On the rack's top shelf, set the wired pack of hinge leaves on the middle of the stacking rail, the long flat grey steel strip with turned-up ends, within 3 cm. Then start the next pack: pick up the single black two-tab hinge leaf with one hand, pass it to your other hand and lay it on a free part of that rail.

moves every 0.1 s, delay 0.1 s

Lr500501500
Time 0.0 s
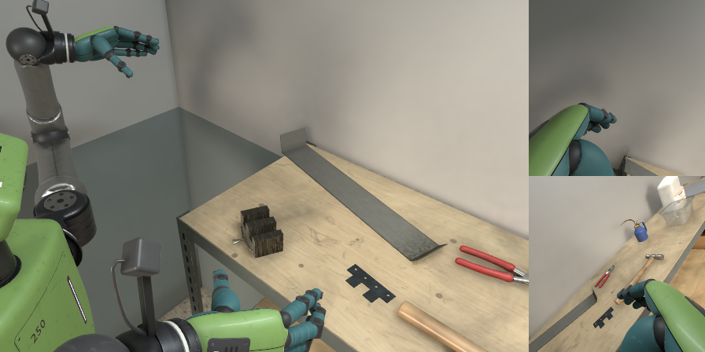C535 R504597327518542589597509476096t515488623i521606624m504606625r487607622l472604602e465646242 L435574469589541482469526408096t515512623i521394624m504394625r487393622l472396602e359636489

L503503497500501500500t500499500i500503501r500505500l500503502
L509507494500503501500t500491502i500504501m500502500
L517513488500507503500t500498501i500502501m500503500r500502500l500501501
L526520481501510504500t500493502i500503501m500502500r500501500l500501501
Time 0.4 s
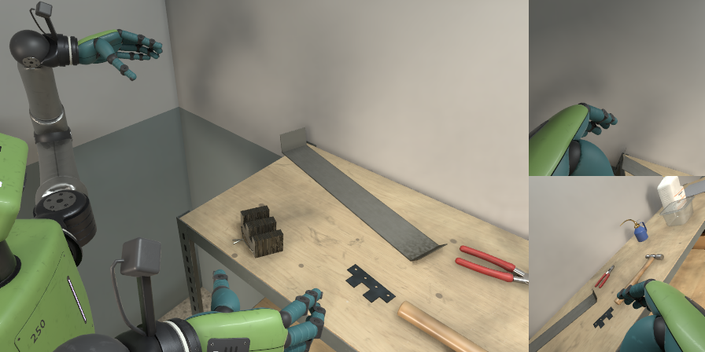C535 R504597327518542589597509476096t515488623i521606624m504606625r487607622l472604602e465646242 L438576467588542479466526410096t515507624i521398625m504395625r488398622l472398604e360636490

L532524476501512504500t500501500i500501500m500503500
L533525475500512504500
L533526475500512505500
L533526475501513505500
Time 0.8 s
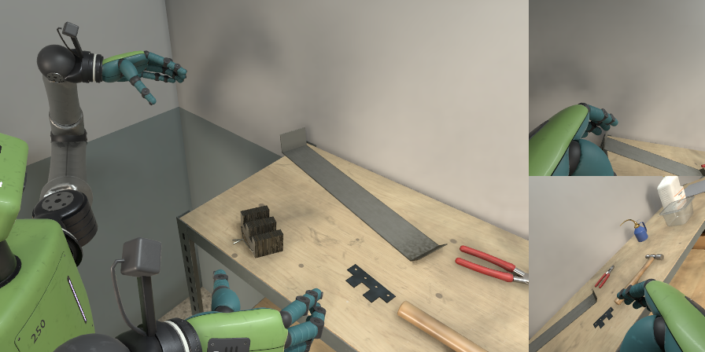C535 R504597327518542589597509476096t515488623i521606624m504606625r487607622l472604602e465646242 L451587456580548464449524417093t515507625i521399625m504398625r488398622l472399604e369639494

L533526475501513505500
L533526475501513505500
L534526475500513505500
L535526474500513505500
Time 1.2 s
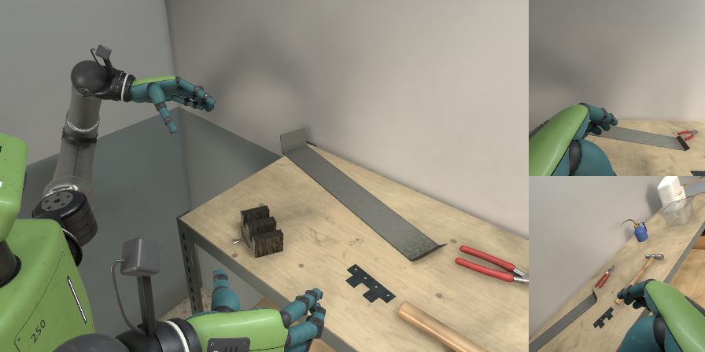C535 R504597327518542589597509476096t515488623i521606624m504606625r487607622l472604602e465646242 L466599444568554450432521430094t515507624i521399625m504398625r488398622l472399604e375640496

L535527474501513504500
L534527474501512504500
L533525475500512505500
L534526475500512505500
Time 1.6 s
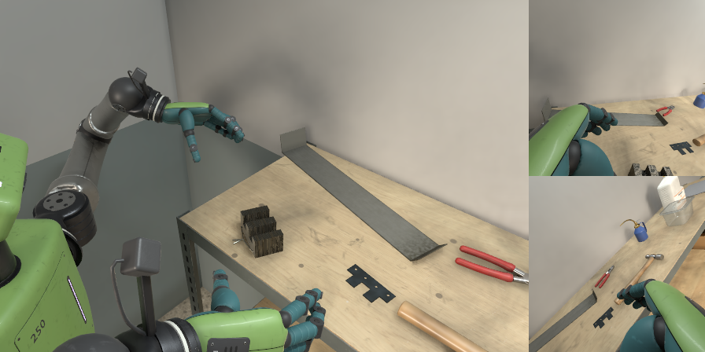C535 R503597327518542589597509476096t515488623i521606624m504606625r487607622l472604602e465646242 L480611432553559439418516445094t515507624i521399625m504398625r488398622l472399604e385638498

L535526475500512504500
L533525475501512504500
L527521479501510503500
L519514486500507502500
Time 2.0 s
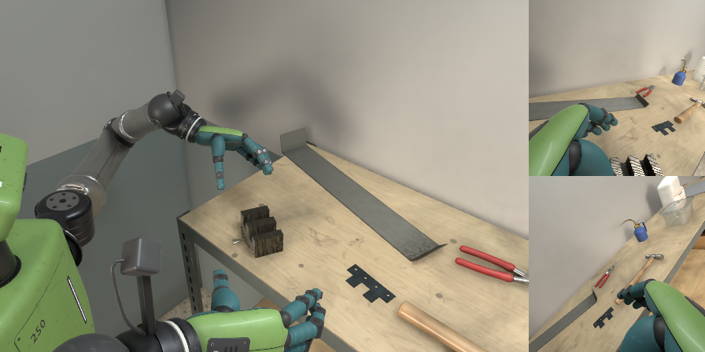C535 R504597327518542589597509476096t515488623i521606624m504606625r487607622l472604602e465646242 L494622421536563431408510461094t515507624i521399625m504398625r488398622l472399604e403639499

L510507493
L504503498500501501500
hold
hold
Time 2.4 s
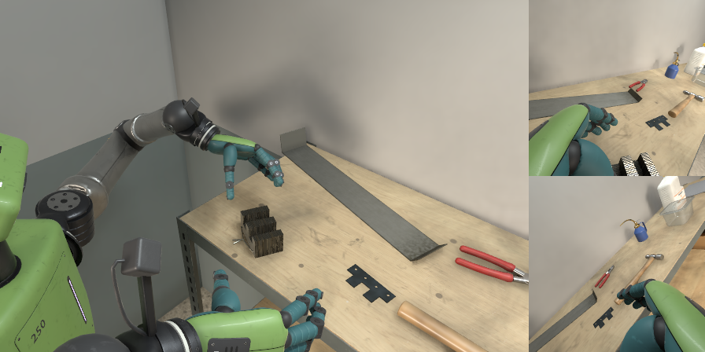C535 R504597327518542589597509476096t515488623i521606624m504606625r487607622l472604602e465646242 L498625418532564430406508466094t515507624i521399625m504398625r488398622l472399604e410641498

L500505498t500497500i500503500m500503500r500503500
L500512495500499500500t500496501i500503501m500502500l500502501
L501521492t500499500i500502500m500502500r500502500l500499500
L502527490500499499500t500497500i500502500m500501500l500502501
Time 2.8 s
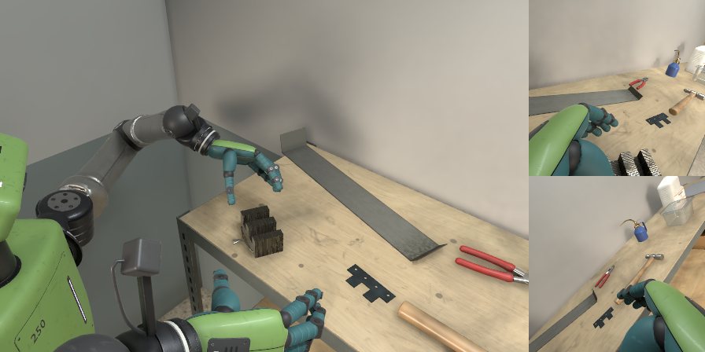C535 R504597327518542589597509476096t515488623i521606624m504606625r487607622l472604602e465646242 L498628416532564430407508465089t515505625i521401626m504400625r488401622l472400605e409641498

L503530489500498499500t500490501i500505500m500503500
L502528489t500501500i500499500m500501500
L502523490t500503499
L503516492l500498499
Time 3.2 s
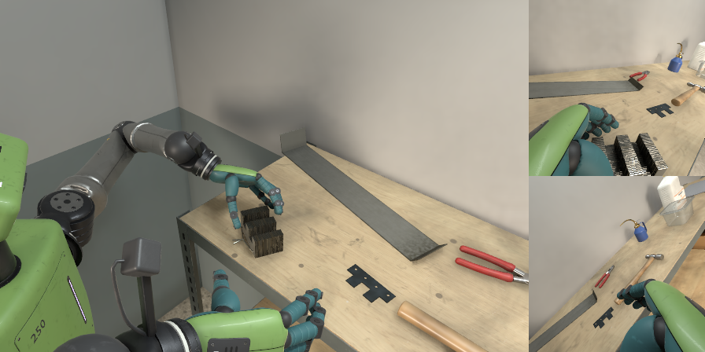C535 R504597327518542589597509476096t515488623i521606624m504606625r487607622l472604602e465646242 L499641412534563430407509463083t515501625i521403626m504402625r488401622l472403606e408642498

L503510494t500502499
L502506496
hold
hold
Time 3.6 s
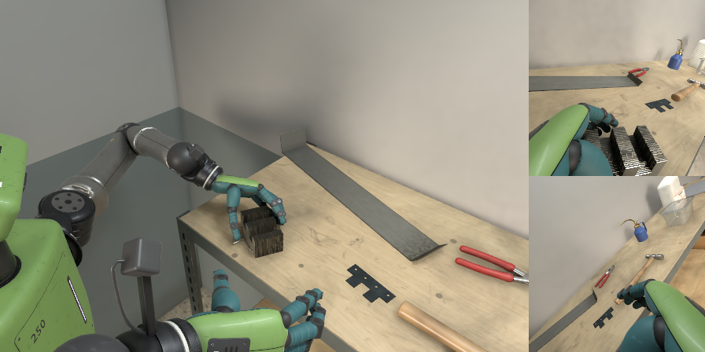C535 R504597327518542589597509476096t515488623i521606624m504606625r487607622l472604602e465646242 L500645409534563430407509463088t515504624i521401626m504402625r488401622l472402606e410643498

L500500500
hold
Lt500497500i500502500m500503500r500503500l500503501
Lt500491500i500507500m500509500r500509500l500508503
Lt500488500i500511500m500512500r500512500l500512503
Lt500488500i500510500m500512500r500512500l500507502
Lt500488500i500510500m500512500r500512500l500497499
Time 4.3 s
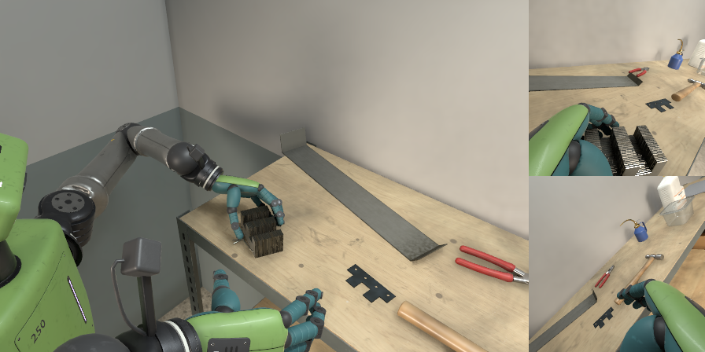C535 R504597328518542589597509476096t515488623i521606624m504606625r487607622l472604602e465646242 L501645410534563431408509463072t515497624i521408626m504410625r488409622l473411609e410643498

Lt500489500i500510500m500512500r500512500
Lt500502500i500510500m500505500r500499500
Lt500495500i500501500m500501500r500501500l499499500
Lt501481498i500505499m500503499r500502500
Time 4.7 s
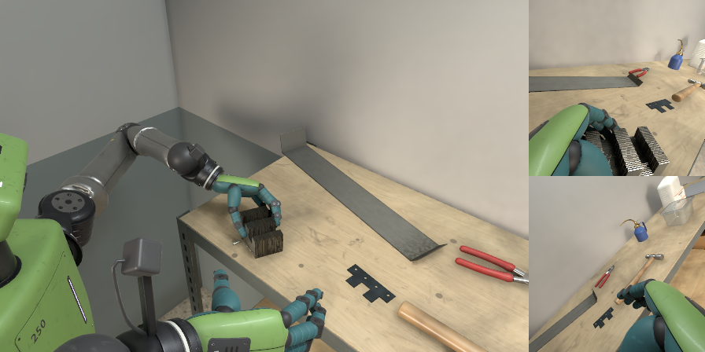C535 R504597328518542589597509476096t515488623i521606624m504606625r487607622l472604602e465646242 L501645410534563431408510463058t515491625i521418626m504418626r488417622l473409609e410643498

Lt502468494i500511498m500507498r500504500l500502501
Lt502468494i500515498m500510498
Lt502468493i499518498m500513498
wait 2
Li500518498r500505499
hold
L500499500
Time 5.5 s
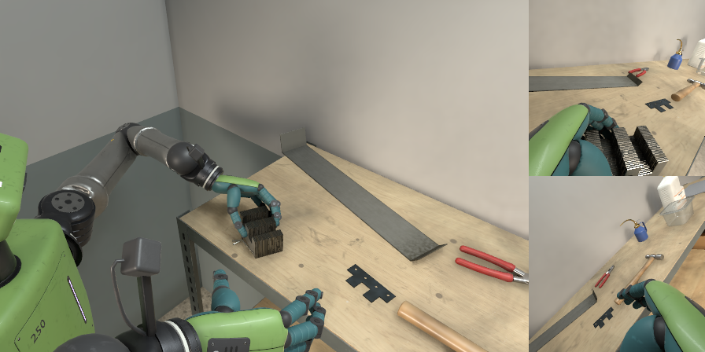C535 R504597327518542589597509476096t515488623i521606624m504606625r487607622l472604602e465646242 L500645409534563431407510464056t515488624i521417625m503417626r488415621l473411609e410643498

L501497500
L502493501
L504488503
L509483507
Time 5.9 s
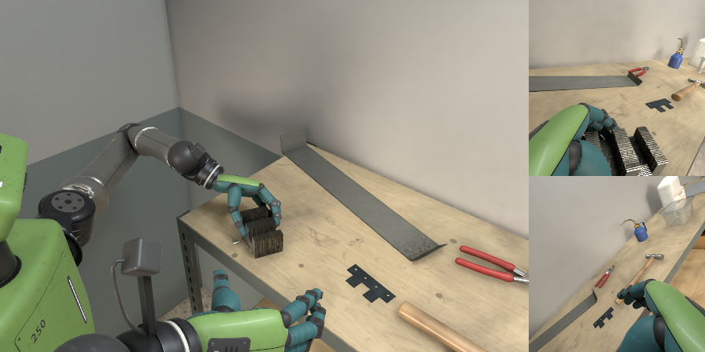C535 R504597328518542589597509476096t515488623i521606624m504606625r487607622l472604602e465646242 L501644410533564431407508463056t512489624i520418625m503418626r488417621l473411609e411643498

L513479512499499499500t508467493i500516498m502512497r500505500
L518477517499498499500
L524481521500498499500t511466493l499501500
L528489524500497499500e510500498
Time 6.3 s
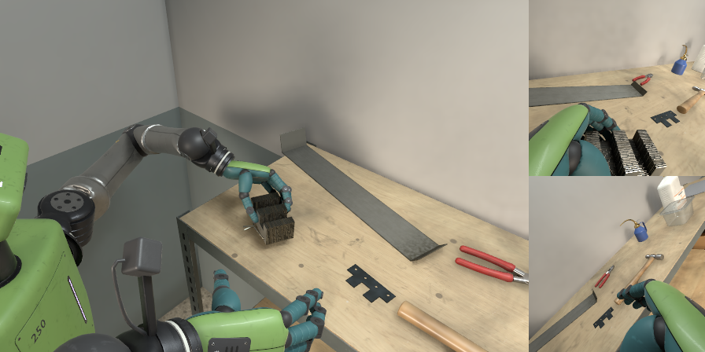C535 R504597328518542589597509476096t515488623i521606624m504606625r487607622l472604602e465646242 L508637415535563431408509462056t511489624i520418625m504418626r488418621l473411609e415644497

L531494525500496500500e510500498
L532495526500495500500l500501500
L532496526500496499500
L531497526500496499500
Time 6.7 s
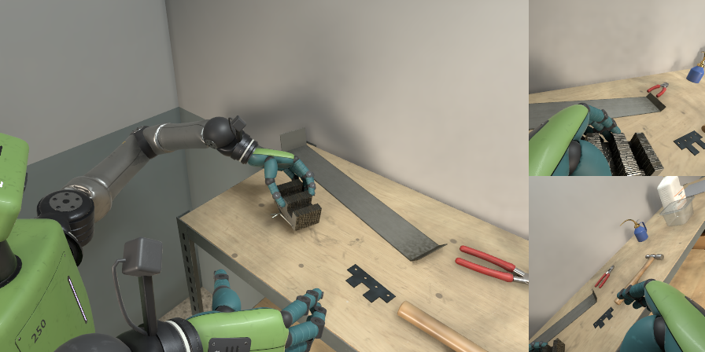C535 R504597328518542589597509476096t515488623i521606624m504606625r487607622l472604602e465646242 L523636426538564433410509457055t514489624i520419625m504418626r487418621l472413609e420645496

L531499525500495500500t506467492i500512498m501520496r500504500l501501500
L534507523500495501500t499487496i500510498m500511499r500503500
L533507523500496501500t495519506i501494502m499497502r500500501l500500499
L520504515500497500500i501493503m499496503r500507500l500509500
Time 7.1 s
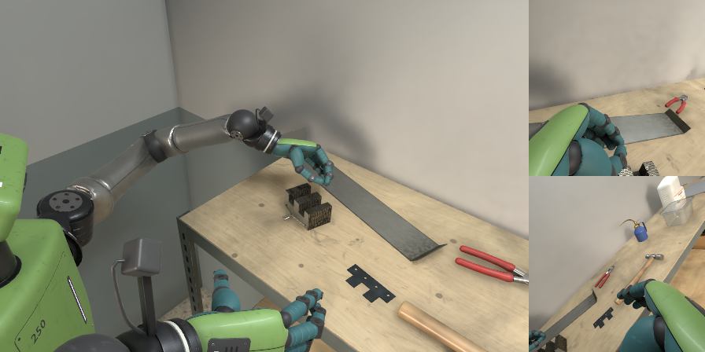C535 R504597327518542589597509476096t515488623i521606624m504606625r487607622l472604602e465646242 L537636437543563435413509451000t519453617i520439622m505435623r488423621l473414609e427647494

Lt497520506r500507500l499511501
hold
Lm500501500l500507500
L500500500
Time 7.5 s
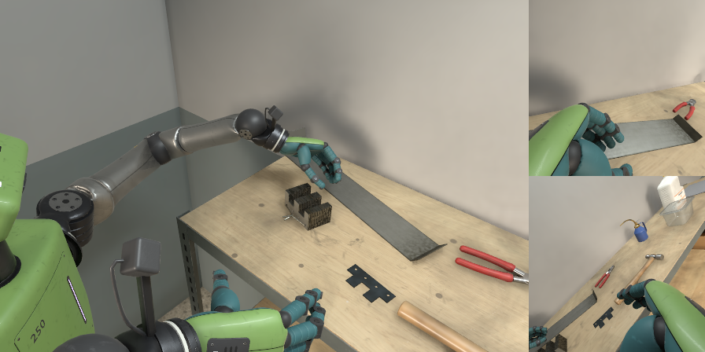C535 R504597327518542589597509476096t515488623i521606624m504606625r487607622l472604602e465646242 L540636440544563436414509450029t515475624i521431626m504430625r488430621l472425610e429647493

L500499500
L500497500t500501500i500499500m500499500r500499500l500500499
L499495500t500507500i500493500m500494500r500494500l500494500
L497493500t500512500i500488500m500488500r500488500l501490500
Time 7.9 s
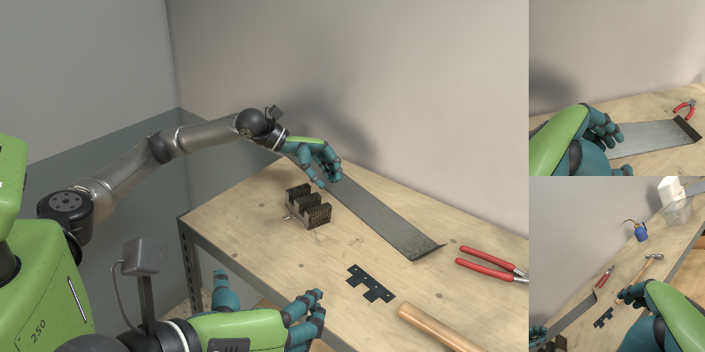C535 R504597327518542589597509476096t515488623i521606624m504606625r487607622l472604602e465646242 L540636440544563436414509450031t515476624i521430626m504430625r488430621l472428609e430647493

L495492499t500516500i500484500m500485500r500487501l500484500
L492492499t500518500i500483500m500483500r500485501l500484498
L488494499t500518500i500483500m500482500r500482500l500485496
L485496499t500515500i500485500m500484500r500483499l500489495
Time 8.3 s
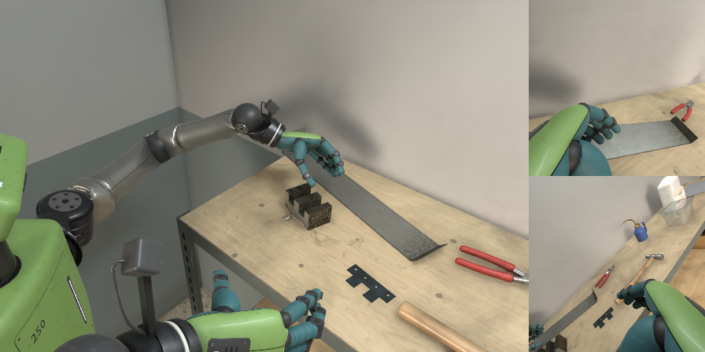C535 R504597327518542589597509476096t515488623i521606624m504606625r487607622l472604602e465646242 L538632439544563436414509450069t515495625i521411626m504412626r488413622l472409609e429647493

L484498498499501500500t500510500l500492496
L483499498
L482499498l499496498
L481499498
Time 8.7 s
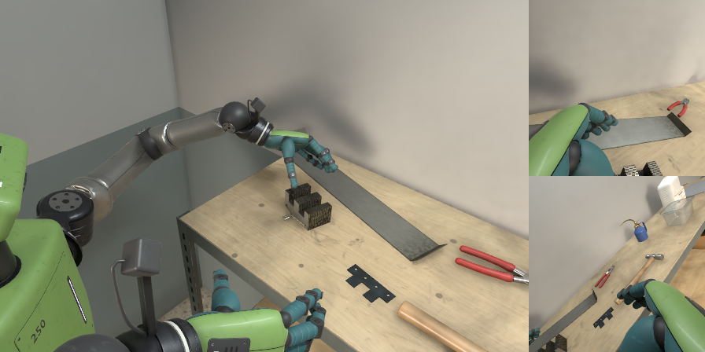C535 R504597327518542589597509476096t515488623i521606624m504606625r487607622l472604602e465646242 L530631439544563435414509450094t515508624i521399626m504399626r488399621l473402606e423645495

L483499498
L486499498
L490500499
L493500500
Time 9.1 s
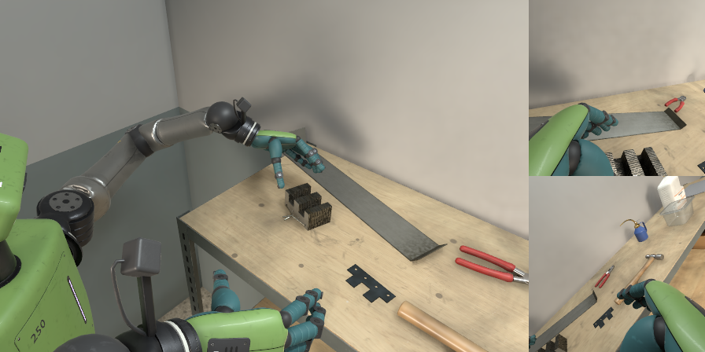C535 R504597327518542589597509476096t515488623i521606624m504606625r487607622l472604602e465646242 L523631438544562435414509450094t515508624i521399626m504399626r488398621l473400605e417644497

L496500500
hold
hold
L502504498t500499500i500498499r500502500l500501500
L503509496t500497500i500501500m500503500r500503500
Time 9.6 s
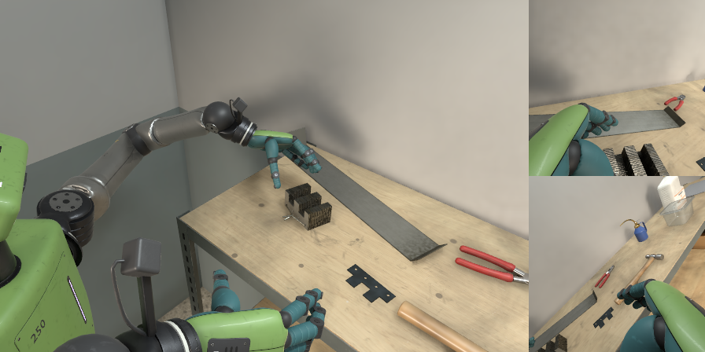C535 R504597327518542589597509476096t515488623i521606624m504606625r487607622l472604602e465646242 L522631438544562435414509450094t515508624i521399626m504399626r488398621l473400605e415643497

L505515492499500500500
L506520490i500499499
L507521490
L507519490500500499500
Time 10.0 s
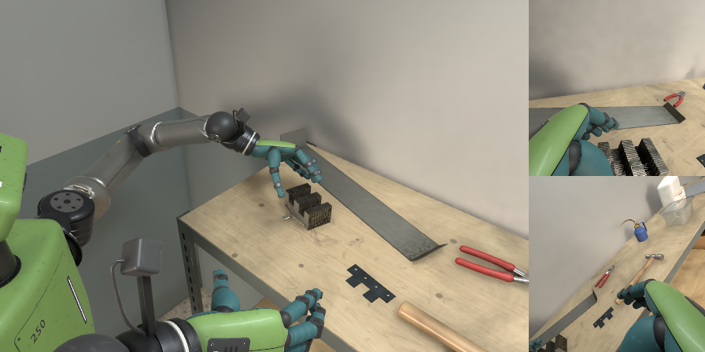C535 R504597327518542589597509476096t515488623i521606624m504606625r487607622l472604602e465646242 L524637435544562435414508450087t515505624i521404627m504401626r488401621l473405607e416645497

L505515491t500499500i500493498
L504512493t500494501i500494499m500501500
L503508496t500501500i500494498m501500500
L502505498t500502500i500500499
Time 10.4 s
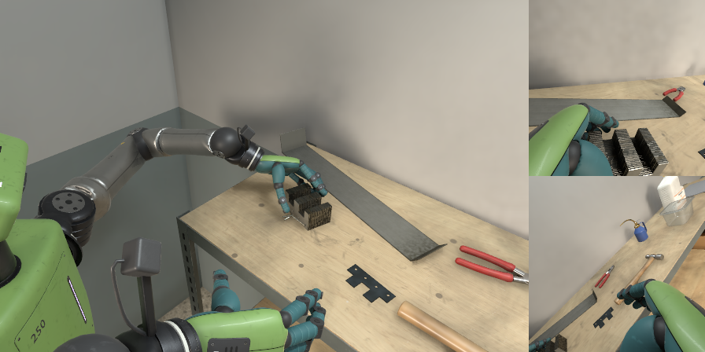C535 R504597327518542589597509476096t515488623i521606624m504606625r487607622l472604602e465646242 L526644431544562435414509450087t515503625i521401626m504402626r488401621l473405607e418647497

L501502499
Li500502500
hold
Lt500495500i500505500m499505500r500506500l499506502
Lt500489500i500510500m499511500r500512500l499512502
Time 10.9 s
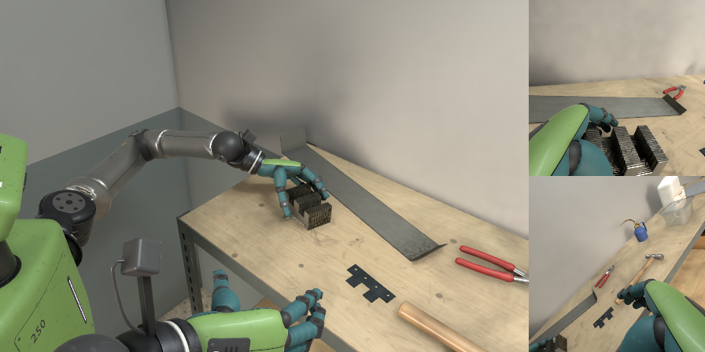C535 R504597327518542589597509476096t515488623i521606624m504606625r487607622l472604602e465646242 L527645430544562435414509450088t515505625i521401625m505402626r488401621l473405607e418647497

Lt500489500i500511500m500511500r500513500l499513502
Lt500490500i500511500m500512500r500513500l500501500
L500500499t500490500i500511500m500512500r500512500l500495499
Lt500490500i500511500m500512500r500499500
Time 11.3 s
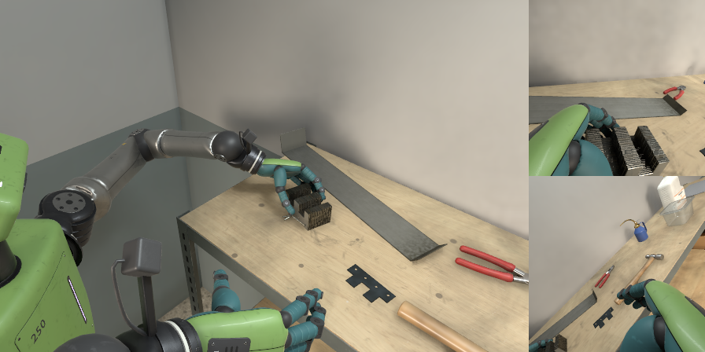C535 R504597327518542589597509476096t515488623i521606624m504606625r487607622l472604602e465646242 L527645430544562435414509450065t515494625i521414626m504414626r488414621l472415609e418647496

Lt500501500i500499500m500501500r500501500l500498500
Lt500490499i500503500m500502499r500502500l500502501
Lt501477497i500510499m500505498
Lt502468494i500517498m500509498r500505500l500502501
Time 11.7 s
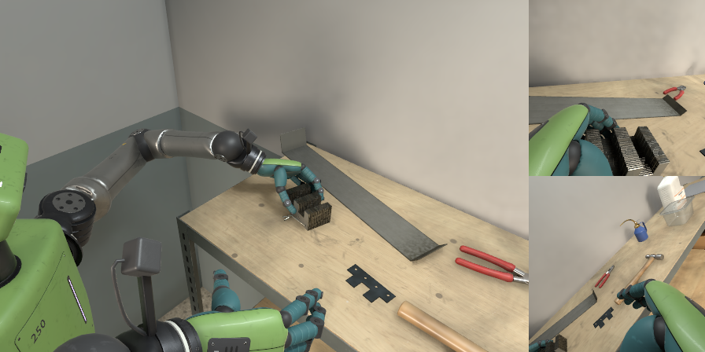C535 R504597328518542589597509476096t515488623i521606624m504606625r487607622l472604602e465646242 L527645430544562435414509450059t516491625i521417626m504418626r487414622l473410609e418647496

Lt502470495
Lt502469493i500519497m501513497
hold
Ll500499500
Lm500512498
L501499501
L503499502501500498500
L507498505502499497500
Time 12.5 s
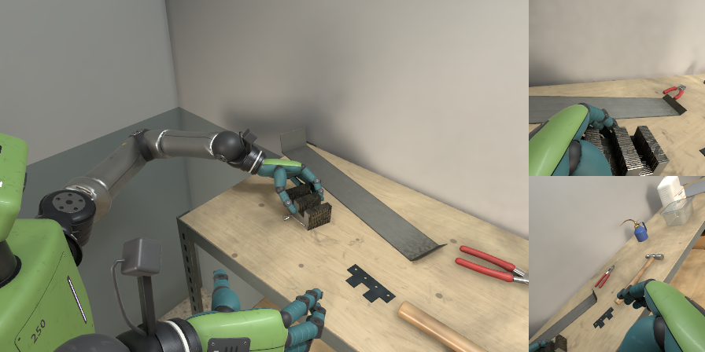C535 R504597327518542589597509476096t515488623i521606624m504606625r487607622l472604602e465646242 L527645430544562435414509450056t516489624i521418625m504419625r487415622l473412610e419647496

L511497509502499495500t501467494i499516498m500510498r501505500
L514496512502499495500
L514494513502499496500
L516493514t499466493m501508498r500504499
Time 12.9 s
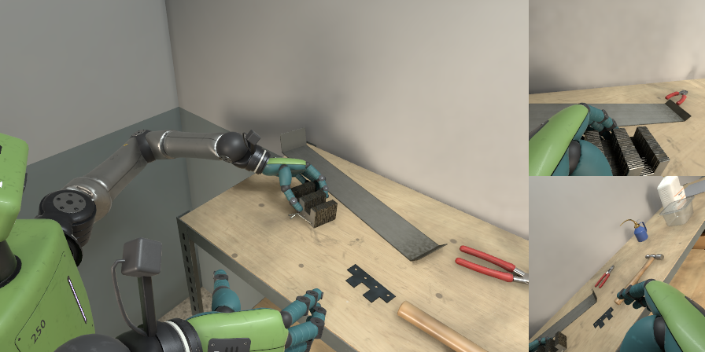C535 R504597327518542589597509476096t515488623i521606624m504606625r487607622l472604602e465646242 L531645433547561437415515450056t517491624i520419625m503420625r488418622l473412610e420648496

L518492514501499498500
L520491516500499499500e512499497
L522490518
L523491520499498499500
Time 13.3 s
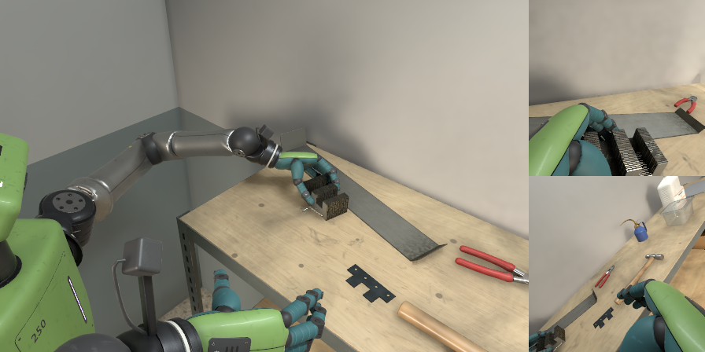C535 R504597328518542589597509476096t515488623i521606624m504606625r487607622l472604602e465646242 L539644439548562438415515449056t513490624i519419625m503420625r488419621l473412610e424649495

L523493520499498500500
L521493518499499501500t506465493i502517497m501509498r500502500
L518494515
L514497512499500501500
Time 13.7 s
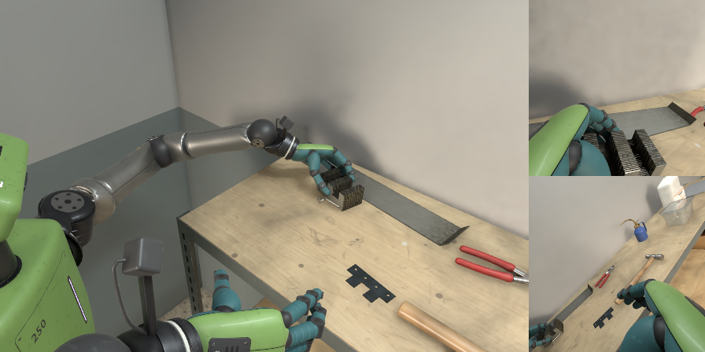C535 R504597328518542589597509476096t515488623i521606624m504606625r487607622l472604602e465646242 L550644447548562438416513447056t511490624i519419625m503420625r488420621l473412610e431650492

L510499509t508466493
L507500507499500501500
L504501506499500502500
L503502505
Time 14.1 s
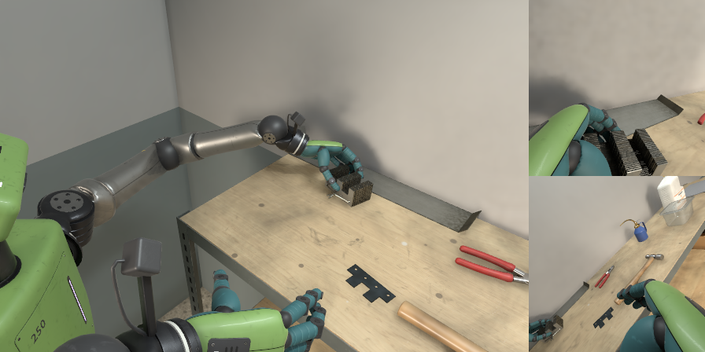C535 R504597327518542589597509476096t515488623i521606624m504606625r487607622l472604602e465646242 L555644450547561437416510447056t515491624i520420625m504421625r488421621l473412610e435651490

hold
Lt501465493i500515498m500506499r500504500
hold
hold
L498501502
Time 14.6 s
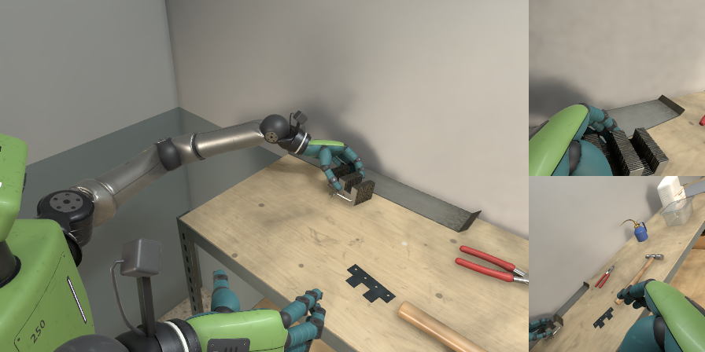C535 R503597327518542589597509476096t515488623i521606624m504606625r487607622l472604602e465646242 L556644451547561436416510447056t517492624i520420625m504422625r488423621l473412610e436651490

L496500501
L494498500
L493494499
L493490498
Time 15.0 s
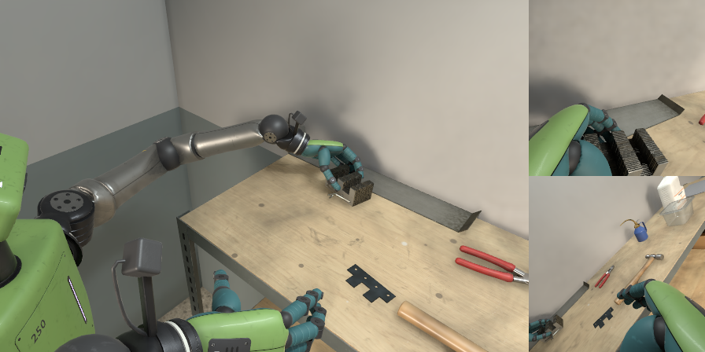C535 R504597327518542589597509476096t515488623i521606624m504606625r487607622l472604602e465646242 L555644451547562437416510447056t514491624i520420625m504421625r488422622l473412610e435650490

L492487496
L489485494499500500500t508465493m501509498
L487486493
L488489494t510465494
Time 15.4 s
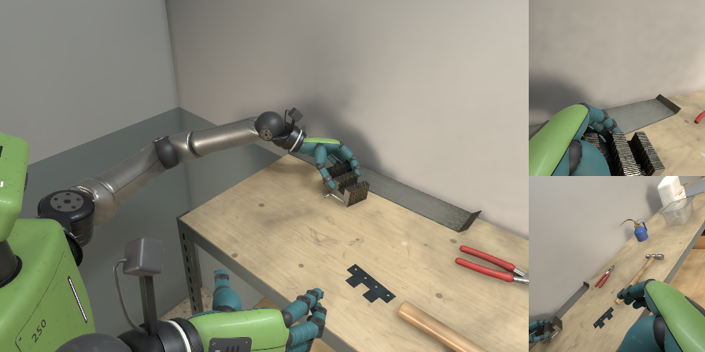C535 R504598328518542589597509476096t515488623i521606624m504606625r487607622l472604602e465646242 L552641449546562437416509447056t511491624i520420625m503420626r487420622l473412610e434650491

L491492496
hold
hold
Lt510466493
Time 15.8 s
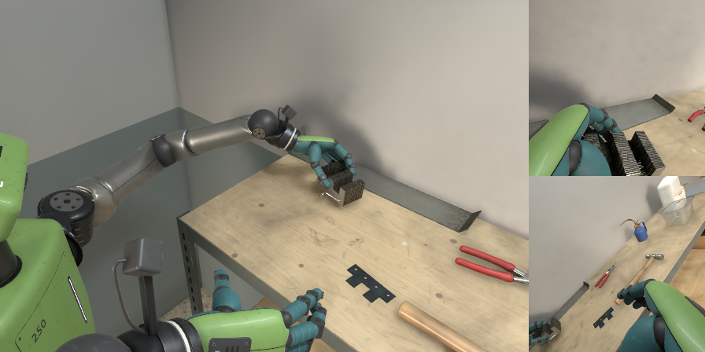C535 R504597328518542589597509476096t515488623i521606624m504606625r487607622l472604602e465646242 L548639447546562436416509447056t512490624i520419625m503420626r487420622l473412610e432649492

hold
hold
hold
L498495500
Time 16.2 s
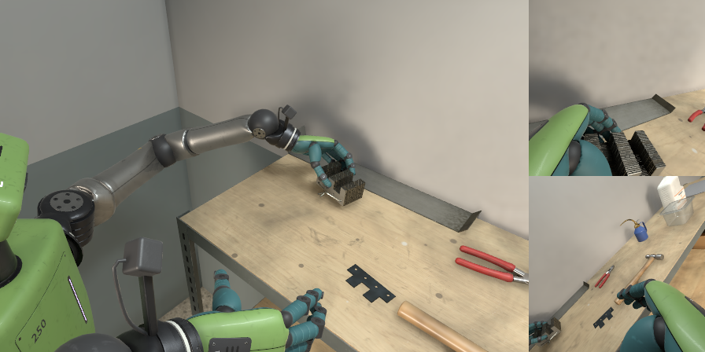C535 R504597328518542589597509476096t515488623i521606624m504606625r487607622l472604602e465646242 L549639447546562436416509447056t514490625i520419625m503420626r487421622l473412610e432649492

L498494500
hold
hold
hold
L494496499
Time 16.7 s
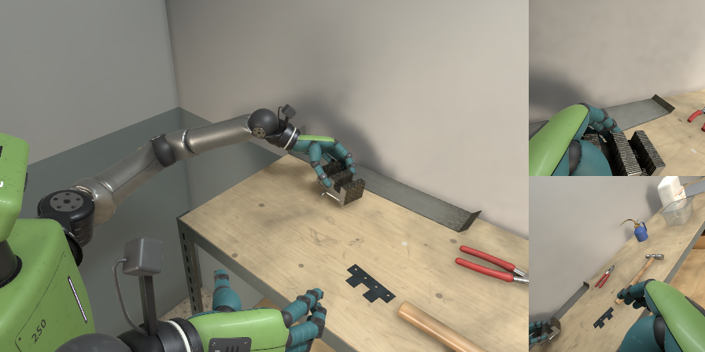C535 R504597328518542589597509476096t515488623i521606624m504606625r487607622l472604602e465646242 L548639447546562436416509447056t515490625i520419625m503420626r487421622l473412610e432649492

L490497497
L483497494
L478497492
L476497491
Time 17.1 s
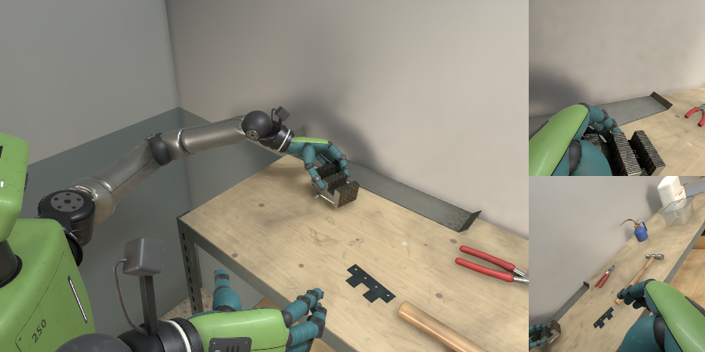C535 R504598328518542589597509476096t515488623i521606624m504606625r487607622l472604602e465646242 L543639445546562436416509447056t515490625i520419625m503420626r487421622l473412610e429648493

L476498491
L480499492
L483500494
L488502496
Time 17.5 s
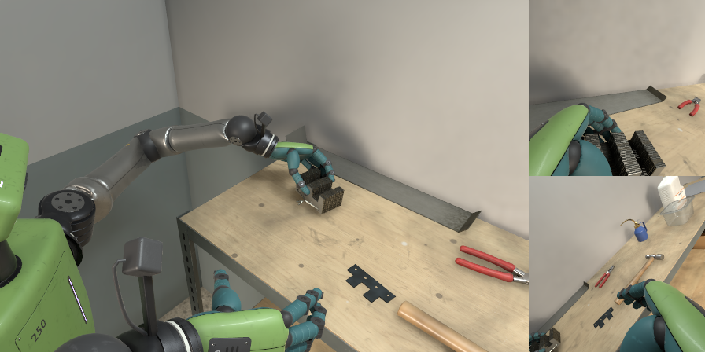C535 R504597328518542589597509476096t515488623i521606624m504606625r487607622l472604602e465646242 L534640441547561436416509447056t515490625i520419625m503420626r487421622l473412610e422647496

L492504498
L494503499
L495500499
hold
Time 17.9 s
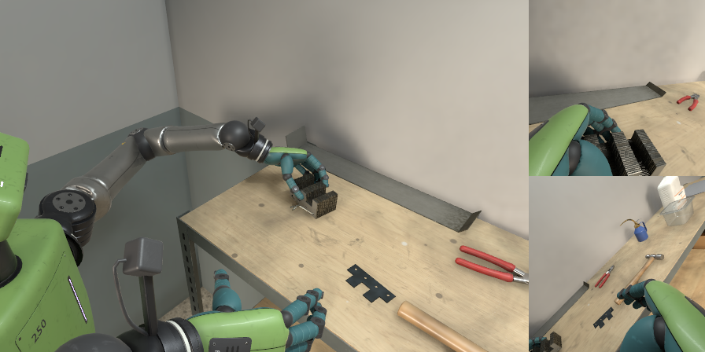C535 R504597328518542589597509476096t515488623i521606624m504606625r487607622l472604602e465646242 L531643440547561436416509447056t516490625i520419625m503420626r487421622l473412610e418646497

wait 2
L499499500
L500504499t505474496i500512499m500507499r500504499
Lt501491500i500504500m500502500r500501500
Lt499501500i500499500m500499500r500499500
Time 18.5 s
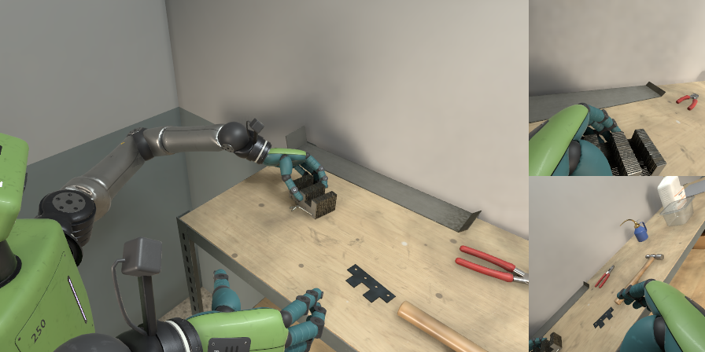C535 R504597328518542589597509476096t515488623i521606624m504606625r487607622l472604602e465646242 L531643440547561436416510447056t516490625i520419625m504420626r487421622l473412610e417646497

L500503500t499501500i500499500m500499500r500499500l500499500
Lt500501500i500498500m500498500r500498500l500498499
Lt500502500i500498500m500498500r500497500l500497499
Lt500506500i500495500m500495500r500494500l500494498
Lt499509500i500490500m500490500r500489500l499490496
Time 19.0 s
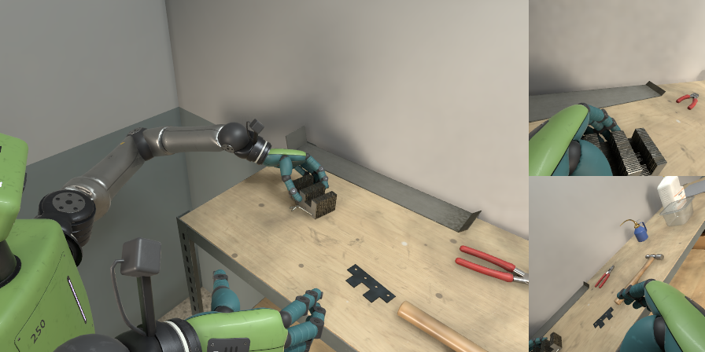C535 R504597327518542589597509476096t515488623i521606624m504606625r487607622l472604602e465646242 L531644440547561436416509447061t516493625i520416625m503417626r487418622l473410609e417646497

L500501500i500490500m500490500r500489500l500491496
Li501494500
L500500500t500501500l500498499
L499497501t500499500l500501501
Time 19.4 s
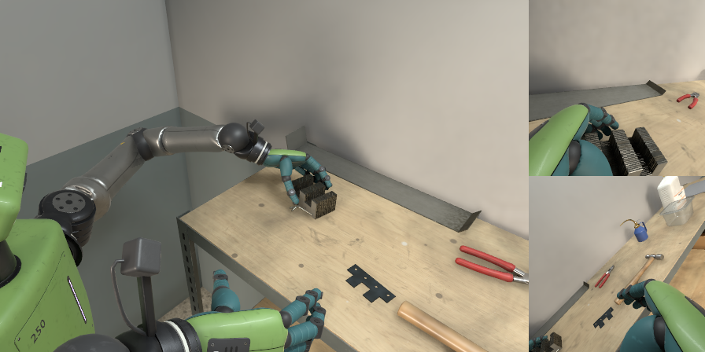C535 R504597327518542589597509476096t515488623i521606624m504606625r487607622l472604602e465646242 L531644440547561436416509447080t515502625i521405626m503407626r487406622l472400605e417647497

L499493502l500502501
L498488503l500503501
L497483504l500503501
L497477504l500502501
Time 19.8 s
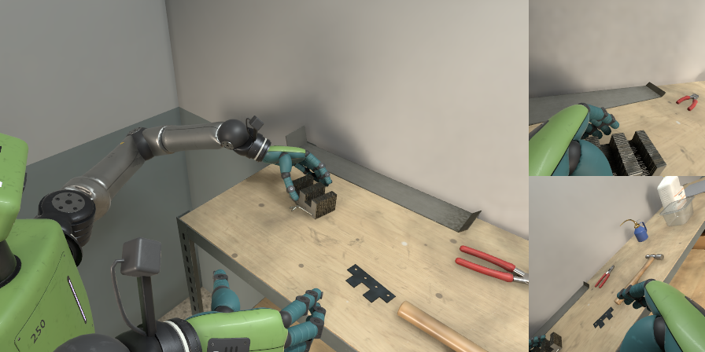C535 R504597327518542589597509476096t515488623i521606624m504606625r487607622l472604602e465646242 L531641440546561436416509447080t515501625i521405626m503406626r487406622l472402606e417646497

L498473503l500503501e507494499
L499470501l500502501
L499471501l499500500
L499479501l500500501
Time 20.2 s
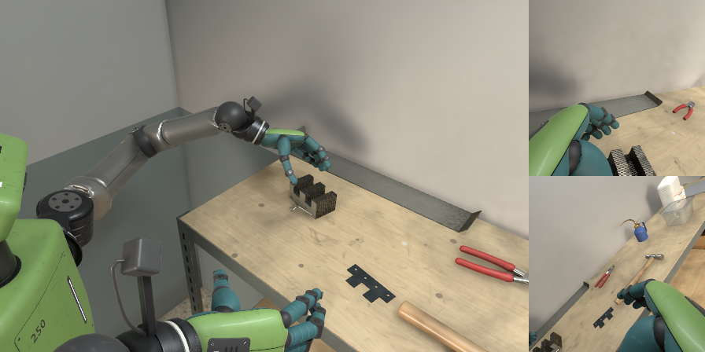C535 R504597327518542589597509476096t515488623i521606624m504606625r487607622l472604602e465646242 L530630442547561436416509447080t515501625i521405626m503406626r487406622l473406607e420644496

L500487500l500499500
L500493500
hold
hold
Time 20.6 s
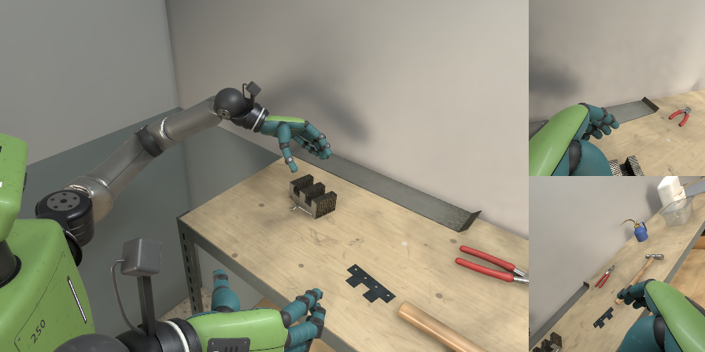C535 R504597327518542589597509476096t515488623i521606624m504606625r487607622l472604602e465646242 L529623442546561436416509447080t515501625i521405626m503406626r487406622l472405607e423643495

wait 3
L501501501
hold
L501501500
hold
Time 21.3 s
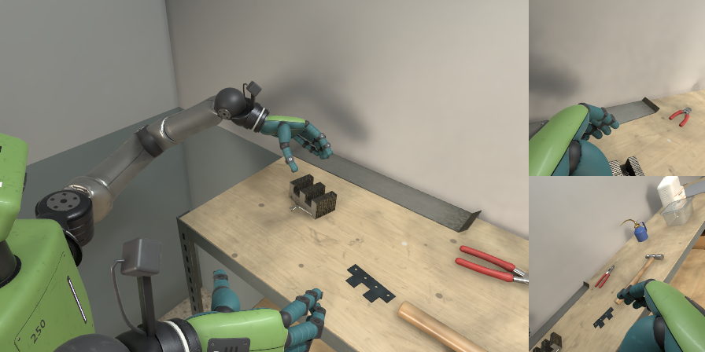C535 R504597327518542589597509476096t515488623i521606624m504606625r487607622l472604602e465646242 L530623442547561436416509447080t515501625i521405626m503406626r487406622l472405607e423643495

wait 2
Lt517491501i500492498m501496500r500499500
Lt546465494i502476492m501482500r500490499l499497499
Lt557439477i504466484m500462493r498480496l496493497
Lt537422459i505463476m500455484r496461484l492482488
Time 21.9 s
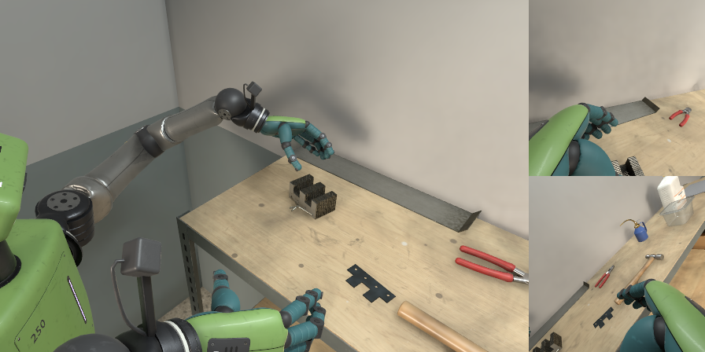C535 R504597327518542589597509476096t515488623i521606624m504606625r487607622l472604602e465646242 L530623442547561436416509447078t535491626i522396623m504400626r487403622l472404607e423644495

Lt499427455i504474479m500466482r496465482l490476481
Lt483453469i502486487l492482485
Lt488481487i500496496m500490491r499490492
Lt495499501i497507507m500502502r499496496l498496496
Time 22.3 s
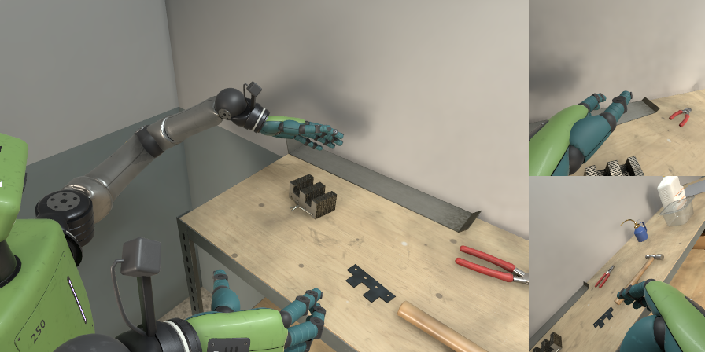C535 R504597327518542589597509476096t515488623i521606624m504606625r487607622l472604602e465646242 L530623442547561436416509447032t566404578i527358599m504354609r483362604l463383592e423644495

Lt497514510i491537526m499537518r500521513l500505504
Lt487527513i490569529m500588507r504572514l505541516
Lt476539508i494577518m502594470r507596480l513574498
Lt468542496i499559502m503563453r506574453l515570469
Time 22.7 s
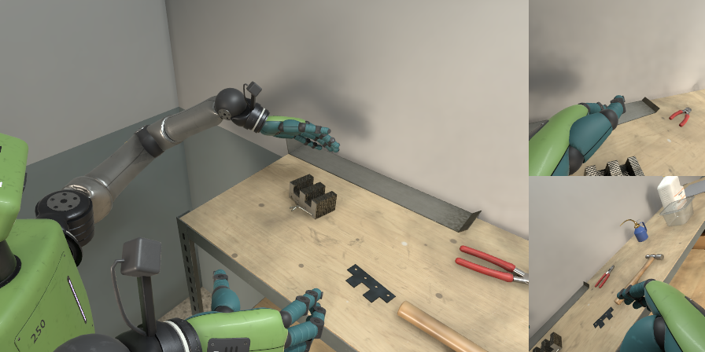C535 R504597327518542589597509476096t515488623i521606624m504606625r487607622l472604602e465646242 L530623442547561436416509447004t556412586i518392623m503393625r484387617l462391599e423644495

Lt475531494i502532496r503530453l505540458
Lt485518493i501512497
Lt494504497i500504499m500501494r501500492l504501491
Lt498502499m500500495l501500495
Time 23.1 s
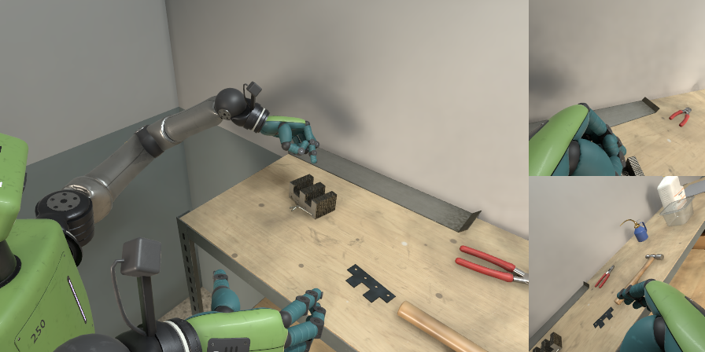C535 R504597327518542589597509476096t515488623i521606624m504606625r487607622l472604602e465646242 L530623442547561436416509447000t524454583i517450625m506456579r490460569l477462565e423644495

L504501500502500501500t498501499l501499496
L509501500504500502500m500500499
L517502499507500503500
L524502499510500503500
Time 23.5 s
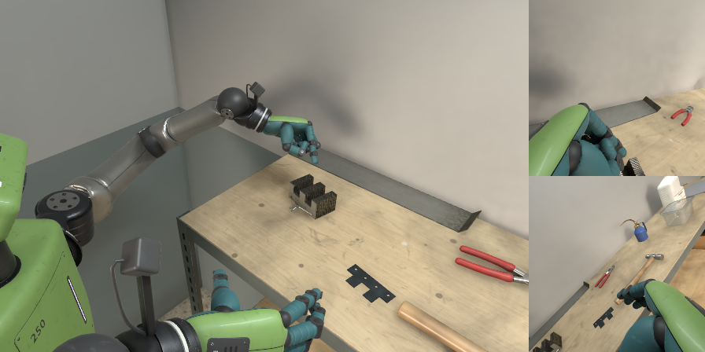C535 R504597327518542589597509476096t515488623i521606624m504606625r487607622l472604602e465646242 L532624442546564438416509447000t521455581i517451625m506456574r490460566l478461560e426644494

L532503499513500505500
L538504500515500506500
L540505499516500506500
L539506499517500506500
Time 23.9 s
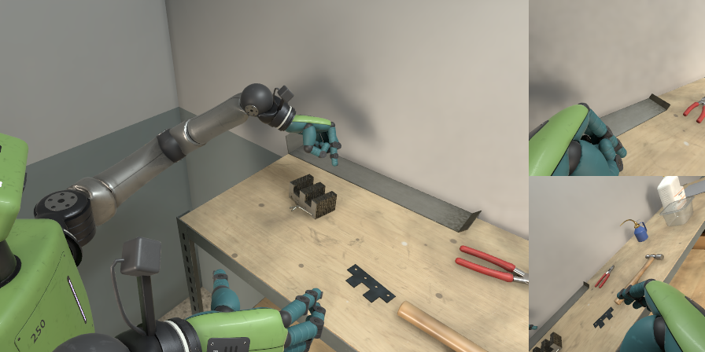C535 R504597327518542589597509476096t515488623i521606624m504606625r487607622l472604602e465646242 L545626443540577451415512450000t521456581i517452625m506456574r490460566l478461559e442642487

L539508499517500506500e535485473
L539511499516499505500e532485472
L539514499516499505500e530488470
L540517499517500506500
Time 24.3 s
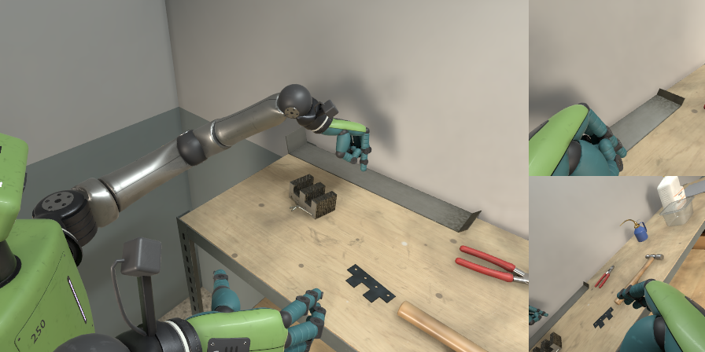C535 R504597327518542589597509476096t515488623i521606624m504606625r487607622l472604602e465646242 L562630443532590472413516453000t521456581i517452625m506456574r490460566l478461559e458637475

L541518499517500506500
L540518499516500505500
L535517499515499504500
L528514499512499503500
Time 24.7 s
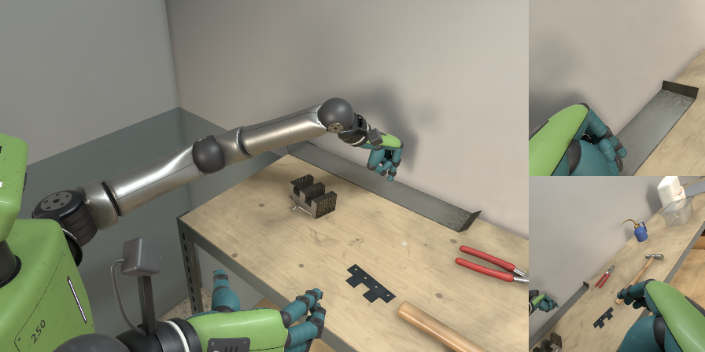C535 R504597327518542589597509476096t515488623i521606624m504606625r487607622l472604602e465646242 L579638443523597495411519458000t521456581i517452625m506456574r490460566l478461559e471632458

L519510499508500502500
L512506500505500501500
L506503501
hold
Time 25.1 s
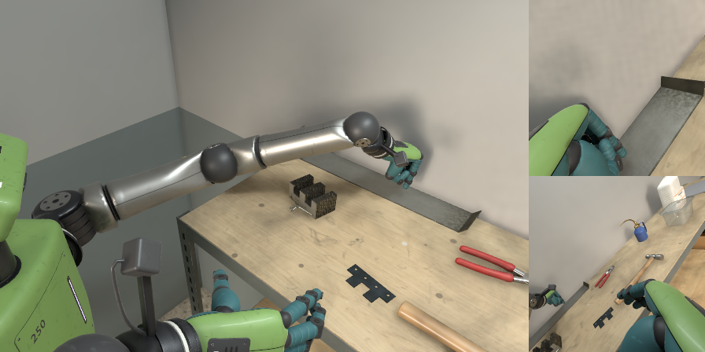C535 R504597327518542589597509476096t515488623i521606624m504606625r487607622l472604602e465646242 L588642443519598508410520460000t521456581i517452625m506456574r490460566l478461559e478629446

hold
hold
L500503500
L501506500501500500500
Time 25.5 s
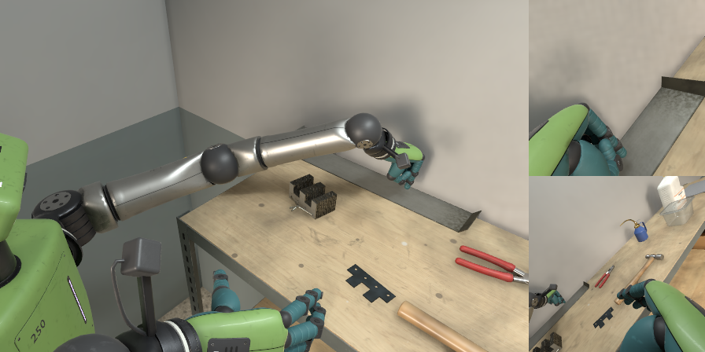C535 R504597327518542589597509476096t515488623i521606624m504606625r487607622l472604602e465646242 L588642443519598508411521460000t521456581i517452625m506456574r490460566l478461559e478629445

L501510501
L501512500
L500511501
L500509500
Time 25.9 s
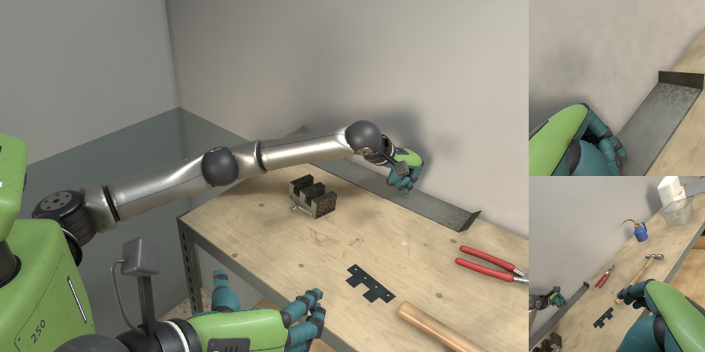C535 R504597327518542589597509476096t515488623i521606624m504606625r487607622l472604602e465646242 L589647443519598509411521461000t521456581i517452625m506456574r490460566l478461559e478632446

L500507500
L500504500
hold
hold
Li500501500
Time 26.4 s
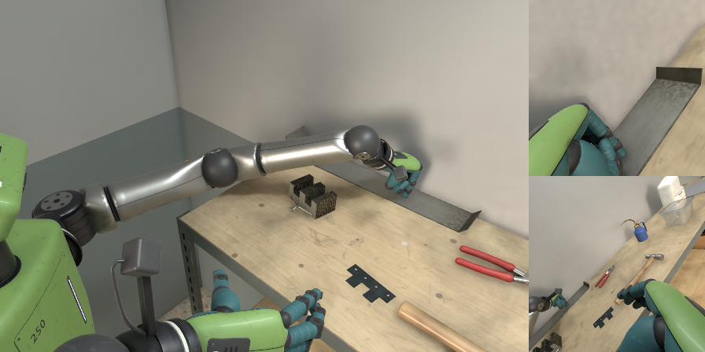C535 R504597327518542589597509476096t515488623i521606624m504606625r487607622l472604602e465646242 L588649443519598509411521461000t521456581i517451625m506456574r490460566l478461559e478634447

L500503500
L500505500
L500507500
Li500502499
L501508500
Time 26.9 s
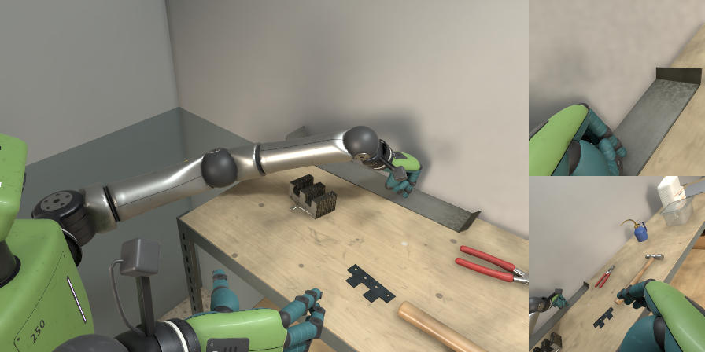C535 R503597327518542589597509476096t515488623i521606624m504606625r487607622l472604602e465646242 L588649443520598509411522461000t521456581i517451625m506456574r490460566l478461559e477634448

hold
L499509499i500500501
L497509497
L494509494i500502500
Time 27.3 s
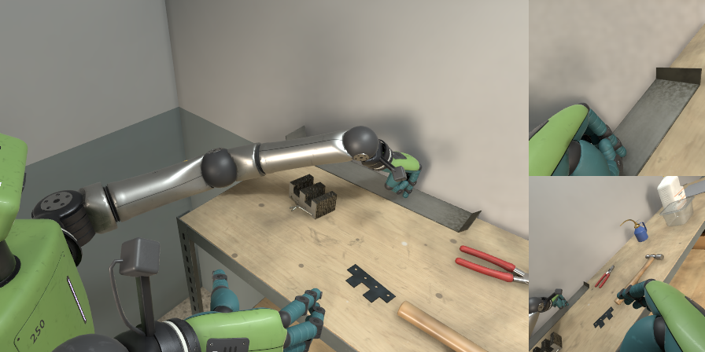C535 R503597327518542589597509476096t515488623i521606624m504606625r487607622l472604602e465646242 L588649443520597509411522461000t521456581i517449625m506456574r490460566l478461559e477634448

L491509491i501506498
L488509488i501507498
L485509487
L484509488i502509497
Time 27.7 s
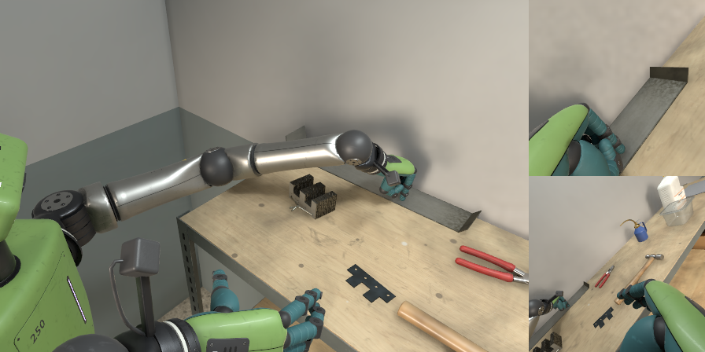C535 R503597327518542589597509476096t515488623i521606624m504606625r487607622l472604602e465646242 L584649439521597509411523461000t521456581i516445627m506456574r490460566l478461559e476636452

L484509488i502511497
L484509487
L484509488i502512496
L484508489i501510497
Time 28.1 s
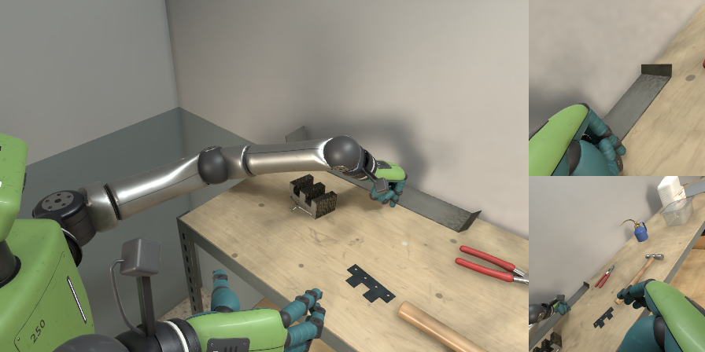C535 R503597327518542589597509476096t515488623i521606624m504606625r487607622l472604602e465646242 L577650434521597509411523461000t521456581i517448626m506456574r490460566l478461559e473638456

L483508488i502511496
L482509489
L483509489
L485509491
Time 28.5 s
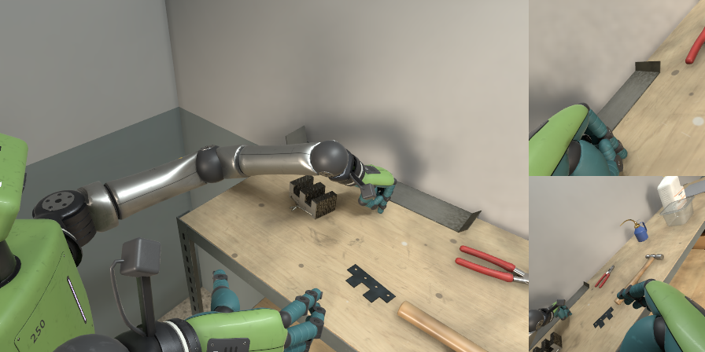C535 R503597327518542589597509476096t515488623i521606624m504606625r487607622l472604602e465646242 L570650430521597509411523460000t521456580i518454624m506456574r490460566l478461559e471639460

L487509492
L490509494
L494509496i500506498
L497509498
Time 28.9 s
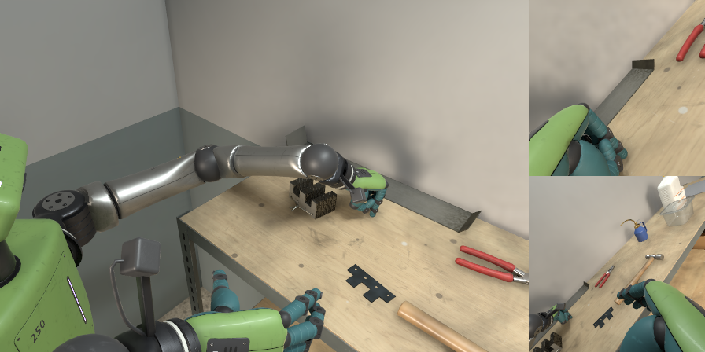C535 R503597327518542589597509476096t515488623i521606624m504606625r487607622l472604602e465646242 L565650427521597509411523460000t521456580i518454624m506456574r490460566l478461559e470640462

hold
Li501506498
hold
L500500500500500500500
L500501500500500501500
L499500500500500502500
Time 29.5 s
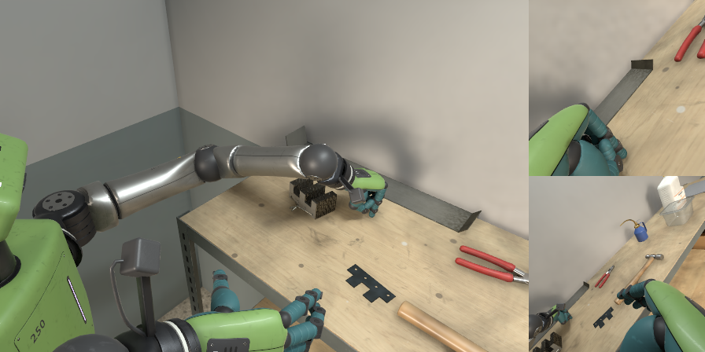C535 R503597327518542589597509476096t515488623i521606624m504606625r487607622l472604602e465646242 L565650426521597509411523461000t521456580i518455623m506456574r490460566l478461559e469640462

L499492500i500499500
L500484500
L500484500
L500489500i500498501
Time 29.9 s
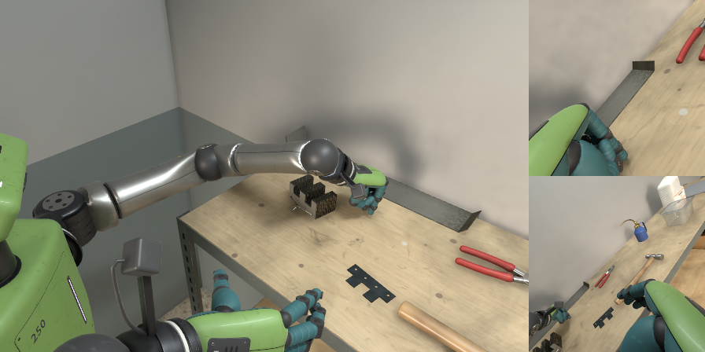C535 R504597328518542589597509476096t515488623i521606624m504606625r487607622l472604602e465646242 L564646427519598509411521461000t521456580i518456623m506456574r490460566l478461559e470638461

L500495501
L500498500
Li499498501
hold
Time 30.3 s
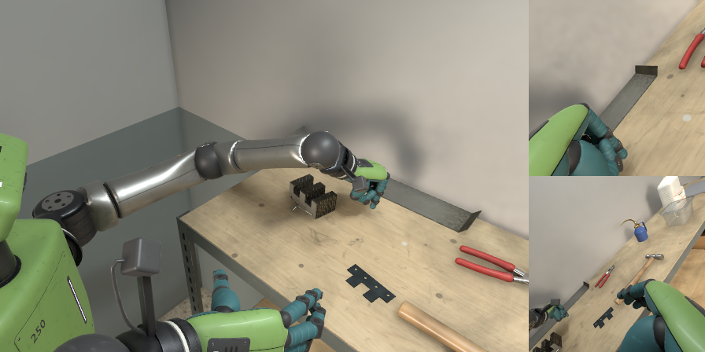C535 R504597327518542589597509476096t515488623i521606624m504606625r487607622l472604602e465646242 L564643426519598509411521461000t521456580i518453624m506456574r490460566l478461559e471637460

hold
Le497488503
Le493478506
Le492476505
Le493476504
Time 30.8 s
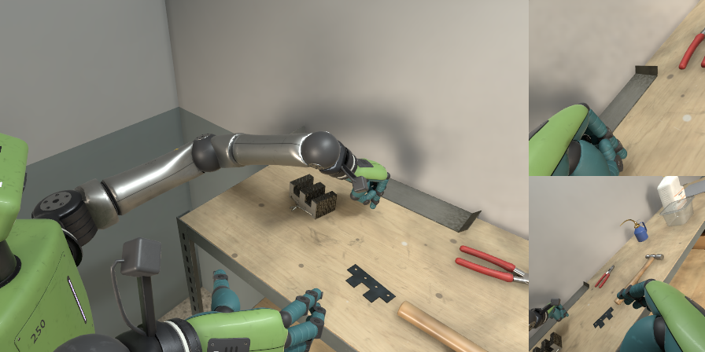C535 R503597327518542589597509476096t515488623i521606624m504606625r487607622l472604602e465646242 L564643427519598509411521461000t521456580i517453624m506456574r490460566l478461559e469632462

Le493476502
Le493476501
Le493476500
Le493476498
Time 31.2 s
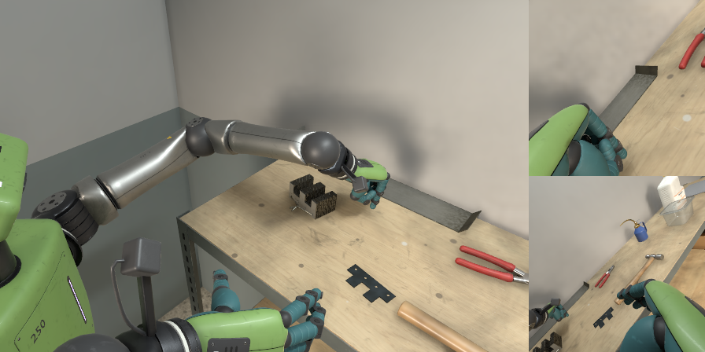C535 R504597327518542589597509476096t515488623i521606624m504606625r487607622l472604602e465646242 L564643427519598509411521461000t521456580i517453624m506456574r490460566l478461559e466621463

Le493475496
Le493476495
L500500500e493476494
Le494480494
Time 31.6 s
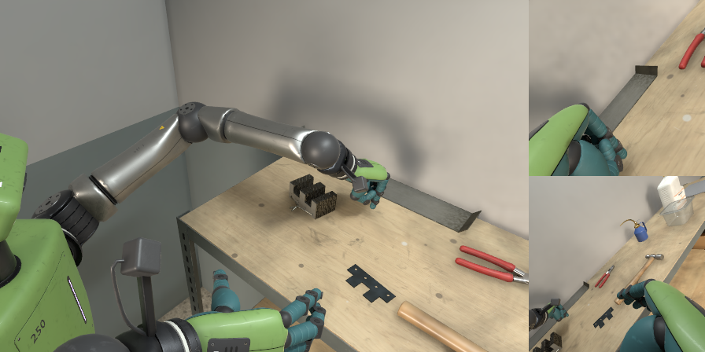C535 R504597327518542589597509476096t515488623i521606624m504606625r487607622l472604602e465646242 L564643427519598509411521460000t521456580i517453624m506456574r490460566l478461559e463611461

hold
hold
hold
L508500500500501498500
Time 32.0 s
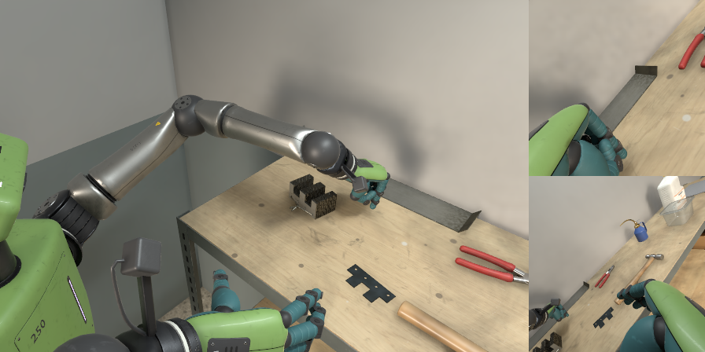C535 R504597328518542589597509476096t515488623i521606624m504606625r487607622l472604602e465646242 L564644426519598509411521461000t521456580i517453624m506456574r490460566l478461559e461606460

L517500499501503496500
L528501497502506494500
L536501496502508492500
L540501496502508491500e516509484
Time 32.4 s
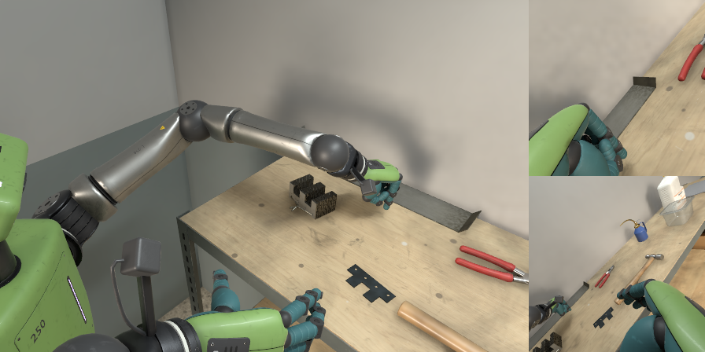C535 R504597327518542589597509476096t515488623i521606624m504606625r487607622l472604602e465646242 L574643426526596509410528467000t521456580i517454624m506456574r490460566l478461559e464608458

L542501496503508490500e517510481
L544500496503509489500e518515479
L544501496502509489500e519518478
L542501496502508489500e519520474
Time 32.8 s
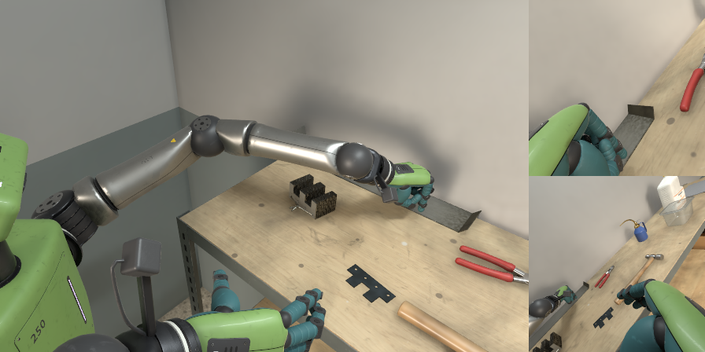C535 R504597327518542589597509476096t515488623i521606624m504606625r487607622l472604602e465646242 L593643424541591508411542480000t521456580i517454624m506456574r490460566l478461559e472613449

L539501496502508490500e519522471
L531501497502506492500
L522501499501504494500
L512500500
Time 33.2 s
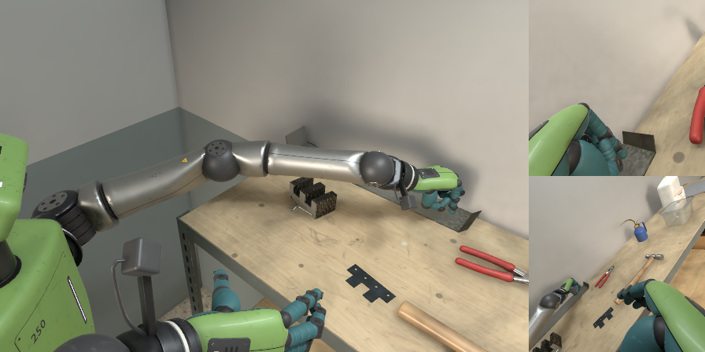C535 R504597327518542589597509476096t515488623i521606624m504606625r487607622l472604602e465646242 L609644422552585506415552490000t521456580i517454624m506456574r490460566l478461559e479622437

L504500500
hold
hold
L502504500
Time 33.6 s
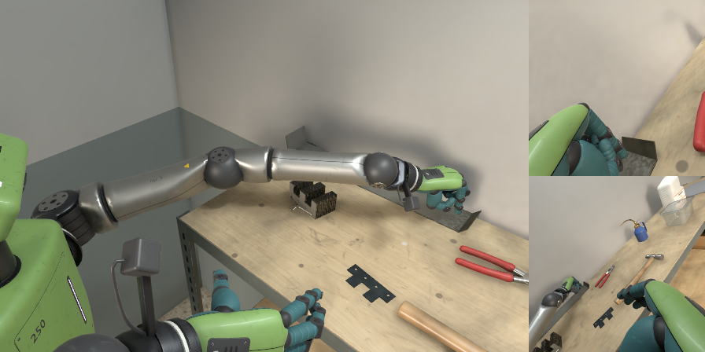C535 R504597327518542589597509476096t515488623i521606624m504606625r487607622l472604602e465646242 L610643422554584505416554491000t521456580i517454624m506456574r490460566l478461559e481624433

L504508500501500499500
L505512500
L504513501
L502510500
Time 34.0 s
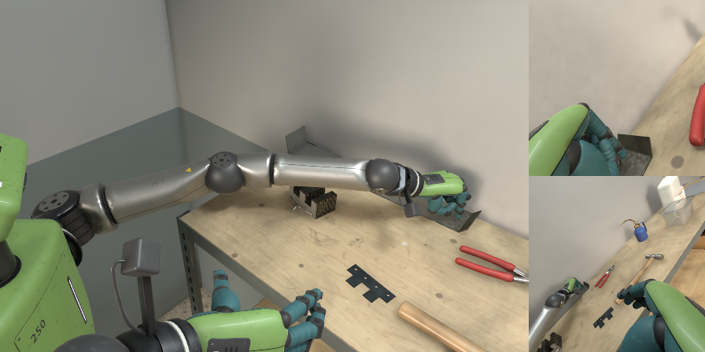C535 R504597327518542589597509476096t515488623i521606624m504606625r487607622l472604602e465646242 L612647422554584506417555492000t521456580i517454624m506456574r490460566l478461559e482627432

L501507499
hold
hold
Li500498501
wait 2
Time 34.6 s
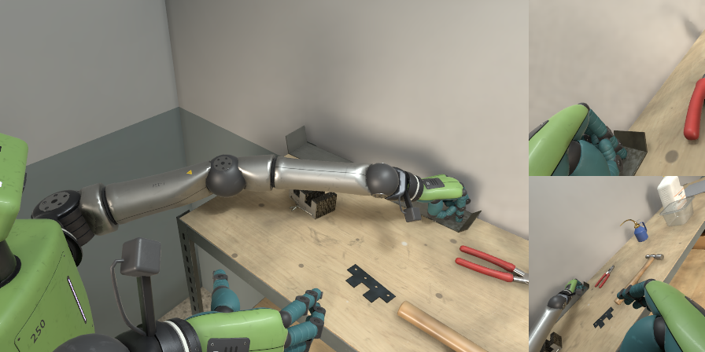C535 R503597327518542589597509476096t515488623i521606624m504606625r487607622l472604602e465646242 L612649422555584506417555491000t521456580i517453624m506456574r490460566l478461559e482628431

L500503500
L501503500
L502504499
L503504497i499499500
L504504495i499499500
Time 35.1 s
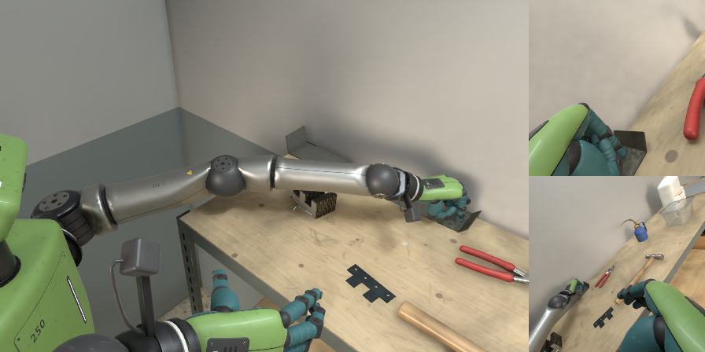C535 R503597327518542589597509476096t515488623i521606624m504606625r487607622l472604602e465646242 L613649422555584506417555491000t521456580i517452625m506456574r490460566l478461559e482629431

L505505493i499500500
L504505491i499498501
L502505489i499499501
L500505488i500502499
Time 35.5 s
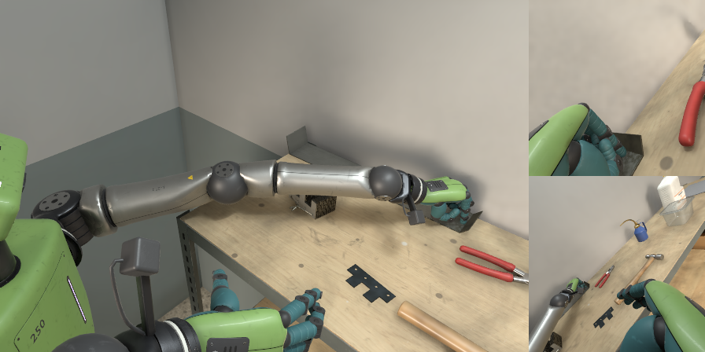C535 R503597328518542589597509476096t515488623i521606624m504606625r487607622l472604602e465646242 L614650420555583506417555491000t521456580i517450625m506456574r490460566l478461559e483630427

L499505487
L499505487i500503499
L499505487i500504499
L499505487i501505499
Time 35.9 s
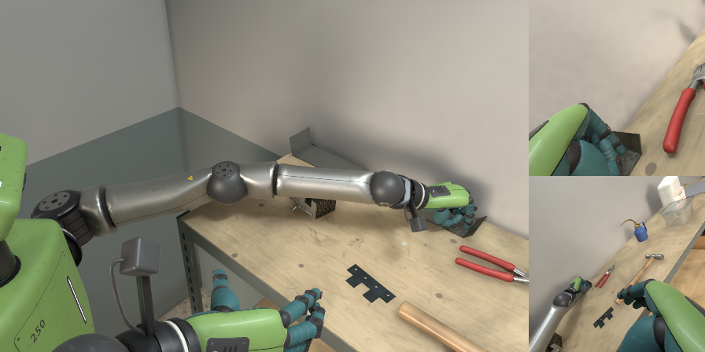C535 R503597327518542589597509476096t515488623i521606624m504606625r487607622l472604602e465646242 L614650415555583506417555491000t521456580i516448626m506456574r490460566l478461559e483629426

L499505487
L499505488
L500505491i501507498
L500505494i501508497
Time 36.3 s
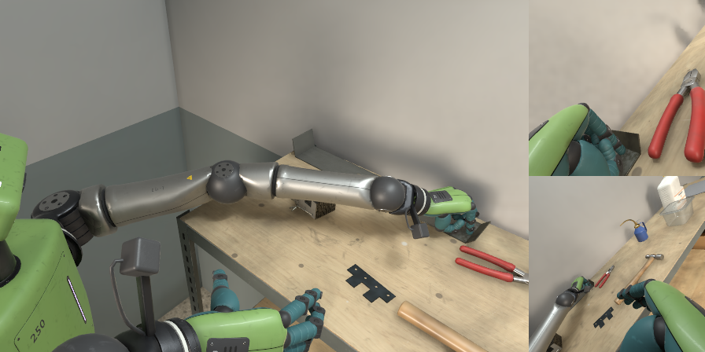C535 R503597327518542589597509476096t515488623i521606624m504606625r487607622l472604602e465646242 L613650411555583506417555491000t521456580i516447626m506456574r490460566l478461559e483628426

Li501509497
hold
Li502512496
L500500500500500500500i501509497
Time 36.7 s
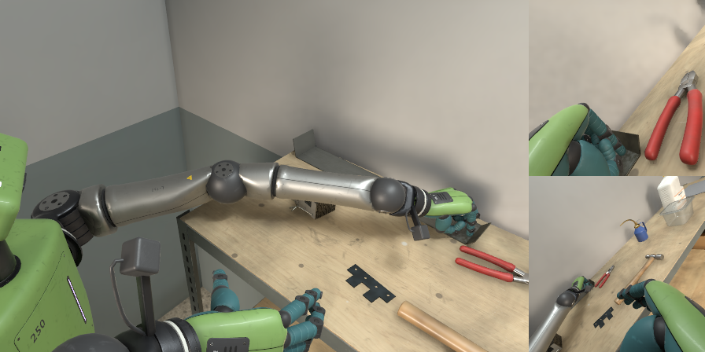C535 R503597327518542589597509476096t515488623i521606624m504606625r487607622l472604602e465646242 L613650410555583506417555491000t521456580i517448626m506456574r490460566l478461559e483628425

L500500499i502511496
L498500499
L495493502500501501500
L491484508
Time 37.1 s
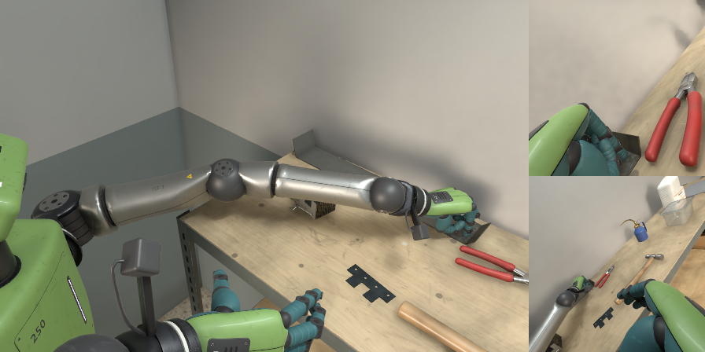C535 R504597327518542589597509476096t515488623i521606624m504606625r487607622l472604602e465646242 L612649410555583506417555491000t521456580i518457623m506456574r490460566l478461559e483628426

L485479514i499498501
L479478519500499500500i499495502
L473481524499497501500i499495502
L468485528499495502500e476480542
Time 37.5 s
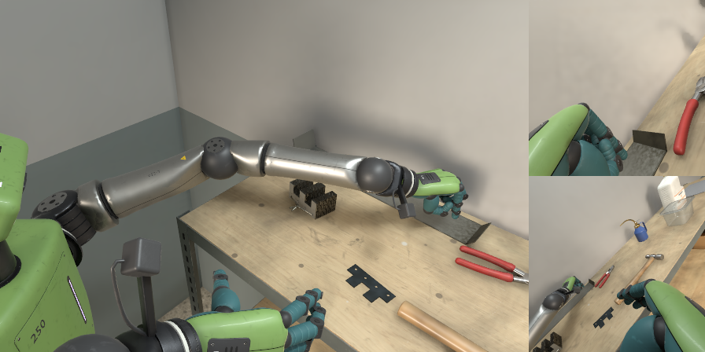C535 R504597327518542589597509476096t515488623i521606624m504606625r487607622l472604602e465646242 L605640417555583507417555491000t521456580i518454624m506456574r490460566l478461559e479621438

L464490532499493502500e474482540
L463494534499491503500i500499500
L462496535499489504500
L461496536499488504500
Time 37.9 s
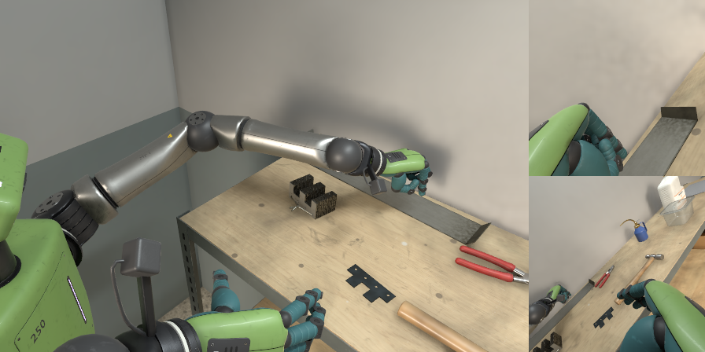C535 R504597327518542589597509476096t515488623i521606624m504606625r487607622l472604602e465646242 L589636432551585512417552480000t521456580i517453624m506456574r490460566l478461559e468614456

L462496535499488503500e474492527
L463497535499488504500i500498501e474493524
L463498535499488504500e474497524
L463501535500489503500e474500523
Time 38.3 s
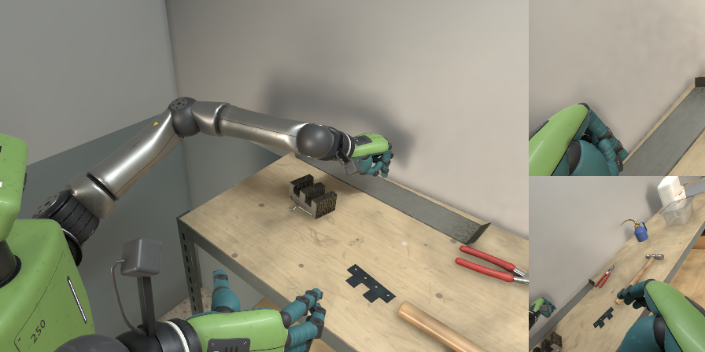C535 R504597327518542589597509476096t515488623i521606624m504606625r487607622l472604602e465646242 L572635447544588519420548464000t521456580i518454624m506456574r490460566l478461559e456611469

L463504536500489501500e473503524
L462506537500488500500
L462508537501488500500
L464509537501489500500
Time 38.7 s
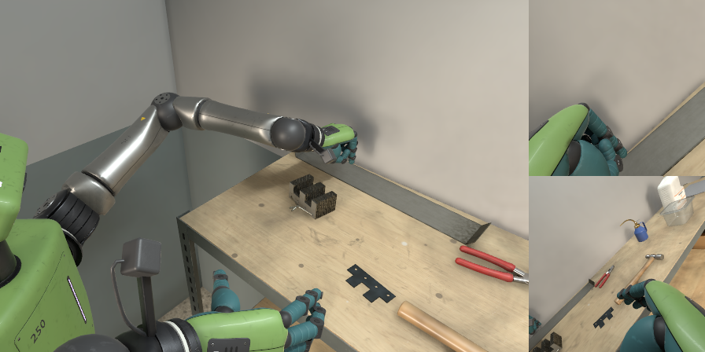C535 R504597327518542589597509476096t515488623i521606624m504606625r487607622l472604602e465646242 L555637464540588526427548451000t521456580i518452625m506456574r490460566l478461559e444613480

L464509537501489500500
L464510536501489500500e472513517
L468511532501491500500e473512515
L473511526500494500500
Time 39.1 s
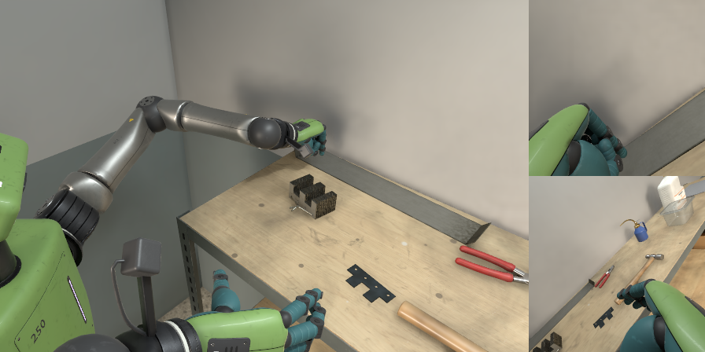C535 R503597328518542589597509476096t515488623i521606624m504606625r487607622l472604602e465646242 L539641480537587533437550441000t521456580i518452625m506456574r490460566l478461559e431619489

L479512521500496501500
L485511516
L491509510
L495505505
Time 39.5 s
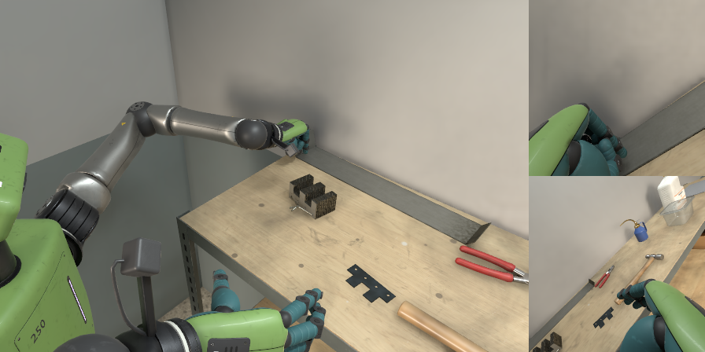C535 R504597327518542589597509476096t515488623i521606624m504606625r487607622l472604602e465646242 L531646488535587535439549438000t521456580i518452625m506456574r490460566l478461559e423625494

L498503502500500500500
L499503502
Lr499500501
hold
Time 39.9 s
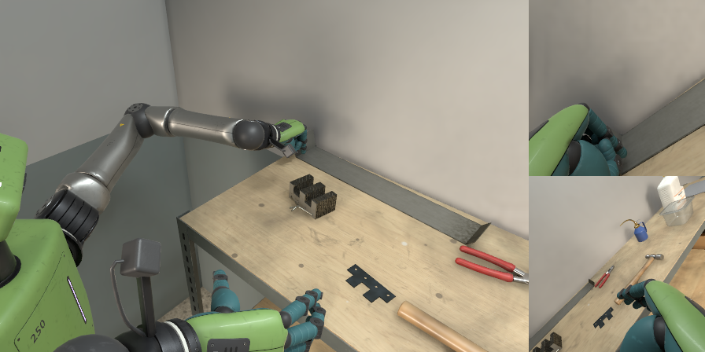C535 R503597327518542589597509476096t515488623i521606624m504606625r487607622l472604602e465646242 L530646489535587535439550438000t521456580i518452625m506456574r490460565l478461559e421627494

hold
L500501502
L499499503
L496497505
L493496506
L490496507
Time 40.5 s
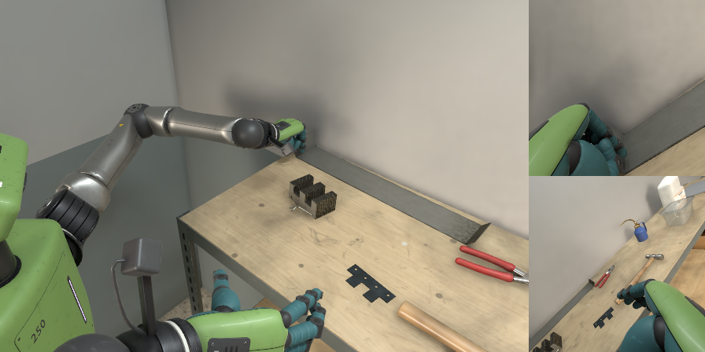C535 R504597328518542589597509476096t515488623i521606624m504606625r487607622l472604602e465646242 L529646490534587535439549438000t521456580i518452625m506456574r490460566l478461559e420627495

L488498508
L487501509
L488501510
L488501509
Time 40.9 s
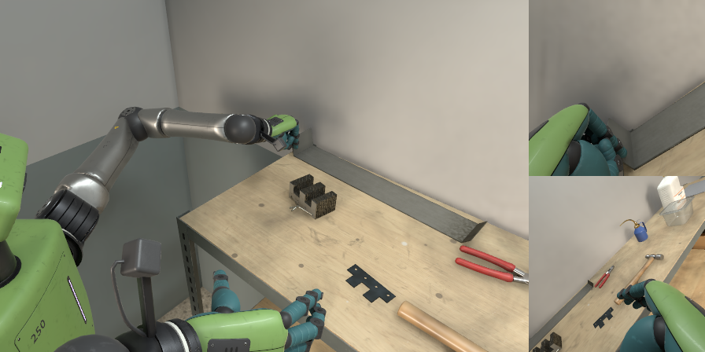C535 R504597327518542589597509476096t515488623i521606624m504606625r487607622l472604602e465646242 L524645493535587535439549438000t521456580i518452625m506456574r490460566l478461559e415631497

L489501508i499500500
L496499503
L503496497i499501500
L513492488
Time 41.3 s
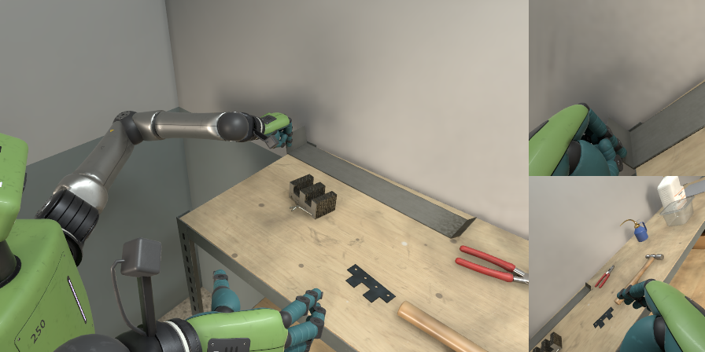C535 R504597327518542589597509476096t515488623i521606624m504606625r487607622l472604602e465646242 L520645496535587535439549438000t521456580i517452625m506456574r490460566l478461559e411634498

L522489480500501500500
L531491474501502500500e530473488
L537493472501502499500e535471484
L540493470500503499500e537475481
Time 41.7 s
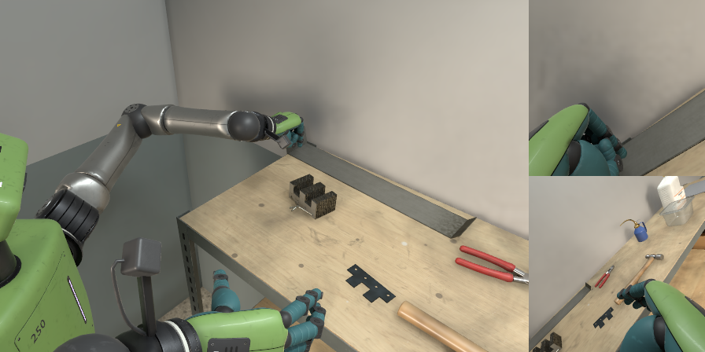C535 R504597327518542589597509476096t515488623i521606624m504606625r487607622l472604602e465646242 L529641488535587535438550439000t521456580i517453624m506456574r490460566l478461559e421625494

L542495468500504499500e538479479
L543495469501504499500e538481476
L543497469501504499500e539484474
L544500471500503499500e538490472
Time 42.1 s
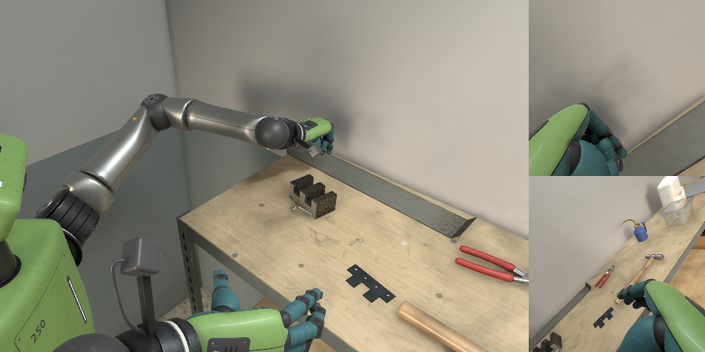C535 R504597327518542589597509476096t515488623i521606624m504606625r487607622l472604602e465646242 L548638474538586534436551443000t521456580i517452624m506456574r490460566l478461559e438615485

L545504474500503499500e537494471
L545506475500504499500e536498470
L545506476501504499500e535501468
L545507476501503499500e535504465
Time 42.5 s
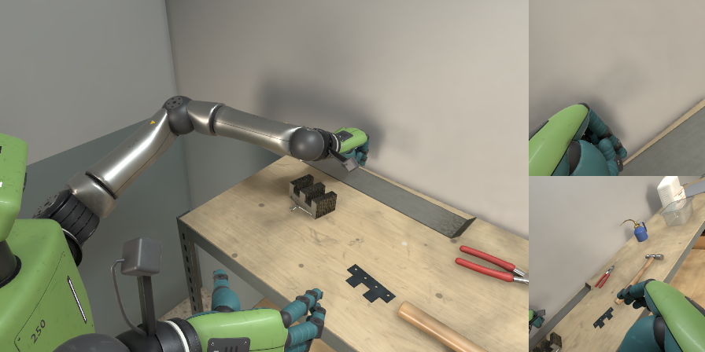C535 R504597327518542589597509476096t515488623i521606624m504606625r487607622l472604602e465646242 L567639462540586532433551446000t521456580i517452624m506456574r490460566l478461559e454612471

L545508476501503499500e534507463
L541508478500503499500e530510463
L534507481500502499500e525511466
L523506487e517509476
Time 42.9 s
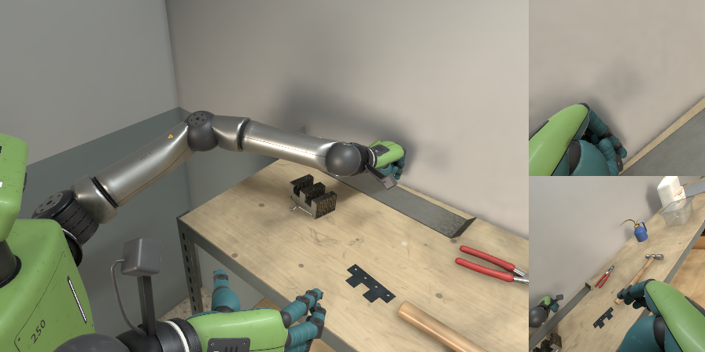C535 R504597327518542589597509476096t515488623i521606624m504606625r487607622l472604602e465646242 L587643451542586531431552449000t521456580i517452624m506456574r490460566l478461559e469615455

L513505493e510506485
L505502498
L501501500
hold
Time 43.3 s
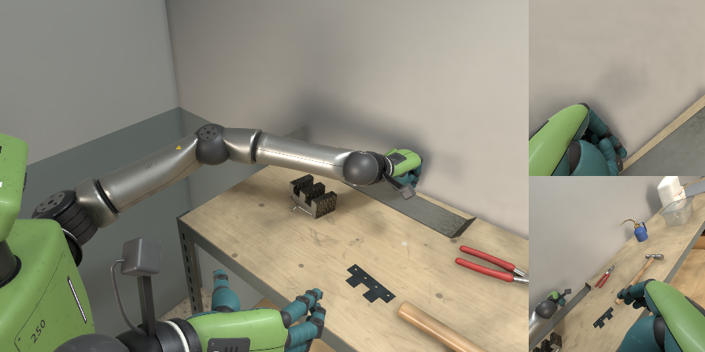C535 R504597327518542589597509476096t515488623i521606624m504606625r487607622l472604602e465646242 L594645447542585530431552450000t521456580i517452624m506456574r490460566l478461559e474618447

L500500500
hold
L501503501
L502506501
L502510501501500499500
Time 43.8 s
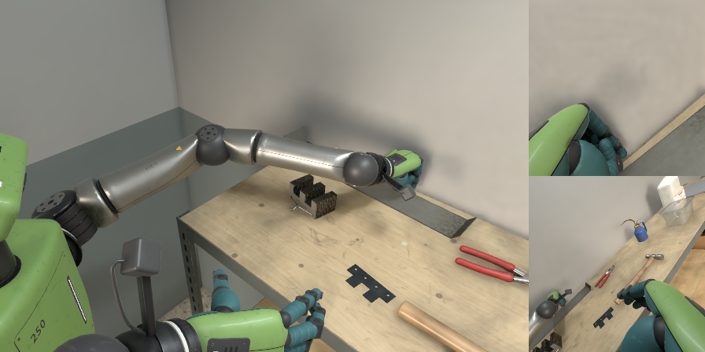C535 R504597327518542589597509476096t515488623i521606624m504606625r487607622l472604602e465646242 L594646448543585531431552450000t521456580i517452624m506456574r490460566l478461559e474618447

L501511501
L501509501
L501505501
L500502500i500501500
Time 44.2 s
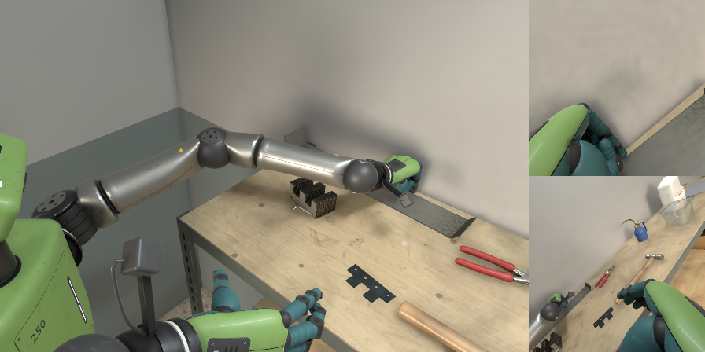C535 R504597327518542589597509476096t515488623i521606624m504606625r487607622l472604602e465646242 L595649448543584531432554450000t521456580i517452624m506456574r490460566l478461559e475620448

hold
Li500501500
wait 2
L500502500
L500503500
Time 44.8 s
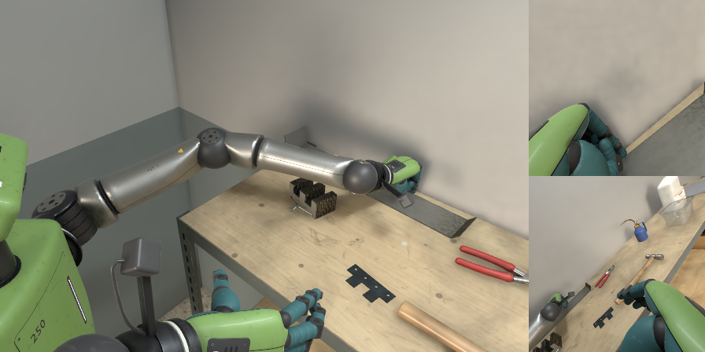C535 R504597327518542589597509476096t515488623i521606624m504606625r487607622l472604602e465646242 L594650448543584531432554450000t521456580i517452625m506456574r490460566l478461559e475620448

L499504499
L498504498500501501500i500501500
L496504495499502502500
L494504493499502502500
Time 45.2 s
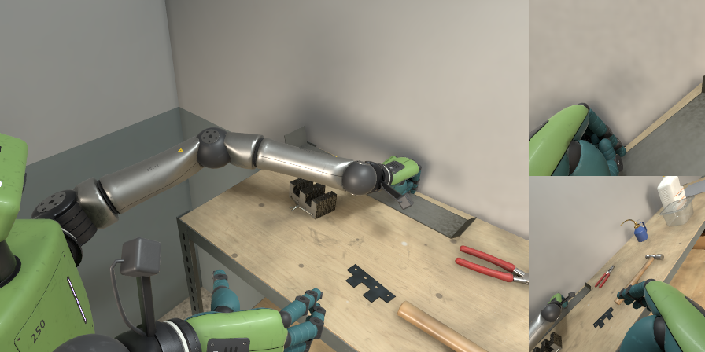C535 R503597327518542589597509476096t515488623i521606624m504606625r487607622l472604602e465646242 L594650448544584531431554451000t521456580i517449625m506456574r490460566l478461559e474620448

L491504490499503502500i501505498
L489504487499504502500i501506498
L488505486499504502500i501507498
L488505487498504502500
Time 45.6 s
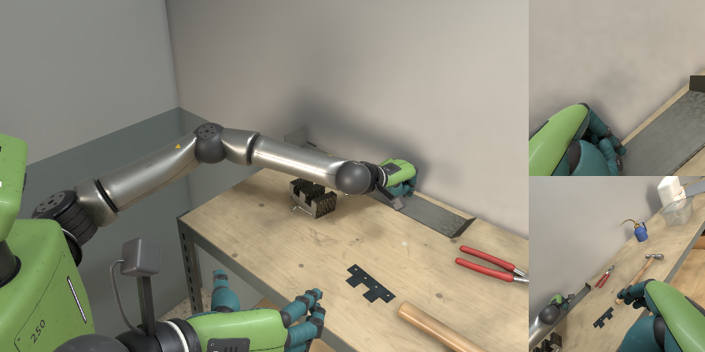C535 R503597327518542589597509476096t515488623i521606624m504606625r487607622l472604602e465646242 L590650444543586528428552453000t521456580i517449625m506456574r490460566l478461559e472619452

L488505486498504503500i501506498
L487505487499504503500i501508497
L486505486499504503500i502509497
L486505487499504503500i502512496
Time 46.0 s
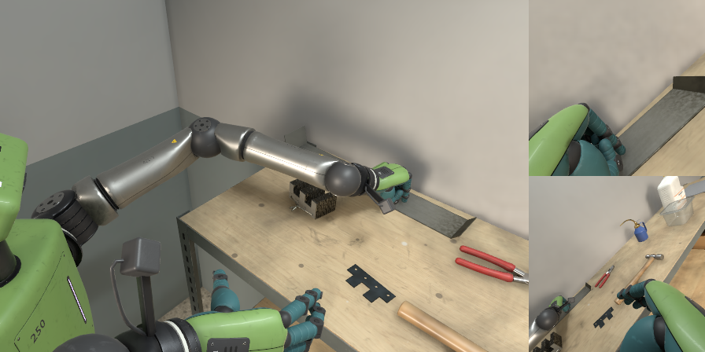C535 R503597327518542589597509476096t515488623i521606624m504606625r487607622l472604602e465646242 L585650438543587525425549457000t521456580i516447626m506456574r490460566l478461559e469617456

L486505488499504503500i502513496
L488505489499504503500
L491506492i502511496
L494506495499502502500i501508497
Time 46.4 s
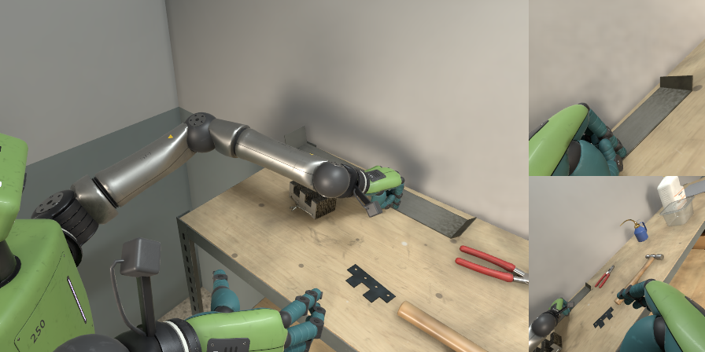C535 R503597327518542589597509476096t515488623i521606624m504606625r487607622l472604602e465646242 L579650433542588521421547460000t521456580i517452625m506456574r490460566l478461559e467616459

L497506497
hold
Li501506498
hold
L500500500500500500500
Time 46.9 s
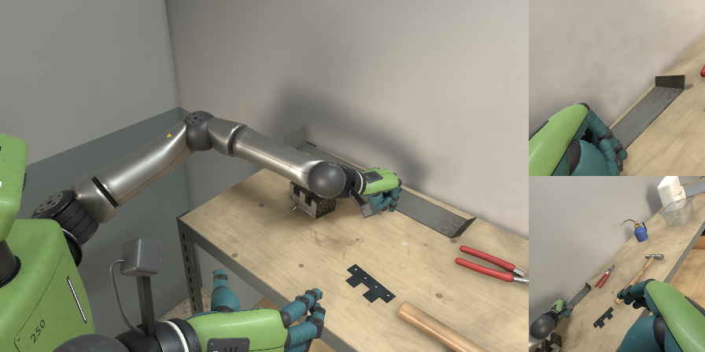C535 R503597327518542589597509476096t515488623i521606624m504606625r487607622l472604602e465646242 L578650432541589520420546461000t521456580i518454624m506456574r490460566l478461559e466616460

L500497500i501505498
L501493499i501503499
L507487496500503500500i500501500
L515485492501506498500i499497501
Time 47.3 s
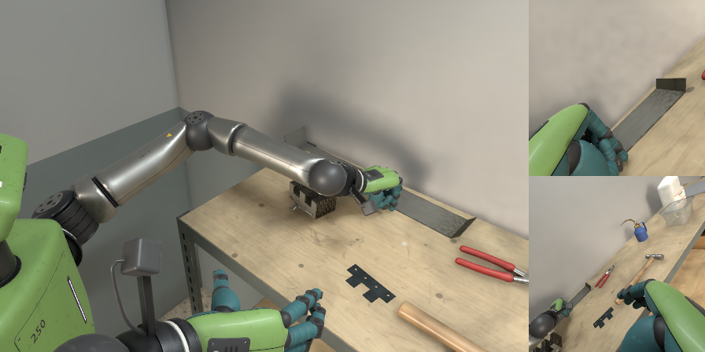C535 R503597327518542589597509476096t515488623i521606624m504606625r487607622l472604602e465646242 L578648431541589520420546462000t521456580i518457623m506456574r490460566l478461559e466616460

L526488485501509495500
L534492480502512493500e514505481
L536495480502513493500e515506479
L536495480502513493500i500498501e515509477
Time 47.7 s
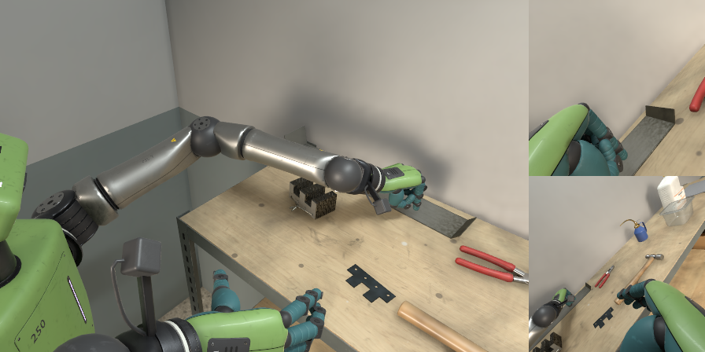C535 R504597327518542589597509476096t515488623i521606624m504606625r487607622l472604602e465646242 L591643424550585515418552475000t521456580i518455623m506456574r490460566l478461559e470616454

L536495480502513493500e516511474
L535497481501511493500
L531500483501507496500i499498501
L525503485500503498500
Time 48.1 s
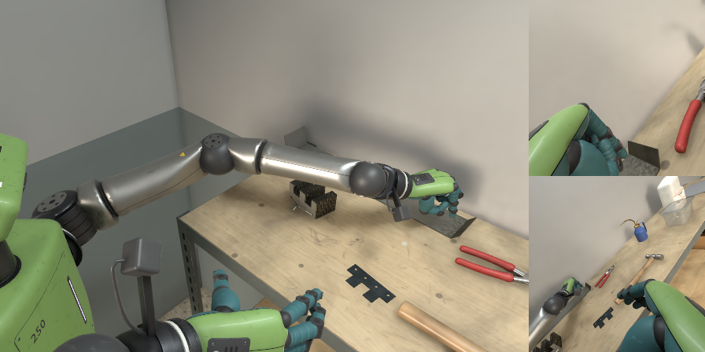C535 R504597327518542589597509476096t515488623i521606624m504606625r487607622l472604602e465646242 L606641415559580507420560490000t521456580i518453624m506456574r490460566l478461559e477621442

L520506487
L516508491500500499500
L509511495
L504513498
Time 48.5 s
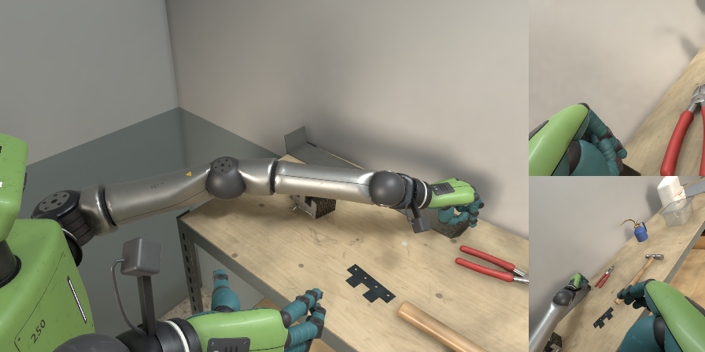C535 R504597327518542589597509476096t515488623i521606624m504606625r487607622l472604602e465646242 L614644410560580506421560492000t521456580i517453624m506456574r490460566l478461559e483627427

L501513500
L500510500
L497507502
L493504504
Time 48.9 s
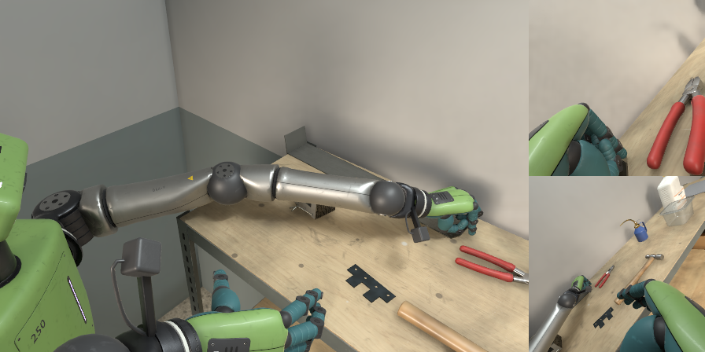C535 R504597327518542589597509476096t515488623i521606624m504606625r487607622l472604602e465646242 L614649410560579506421561492000t521456580i517453624m506456574r490460566l478461559e483630426

L489501504500499501500
L486500503500499502500e493488520
L483499505500498502500
L481500509500497503500i501505498
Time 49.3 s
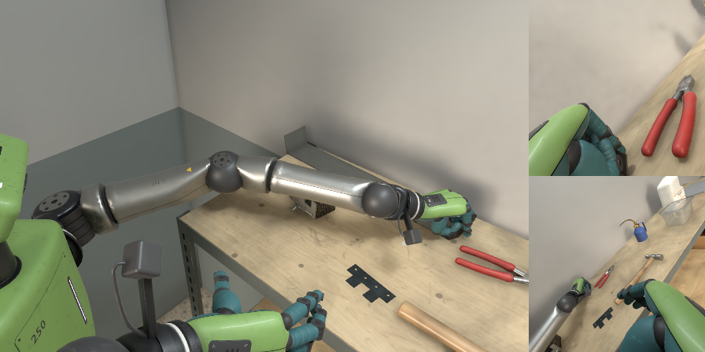C535 R504598327518542589597509476096t515488623i521606624m504606625r487607622l472604602e465646242 L610649409559580506420560492000t521456580i516446626m506456574r490460566l478461559e482627433

L481499512i501506498
R498499502 L480499516500497502500i501511497
L479499520500496503500
L479499523499495503500
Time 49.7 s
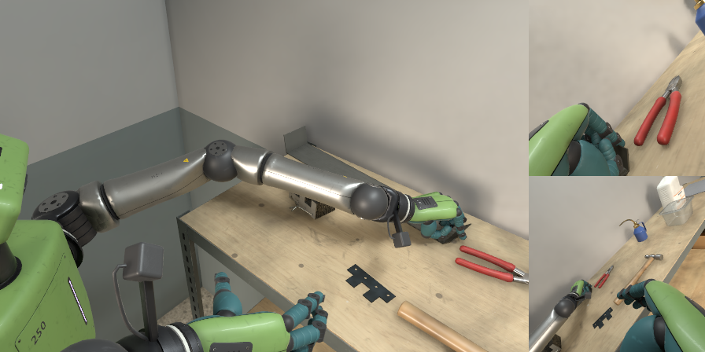C535 R504598327518542589597509476096t515488623i521606624m504606625r487607622l472604602e465646242 L603649406557582506418557492000t521456580i519435629m506456574r490460566l478461559e479623440

L479499525499494502500i498522495
L478501526500494502500i497530493e488492522
L481503509499498503500
R502501497 L485500499499498503500i500503499
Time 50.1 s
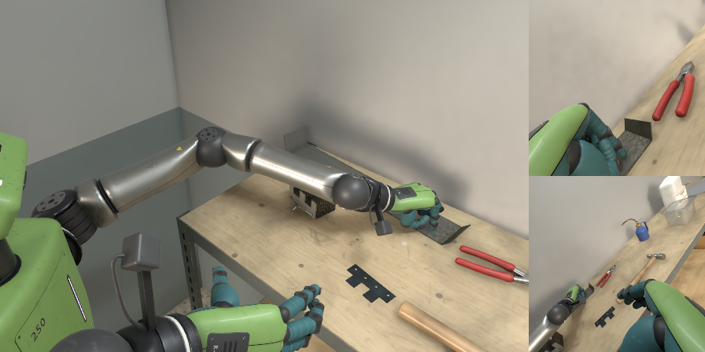C535 R503597329518542589597509477096t515488623i521606624m504606625r487607622l472604602e465646243 L594649415554584509417555487000t521456580i518454624m506456574r490460566l478461559e474621449

L487500500i500502499
L491500503500499501500
R500500500 L496500501i500499500
L499500499500500501500i500500501
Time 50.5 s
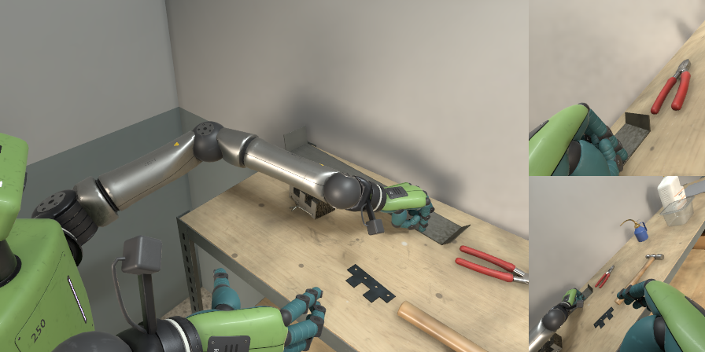C535 R504597328518542589597509476096t515488623i521606624m504606625r487607622l472604602e465646243 L590649414552585509416553486000t521456580i518456623m506456574r490460566l478461559e472619452

hold
hold
L500495500i499498501
L501490500
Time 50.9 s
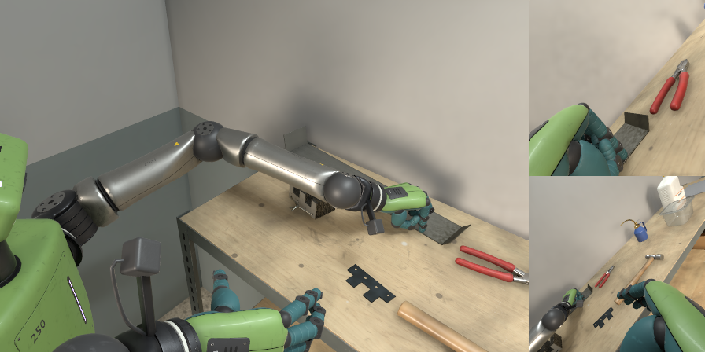C535 R503597327518542589597509476096t515488623i521606624m504606625r487607622l472604602e465646242 L589649414551585509416552486000t521456580i518455624m506456574r490460566l478461559e472619452

R500500500 L506485501500500499500
L513483501500500498500
L524488502501501496500i500499500e509500482
L534495503501501494500e514507475
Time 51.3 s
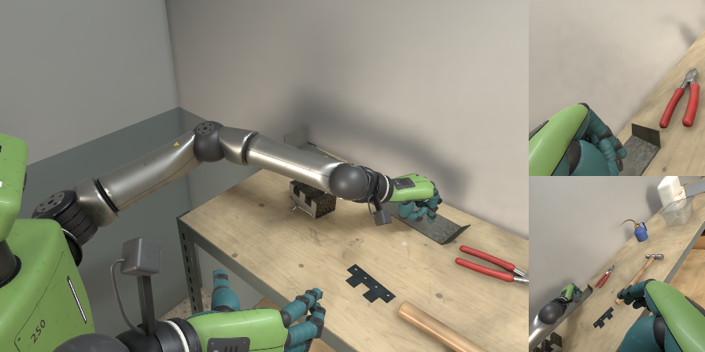C535 R503597328518542589597509476096t515488623i521606624m504606625r487607622l472604602e465646242 L594642414553584509417554486000t521456580i517453624m506456574r490460566l478461559e473617450

L537499504500501494500e517513470
L535501504500500495500
L529502504501500497500
L523504503501500498500
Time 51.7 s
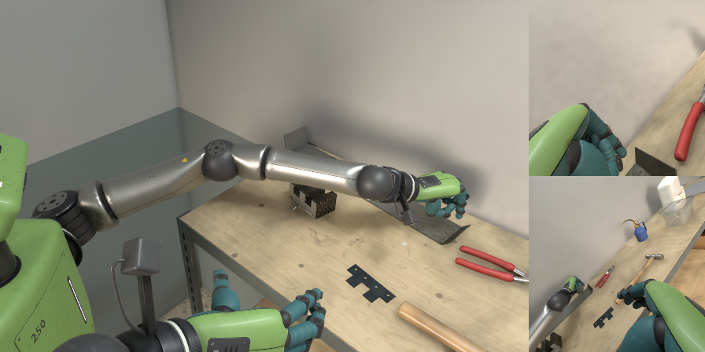C535 R504597328518542589597509476096t515488623i521606624m504606625r487607622l472604602e465646242 L609642416559580509421560487000t521456580i517452624m506456574r490460566l478461559e479622437

L517504503
L510503502
L505502501
hold
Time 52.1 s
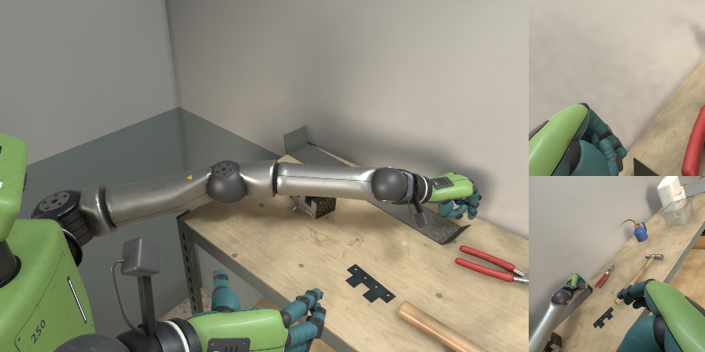C535 R504597327518542589597509476096t515488623i521606624m504606625r487607622l472604602e465646242 L615643417560580509421561488000t521456580i517452624m506456574r490460566l478461559e483628425

hold
hold
L500502500
L501505500
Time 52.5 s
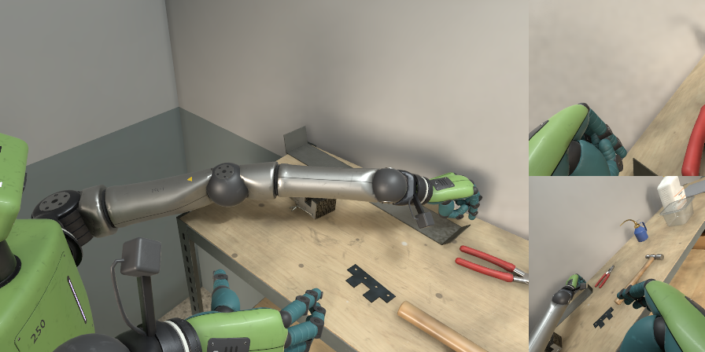C535 R504597327518542589597509476096t515488623i521606624m504606625r487607622l472604602e465646242 L616643417560579510422561488000t521456580i517452624m506456574r490460566l478461559e484629423

L502510500
L502512499
L500510499
L498507498
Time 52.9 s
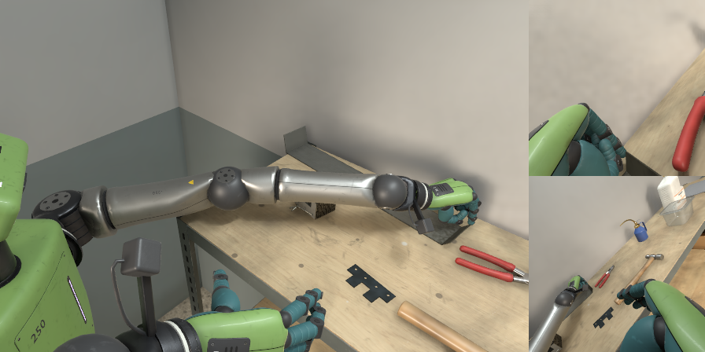C535 R504597327518542589597509476096t515488623i521606624m504606625r487607622l472604602e465646242 L616648417560579510422561488000t521456580i517452624m506456574r490460566l478461559e484631423

L496503497
L495500495499500501500
L494499494499500502500i499497501
L493500493500500502500
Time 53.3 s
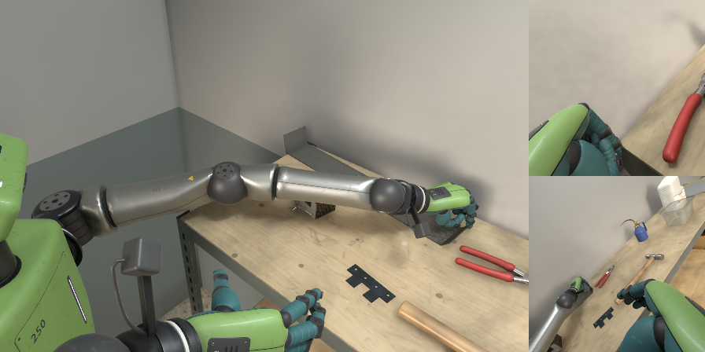C535 R504597328518542589597509476096t515488623i521606624m504606625r487607622l472604602e465646242 L614649415559580509421560487000t521456580i517451625m506456574r490460566l478461559e483630426

L492500492500499503500
L492499491499499504500
L491499489499500504500i500502500
L490500489499500504500i500503499e497490505
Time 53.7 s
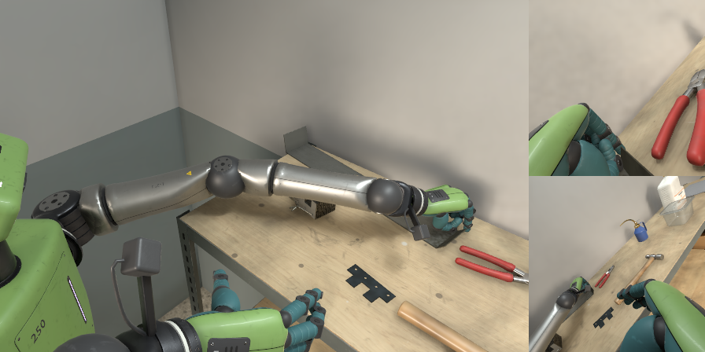C535 R504597327518542589597509476096t515488623i521606624m504606625r487607622l472604602e465646242 L611649412556583509419556486000t521456580i516447626m506456574r490460566l478461559e483627429

L489500490500499504500i501505499
L489499490500499504500i501508497
L490500491499500504500i501507498
L490499491499500504500
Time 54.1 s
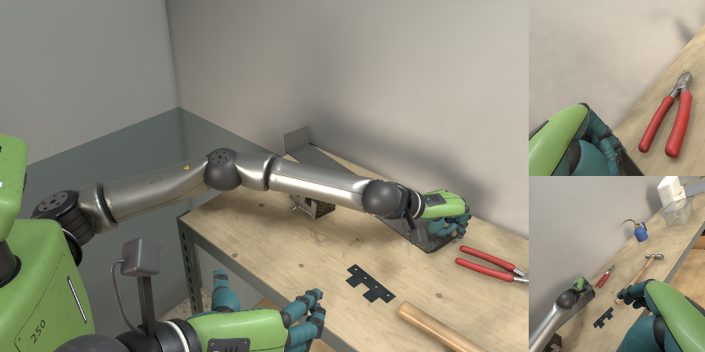C535 R504597327518542589597509476096t515488623i521606624m504606625r487607622l472604602e465646242 L606649407551586509416551485000t521456580i517452624m506456574r490460566l478461559e481624431

L489499490500499503500i501506498
L489500490500499503500i501504498
L489500492499500504500i500502499
L489499492499500504500i500502499
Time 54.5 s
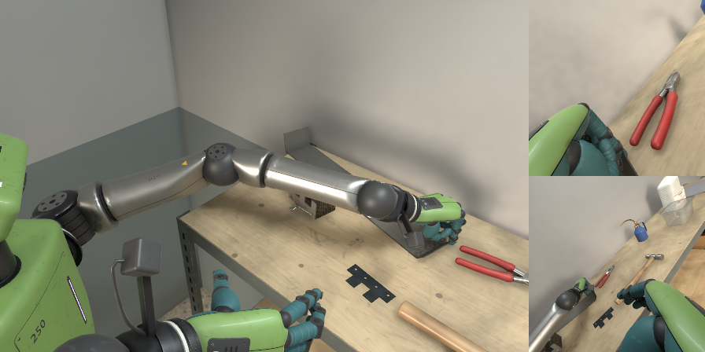C535 R504597327518542589597509476096t515488623i521606624m504606625r487607622l472604602e465646242 L601649403546588509413547484000t521456580i518455623m506456574r490460566l478461559e481621432

L491499493499500503500
L494500495500500502500
hold
Li500501500
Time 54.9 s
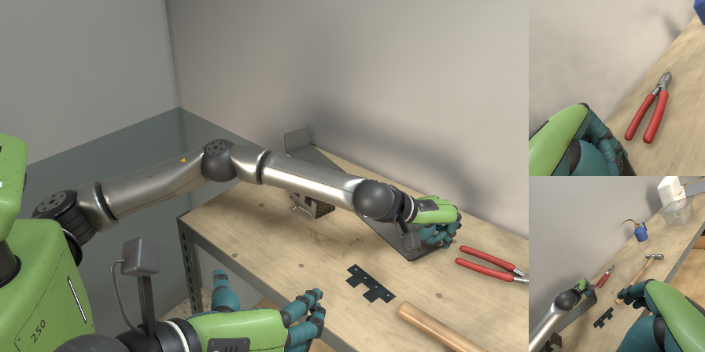C535 R504597327518542589597509476096t515488623i521606624m504606625r487607622l472604602e465646242 L598649401543590508412544483000t521456580i518456623m506456574r490460566l478461559e480620433

L500500499i500499500
Li500499500
Li499497501
Li500499501
L501499501i500499501
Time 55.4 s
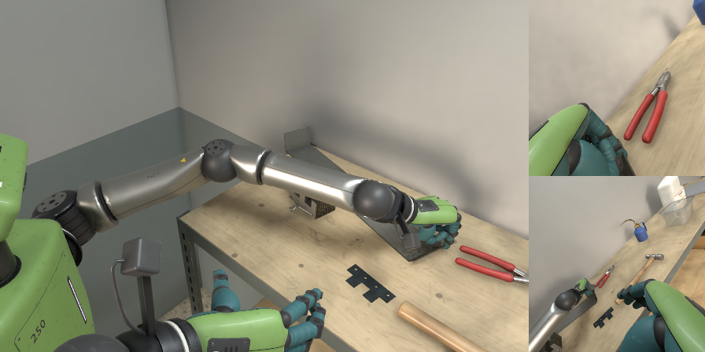C535 R504597327518542589597509476096t515488623i521606624m504606625r487607622l472604602e465646242 L598649400543590508412544483000t521456580i518455623m506456574r490460566l478461559e480620433

L502498501i500499500
L502493502
L502484503499499500500
L495476506498499500500i500501500
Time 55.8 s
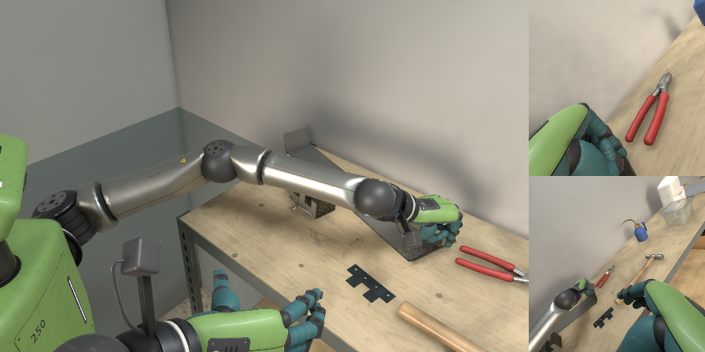C535 R504597327518542589597509476096t515488623i521606624m504606625r487607622l472604602e465646242 L598647401543590508412544483000t521456580i518453624m506456574r490460566l478461559e480619433

L484472510496500500500e488482520
L474470516493499500500i500501500e481479533
L467471518492499500500i500499500e477483540
L469475517492499500500e478487536
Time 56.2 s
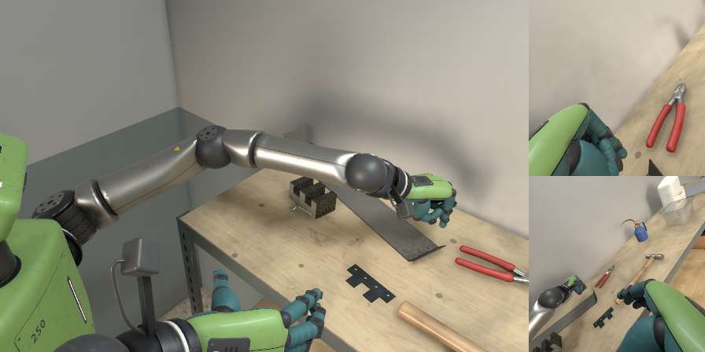C535 R503597328518542589597509476096t515488623i521606624m504606625r487607622l472604602e465646242 L592636405543590503412543479000t521456580i517453624m506456574r490460566l478461559e475613440

L477482513494499500500
L487490507496500500500
L495496502i500498501
hold
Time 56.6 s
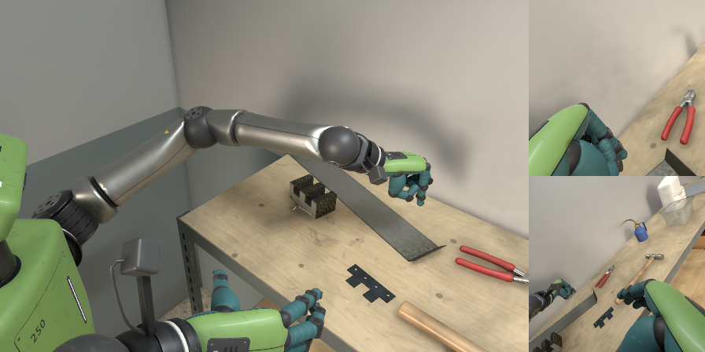C535 R503597327518542589597509476096t515488623i521606624m504606625r487607622l472604602e465646242 L582628410544590495412541475000t521456580i518454624m506456574r490460566l478461559e468609452

hold
hold
Lt500500502i499497501
Lt499502517i498483504m500499511r500501505l500501501
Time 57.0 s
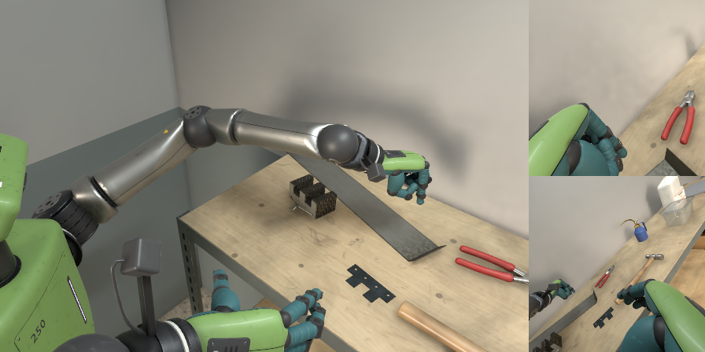C535 R504597327518542589597509476096t515488623i521606624m504606625r487607622l472604602e465646242 L582627410543590495412541475000t521456580i518452625m506456574r490460566l478461559e468609453

Lt497519538i500462504m499489532r500499525l501503514
Lt496542541i501452500m498459547r498473550l499491538
Lt496552525i504464498m498446539r498445549l494459547
Lt498537507i504478496m499455518r498436528l491437529
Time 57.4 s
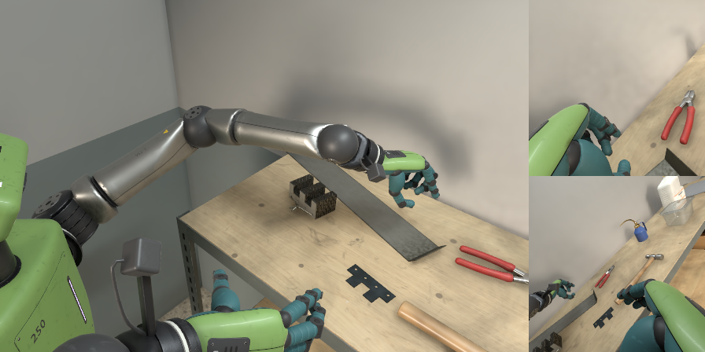C535 R504597327518542589597509476096t515488623i521606624m504606625r487607622l472604602e465646242 L582627410543590495412541475045t517482623i517410628m504434617r488450607l477461588e468609452

Lt499518498i503489497m500476502l495444504
Lt499507498m500487499r500482498
Lr500494498l501489495
L498500502l501497498
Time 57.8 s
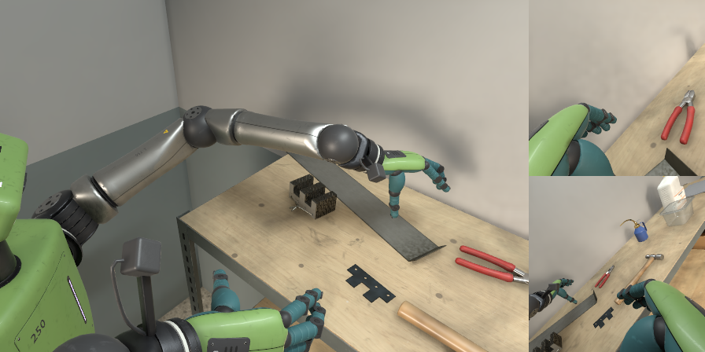C535 R504597327518542589597509476096t515488623i521606624m504606625r487607622l472604602e465646242 L582627410543590495412541475096t515511623i521394624m504396626r487395622l471398603e468609452

L495500504498499500500r500499500
L489499508494499500500t500495501i500505501m500505499r500505500l501503502
L481498513491499500500l500502501
L474498518488498499500i500504501m500505500r500505500
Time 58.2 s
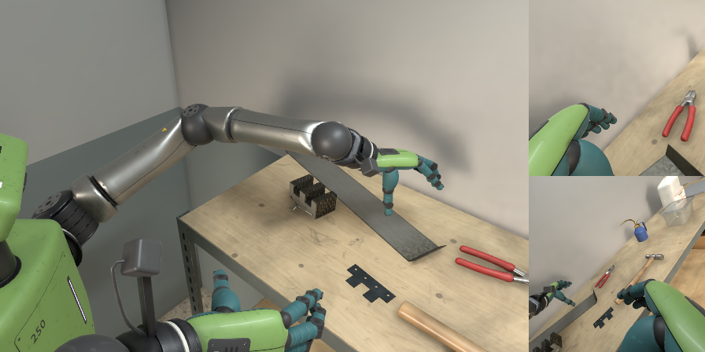C535 R504597327518542589597509476096t515488623i521606624m504606625r487607622l472604602e465646242 L578627413543590490413539471096t515509624i521397625m504397625r487396622l473399604e466609456

L468498522485498499500
L464498525483498499500e466510540
L464497524483498499500
L464498524483498500500
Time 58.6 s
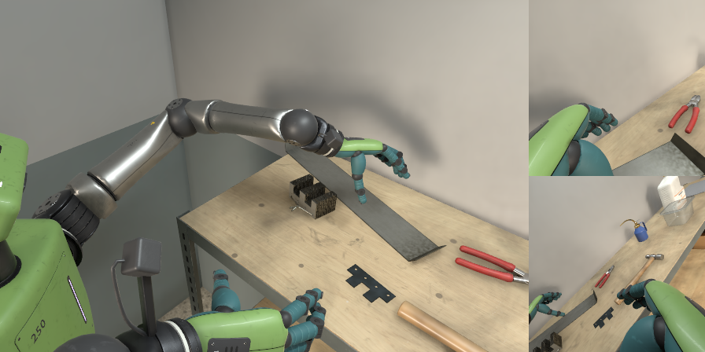C535 R504597328518542589597509476096t515488623i521606624m504606625r487607622l472604602e465646242 L564626422546584471415533460092t515506624i521399625m504400625r487399622l472400605e454613472

L463498525482498500500
L462499526482498499500
L462499525482498499500
L464500523484499500500
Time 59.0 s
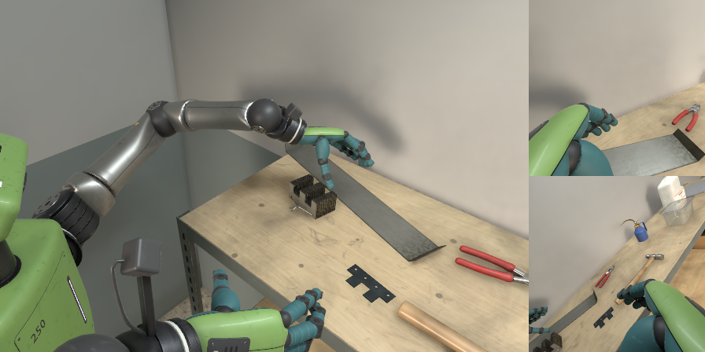C535 R503597328518542589597509476096t515488623i521606624m504606625r487607622l472604602e465646242 L548625432549573452417522450092t515507624i521399626m504400625r487399622l472400605e438622487

L467502521487499500500
L471505519491499500500
L473508517494500500500
L477510515497500500500
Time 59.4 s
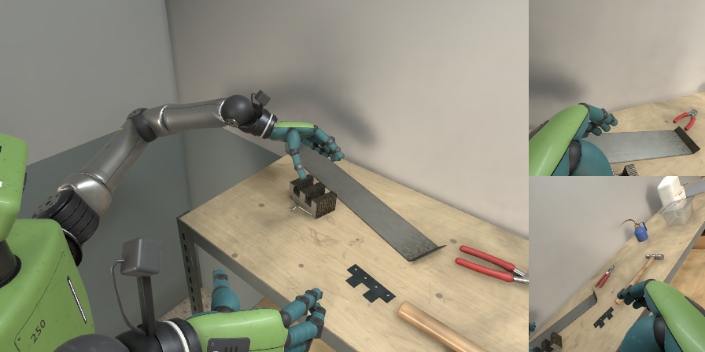C535 R504597327518542589597509476096t515488623i521606624m504606625r487607622l472604602e465646242 L534626441550563441418513445092t515507624i521399626m504400625r487399622l472400605e422631495

L481510512
L486508508
L491505506
L495503503
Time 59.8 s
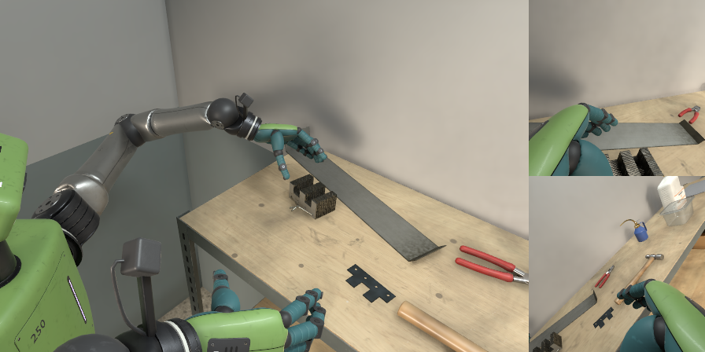C535 R503597327518542589597509476096t515488623i521606624m504606625r487607622l472604602e465646242 L526630446550562440418512444092t515507624i521399626m504400625r487399622l472400605e411636498

hold
hold
hold
L501503499t500498500i500502500r500503500
L503508497t500494501m500501500l500502501
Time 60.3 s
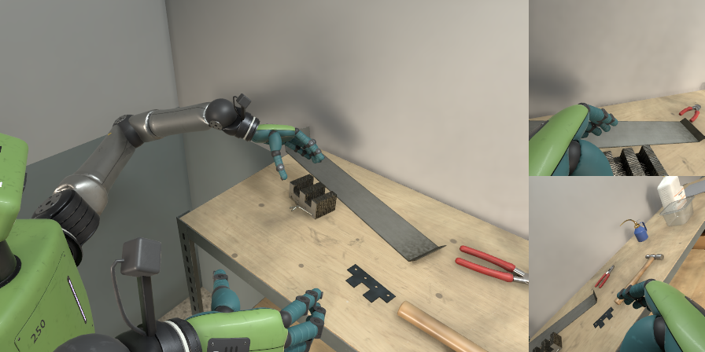C535 R504597327518542589597509476096t515488623i521606624m504606625r487607622l472604602e465646242 L525630446550562440418512445092t515507624i521399626m504400625r487399622l472400605e410637498

L505515493t500498500m500502500r500502500l500498499
L507520491t500496501i500501500m500501500l500502501
L508521490t500492501i500504501m500503500l500501501
L507518491499501500500t500501500i500501500m500501500
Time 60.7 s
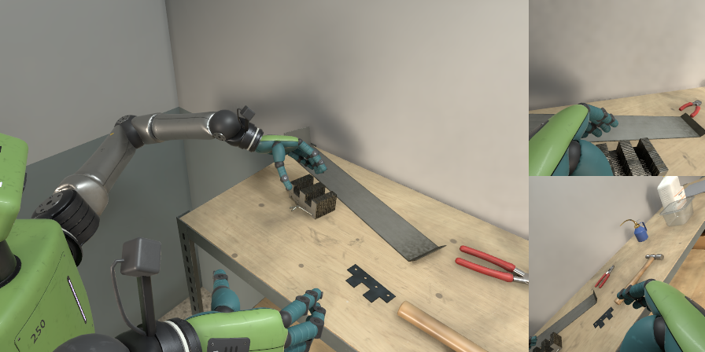C535 R504597327518542589597509476096t515488623i521606624m504606625r487607622l472604602e465646242 L528637443550562440418512445085t515502625i521402626m504401625r487402622l472401605e411637498

L506515493m500501500
L505511494500500500500
L503507496
L502505497
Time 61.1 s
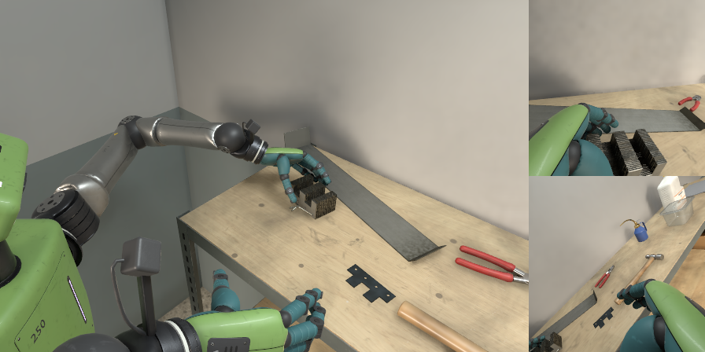C535 R504597327518542589597509476096t515488623i521606624m504606625r487607622l472604602e465646242 L530643440549562439417512445085t515503625i521403626m504403625r487402622l473403606e413637497

Le501496500
hold
hold
Lt500499500i500502500m500503500r500503500l500503501
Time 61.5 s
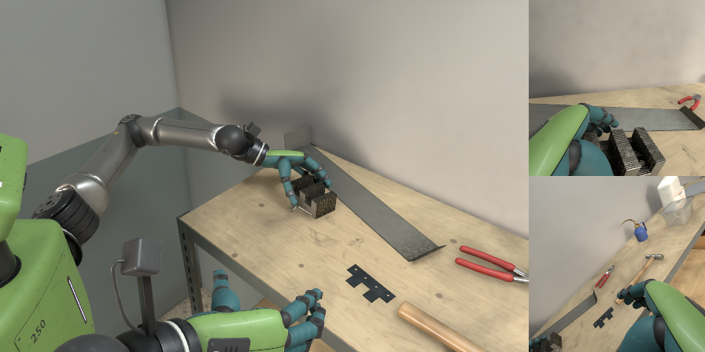C535 R504597327518542589597509476096t515488623i521606624m504606625r487607622l472604602e465646242 L530644439549562439417512445086t515503625i521403626m504403625r487402622l473403606e414636497

Lt500493500i500507500m500508500r500508500l500507503
Lt500489500i500511500m500512500r500512500l500512503
Lt500490500i500511500m500512500r500512500l500513501
Lt500491500i500511500m500512500r500512500l500511500
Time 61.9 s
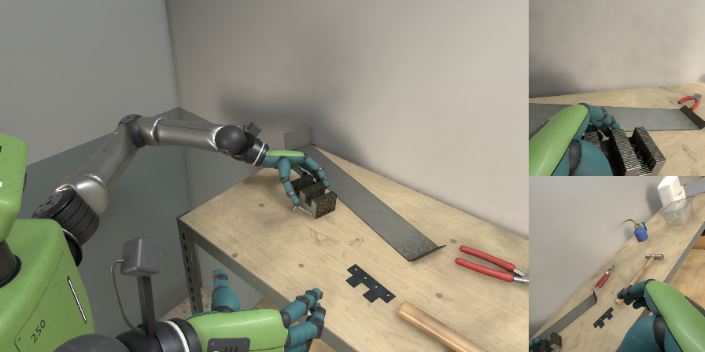C535 R504597327518542589597509476096t515488623i521606624m504606625r487607622l472604602e465646242 L530644439549562439417512445068t515495625i521412626m504412625r487411622l473414610e414636497

Lt500490500i500511500m500512500r500512500l499501500
Lt500491500i500498500m500499500r500512500l499495500
Lt500496500i500501500m500500499r500501500l499501500
Lt501483498i500507499m500504498r500502499l500501500
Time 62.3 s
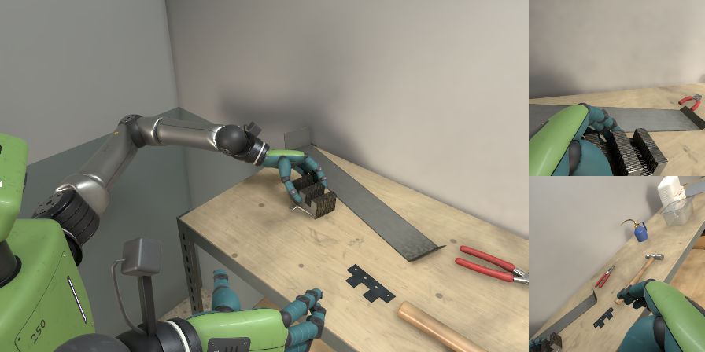C535 R504597328518542589597509476096t515488623i521606624m504606625r487607622l472604602e465646242 L531644440550562439417512445059t515491625i521416626m504418626r487421622l472415609e414636497

Lt501472495i500516498m500509498r501503499l500501500
Lt502470494i500517498m500510498l500502500
Lt502468493i500519497m501512498l500502500
Lt501468493m501513498
Lr500505500l500502500
Lm500512498
hold
L500498499
L500497500
L500493500
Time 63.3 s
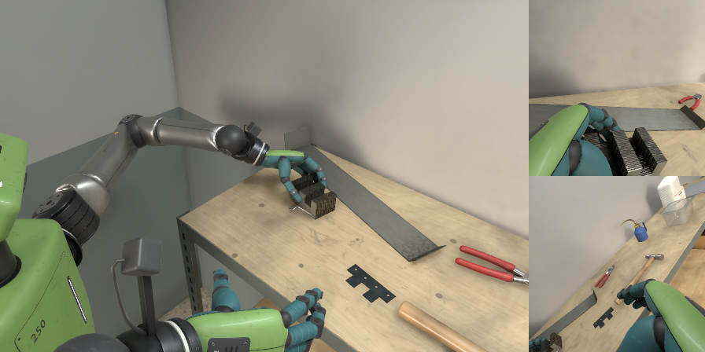C535 R504597328518542589597509476096t515488623i521606624m504606625r487607622l472604602e465646242 L531644440549562439417512445056t515489625i521418625m504419625r488420622l473418609e414636497

L499489500
L499485500
L499482500
L499483500t508466493i500516498m501510498r501505499l499502500
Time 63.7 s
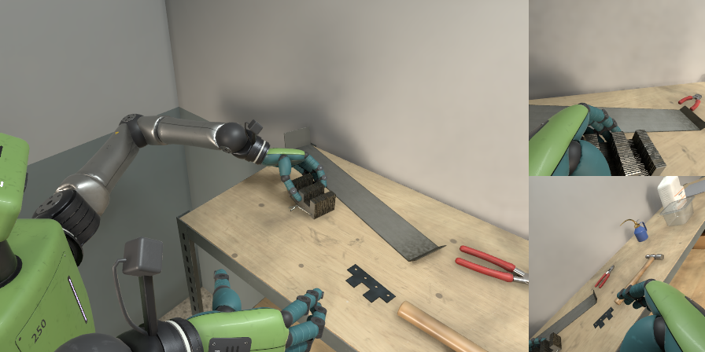C535 R504597328518542589597509476096t515488623i521606624m504606625r487607622l472604602e465646242 L531642439549562439417511445056t510490624i521419625m503420625r487420622l473418609e414636497

L499487500
L498488501t510465493
hold
Lt510465493r500504499l499503501
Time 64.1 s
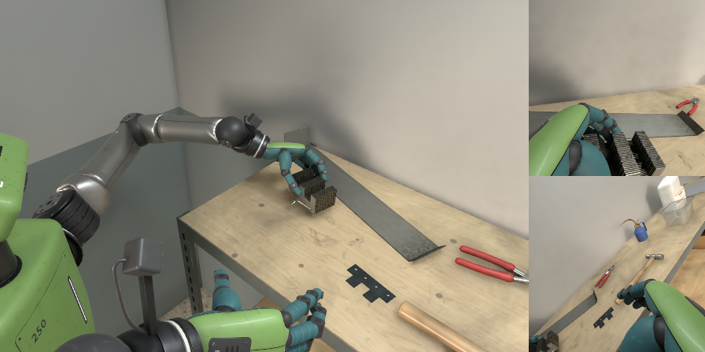C535 R504597328518542589597509476096t515488623i521606624m504606625r487607622l472604602e465646242 L531638440549562439417512445056t511490624i520419625m503420625r487420622l472419609e415635497

hold
hold
Ll499500500
L498495500
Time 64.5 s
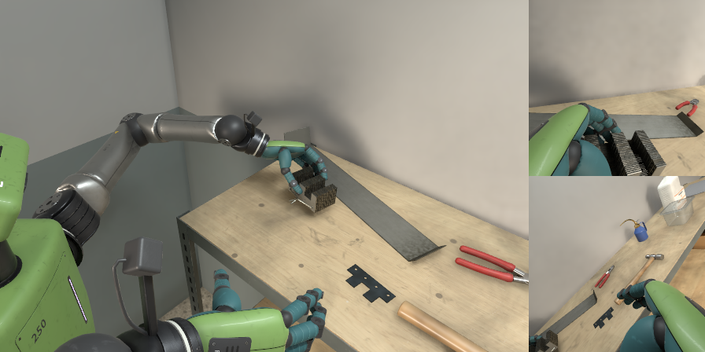C535 R504597328518542589597509476096t515488623i521606624m504606625r487607622l472604602e465646242 L531638440549562439417512445056t514491624i520419625m503420625r487421621l472420610e415635497

hold
L498494500
L498495500
hold
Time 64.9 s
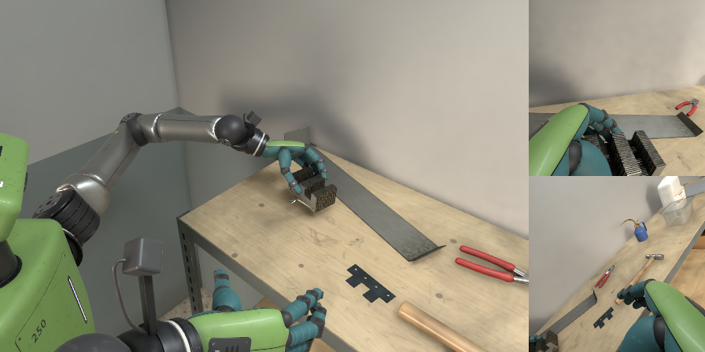C535 R504597328518542589597509476096t515488623i521606624m504606625r487607622l472604602e465646242 L530637439549562439417512445056t514490624i520419625m503420625r487421621l472419609e415635497

hold
L500496501
L501495502
L504495503
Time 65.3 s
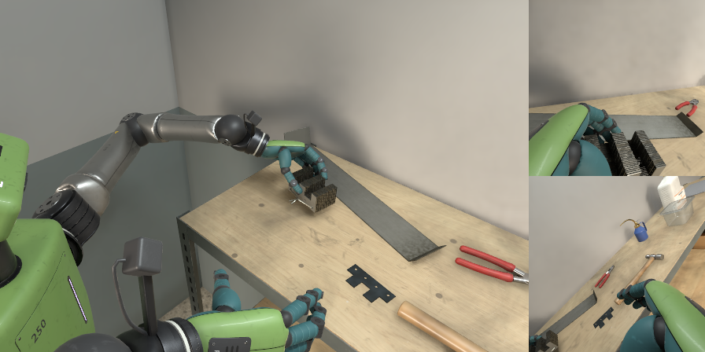C535 R504597328518542589597509476096t515488623i521606624m504606625r487607622l472604602e465646242 L531637440549562439417512445056t514490624i520419625m503420625r487421621l472419609e415635497

L508495504
L513496507500501500500
L516496509500502500500
L520496511499503500500
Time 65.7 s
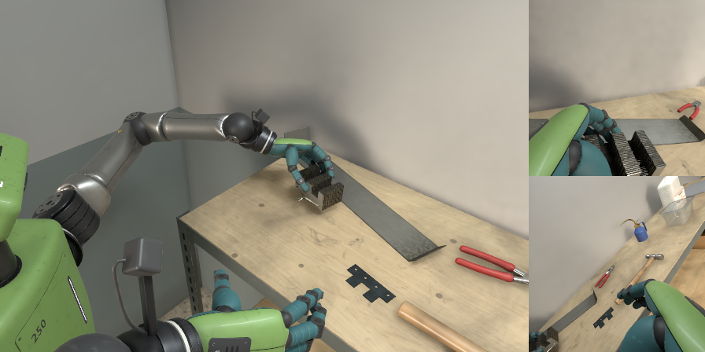C535 R504597328518542589597509476096t515488623i521606624m504606625r487607622l472604602e465646242 L536637442548562438416512446056t514490624i520419625m503420625r487421621l472419609e418634496

L523495511499503499500
L523495512500503499500
L522496512500503500500t509465493l500501500
L521496511500503499500e516493494
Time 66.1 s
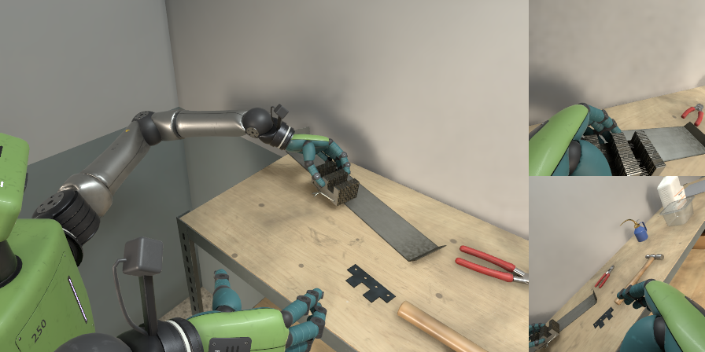C535 R504597328518542589597509476096t515488623i521606624m504606625r487607622l472604602e465646242 L546637446545562436414511451056t514490624i520419625m503420625r487421621l472419609e424633494

L520497509500503499500e515494494
L517499509e513497495
L513502508499501500500e511500496
L508505505e507501497
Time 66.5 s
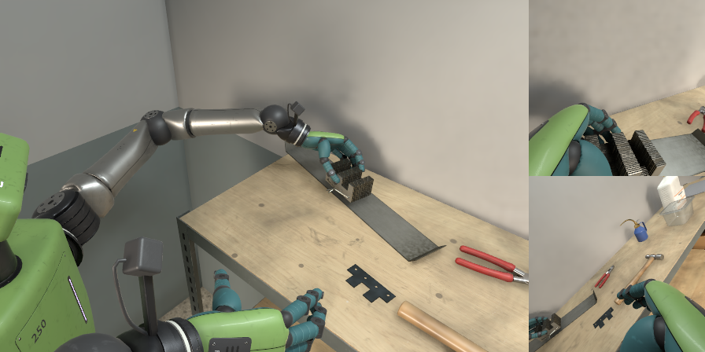C535 R504597328518542589597509476096t515488623i521606624m504606625r487607622l472604602e465646242 L555639450543562434412512454056t515490625i520419625m503420625r487421621l472420609e431631492

L504504503e503501499
L501504501e501501500
L499502501e500501500
L499501500t505466493l501502500e499501500
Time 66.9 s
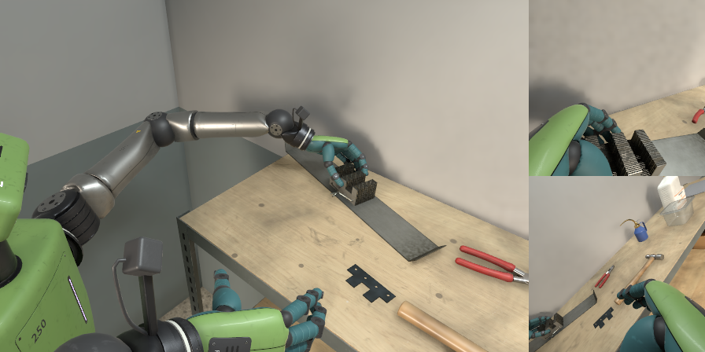C535 R504597328518542589597509476096t515488623i521606624m504606625r487607622l472604602e465646242 L557642451542562434412511454056t516490625i520419625m503420625r487421621l472420609e433631491

L499500500
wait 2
L499502500
L499503500
L499503500t503466493l500502500
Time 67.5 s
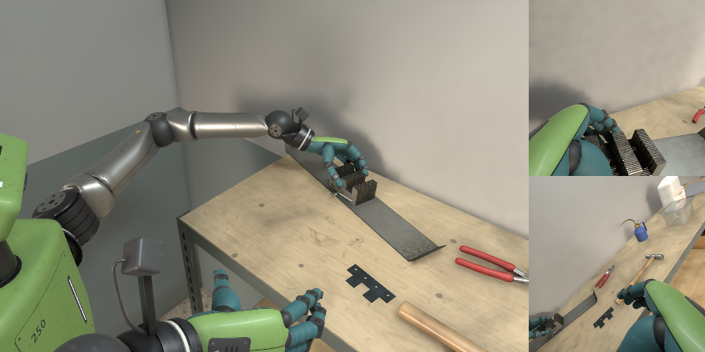C535 R504597328518542589597509476096t515488623i521606624m504606625r487607622l472604602e465646242 L557643452543561434412512454056t517490625i520419625m504420625r487421621l473421609e433632491

L499503500
hold
Lt501467493l499502500
L500506499t500477497i500512499m500508499r500503500l499501500
Lt500491500i500504500m500503500r500501500l500501500
L500506499501500501500t500501500i500499500m500499500r500499500l500499500
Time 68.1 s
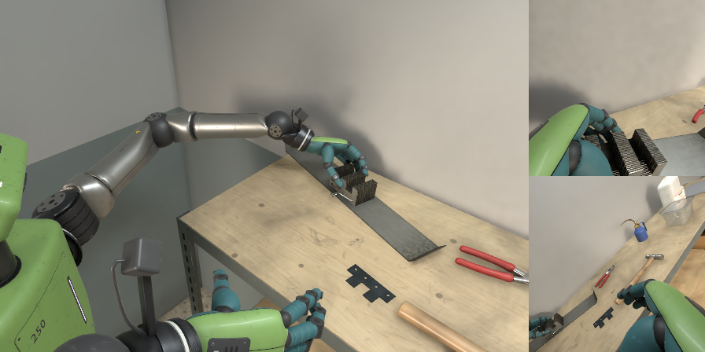C535 R504597327518542589597509476096t515488623i521606624m504606625r487607622l472604602e465646242 L557643452543561434412512454056t517490625i521418625m504420625r487421621l473422609e433632491

Lt500501500i500499500m500499500r500499500l500498500
Lt500501500i500498500m500498500r500498500
Lt500502500i500498500m500498500r500497500l500498500
Lt499506500i500495500m500494500r500494500l499493500
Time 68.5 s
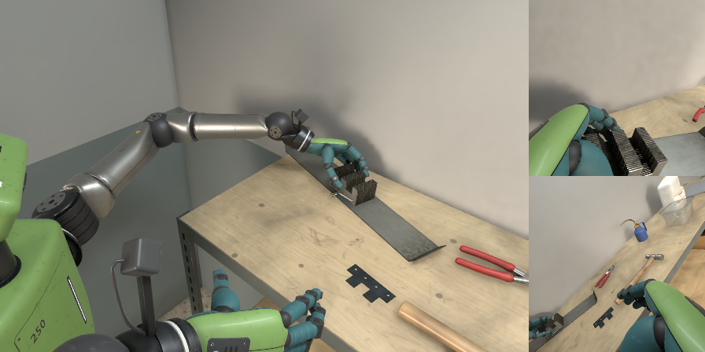C535 R504597327518542589597509476096t515488623i521606624m504606625r487607622l472604602e465646242 L557644451543562434412512454060t518492625i521416626m504418626r487419621l474419609e433632491

Lt498509500i500490500m500490500r500487500l498485497
Lt498512500i500486500m500486500r500483500l499484496
Lt499512499i500487499m500484499r500484500l499486495
Ri499500500m500493500r500499500 Lt499511498i500492499m500486499r500488500l500491496
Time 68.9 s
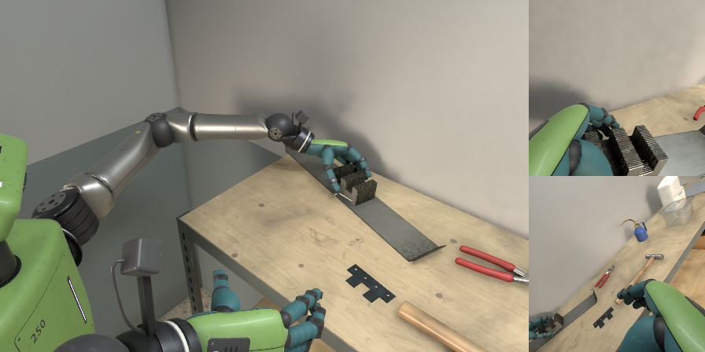C535 R504597327518542589597509476096t515488623i521606624m504606625r487607622l472604602e465646242 L557644451542562434412512454080t517501625i521405626m504407626r487406622l472405607e433632491

Ri497500500m500467494r500480501l501492504 Lt499509498r500493500
Ri495500500m501444473r501448487l503463506 Lt499505499r500496500
Ri495500500m502449457r502437457l507439486 Li500498500
Rm501472460r502458447l506446460 Lt500499500
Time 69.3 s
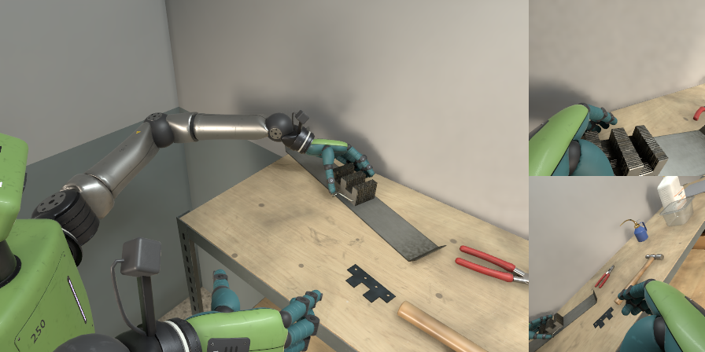C535 R504597327518542589597509476085t515488623i518605624m505572618r488582622l473592608e465646242 L557644451542562434412512454096t515513623i521397625m504394625r487394622l472396603e433632491

Rm501492478r502486460l505473455 Li500498499
Rm501498493r501499487l501496473
Rm500499495r500500498l500500491
Rt500501501i500494502m500500496r500500497l500501495
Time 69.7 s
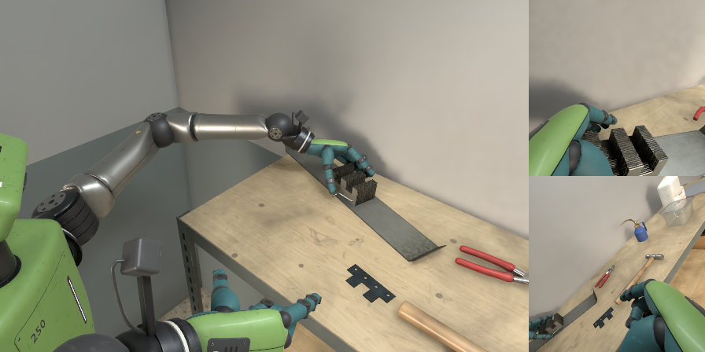C535 R504597327518542589597509476072t515488623i515605624m506544579r490540569l479538564e465646242 L557644451543562434412512454096t515512623i521397625m504394625r487393622l472396602e433632491

R503502503498499499500t500507502i500487502 L499497501
R506505506496497499500t500512501i500484498 L498493503
R512509513492494498500t500514501i500488496 L496487505
R517513518489491497500i500491489 L494481507
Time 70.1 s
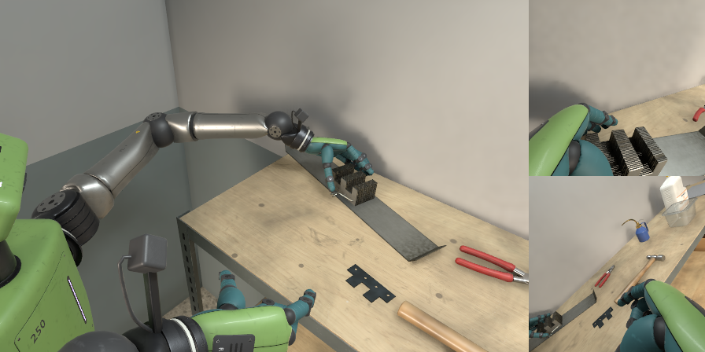C535 R505599329517545588597507478059t515493624i515592626m506544575r490540566l479539560e466646243 L557643452543562434412512454096t515512623i521399626m504394625r487393622l472396602e433632491

R520515521487490496500i501490485 L488474506
R520515521487491496500t500501497i501489487 L481468503
R520515522486491496500t500505493i501491493 L475464500
R521516522486490496500t500511485i500497498 L472462499e484493504
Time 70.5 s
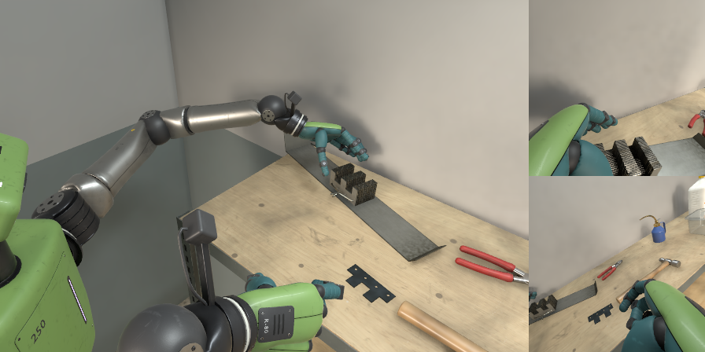C535 R513605337507560580600499491042t515504624i516578610m506544575r490540566l479539560e470645250 L551632454543562434412512454096t515512623i521399626m504394625r487393622l472396602e429631492

R521516522486490496500t500511484i500497500 L477469499e487493503
R520515522487490496500t501510488i500499500 L484480499
R520516522487490496500t500500501i501497499 L492490500
R520516521487491495500t500503502i501493498m500500498r500500498l500500499
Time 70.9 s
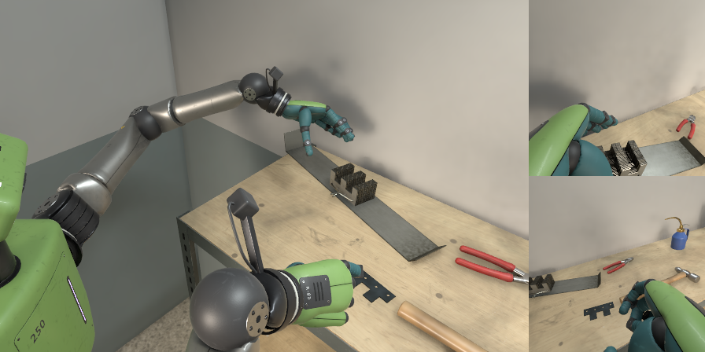C535 R522613346499576565599494508026t516517608i516573608m506544575r490540566l479539560e476642259 L541619454543562434412512454096t515512623i521399626m504394625r487393622l473396602e424628494

R520516522487491495500t500504498i500501500m500500499r499500500l500499500
R520516523486490496500t500503497i500498499r500500499l500500499
R520516523486490496500t501507496i501495498m500500497r500501498l501500498
R519516522487490496500t501501499i500502501m500500501r500500501l501500500
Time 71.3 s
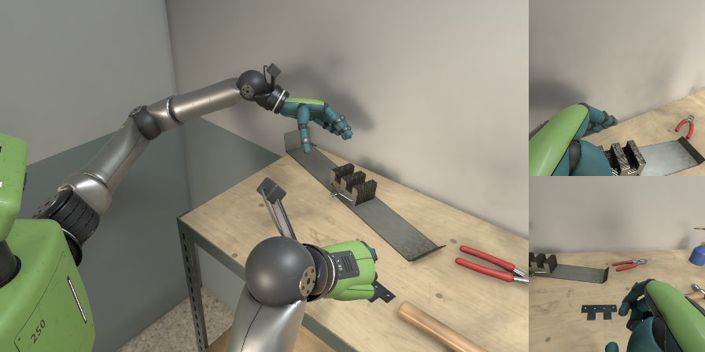C535 R530621355495588548596491525021t516521608i517571607m506544574r490540565l478539559e480638269 L541618454543562434412512454096t515512623i521399626m504394625r487393622l473396602e423628494

R519516522487490495500
R520517523486491495500t500498500
R520517524486491496500l500500501
R519516523487490496500
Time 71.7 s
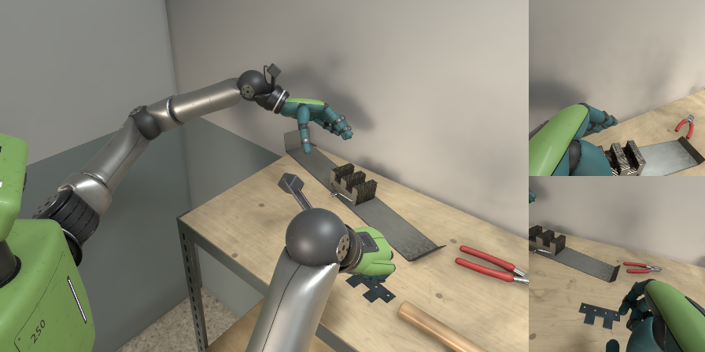C535 R539629364495596527591493542021t517522606i517572608m506544574r490540566l479539559e483633281 L541618454543562434412512454096t515512623i521399626m504394625r487393622l473396602e423628494

R518516523487490495500
R518517522487491495500
R515513518490493496500
R510509512493495498500
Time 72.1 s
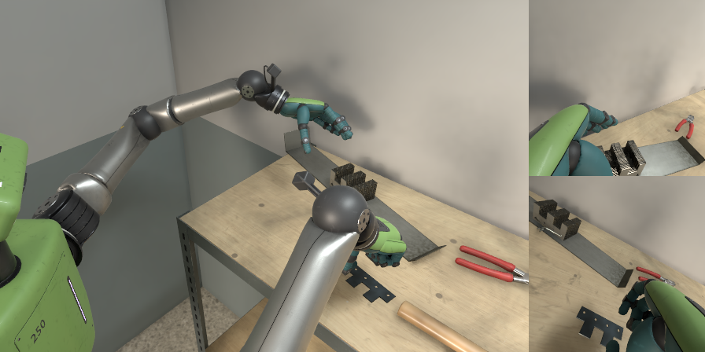C535 R548636373498600507583498556021t517522606i517573608m506544574r490540566l479539560e484629296 L541618454543562434412512454096t515512623i521399626m504394625r487393622l473396602e423628494

R505504505496497499500
R501501502499499499500
hold
hold
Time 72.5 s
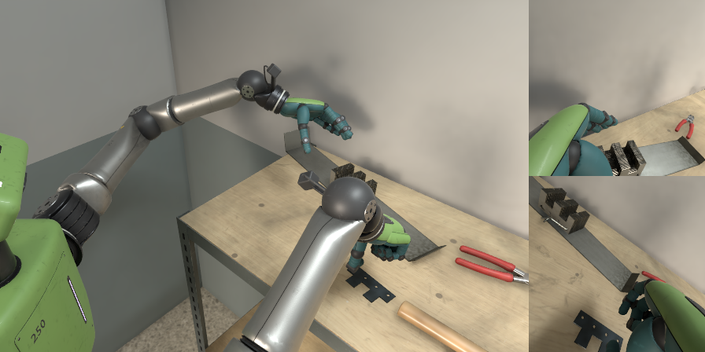C535 R550638376500600500580500560021t517522606i517573608m506544574r490540566l479539560e484627302 L541618454543562434412512454096t515512623i521399626m504394625r487393622l473396602e423628494

hold
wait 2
L501501500
hold
hold
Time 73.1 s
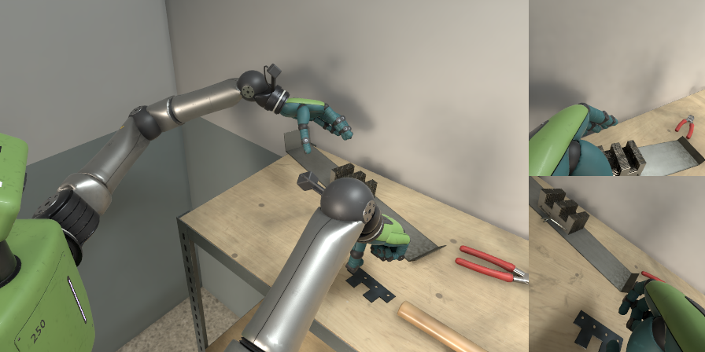C535 R550639376500600500580500560021t517522606i517573608m506544574r490540566l479539560e484627302 L541618454542562434412512454096t515512623i521398626m504394625r487393622l472396602e423628494

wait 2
Lr500504501
Li502496498m501500500r500524499l500512505
Lm502500500r501558481l504543503
Li503496498r502560455l507562480
Lr503538450l505550456
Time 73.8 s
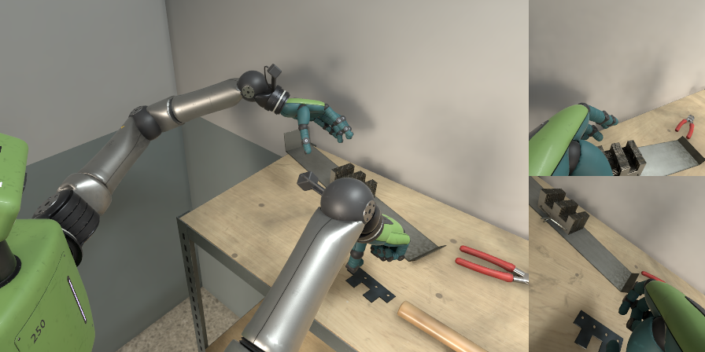C535 R550639376500600500580500560021t517522606i517573608m506544574r490540566l479539560e484627302 L541618454542562434412512454096t515512623i522398626m505394625r487422620l473413608e423628494

Ll503522457
Ll500502475
hold
Lr500500498
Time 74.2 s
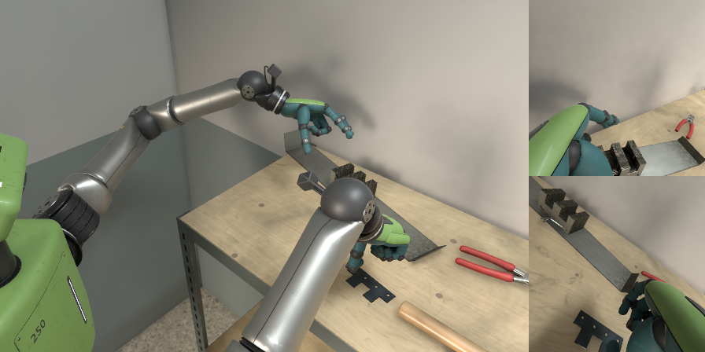C535 R550639376500600500580500560021t517522606i517573608m506544574r490540566l479539560e484627302 L541618454543562434412512454096t515512623i524399626m506394625r490460570l478462563e423628494

Lr500500498l501500499
Lr500500498
Lr500500498
Lr500500498
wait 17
R502505500 Lt500489502i500502500m501506501
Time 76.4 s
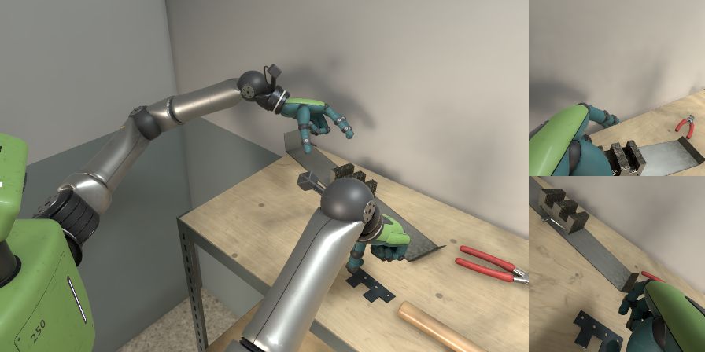C535 R550639376500600500580500560021t517522606i517573608m506544574r490540566l479539560e484627302 L541618454543562434412512454096t515512623i524398626m506394625r490460567l479461560e423628494

R503511501 Li500508500m501512501
R506520501500501500500 Lm500511500
R507526501e502518500 Lt500496501i500496499m499500500
R507526501 Lt500485501i500500501m500503500r500499498l500499498
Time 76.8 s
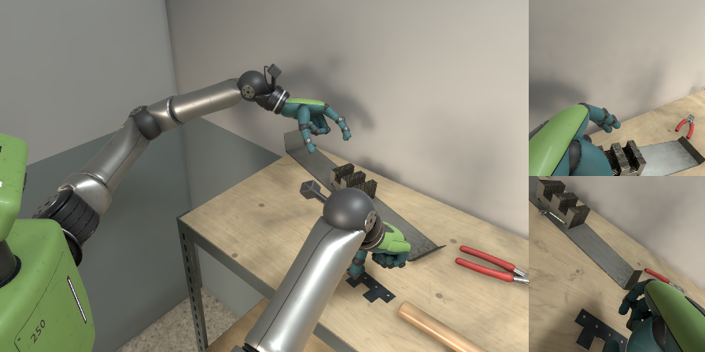C535 R552645377500600500580500560021t517522606i517573608m506544574r490540566l479539560e485630301 L541618454543562434412512454081t516502625i524406626m506405625r490460567l479461560e423628494

R505521502 Lt499500500i500500499m500501500r500500499l500499500
R503515501500501500500 Lt500493500i500506500m500507499r500500499l500500499
R501512500 Lt500485500i500509500m500511499r500500497l500500498
R500508500 Lt500504499i500498499m500501500r500500501l500500501
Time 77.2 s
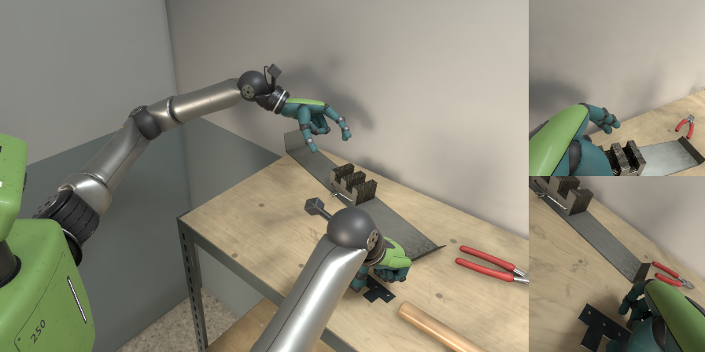C535 R554653377500600500581500559021t517522606i517573608m506544574r490540566l479539560e485636301 L541618454543562434412512454073t515495625i524406626m506407625r490460565l479461559e423628494

R500505500 Li500498499m500496500r500500501
Ll500500502
hold
hold
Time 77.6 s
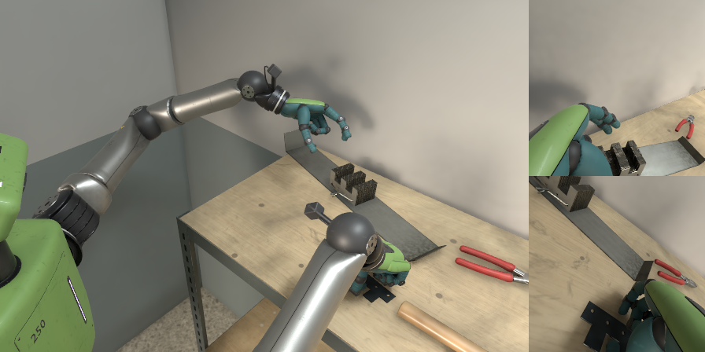C535 R554655377500600500581500559021t517522606i517573608m506544574r490540566l479539560e485637301 L541618454543562434412512454078t515499625i524406625m506406625r490460566l478461560e423628494

hold
R500501500
hold
R500502500
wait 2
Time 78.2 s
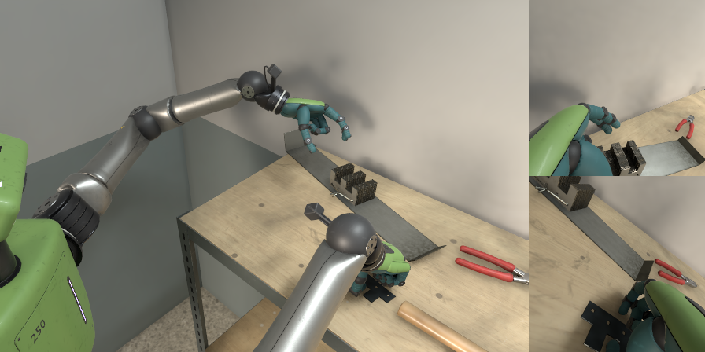C535 R554656377500600500581500559021t517522606i517572608m506544574r490540566l479539560e485637301 L541618454543562434412512454079t515500624i524406625m506406625r490460566l478461560e423628494

Rt500503500i500497500
Rt500505500i500495500
hold
Rt501503500i501495500
Ri501495500
Rt501501500
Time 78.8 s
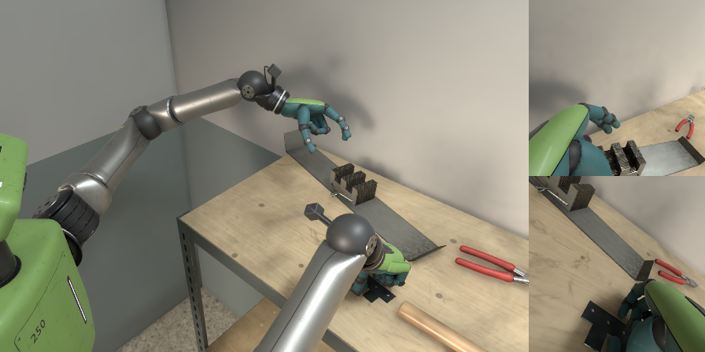C535 R554656377500600500581500559014t517526606i517568607m506544574r490540566l479539560e485638301 L541618454543562434412512454079t515500624i524406625m506406625r490460566l478461560e423628494

Rt500502500i500495500
Rt500503500i500495500
R500501500t500501500i499500500
Rt500503498i500497498m500500499r500500499l500500499
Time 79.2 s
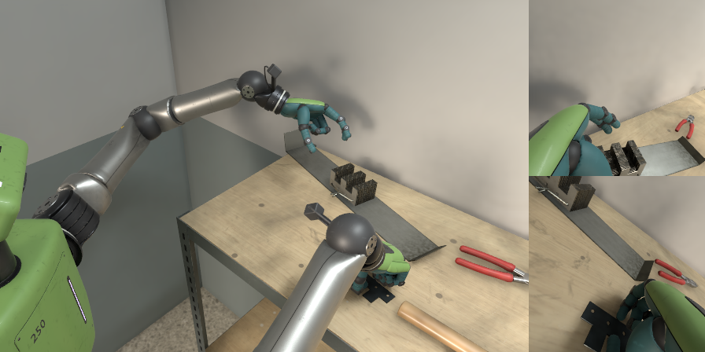C535 R554656377500600500581500559011t517528607i518564608m506544574r490540566l479539560e485638301 L541618454543562434412512454079t515500624i524406625m506406625r490460566l478461560e423628494

Rt500507497i501494497m500500497r500500497l500500497
Rt501509496i502491496l501500497
Rm500500497r500500497
R500502500t501509496i502489496m500500497r500500497l501501497
Rt500509496m500500497
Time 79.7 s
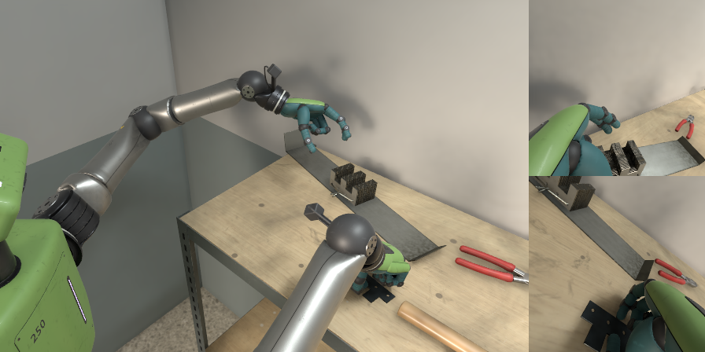C535 R554656377500600500581500559010t518528607i518564608m506544571r490540563l479539557e485638300 L541618454543562434412512454079t515500624i524406625m506406625r490460566l478461560e423628494

Rm500500497r500500497
Rm500500497r500501497l500500498
Lt500497500i500503500m500503500
R500500500m500500497r500501497l500500498 L498498496503501499500t500492500i500508500m500509500
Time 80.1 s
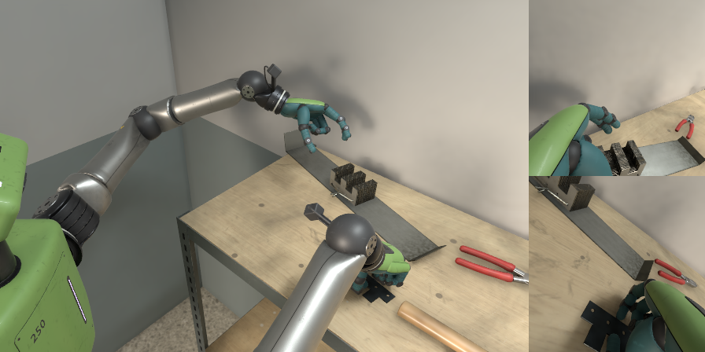C535 R554656377500600500581500559010t518528607i518564608m506544567r490540559l479540554e485638300 L541618454543562434412512454079t515500624i524406625m506406625r490460566l478461560e423628494

R499498500 L496497491506502497500t500488500i500512500m500512500
R498493499m500500497r500501498l500501498 L494494485510503495500t500489500i500512500m500512500
R497487498 L492492480513503494500t500489500i500512500m500512500
R494481498 L490492476515504494500t500490500i500512500m500512500
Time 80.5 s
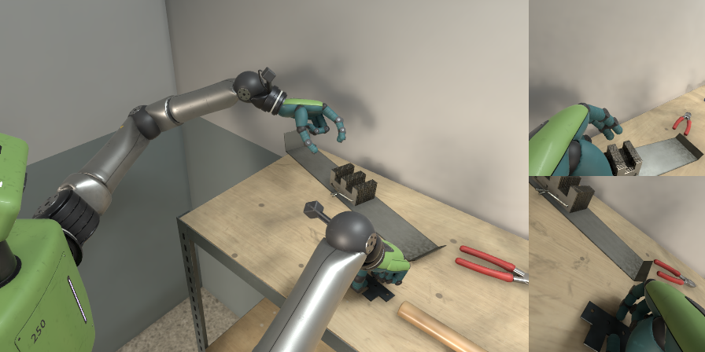C535 R553654377500600500581500559010t518528607i518563609m506544564r490541557l478541552e485637300 L539616449544567440411522459054t515488625i524419625m506419625r490460566l478461560e423628494

R492477498501500501500m500501499r500502499l500501499 L489492475516505493500t500491500i500512500m500512500
R491476500504500504500 L490491475516505493500t500491500i500505500m500510500
R492479502508501507500 L490491475516505493500t500491500i500505500m500504500
R492482505510501510500 L490492476515505493500t500496500i500504500m500503500
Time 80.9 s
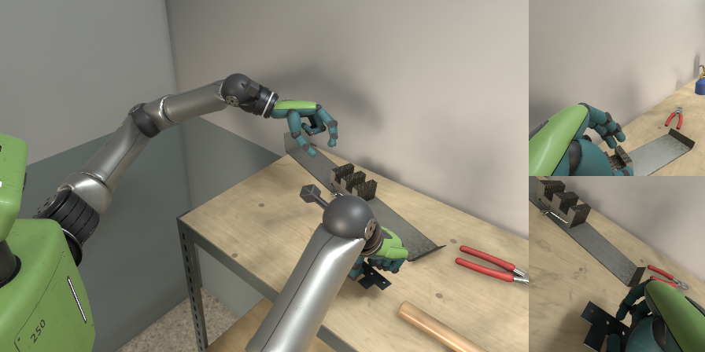C535 R550644377496600504581501559011t518528607i518563609m506545563r490543556l478542550e485632300 L534613439548575454412539473030t515477625i524431626m506433625r490460566l478461560e424626494

R492484508512501512500 L489492476516505493500i500501500m501500500e502491497
R492485509513502512500 L490492476516505493500t500496499i500503500m500503500l501500499
R492486508513502512500 L490493475515505494500t500498500i500501500m500501500l501500500
R492486508513502512500 L490493475515505494500t500496499i500503499
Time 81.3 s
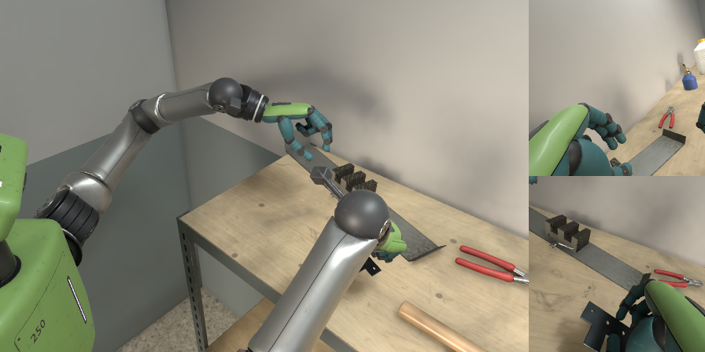C535 R546637381480595523582504557011t518528607i518563609m506545562r490543556l478542550e485631302 L530610429554579469416553490022t515472624i524434626m506435625r490460566l479461559e425623492

R492486509513502512500 L490492476516505493500t500501500i500499500m500499500
R492486509513501512500 L489492476516505493500t500501500i500499500
R492486509513501512500 L489493475515504493500
R492486509513502513500 L490493475515504493500e506487494
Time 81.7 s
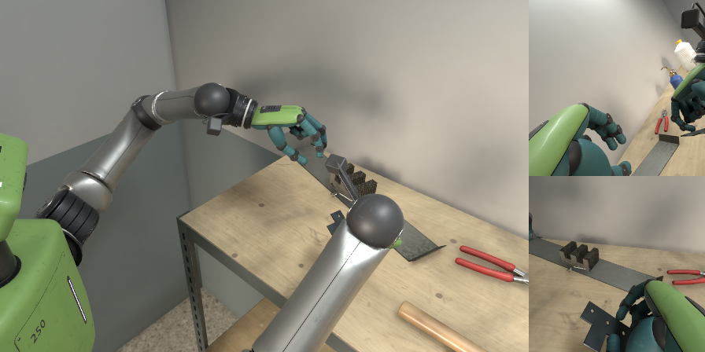C535 R542631385464584541582508556011t518528607i518563609m506545562r490543556l478542550e485632303 L525606419560578484422562510022t515471624i524435625m506435625r490460566l479461560e428619490

R492486509513502513500 L490493475516505493500e505486493
R492486509513502512500 L490494476516505494500
R492487508512502511500 L490494476515505494500
R494490506510501509500 L490493476515505493500
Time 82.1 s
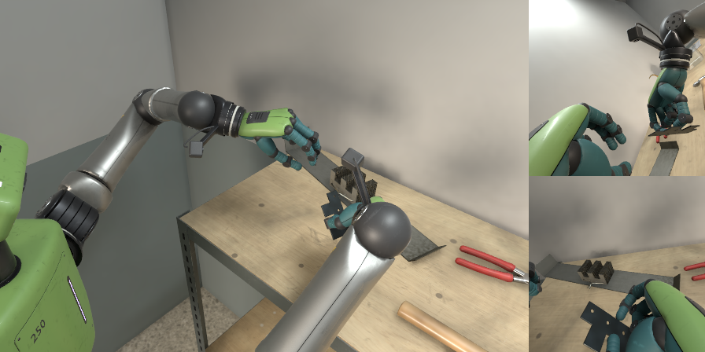C535 R538624390451566558582512555011t518528607i518563609m506545562r490543556l478542550e485635304 L521603408568574498430565530022t515472624i524435625m506435625r490460566l479461560e431613487

R496494504507500506500 L489493476516505493500
R498497502503500503500 L489493476516505493500
L490494477515505493500e505484489
L492496478514504494500
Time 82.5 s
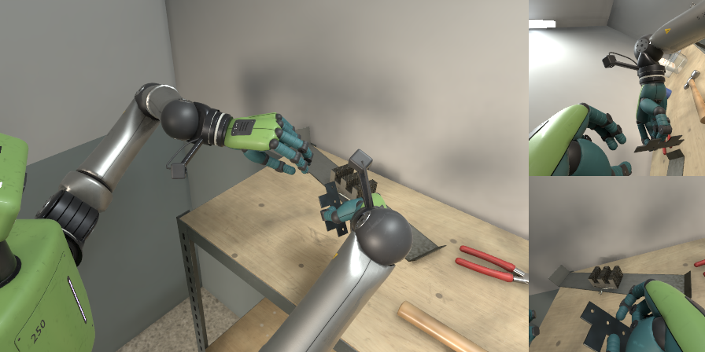C535 R536621392447557563582514556011t518528607i518563609m506545562r490543556l478542550e485637304 L517600398576565510440562551022t515472624i524435625m506435625r490460566l479461560e434608483

L496499482512504495500
L505505489509503496500
L512511497
L512512501
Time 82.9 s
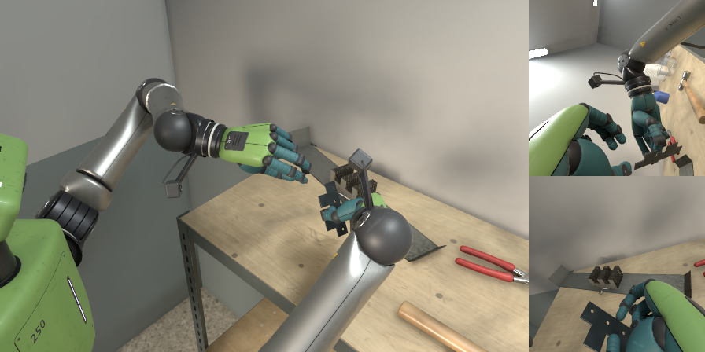C535 R536621392447557563582514556011t518528607i518563609m506545562r490543556l478542550e485637304 L517600392581557516447557563022t515472624i524435625m506435625r490460566l479461560e437603479

L509509502500500500500
L505504501
hold
hold
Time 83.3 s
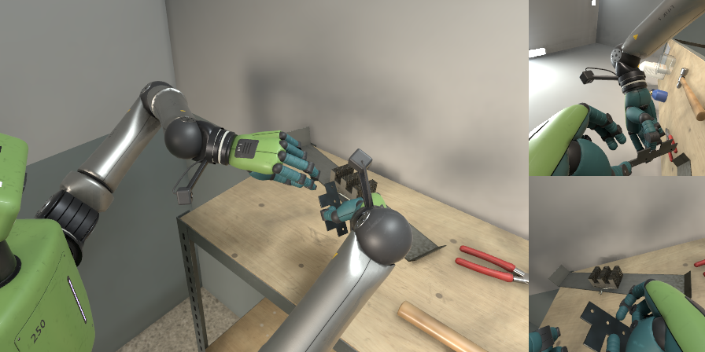C535 R536621392447557563582514556011t518528607i518563609m506545562r490543556l478542550e485637304 L520603392581557516447557563022t515472624i524435625m506435625r490460566l479461560e439605479

hold
L504503502t500498500i500501500m500501500
L509506503499500499500t500494499i500503499m500503499r500500498l500500498
L515509504498500499500t500498500i500501500m500501500r500499500l500501500
L518511505498500499500t500501500r500500501
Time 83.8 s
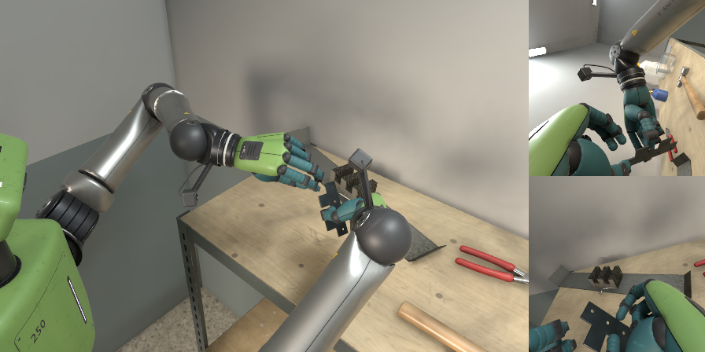C535 R536621392447557563582514556011t518528607i518563609m506545562r490543556l478542550e485637304 L523605393581557515448558562017t515469624i524436625m506436625r490460565l479461559e440606479

L518512505r500500501l500500501e504505500
L516511504
L511507502
L506505501
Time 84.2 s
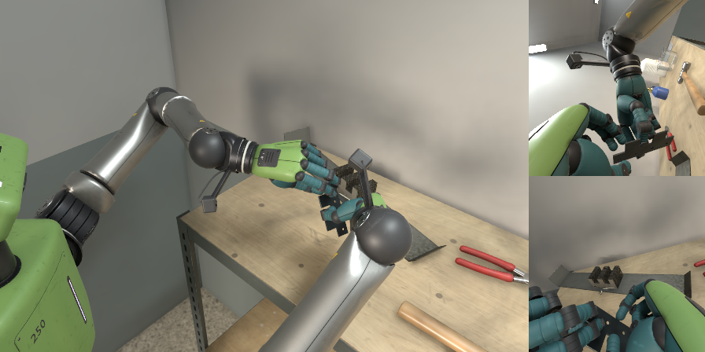C535 R536621392447557563582514556011t518528607i518563609m506545562r490543556l478542550e485637304 L531610395581556515448559562020t515471624i524436625m506436625r490460566l479461560e442609480

L503502500
hold
L500500500
Lt500498500i500503500m500502500
Lt500496500i500505500m500504500
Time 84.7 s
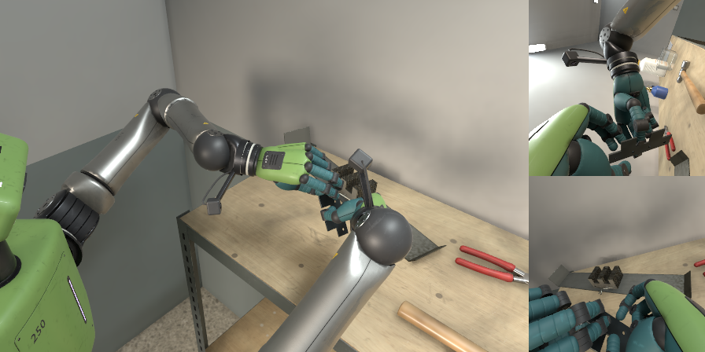C535 R536621392447557563582514556011t518528607i518563609m506545562r490543556l478542550e485637304 L532611395581556515448559562020t515471624i524436625m506436625r490460566l479461560e443610479

Li500505500m500505500
Lt500497500i500505500m500505500
Lt500497500i500505500m500505500
Lt500497500i500505500m500505500
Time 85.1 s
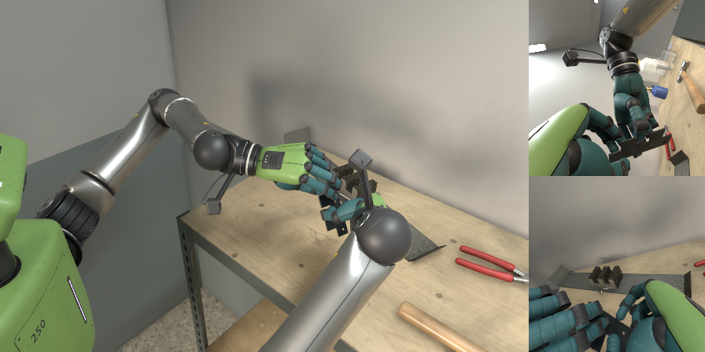C535 R536621392447557563582514556011t518528607i518563609m506545562r490543556l478542550e485637304 L532611395581556515448559562011t515467624i524441625m506441625r490460566l479461560e442610480

Lt500497500i500506500m500505500
Lt500497500i500506500m500505500
Lt500496500m500504500
Ri501489494 Li500502499
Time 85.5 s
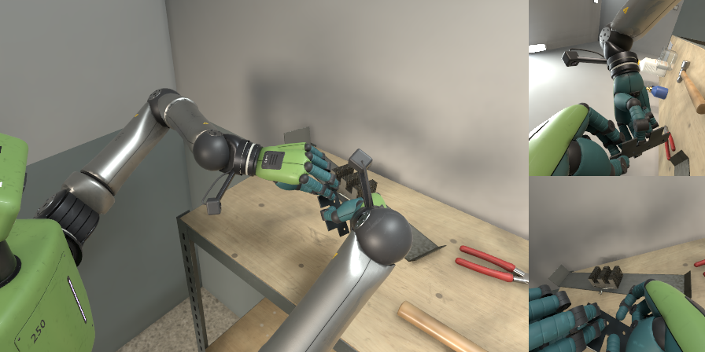C535 R536621392447557563582514556011t518528607i518563609m506545562r490543556l478542550e485637304 L532611395581556515448559562002t515464624i524447626m506447625r490460566l479461560e442610480

Lt500495498i499505498m500502498
Lt502483493i497510495m499507495r500500497l500500498
R500500500 Lt503473487i495515493m499512492l501500497
Lt503472487i495516493m499512493r500500497
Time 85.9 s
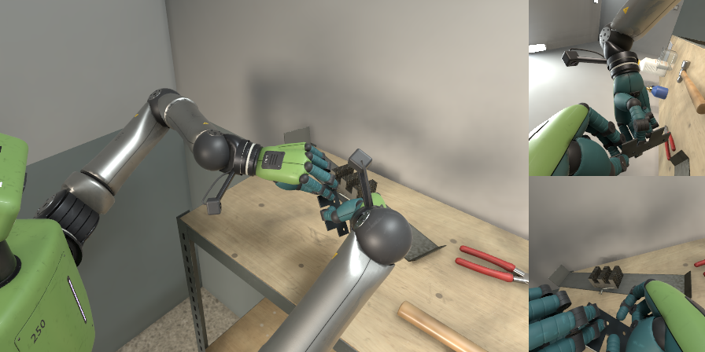C535 R536621392447557563582514556011t518528607i518563608m506545562r490543556l478542550e485637304 L532611395581556515448559562000t515462624i524448626m506449624r490460565l479461559e442610480

Lr500500497l501499497
Li499517493r500500497
Lr500500497l500500498
Lr500500497l500500498
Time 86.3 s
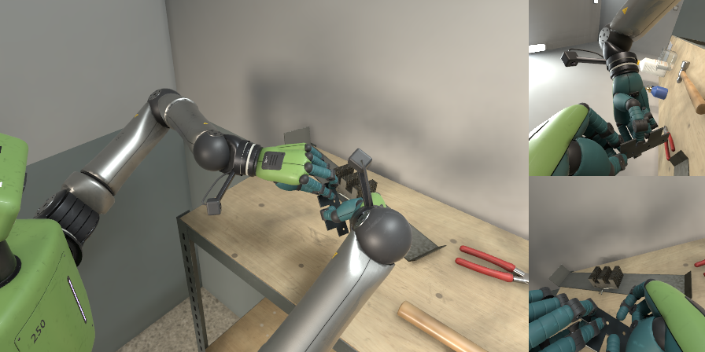C535 R536621392447557563582514556011t518528607i518563608m506545562r490543556l478542550e485637304 L532611395581556515448559562000t514461624i521449626m502450624r490460561l479460555e443610479

hold
Rt500507497i502492496 Li498516492r500499497l500499498
Rt500502499i501497499
Rt500499500i500501500
Lt503473487r499499499l500499499
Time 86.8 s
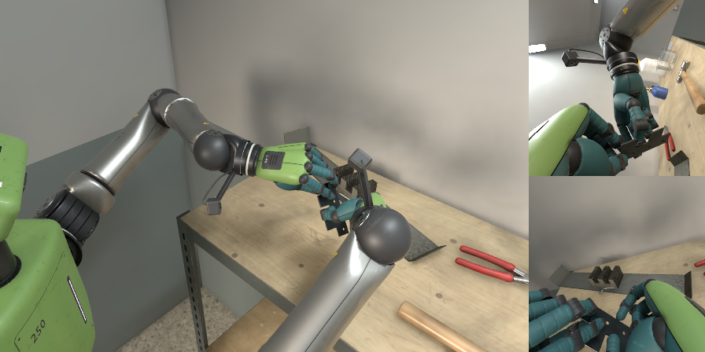C535 R536621392447557563582514556011t518528607i518563609m506545562r490543556l478542550e485637304 L532611395581556515448559562000t514461624i522449625m502451623r490459557l479460552e443610480

Rt499497500i499503500
Rt499494501i499507500m500499505r500499502l500499501
Rt499496499i499506499m500498507r500498506l501498505 Lt502473487i497515493r500498499
Rt500499499m500499509r500498504l500498504
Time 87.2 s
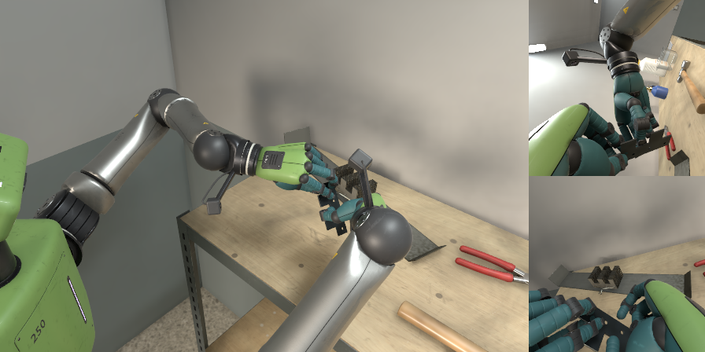C535 R536621392447557563582514556015t517525607i517567609m506545563r490543556l478542551e485637304 L532611395581556515448559562000t514461624i522450625m502451624r490459557l478459552e442610480

Ri500501499m500500506r500499507l501499506
R502498497m500501504r500499505
R504495493t500497500i500503500m500500502r500499505l501500504
R505490485t498493500i499507500m500500502l500500502 Lt502472486m503512493
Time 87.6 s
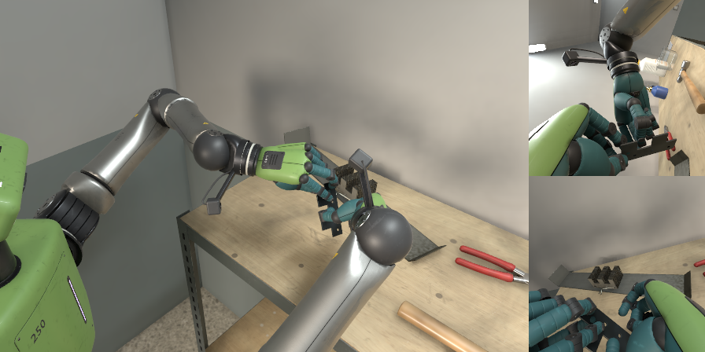C535 R536621391447557563582514556018t517524607i517570607m506544572r490541564l479539557e485637304 L532611395581556515448559562000t514462624i526451625m502450624r490457556l478458551e442610480

R503487476 L500500501500499500500
R497485464t499495500 L500502508497498500500
R490485455t500498500e500507469 L500504517494496500500m499511494
R487486452 L499506531490493500500
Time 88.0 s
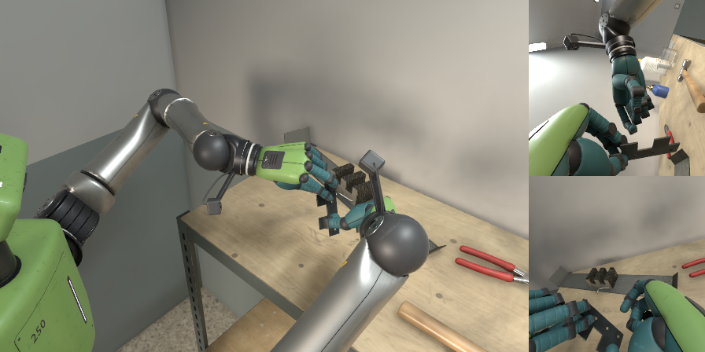C535 R537615381447557563582514556028t516517607i516577607m506543574r490540566l479539559e485635298 L532611397581557515447560560000t515461623i526452625m506449625r490457556l478458551e442611480

R487487455 L499508541487491500500m500513493
R489489466 L500509546485491499500i493513493m503515491
R492493477 L500509546485490499500e475521518
R496497488 L500510547485490500500i493514493m501514492e474519515
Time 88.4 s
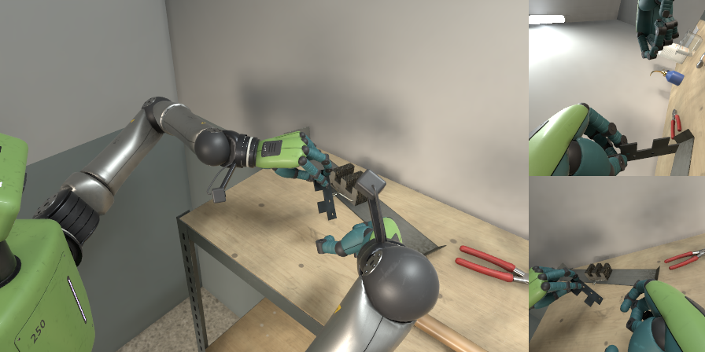C535 R532610362448557563582514555029t516517607i516577607m506544574r490540566l479539559e484637285 L532614413580559514441570541000t513461623i526452625m504449625r490457556l478458551e434620488

L499509546485490500500m499512494e476519513
L500509547485490500500e476519511
L500509546485490500500e477517509
L499509546485490499500t505473487i495512494m496512493e477515508
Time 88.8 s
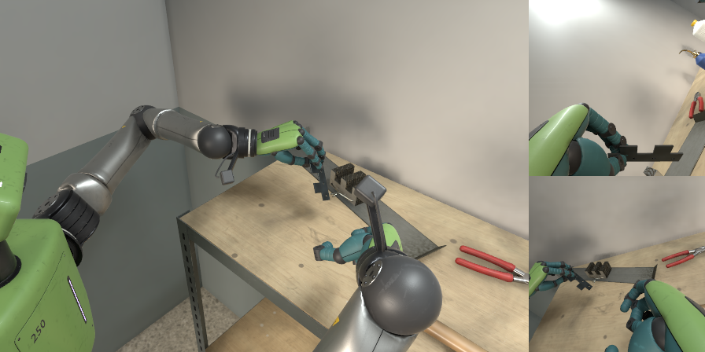C535 R530609359447557563582514556029t516517607i516577607m506544574r490540566l479539559e484637282 L532619434578562511437576514000t512461623i524453624m509448626r490457556l478458551e423629494

L499509548484489499500
L499509548484489500500t507473487i496511494m496514492
L500510546485490500500
L500509546485490500500
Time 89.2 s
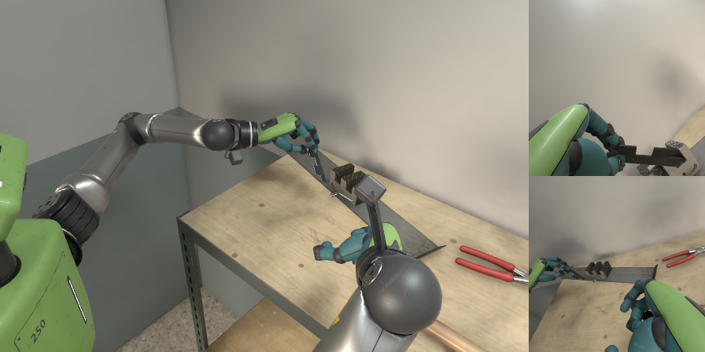C535 R530609359447557563582514556029t516517607i516577607m506544574r490540566l478539559e484637283 L531623454577564508438577486000t511460623i521452625m507447626r490457556l478458551e413635497

L499510546485490500500t509474487i500511495
L499509547485490499500
L499509546486490499500
L500507535489492500500t509474488i498512494m496515491
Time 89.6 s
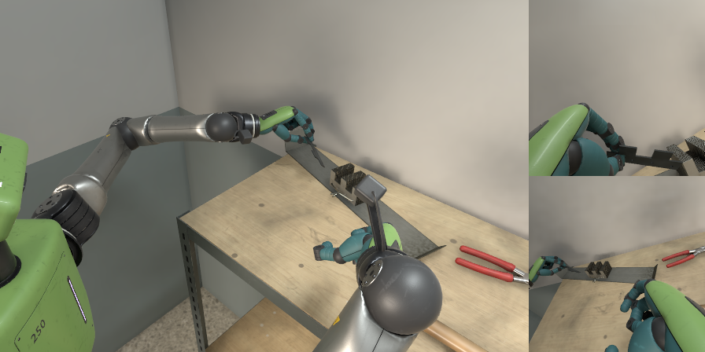C535 R530609359447557563582514556029t516517607i516577607m506544574r490540566l479539559e484637283 L531627475576565504442571459000t511460622i522452625m509447626r490457556l478458551e406639499

L500504521493495500500
L500502510t510475488m497517490
L500500504499499500500
L500500500
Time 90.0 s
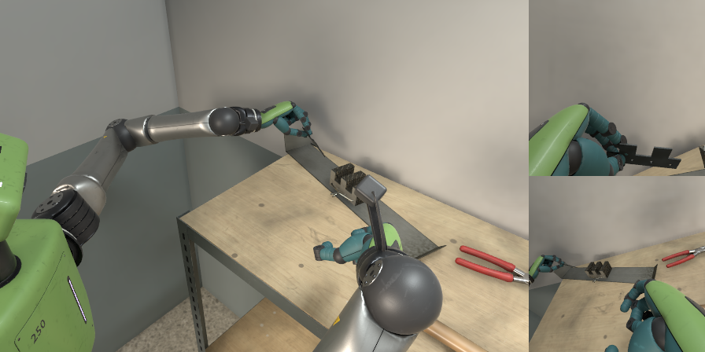C535 R530609359447557563582514556029t516517607i516577607m506544574r490540566l479539559e484637283 L531630486576565503446565447000t511460623i525452624m504447626r490457556l478458551e404641499

hold
Li494513494m500517489
L502503500499500500500t511474488
L505507501498501499500
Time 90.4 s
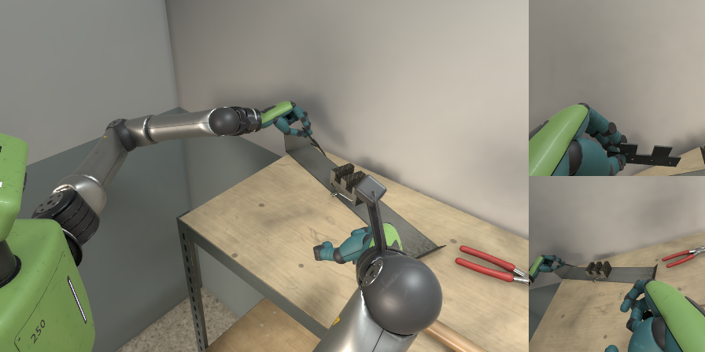C535 R530609359447557563582514556029t516517607i516577607m506544574r490540566l478539559e484637283 L531630486576565503446565446000t512460623i524451625m505447626r490457556l478458551e404641499

L509512501497501498500
L511516502496501498500t508474487i501515493m499513491
L513517502496501498500
L513518502496501497500
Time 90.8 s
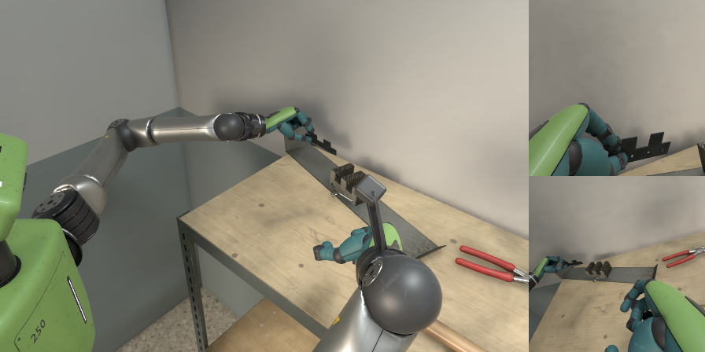C535 R530609359447557563582514556029t516517607i516577607m506544574r490540566l479539559e484637283 L535634486577564499447564444000t515460623i518449626m506450624r490457556l478458551e405641499

L511516501497500498500
L507513501498500499500t505475488i500517492m500511494
L504510501
L502509501
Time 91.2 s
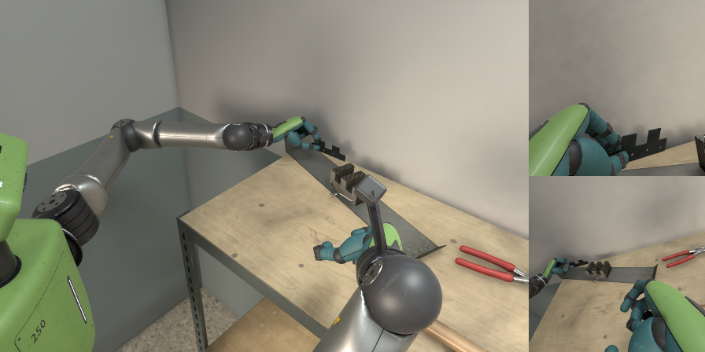C535 R531609359447557563582514556029t516517607i516577607m506544574r490540566l479539559e484637283 L540641487579561495448562442000t517460623i521448626m505451623r490457556l478458551e408641498

L501507500t501474488
L500506500
L500505500
L500504500
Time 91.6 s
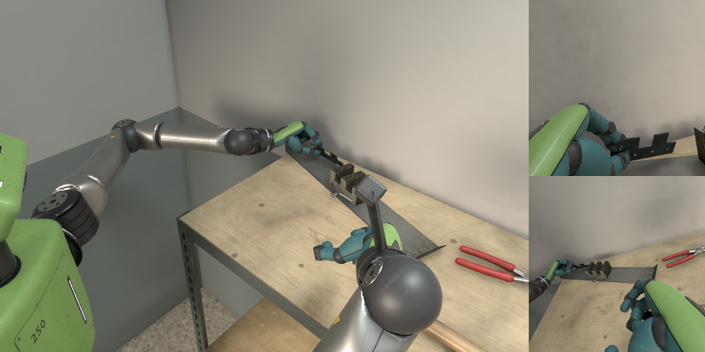C535 R530609359447557563582514556029t516517607i516577607m506544574r490540566l478539559e484637283 L540645487579561495448562442000t518461623i525450625m508450624r490457556l478458551e408641498

hold
hold
L500500500
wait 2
L499499499499502500500t500474487i494514493
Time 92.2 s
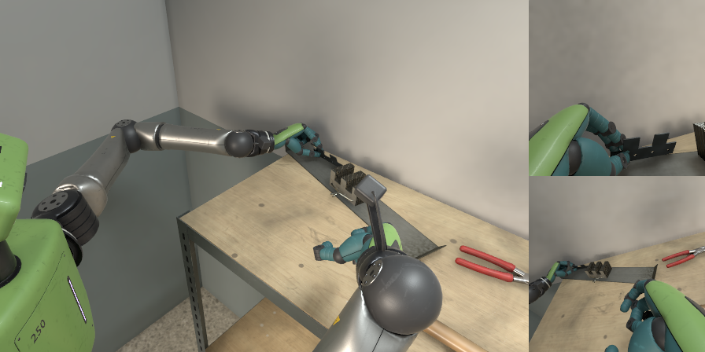C535 R530609359447557563582514556029t516517607i516577607m506544574r490540566l479539559e484637283 L540646487579561495448562442000t518461623i525450625m508450624r490457556l478458551e408641498

L499499498499503499500
L498500498500505499500
L498501497500506500500t501473487i493512495m496513492
L498500498500505500500
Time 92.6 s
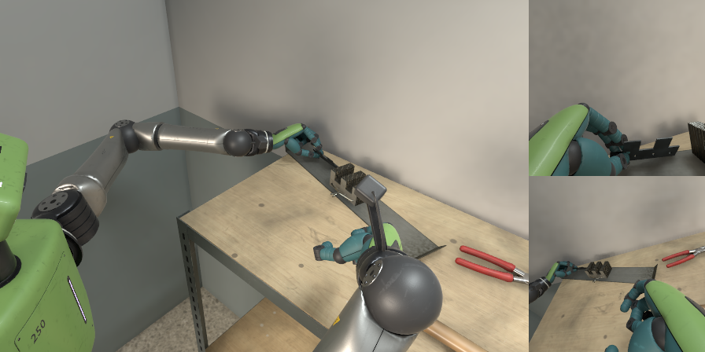C535 R531609359447557563582514556029t516517607i516577607m506544574r490540566l479539559e484637283 L540646486579561490445562444000t517461623i527451625m509449625r490457556l478458551e407641499

L498500498500504500500
Li496515493
hold
hold
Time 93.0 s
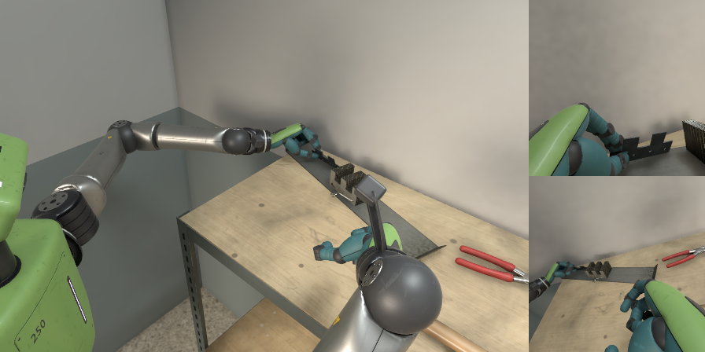C535 R530609359447557563582514556029t516517607i516577607m506544574r490540566l479539559e484637283 L539646485578561487443562447000t517460623i522449626m508450624r490457556l478458551e405642499

Lt500486495i499508497m498506497
Lt500499500i500499500m500501500
Lt500501500m500499500
Lt500501500i500498500m501498500
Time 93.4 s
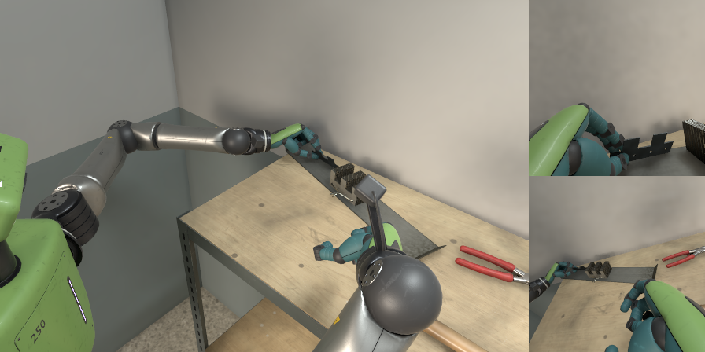C535 R530609359447557563582514556029t516517607i516577607m506544574r490540566l479539559e484637283 L539646485578561487443562447000t517462624i523448626m507449625r490457556l478458551e405642499

Lt500501499i500498500m500498499
Lt500502499i499497500m500497499
Lt499509500i500487501m500489500r500502504l500501502
Lt499516501i500483501m500486501r500501503l501503503
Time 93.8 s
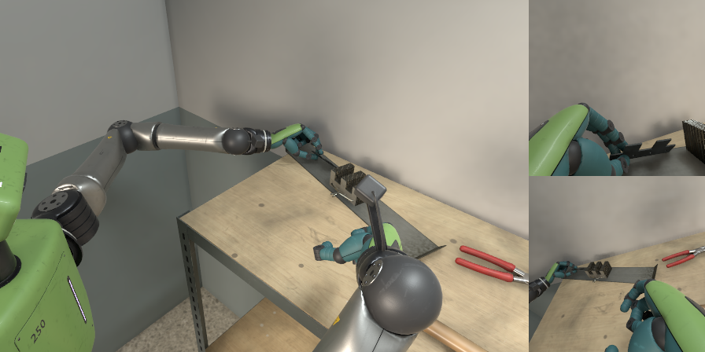C535 R530609359447557563582514556029t516517607i516577607m506544574r490540566l479539559e484637283 L539646485578561487442562447004t517465623i522445626m508446624r490457556l478459551e405642499

Lt498516501i501488500m499488501r500502507l501502505
Lt499513500i501496499l500501503
Lt499506500r500500504l500500502
Lm499500500r500500502l500500502
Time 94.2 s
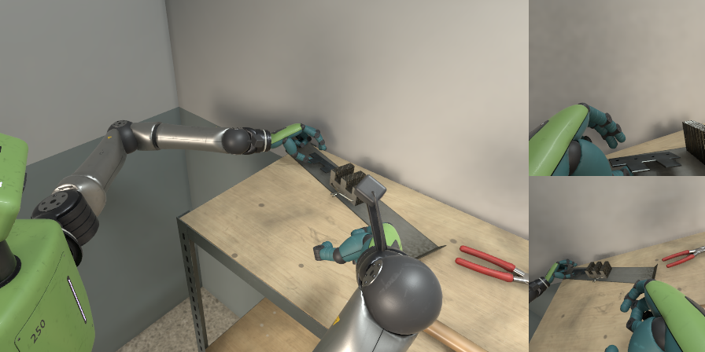C535 R530609359447557563582514556029t516517607i516577607m506544574r490540566l479539559e484637283 L539646485578561487443562447031t516478623i523432626m507432625r490459563l478461556e405642499

Lt498504501r500500502
Ll501500502
L501500500t498503501r500500502l501500502
L501500500
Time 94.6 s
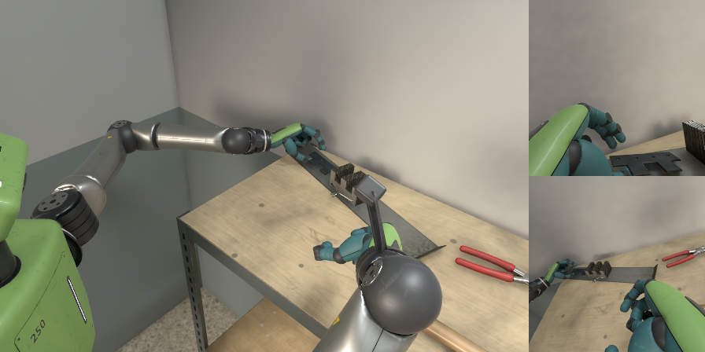C535 R530609359447557563582514556029t516517607i516577607m506544574r490540566l479539559e484637283 L539646485578561487443562447031t516478624i524432626m506432625r490459565l479461558e405642499

L500500500l500500501
L500500500t498502501
L500499500
hold
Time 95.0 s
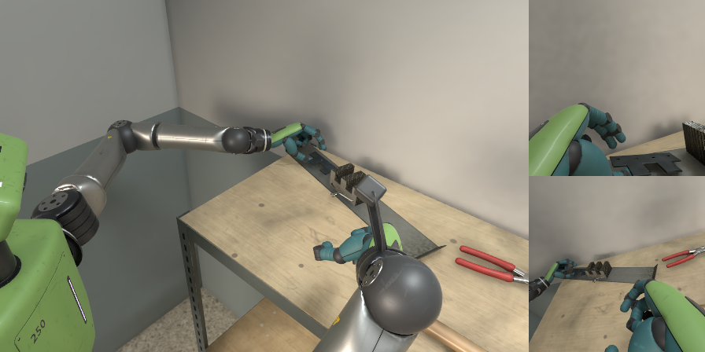C535 R530609359447557563582514556029t516517607i516577607m506544574r490540566l479539559e484637283 L539645485578561487442562447031t515479625i524432626m506432625r490459566l479461560e405642499

L501499500t499501500
hold
L499499499t499500500
L496499498t500499500
L492499498
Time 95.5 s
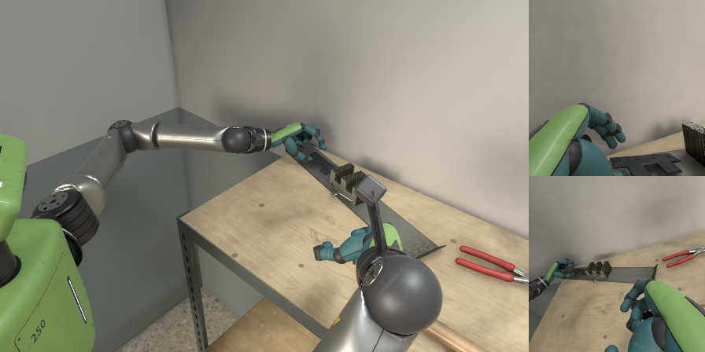C535 R531609359447557563582514556029t516517607i516577607m506544574r490540566l479539559e484637283 L539645484578561487442562447032t514480625i524432626m506432625r490459566l479461560e405642499

L489499497t501498500
L486499495
L485499494t501498500
L484495494t501497500
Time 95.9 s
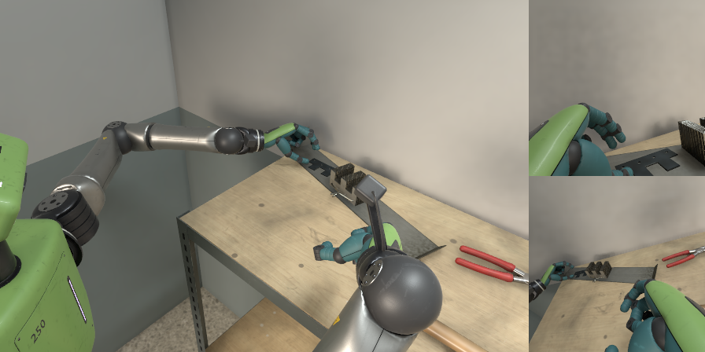C535 R530609359447557563582514556029t516517607i516577607m506544574r490540566l479539559e484637283 L534644483578561487443562447031t514478625i524432626m506432625r490459566l479461560e401643499

L483489494t501496500
L480481493t500503500i500494500m500494501e486507499
L475473491t500509500i500489500m500489501
L472468489m500490500
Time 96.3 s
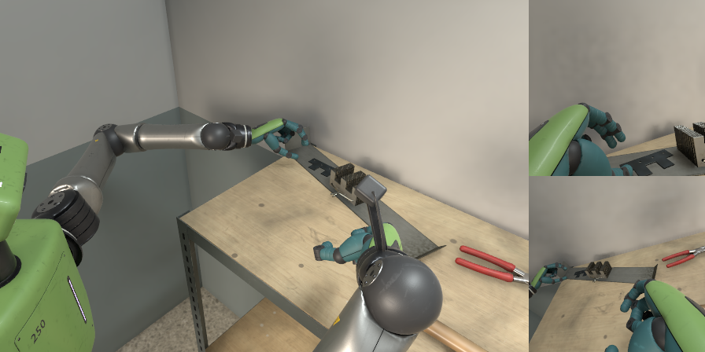C535 R530609359447557563582514556029t516517607i516577607m506544574r490540566l478539559e484637283 L525638480578561487443562447033t515477625i524429626m506429626r490459566l479461560e395645499

L470467489
L473470490
L480478493
L489487496
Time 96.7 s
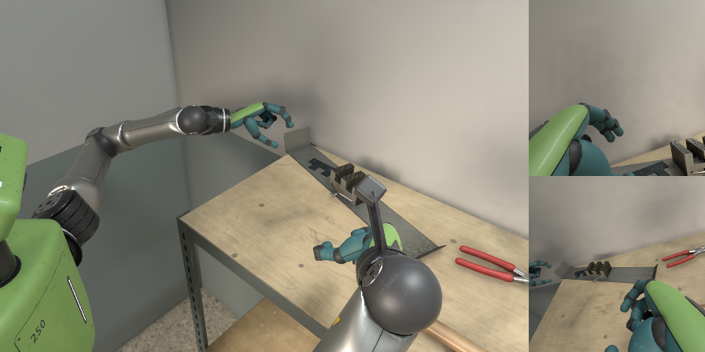C535 R530609359447557563582514556029t516517607i516577607m506544574r490540566l479539559e484637283 L513625475578561487443562447048t515484625i524421626m506421625r490459566l479461560e389647498

L496495498
hold
L500500500
hold
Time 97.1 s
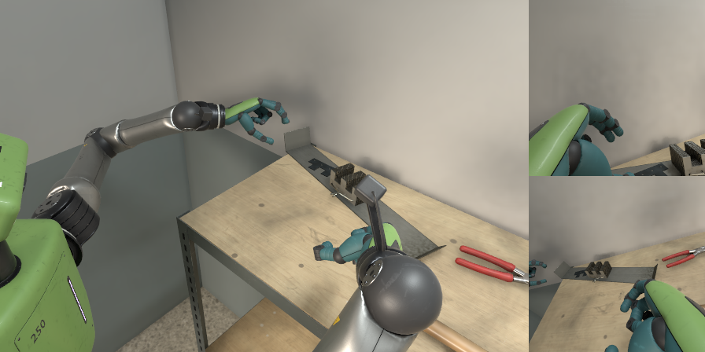C535 R530609359447557563582514556029t516517607i516577607m506544574r490540566l479539559e484637283 L511622475578561487443562447048t515484625i524421626m506421625r490459566l479461560e388647498

hold
hold
hold
hold
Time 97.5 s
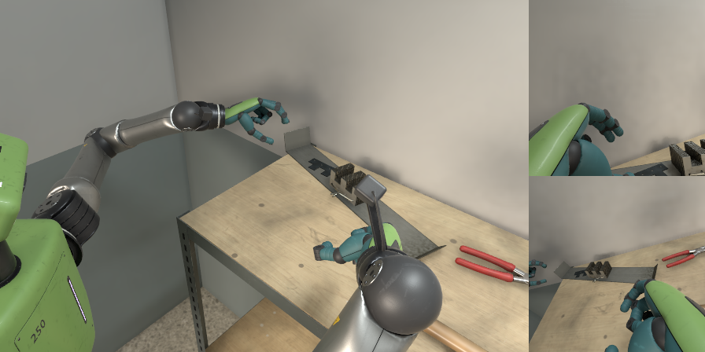C535 R530609359447557563582514556029t516517607i516577607m506544574r490540566l478539559e484637283 L511622475578561487443562447048t515484625i524421626m506421625r490459566l479461560e388647498

hold
hold
hold
hold
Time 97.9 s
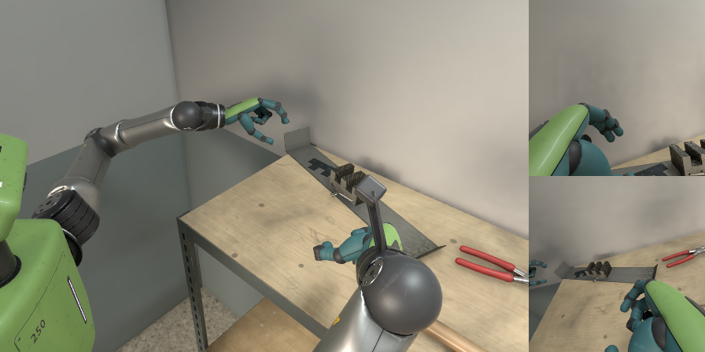C535 R530609359447557563582514556029t516517607i516577607m506544574r490540566l479539559e484637283 L511622475578561487443562447048t515484625i524421626m506421625r490459566l479461560e388647498

done
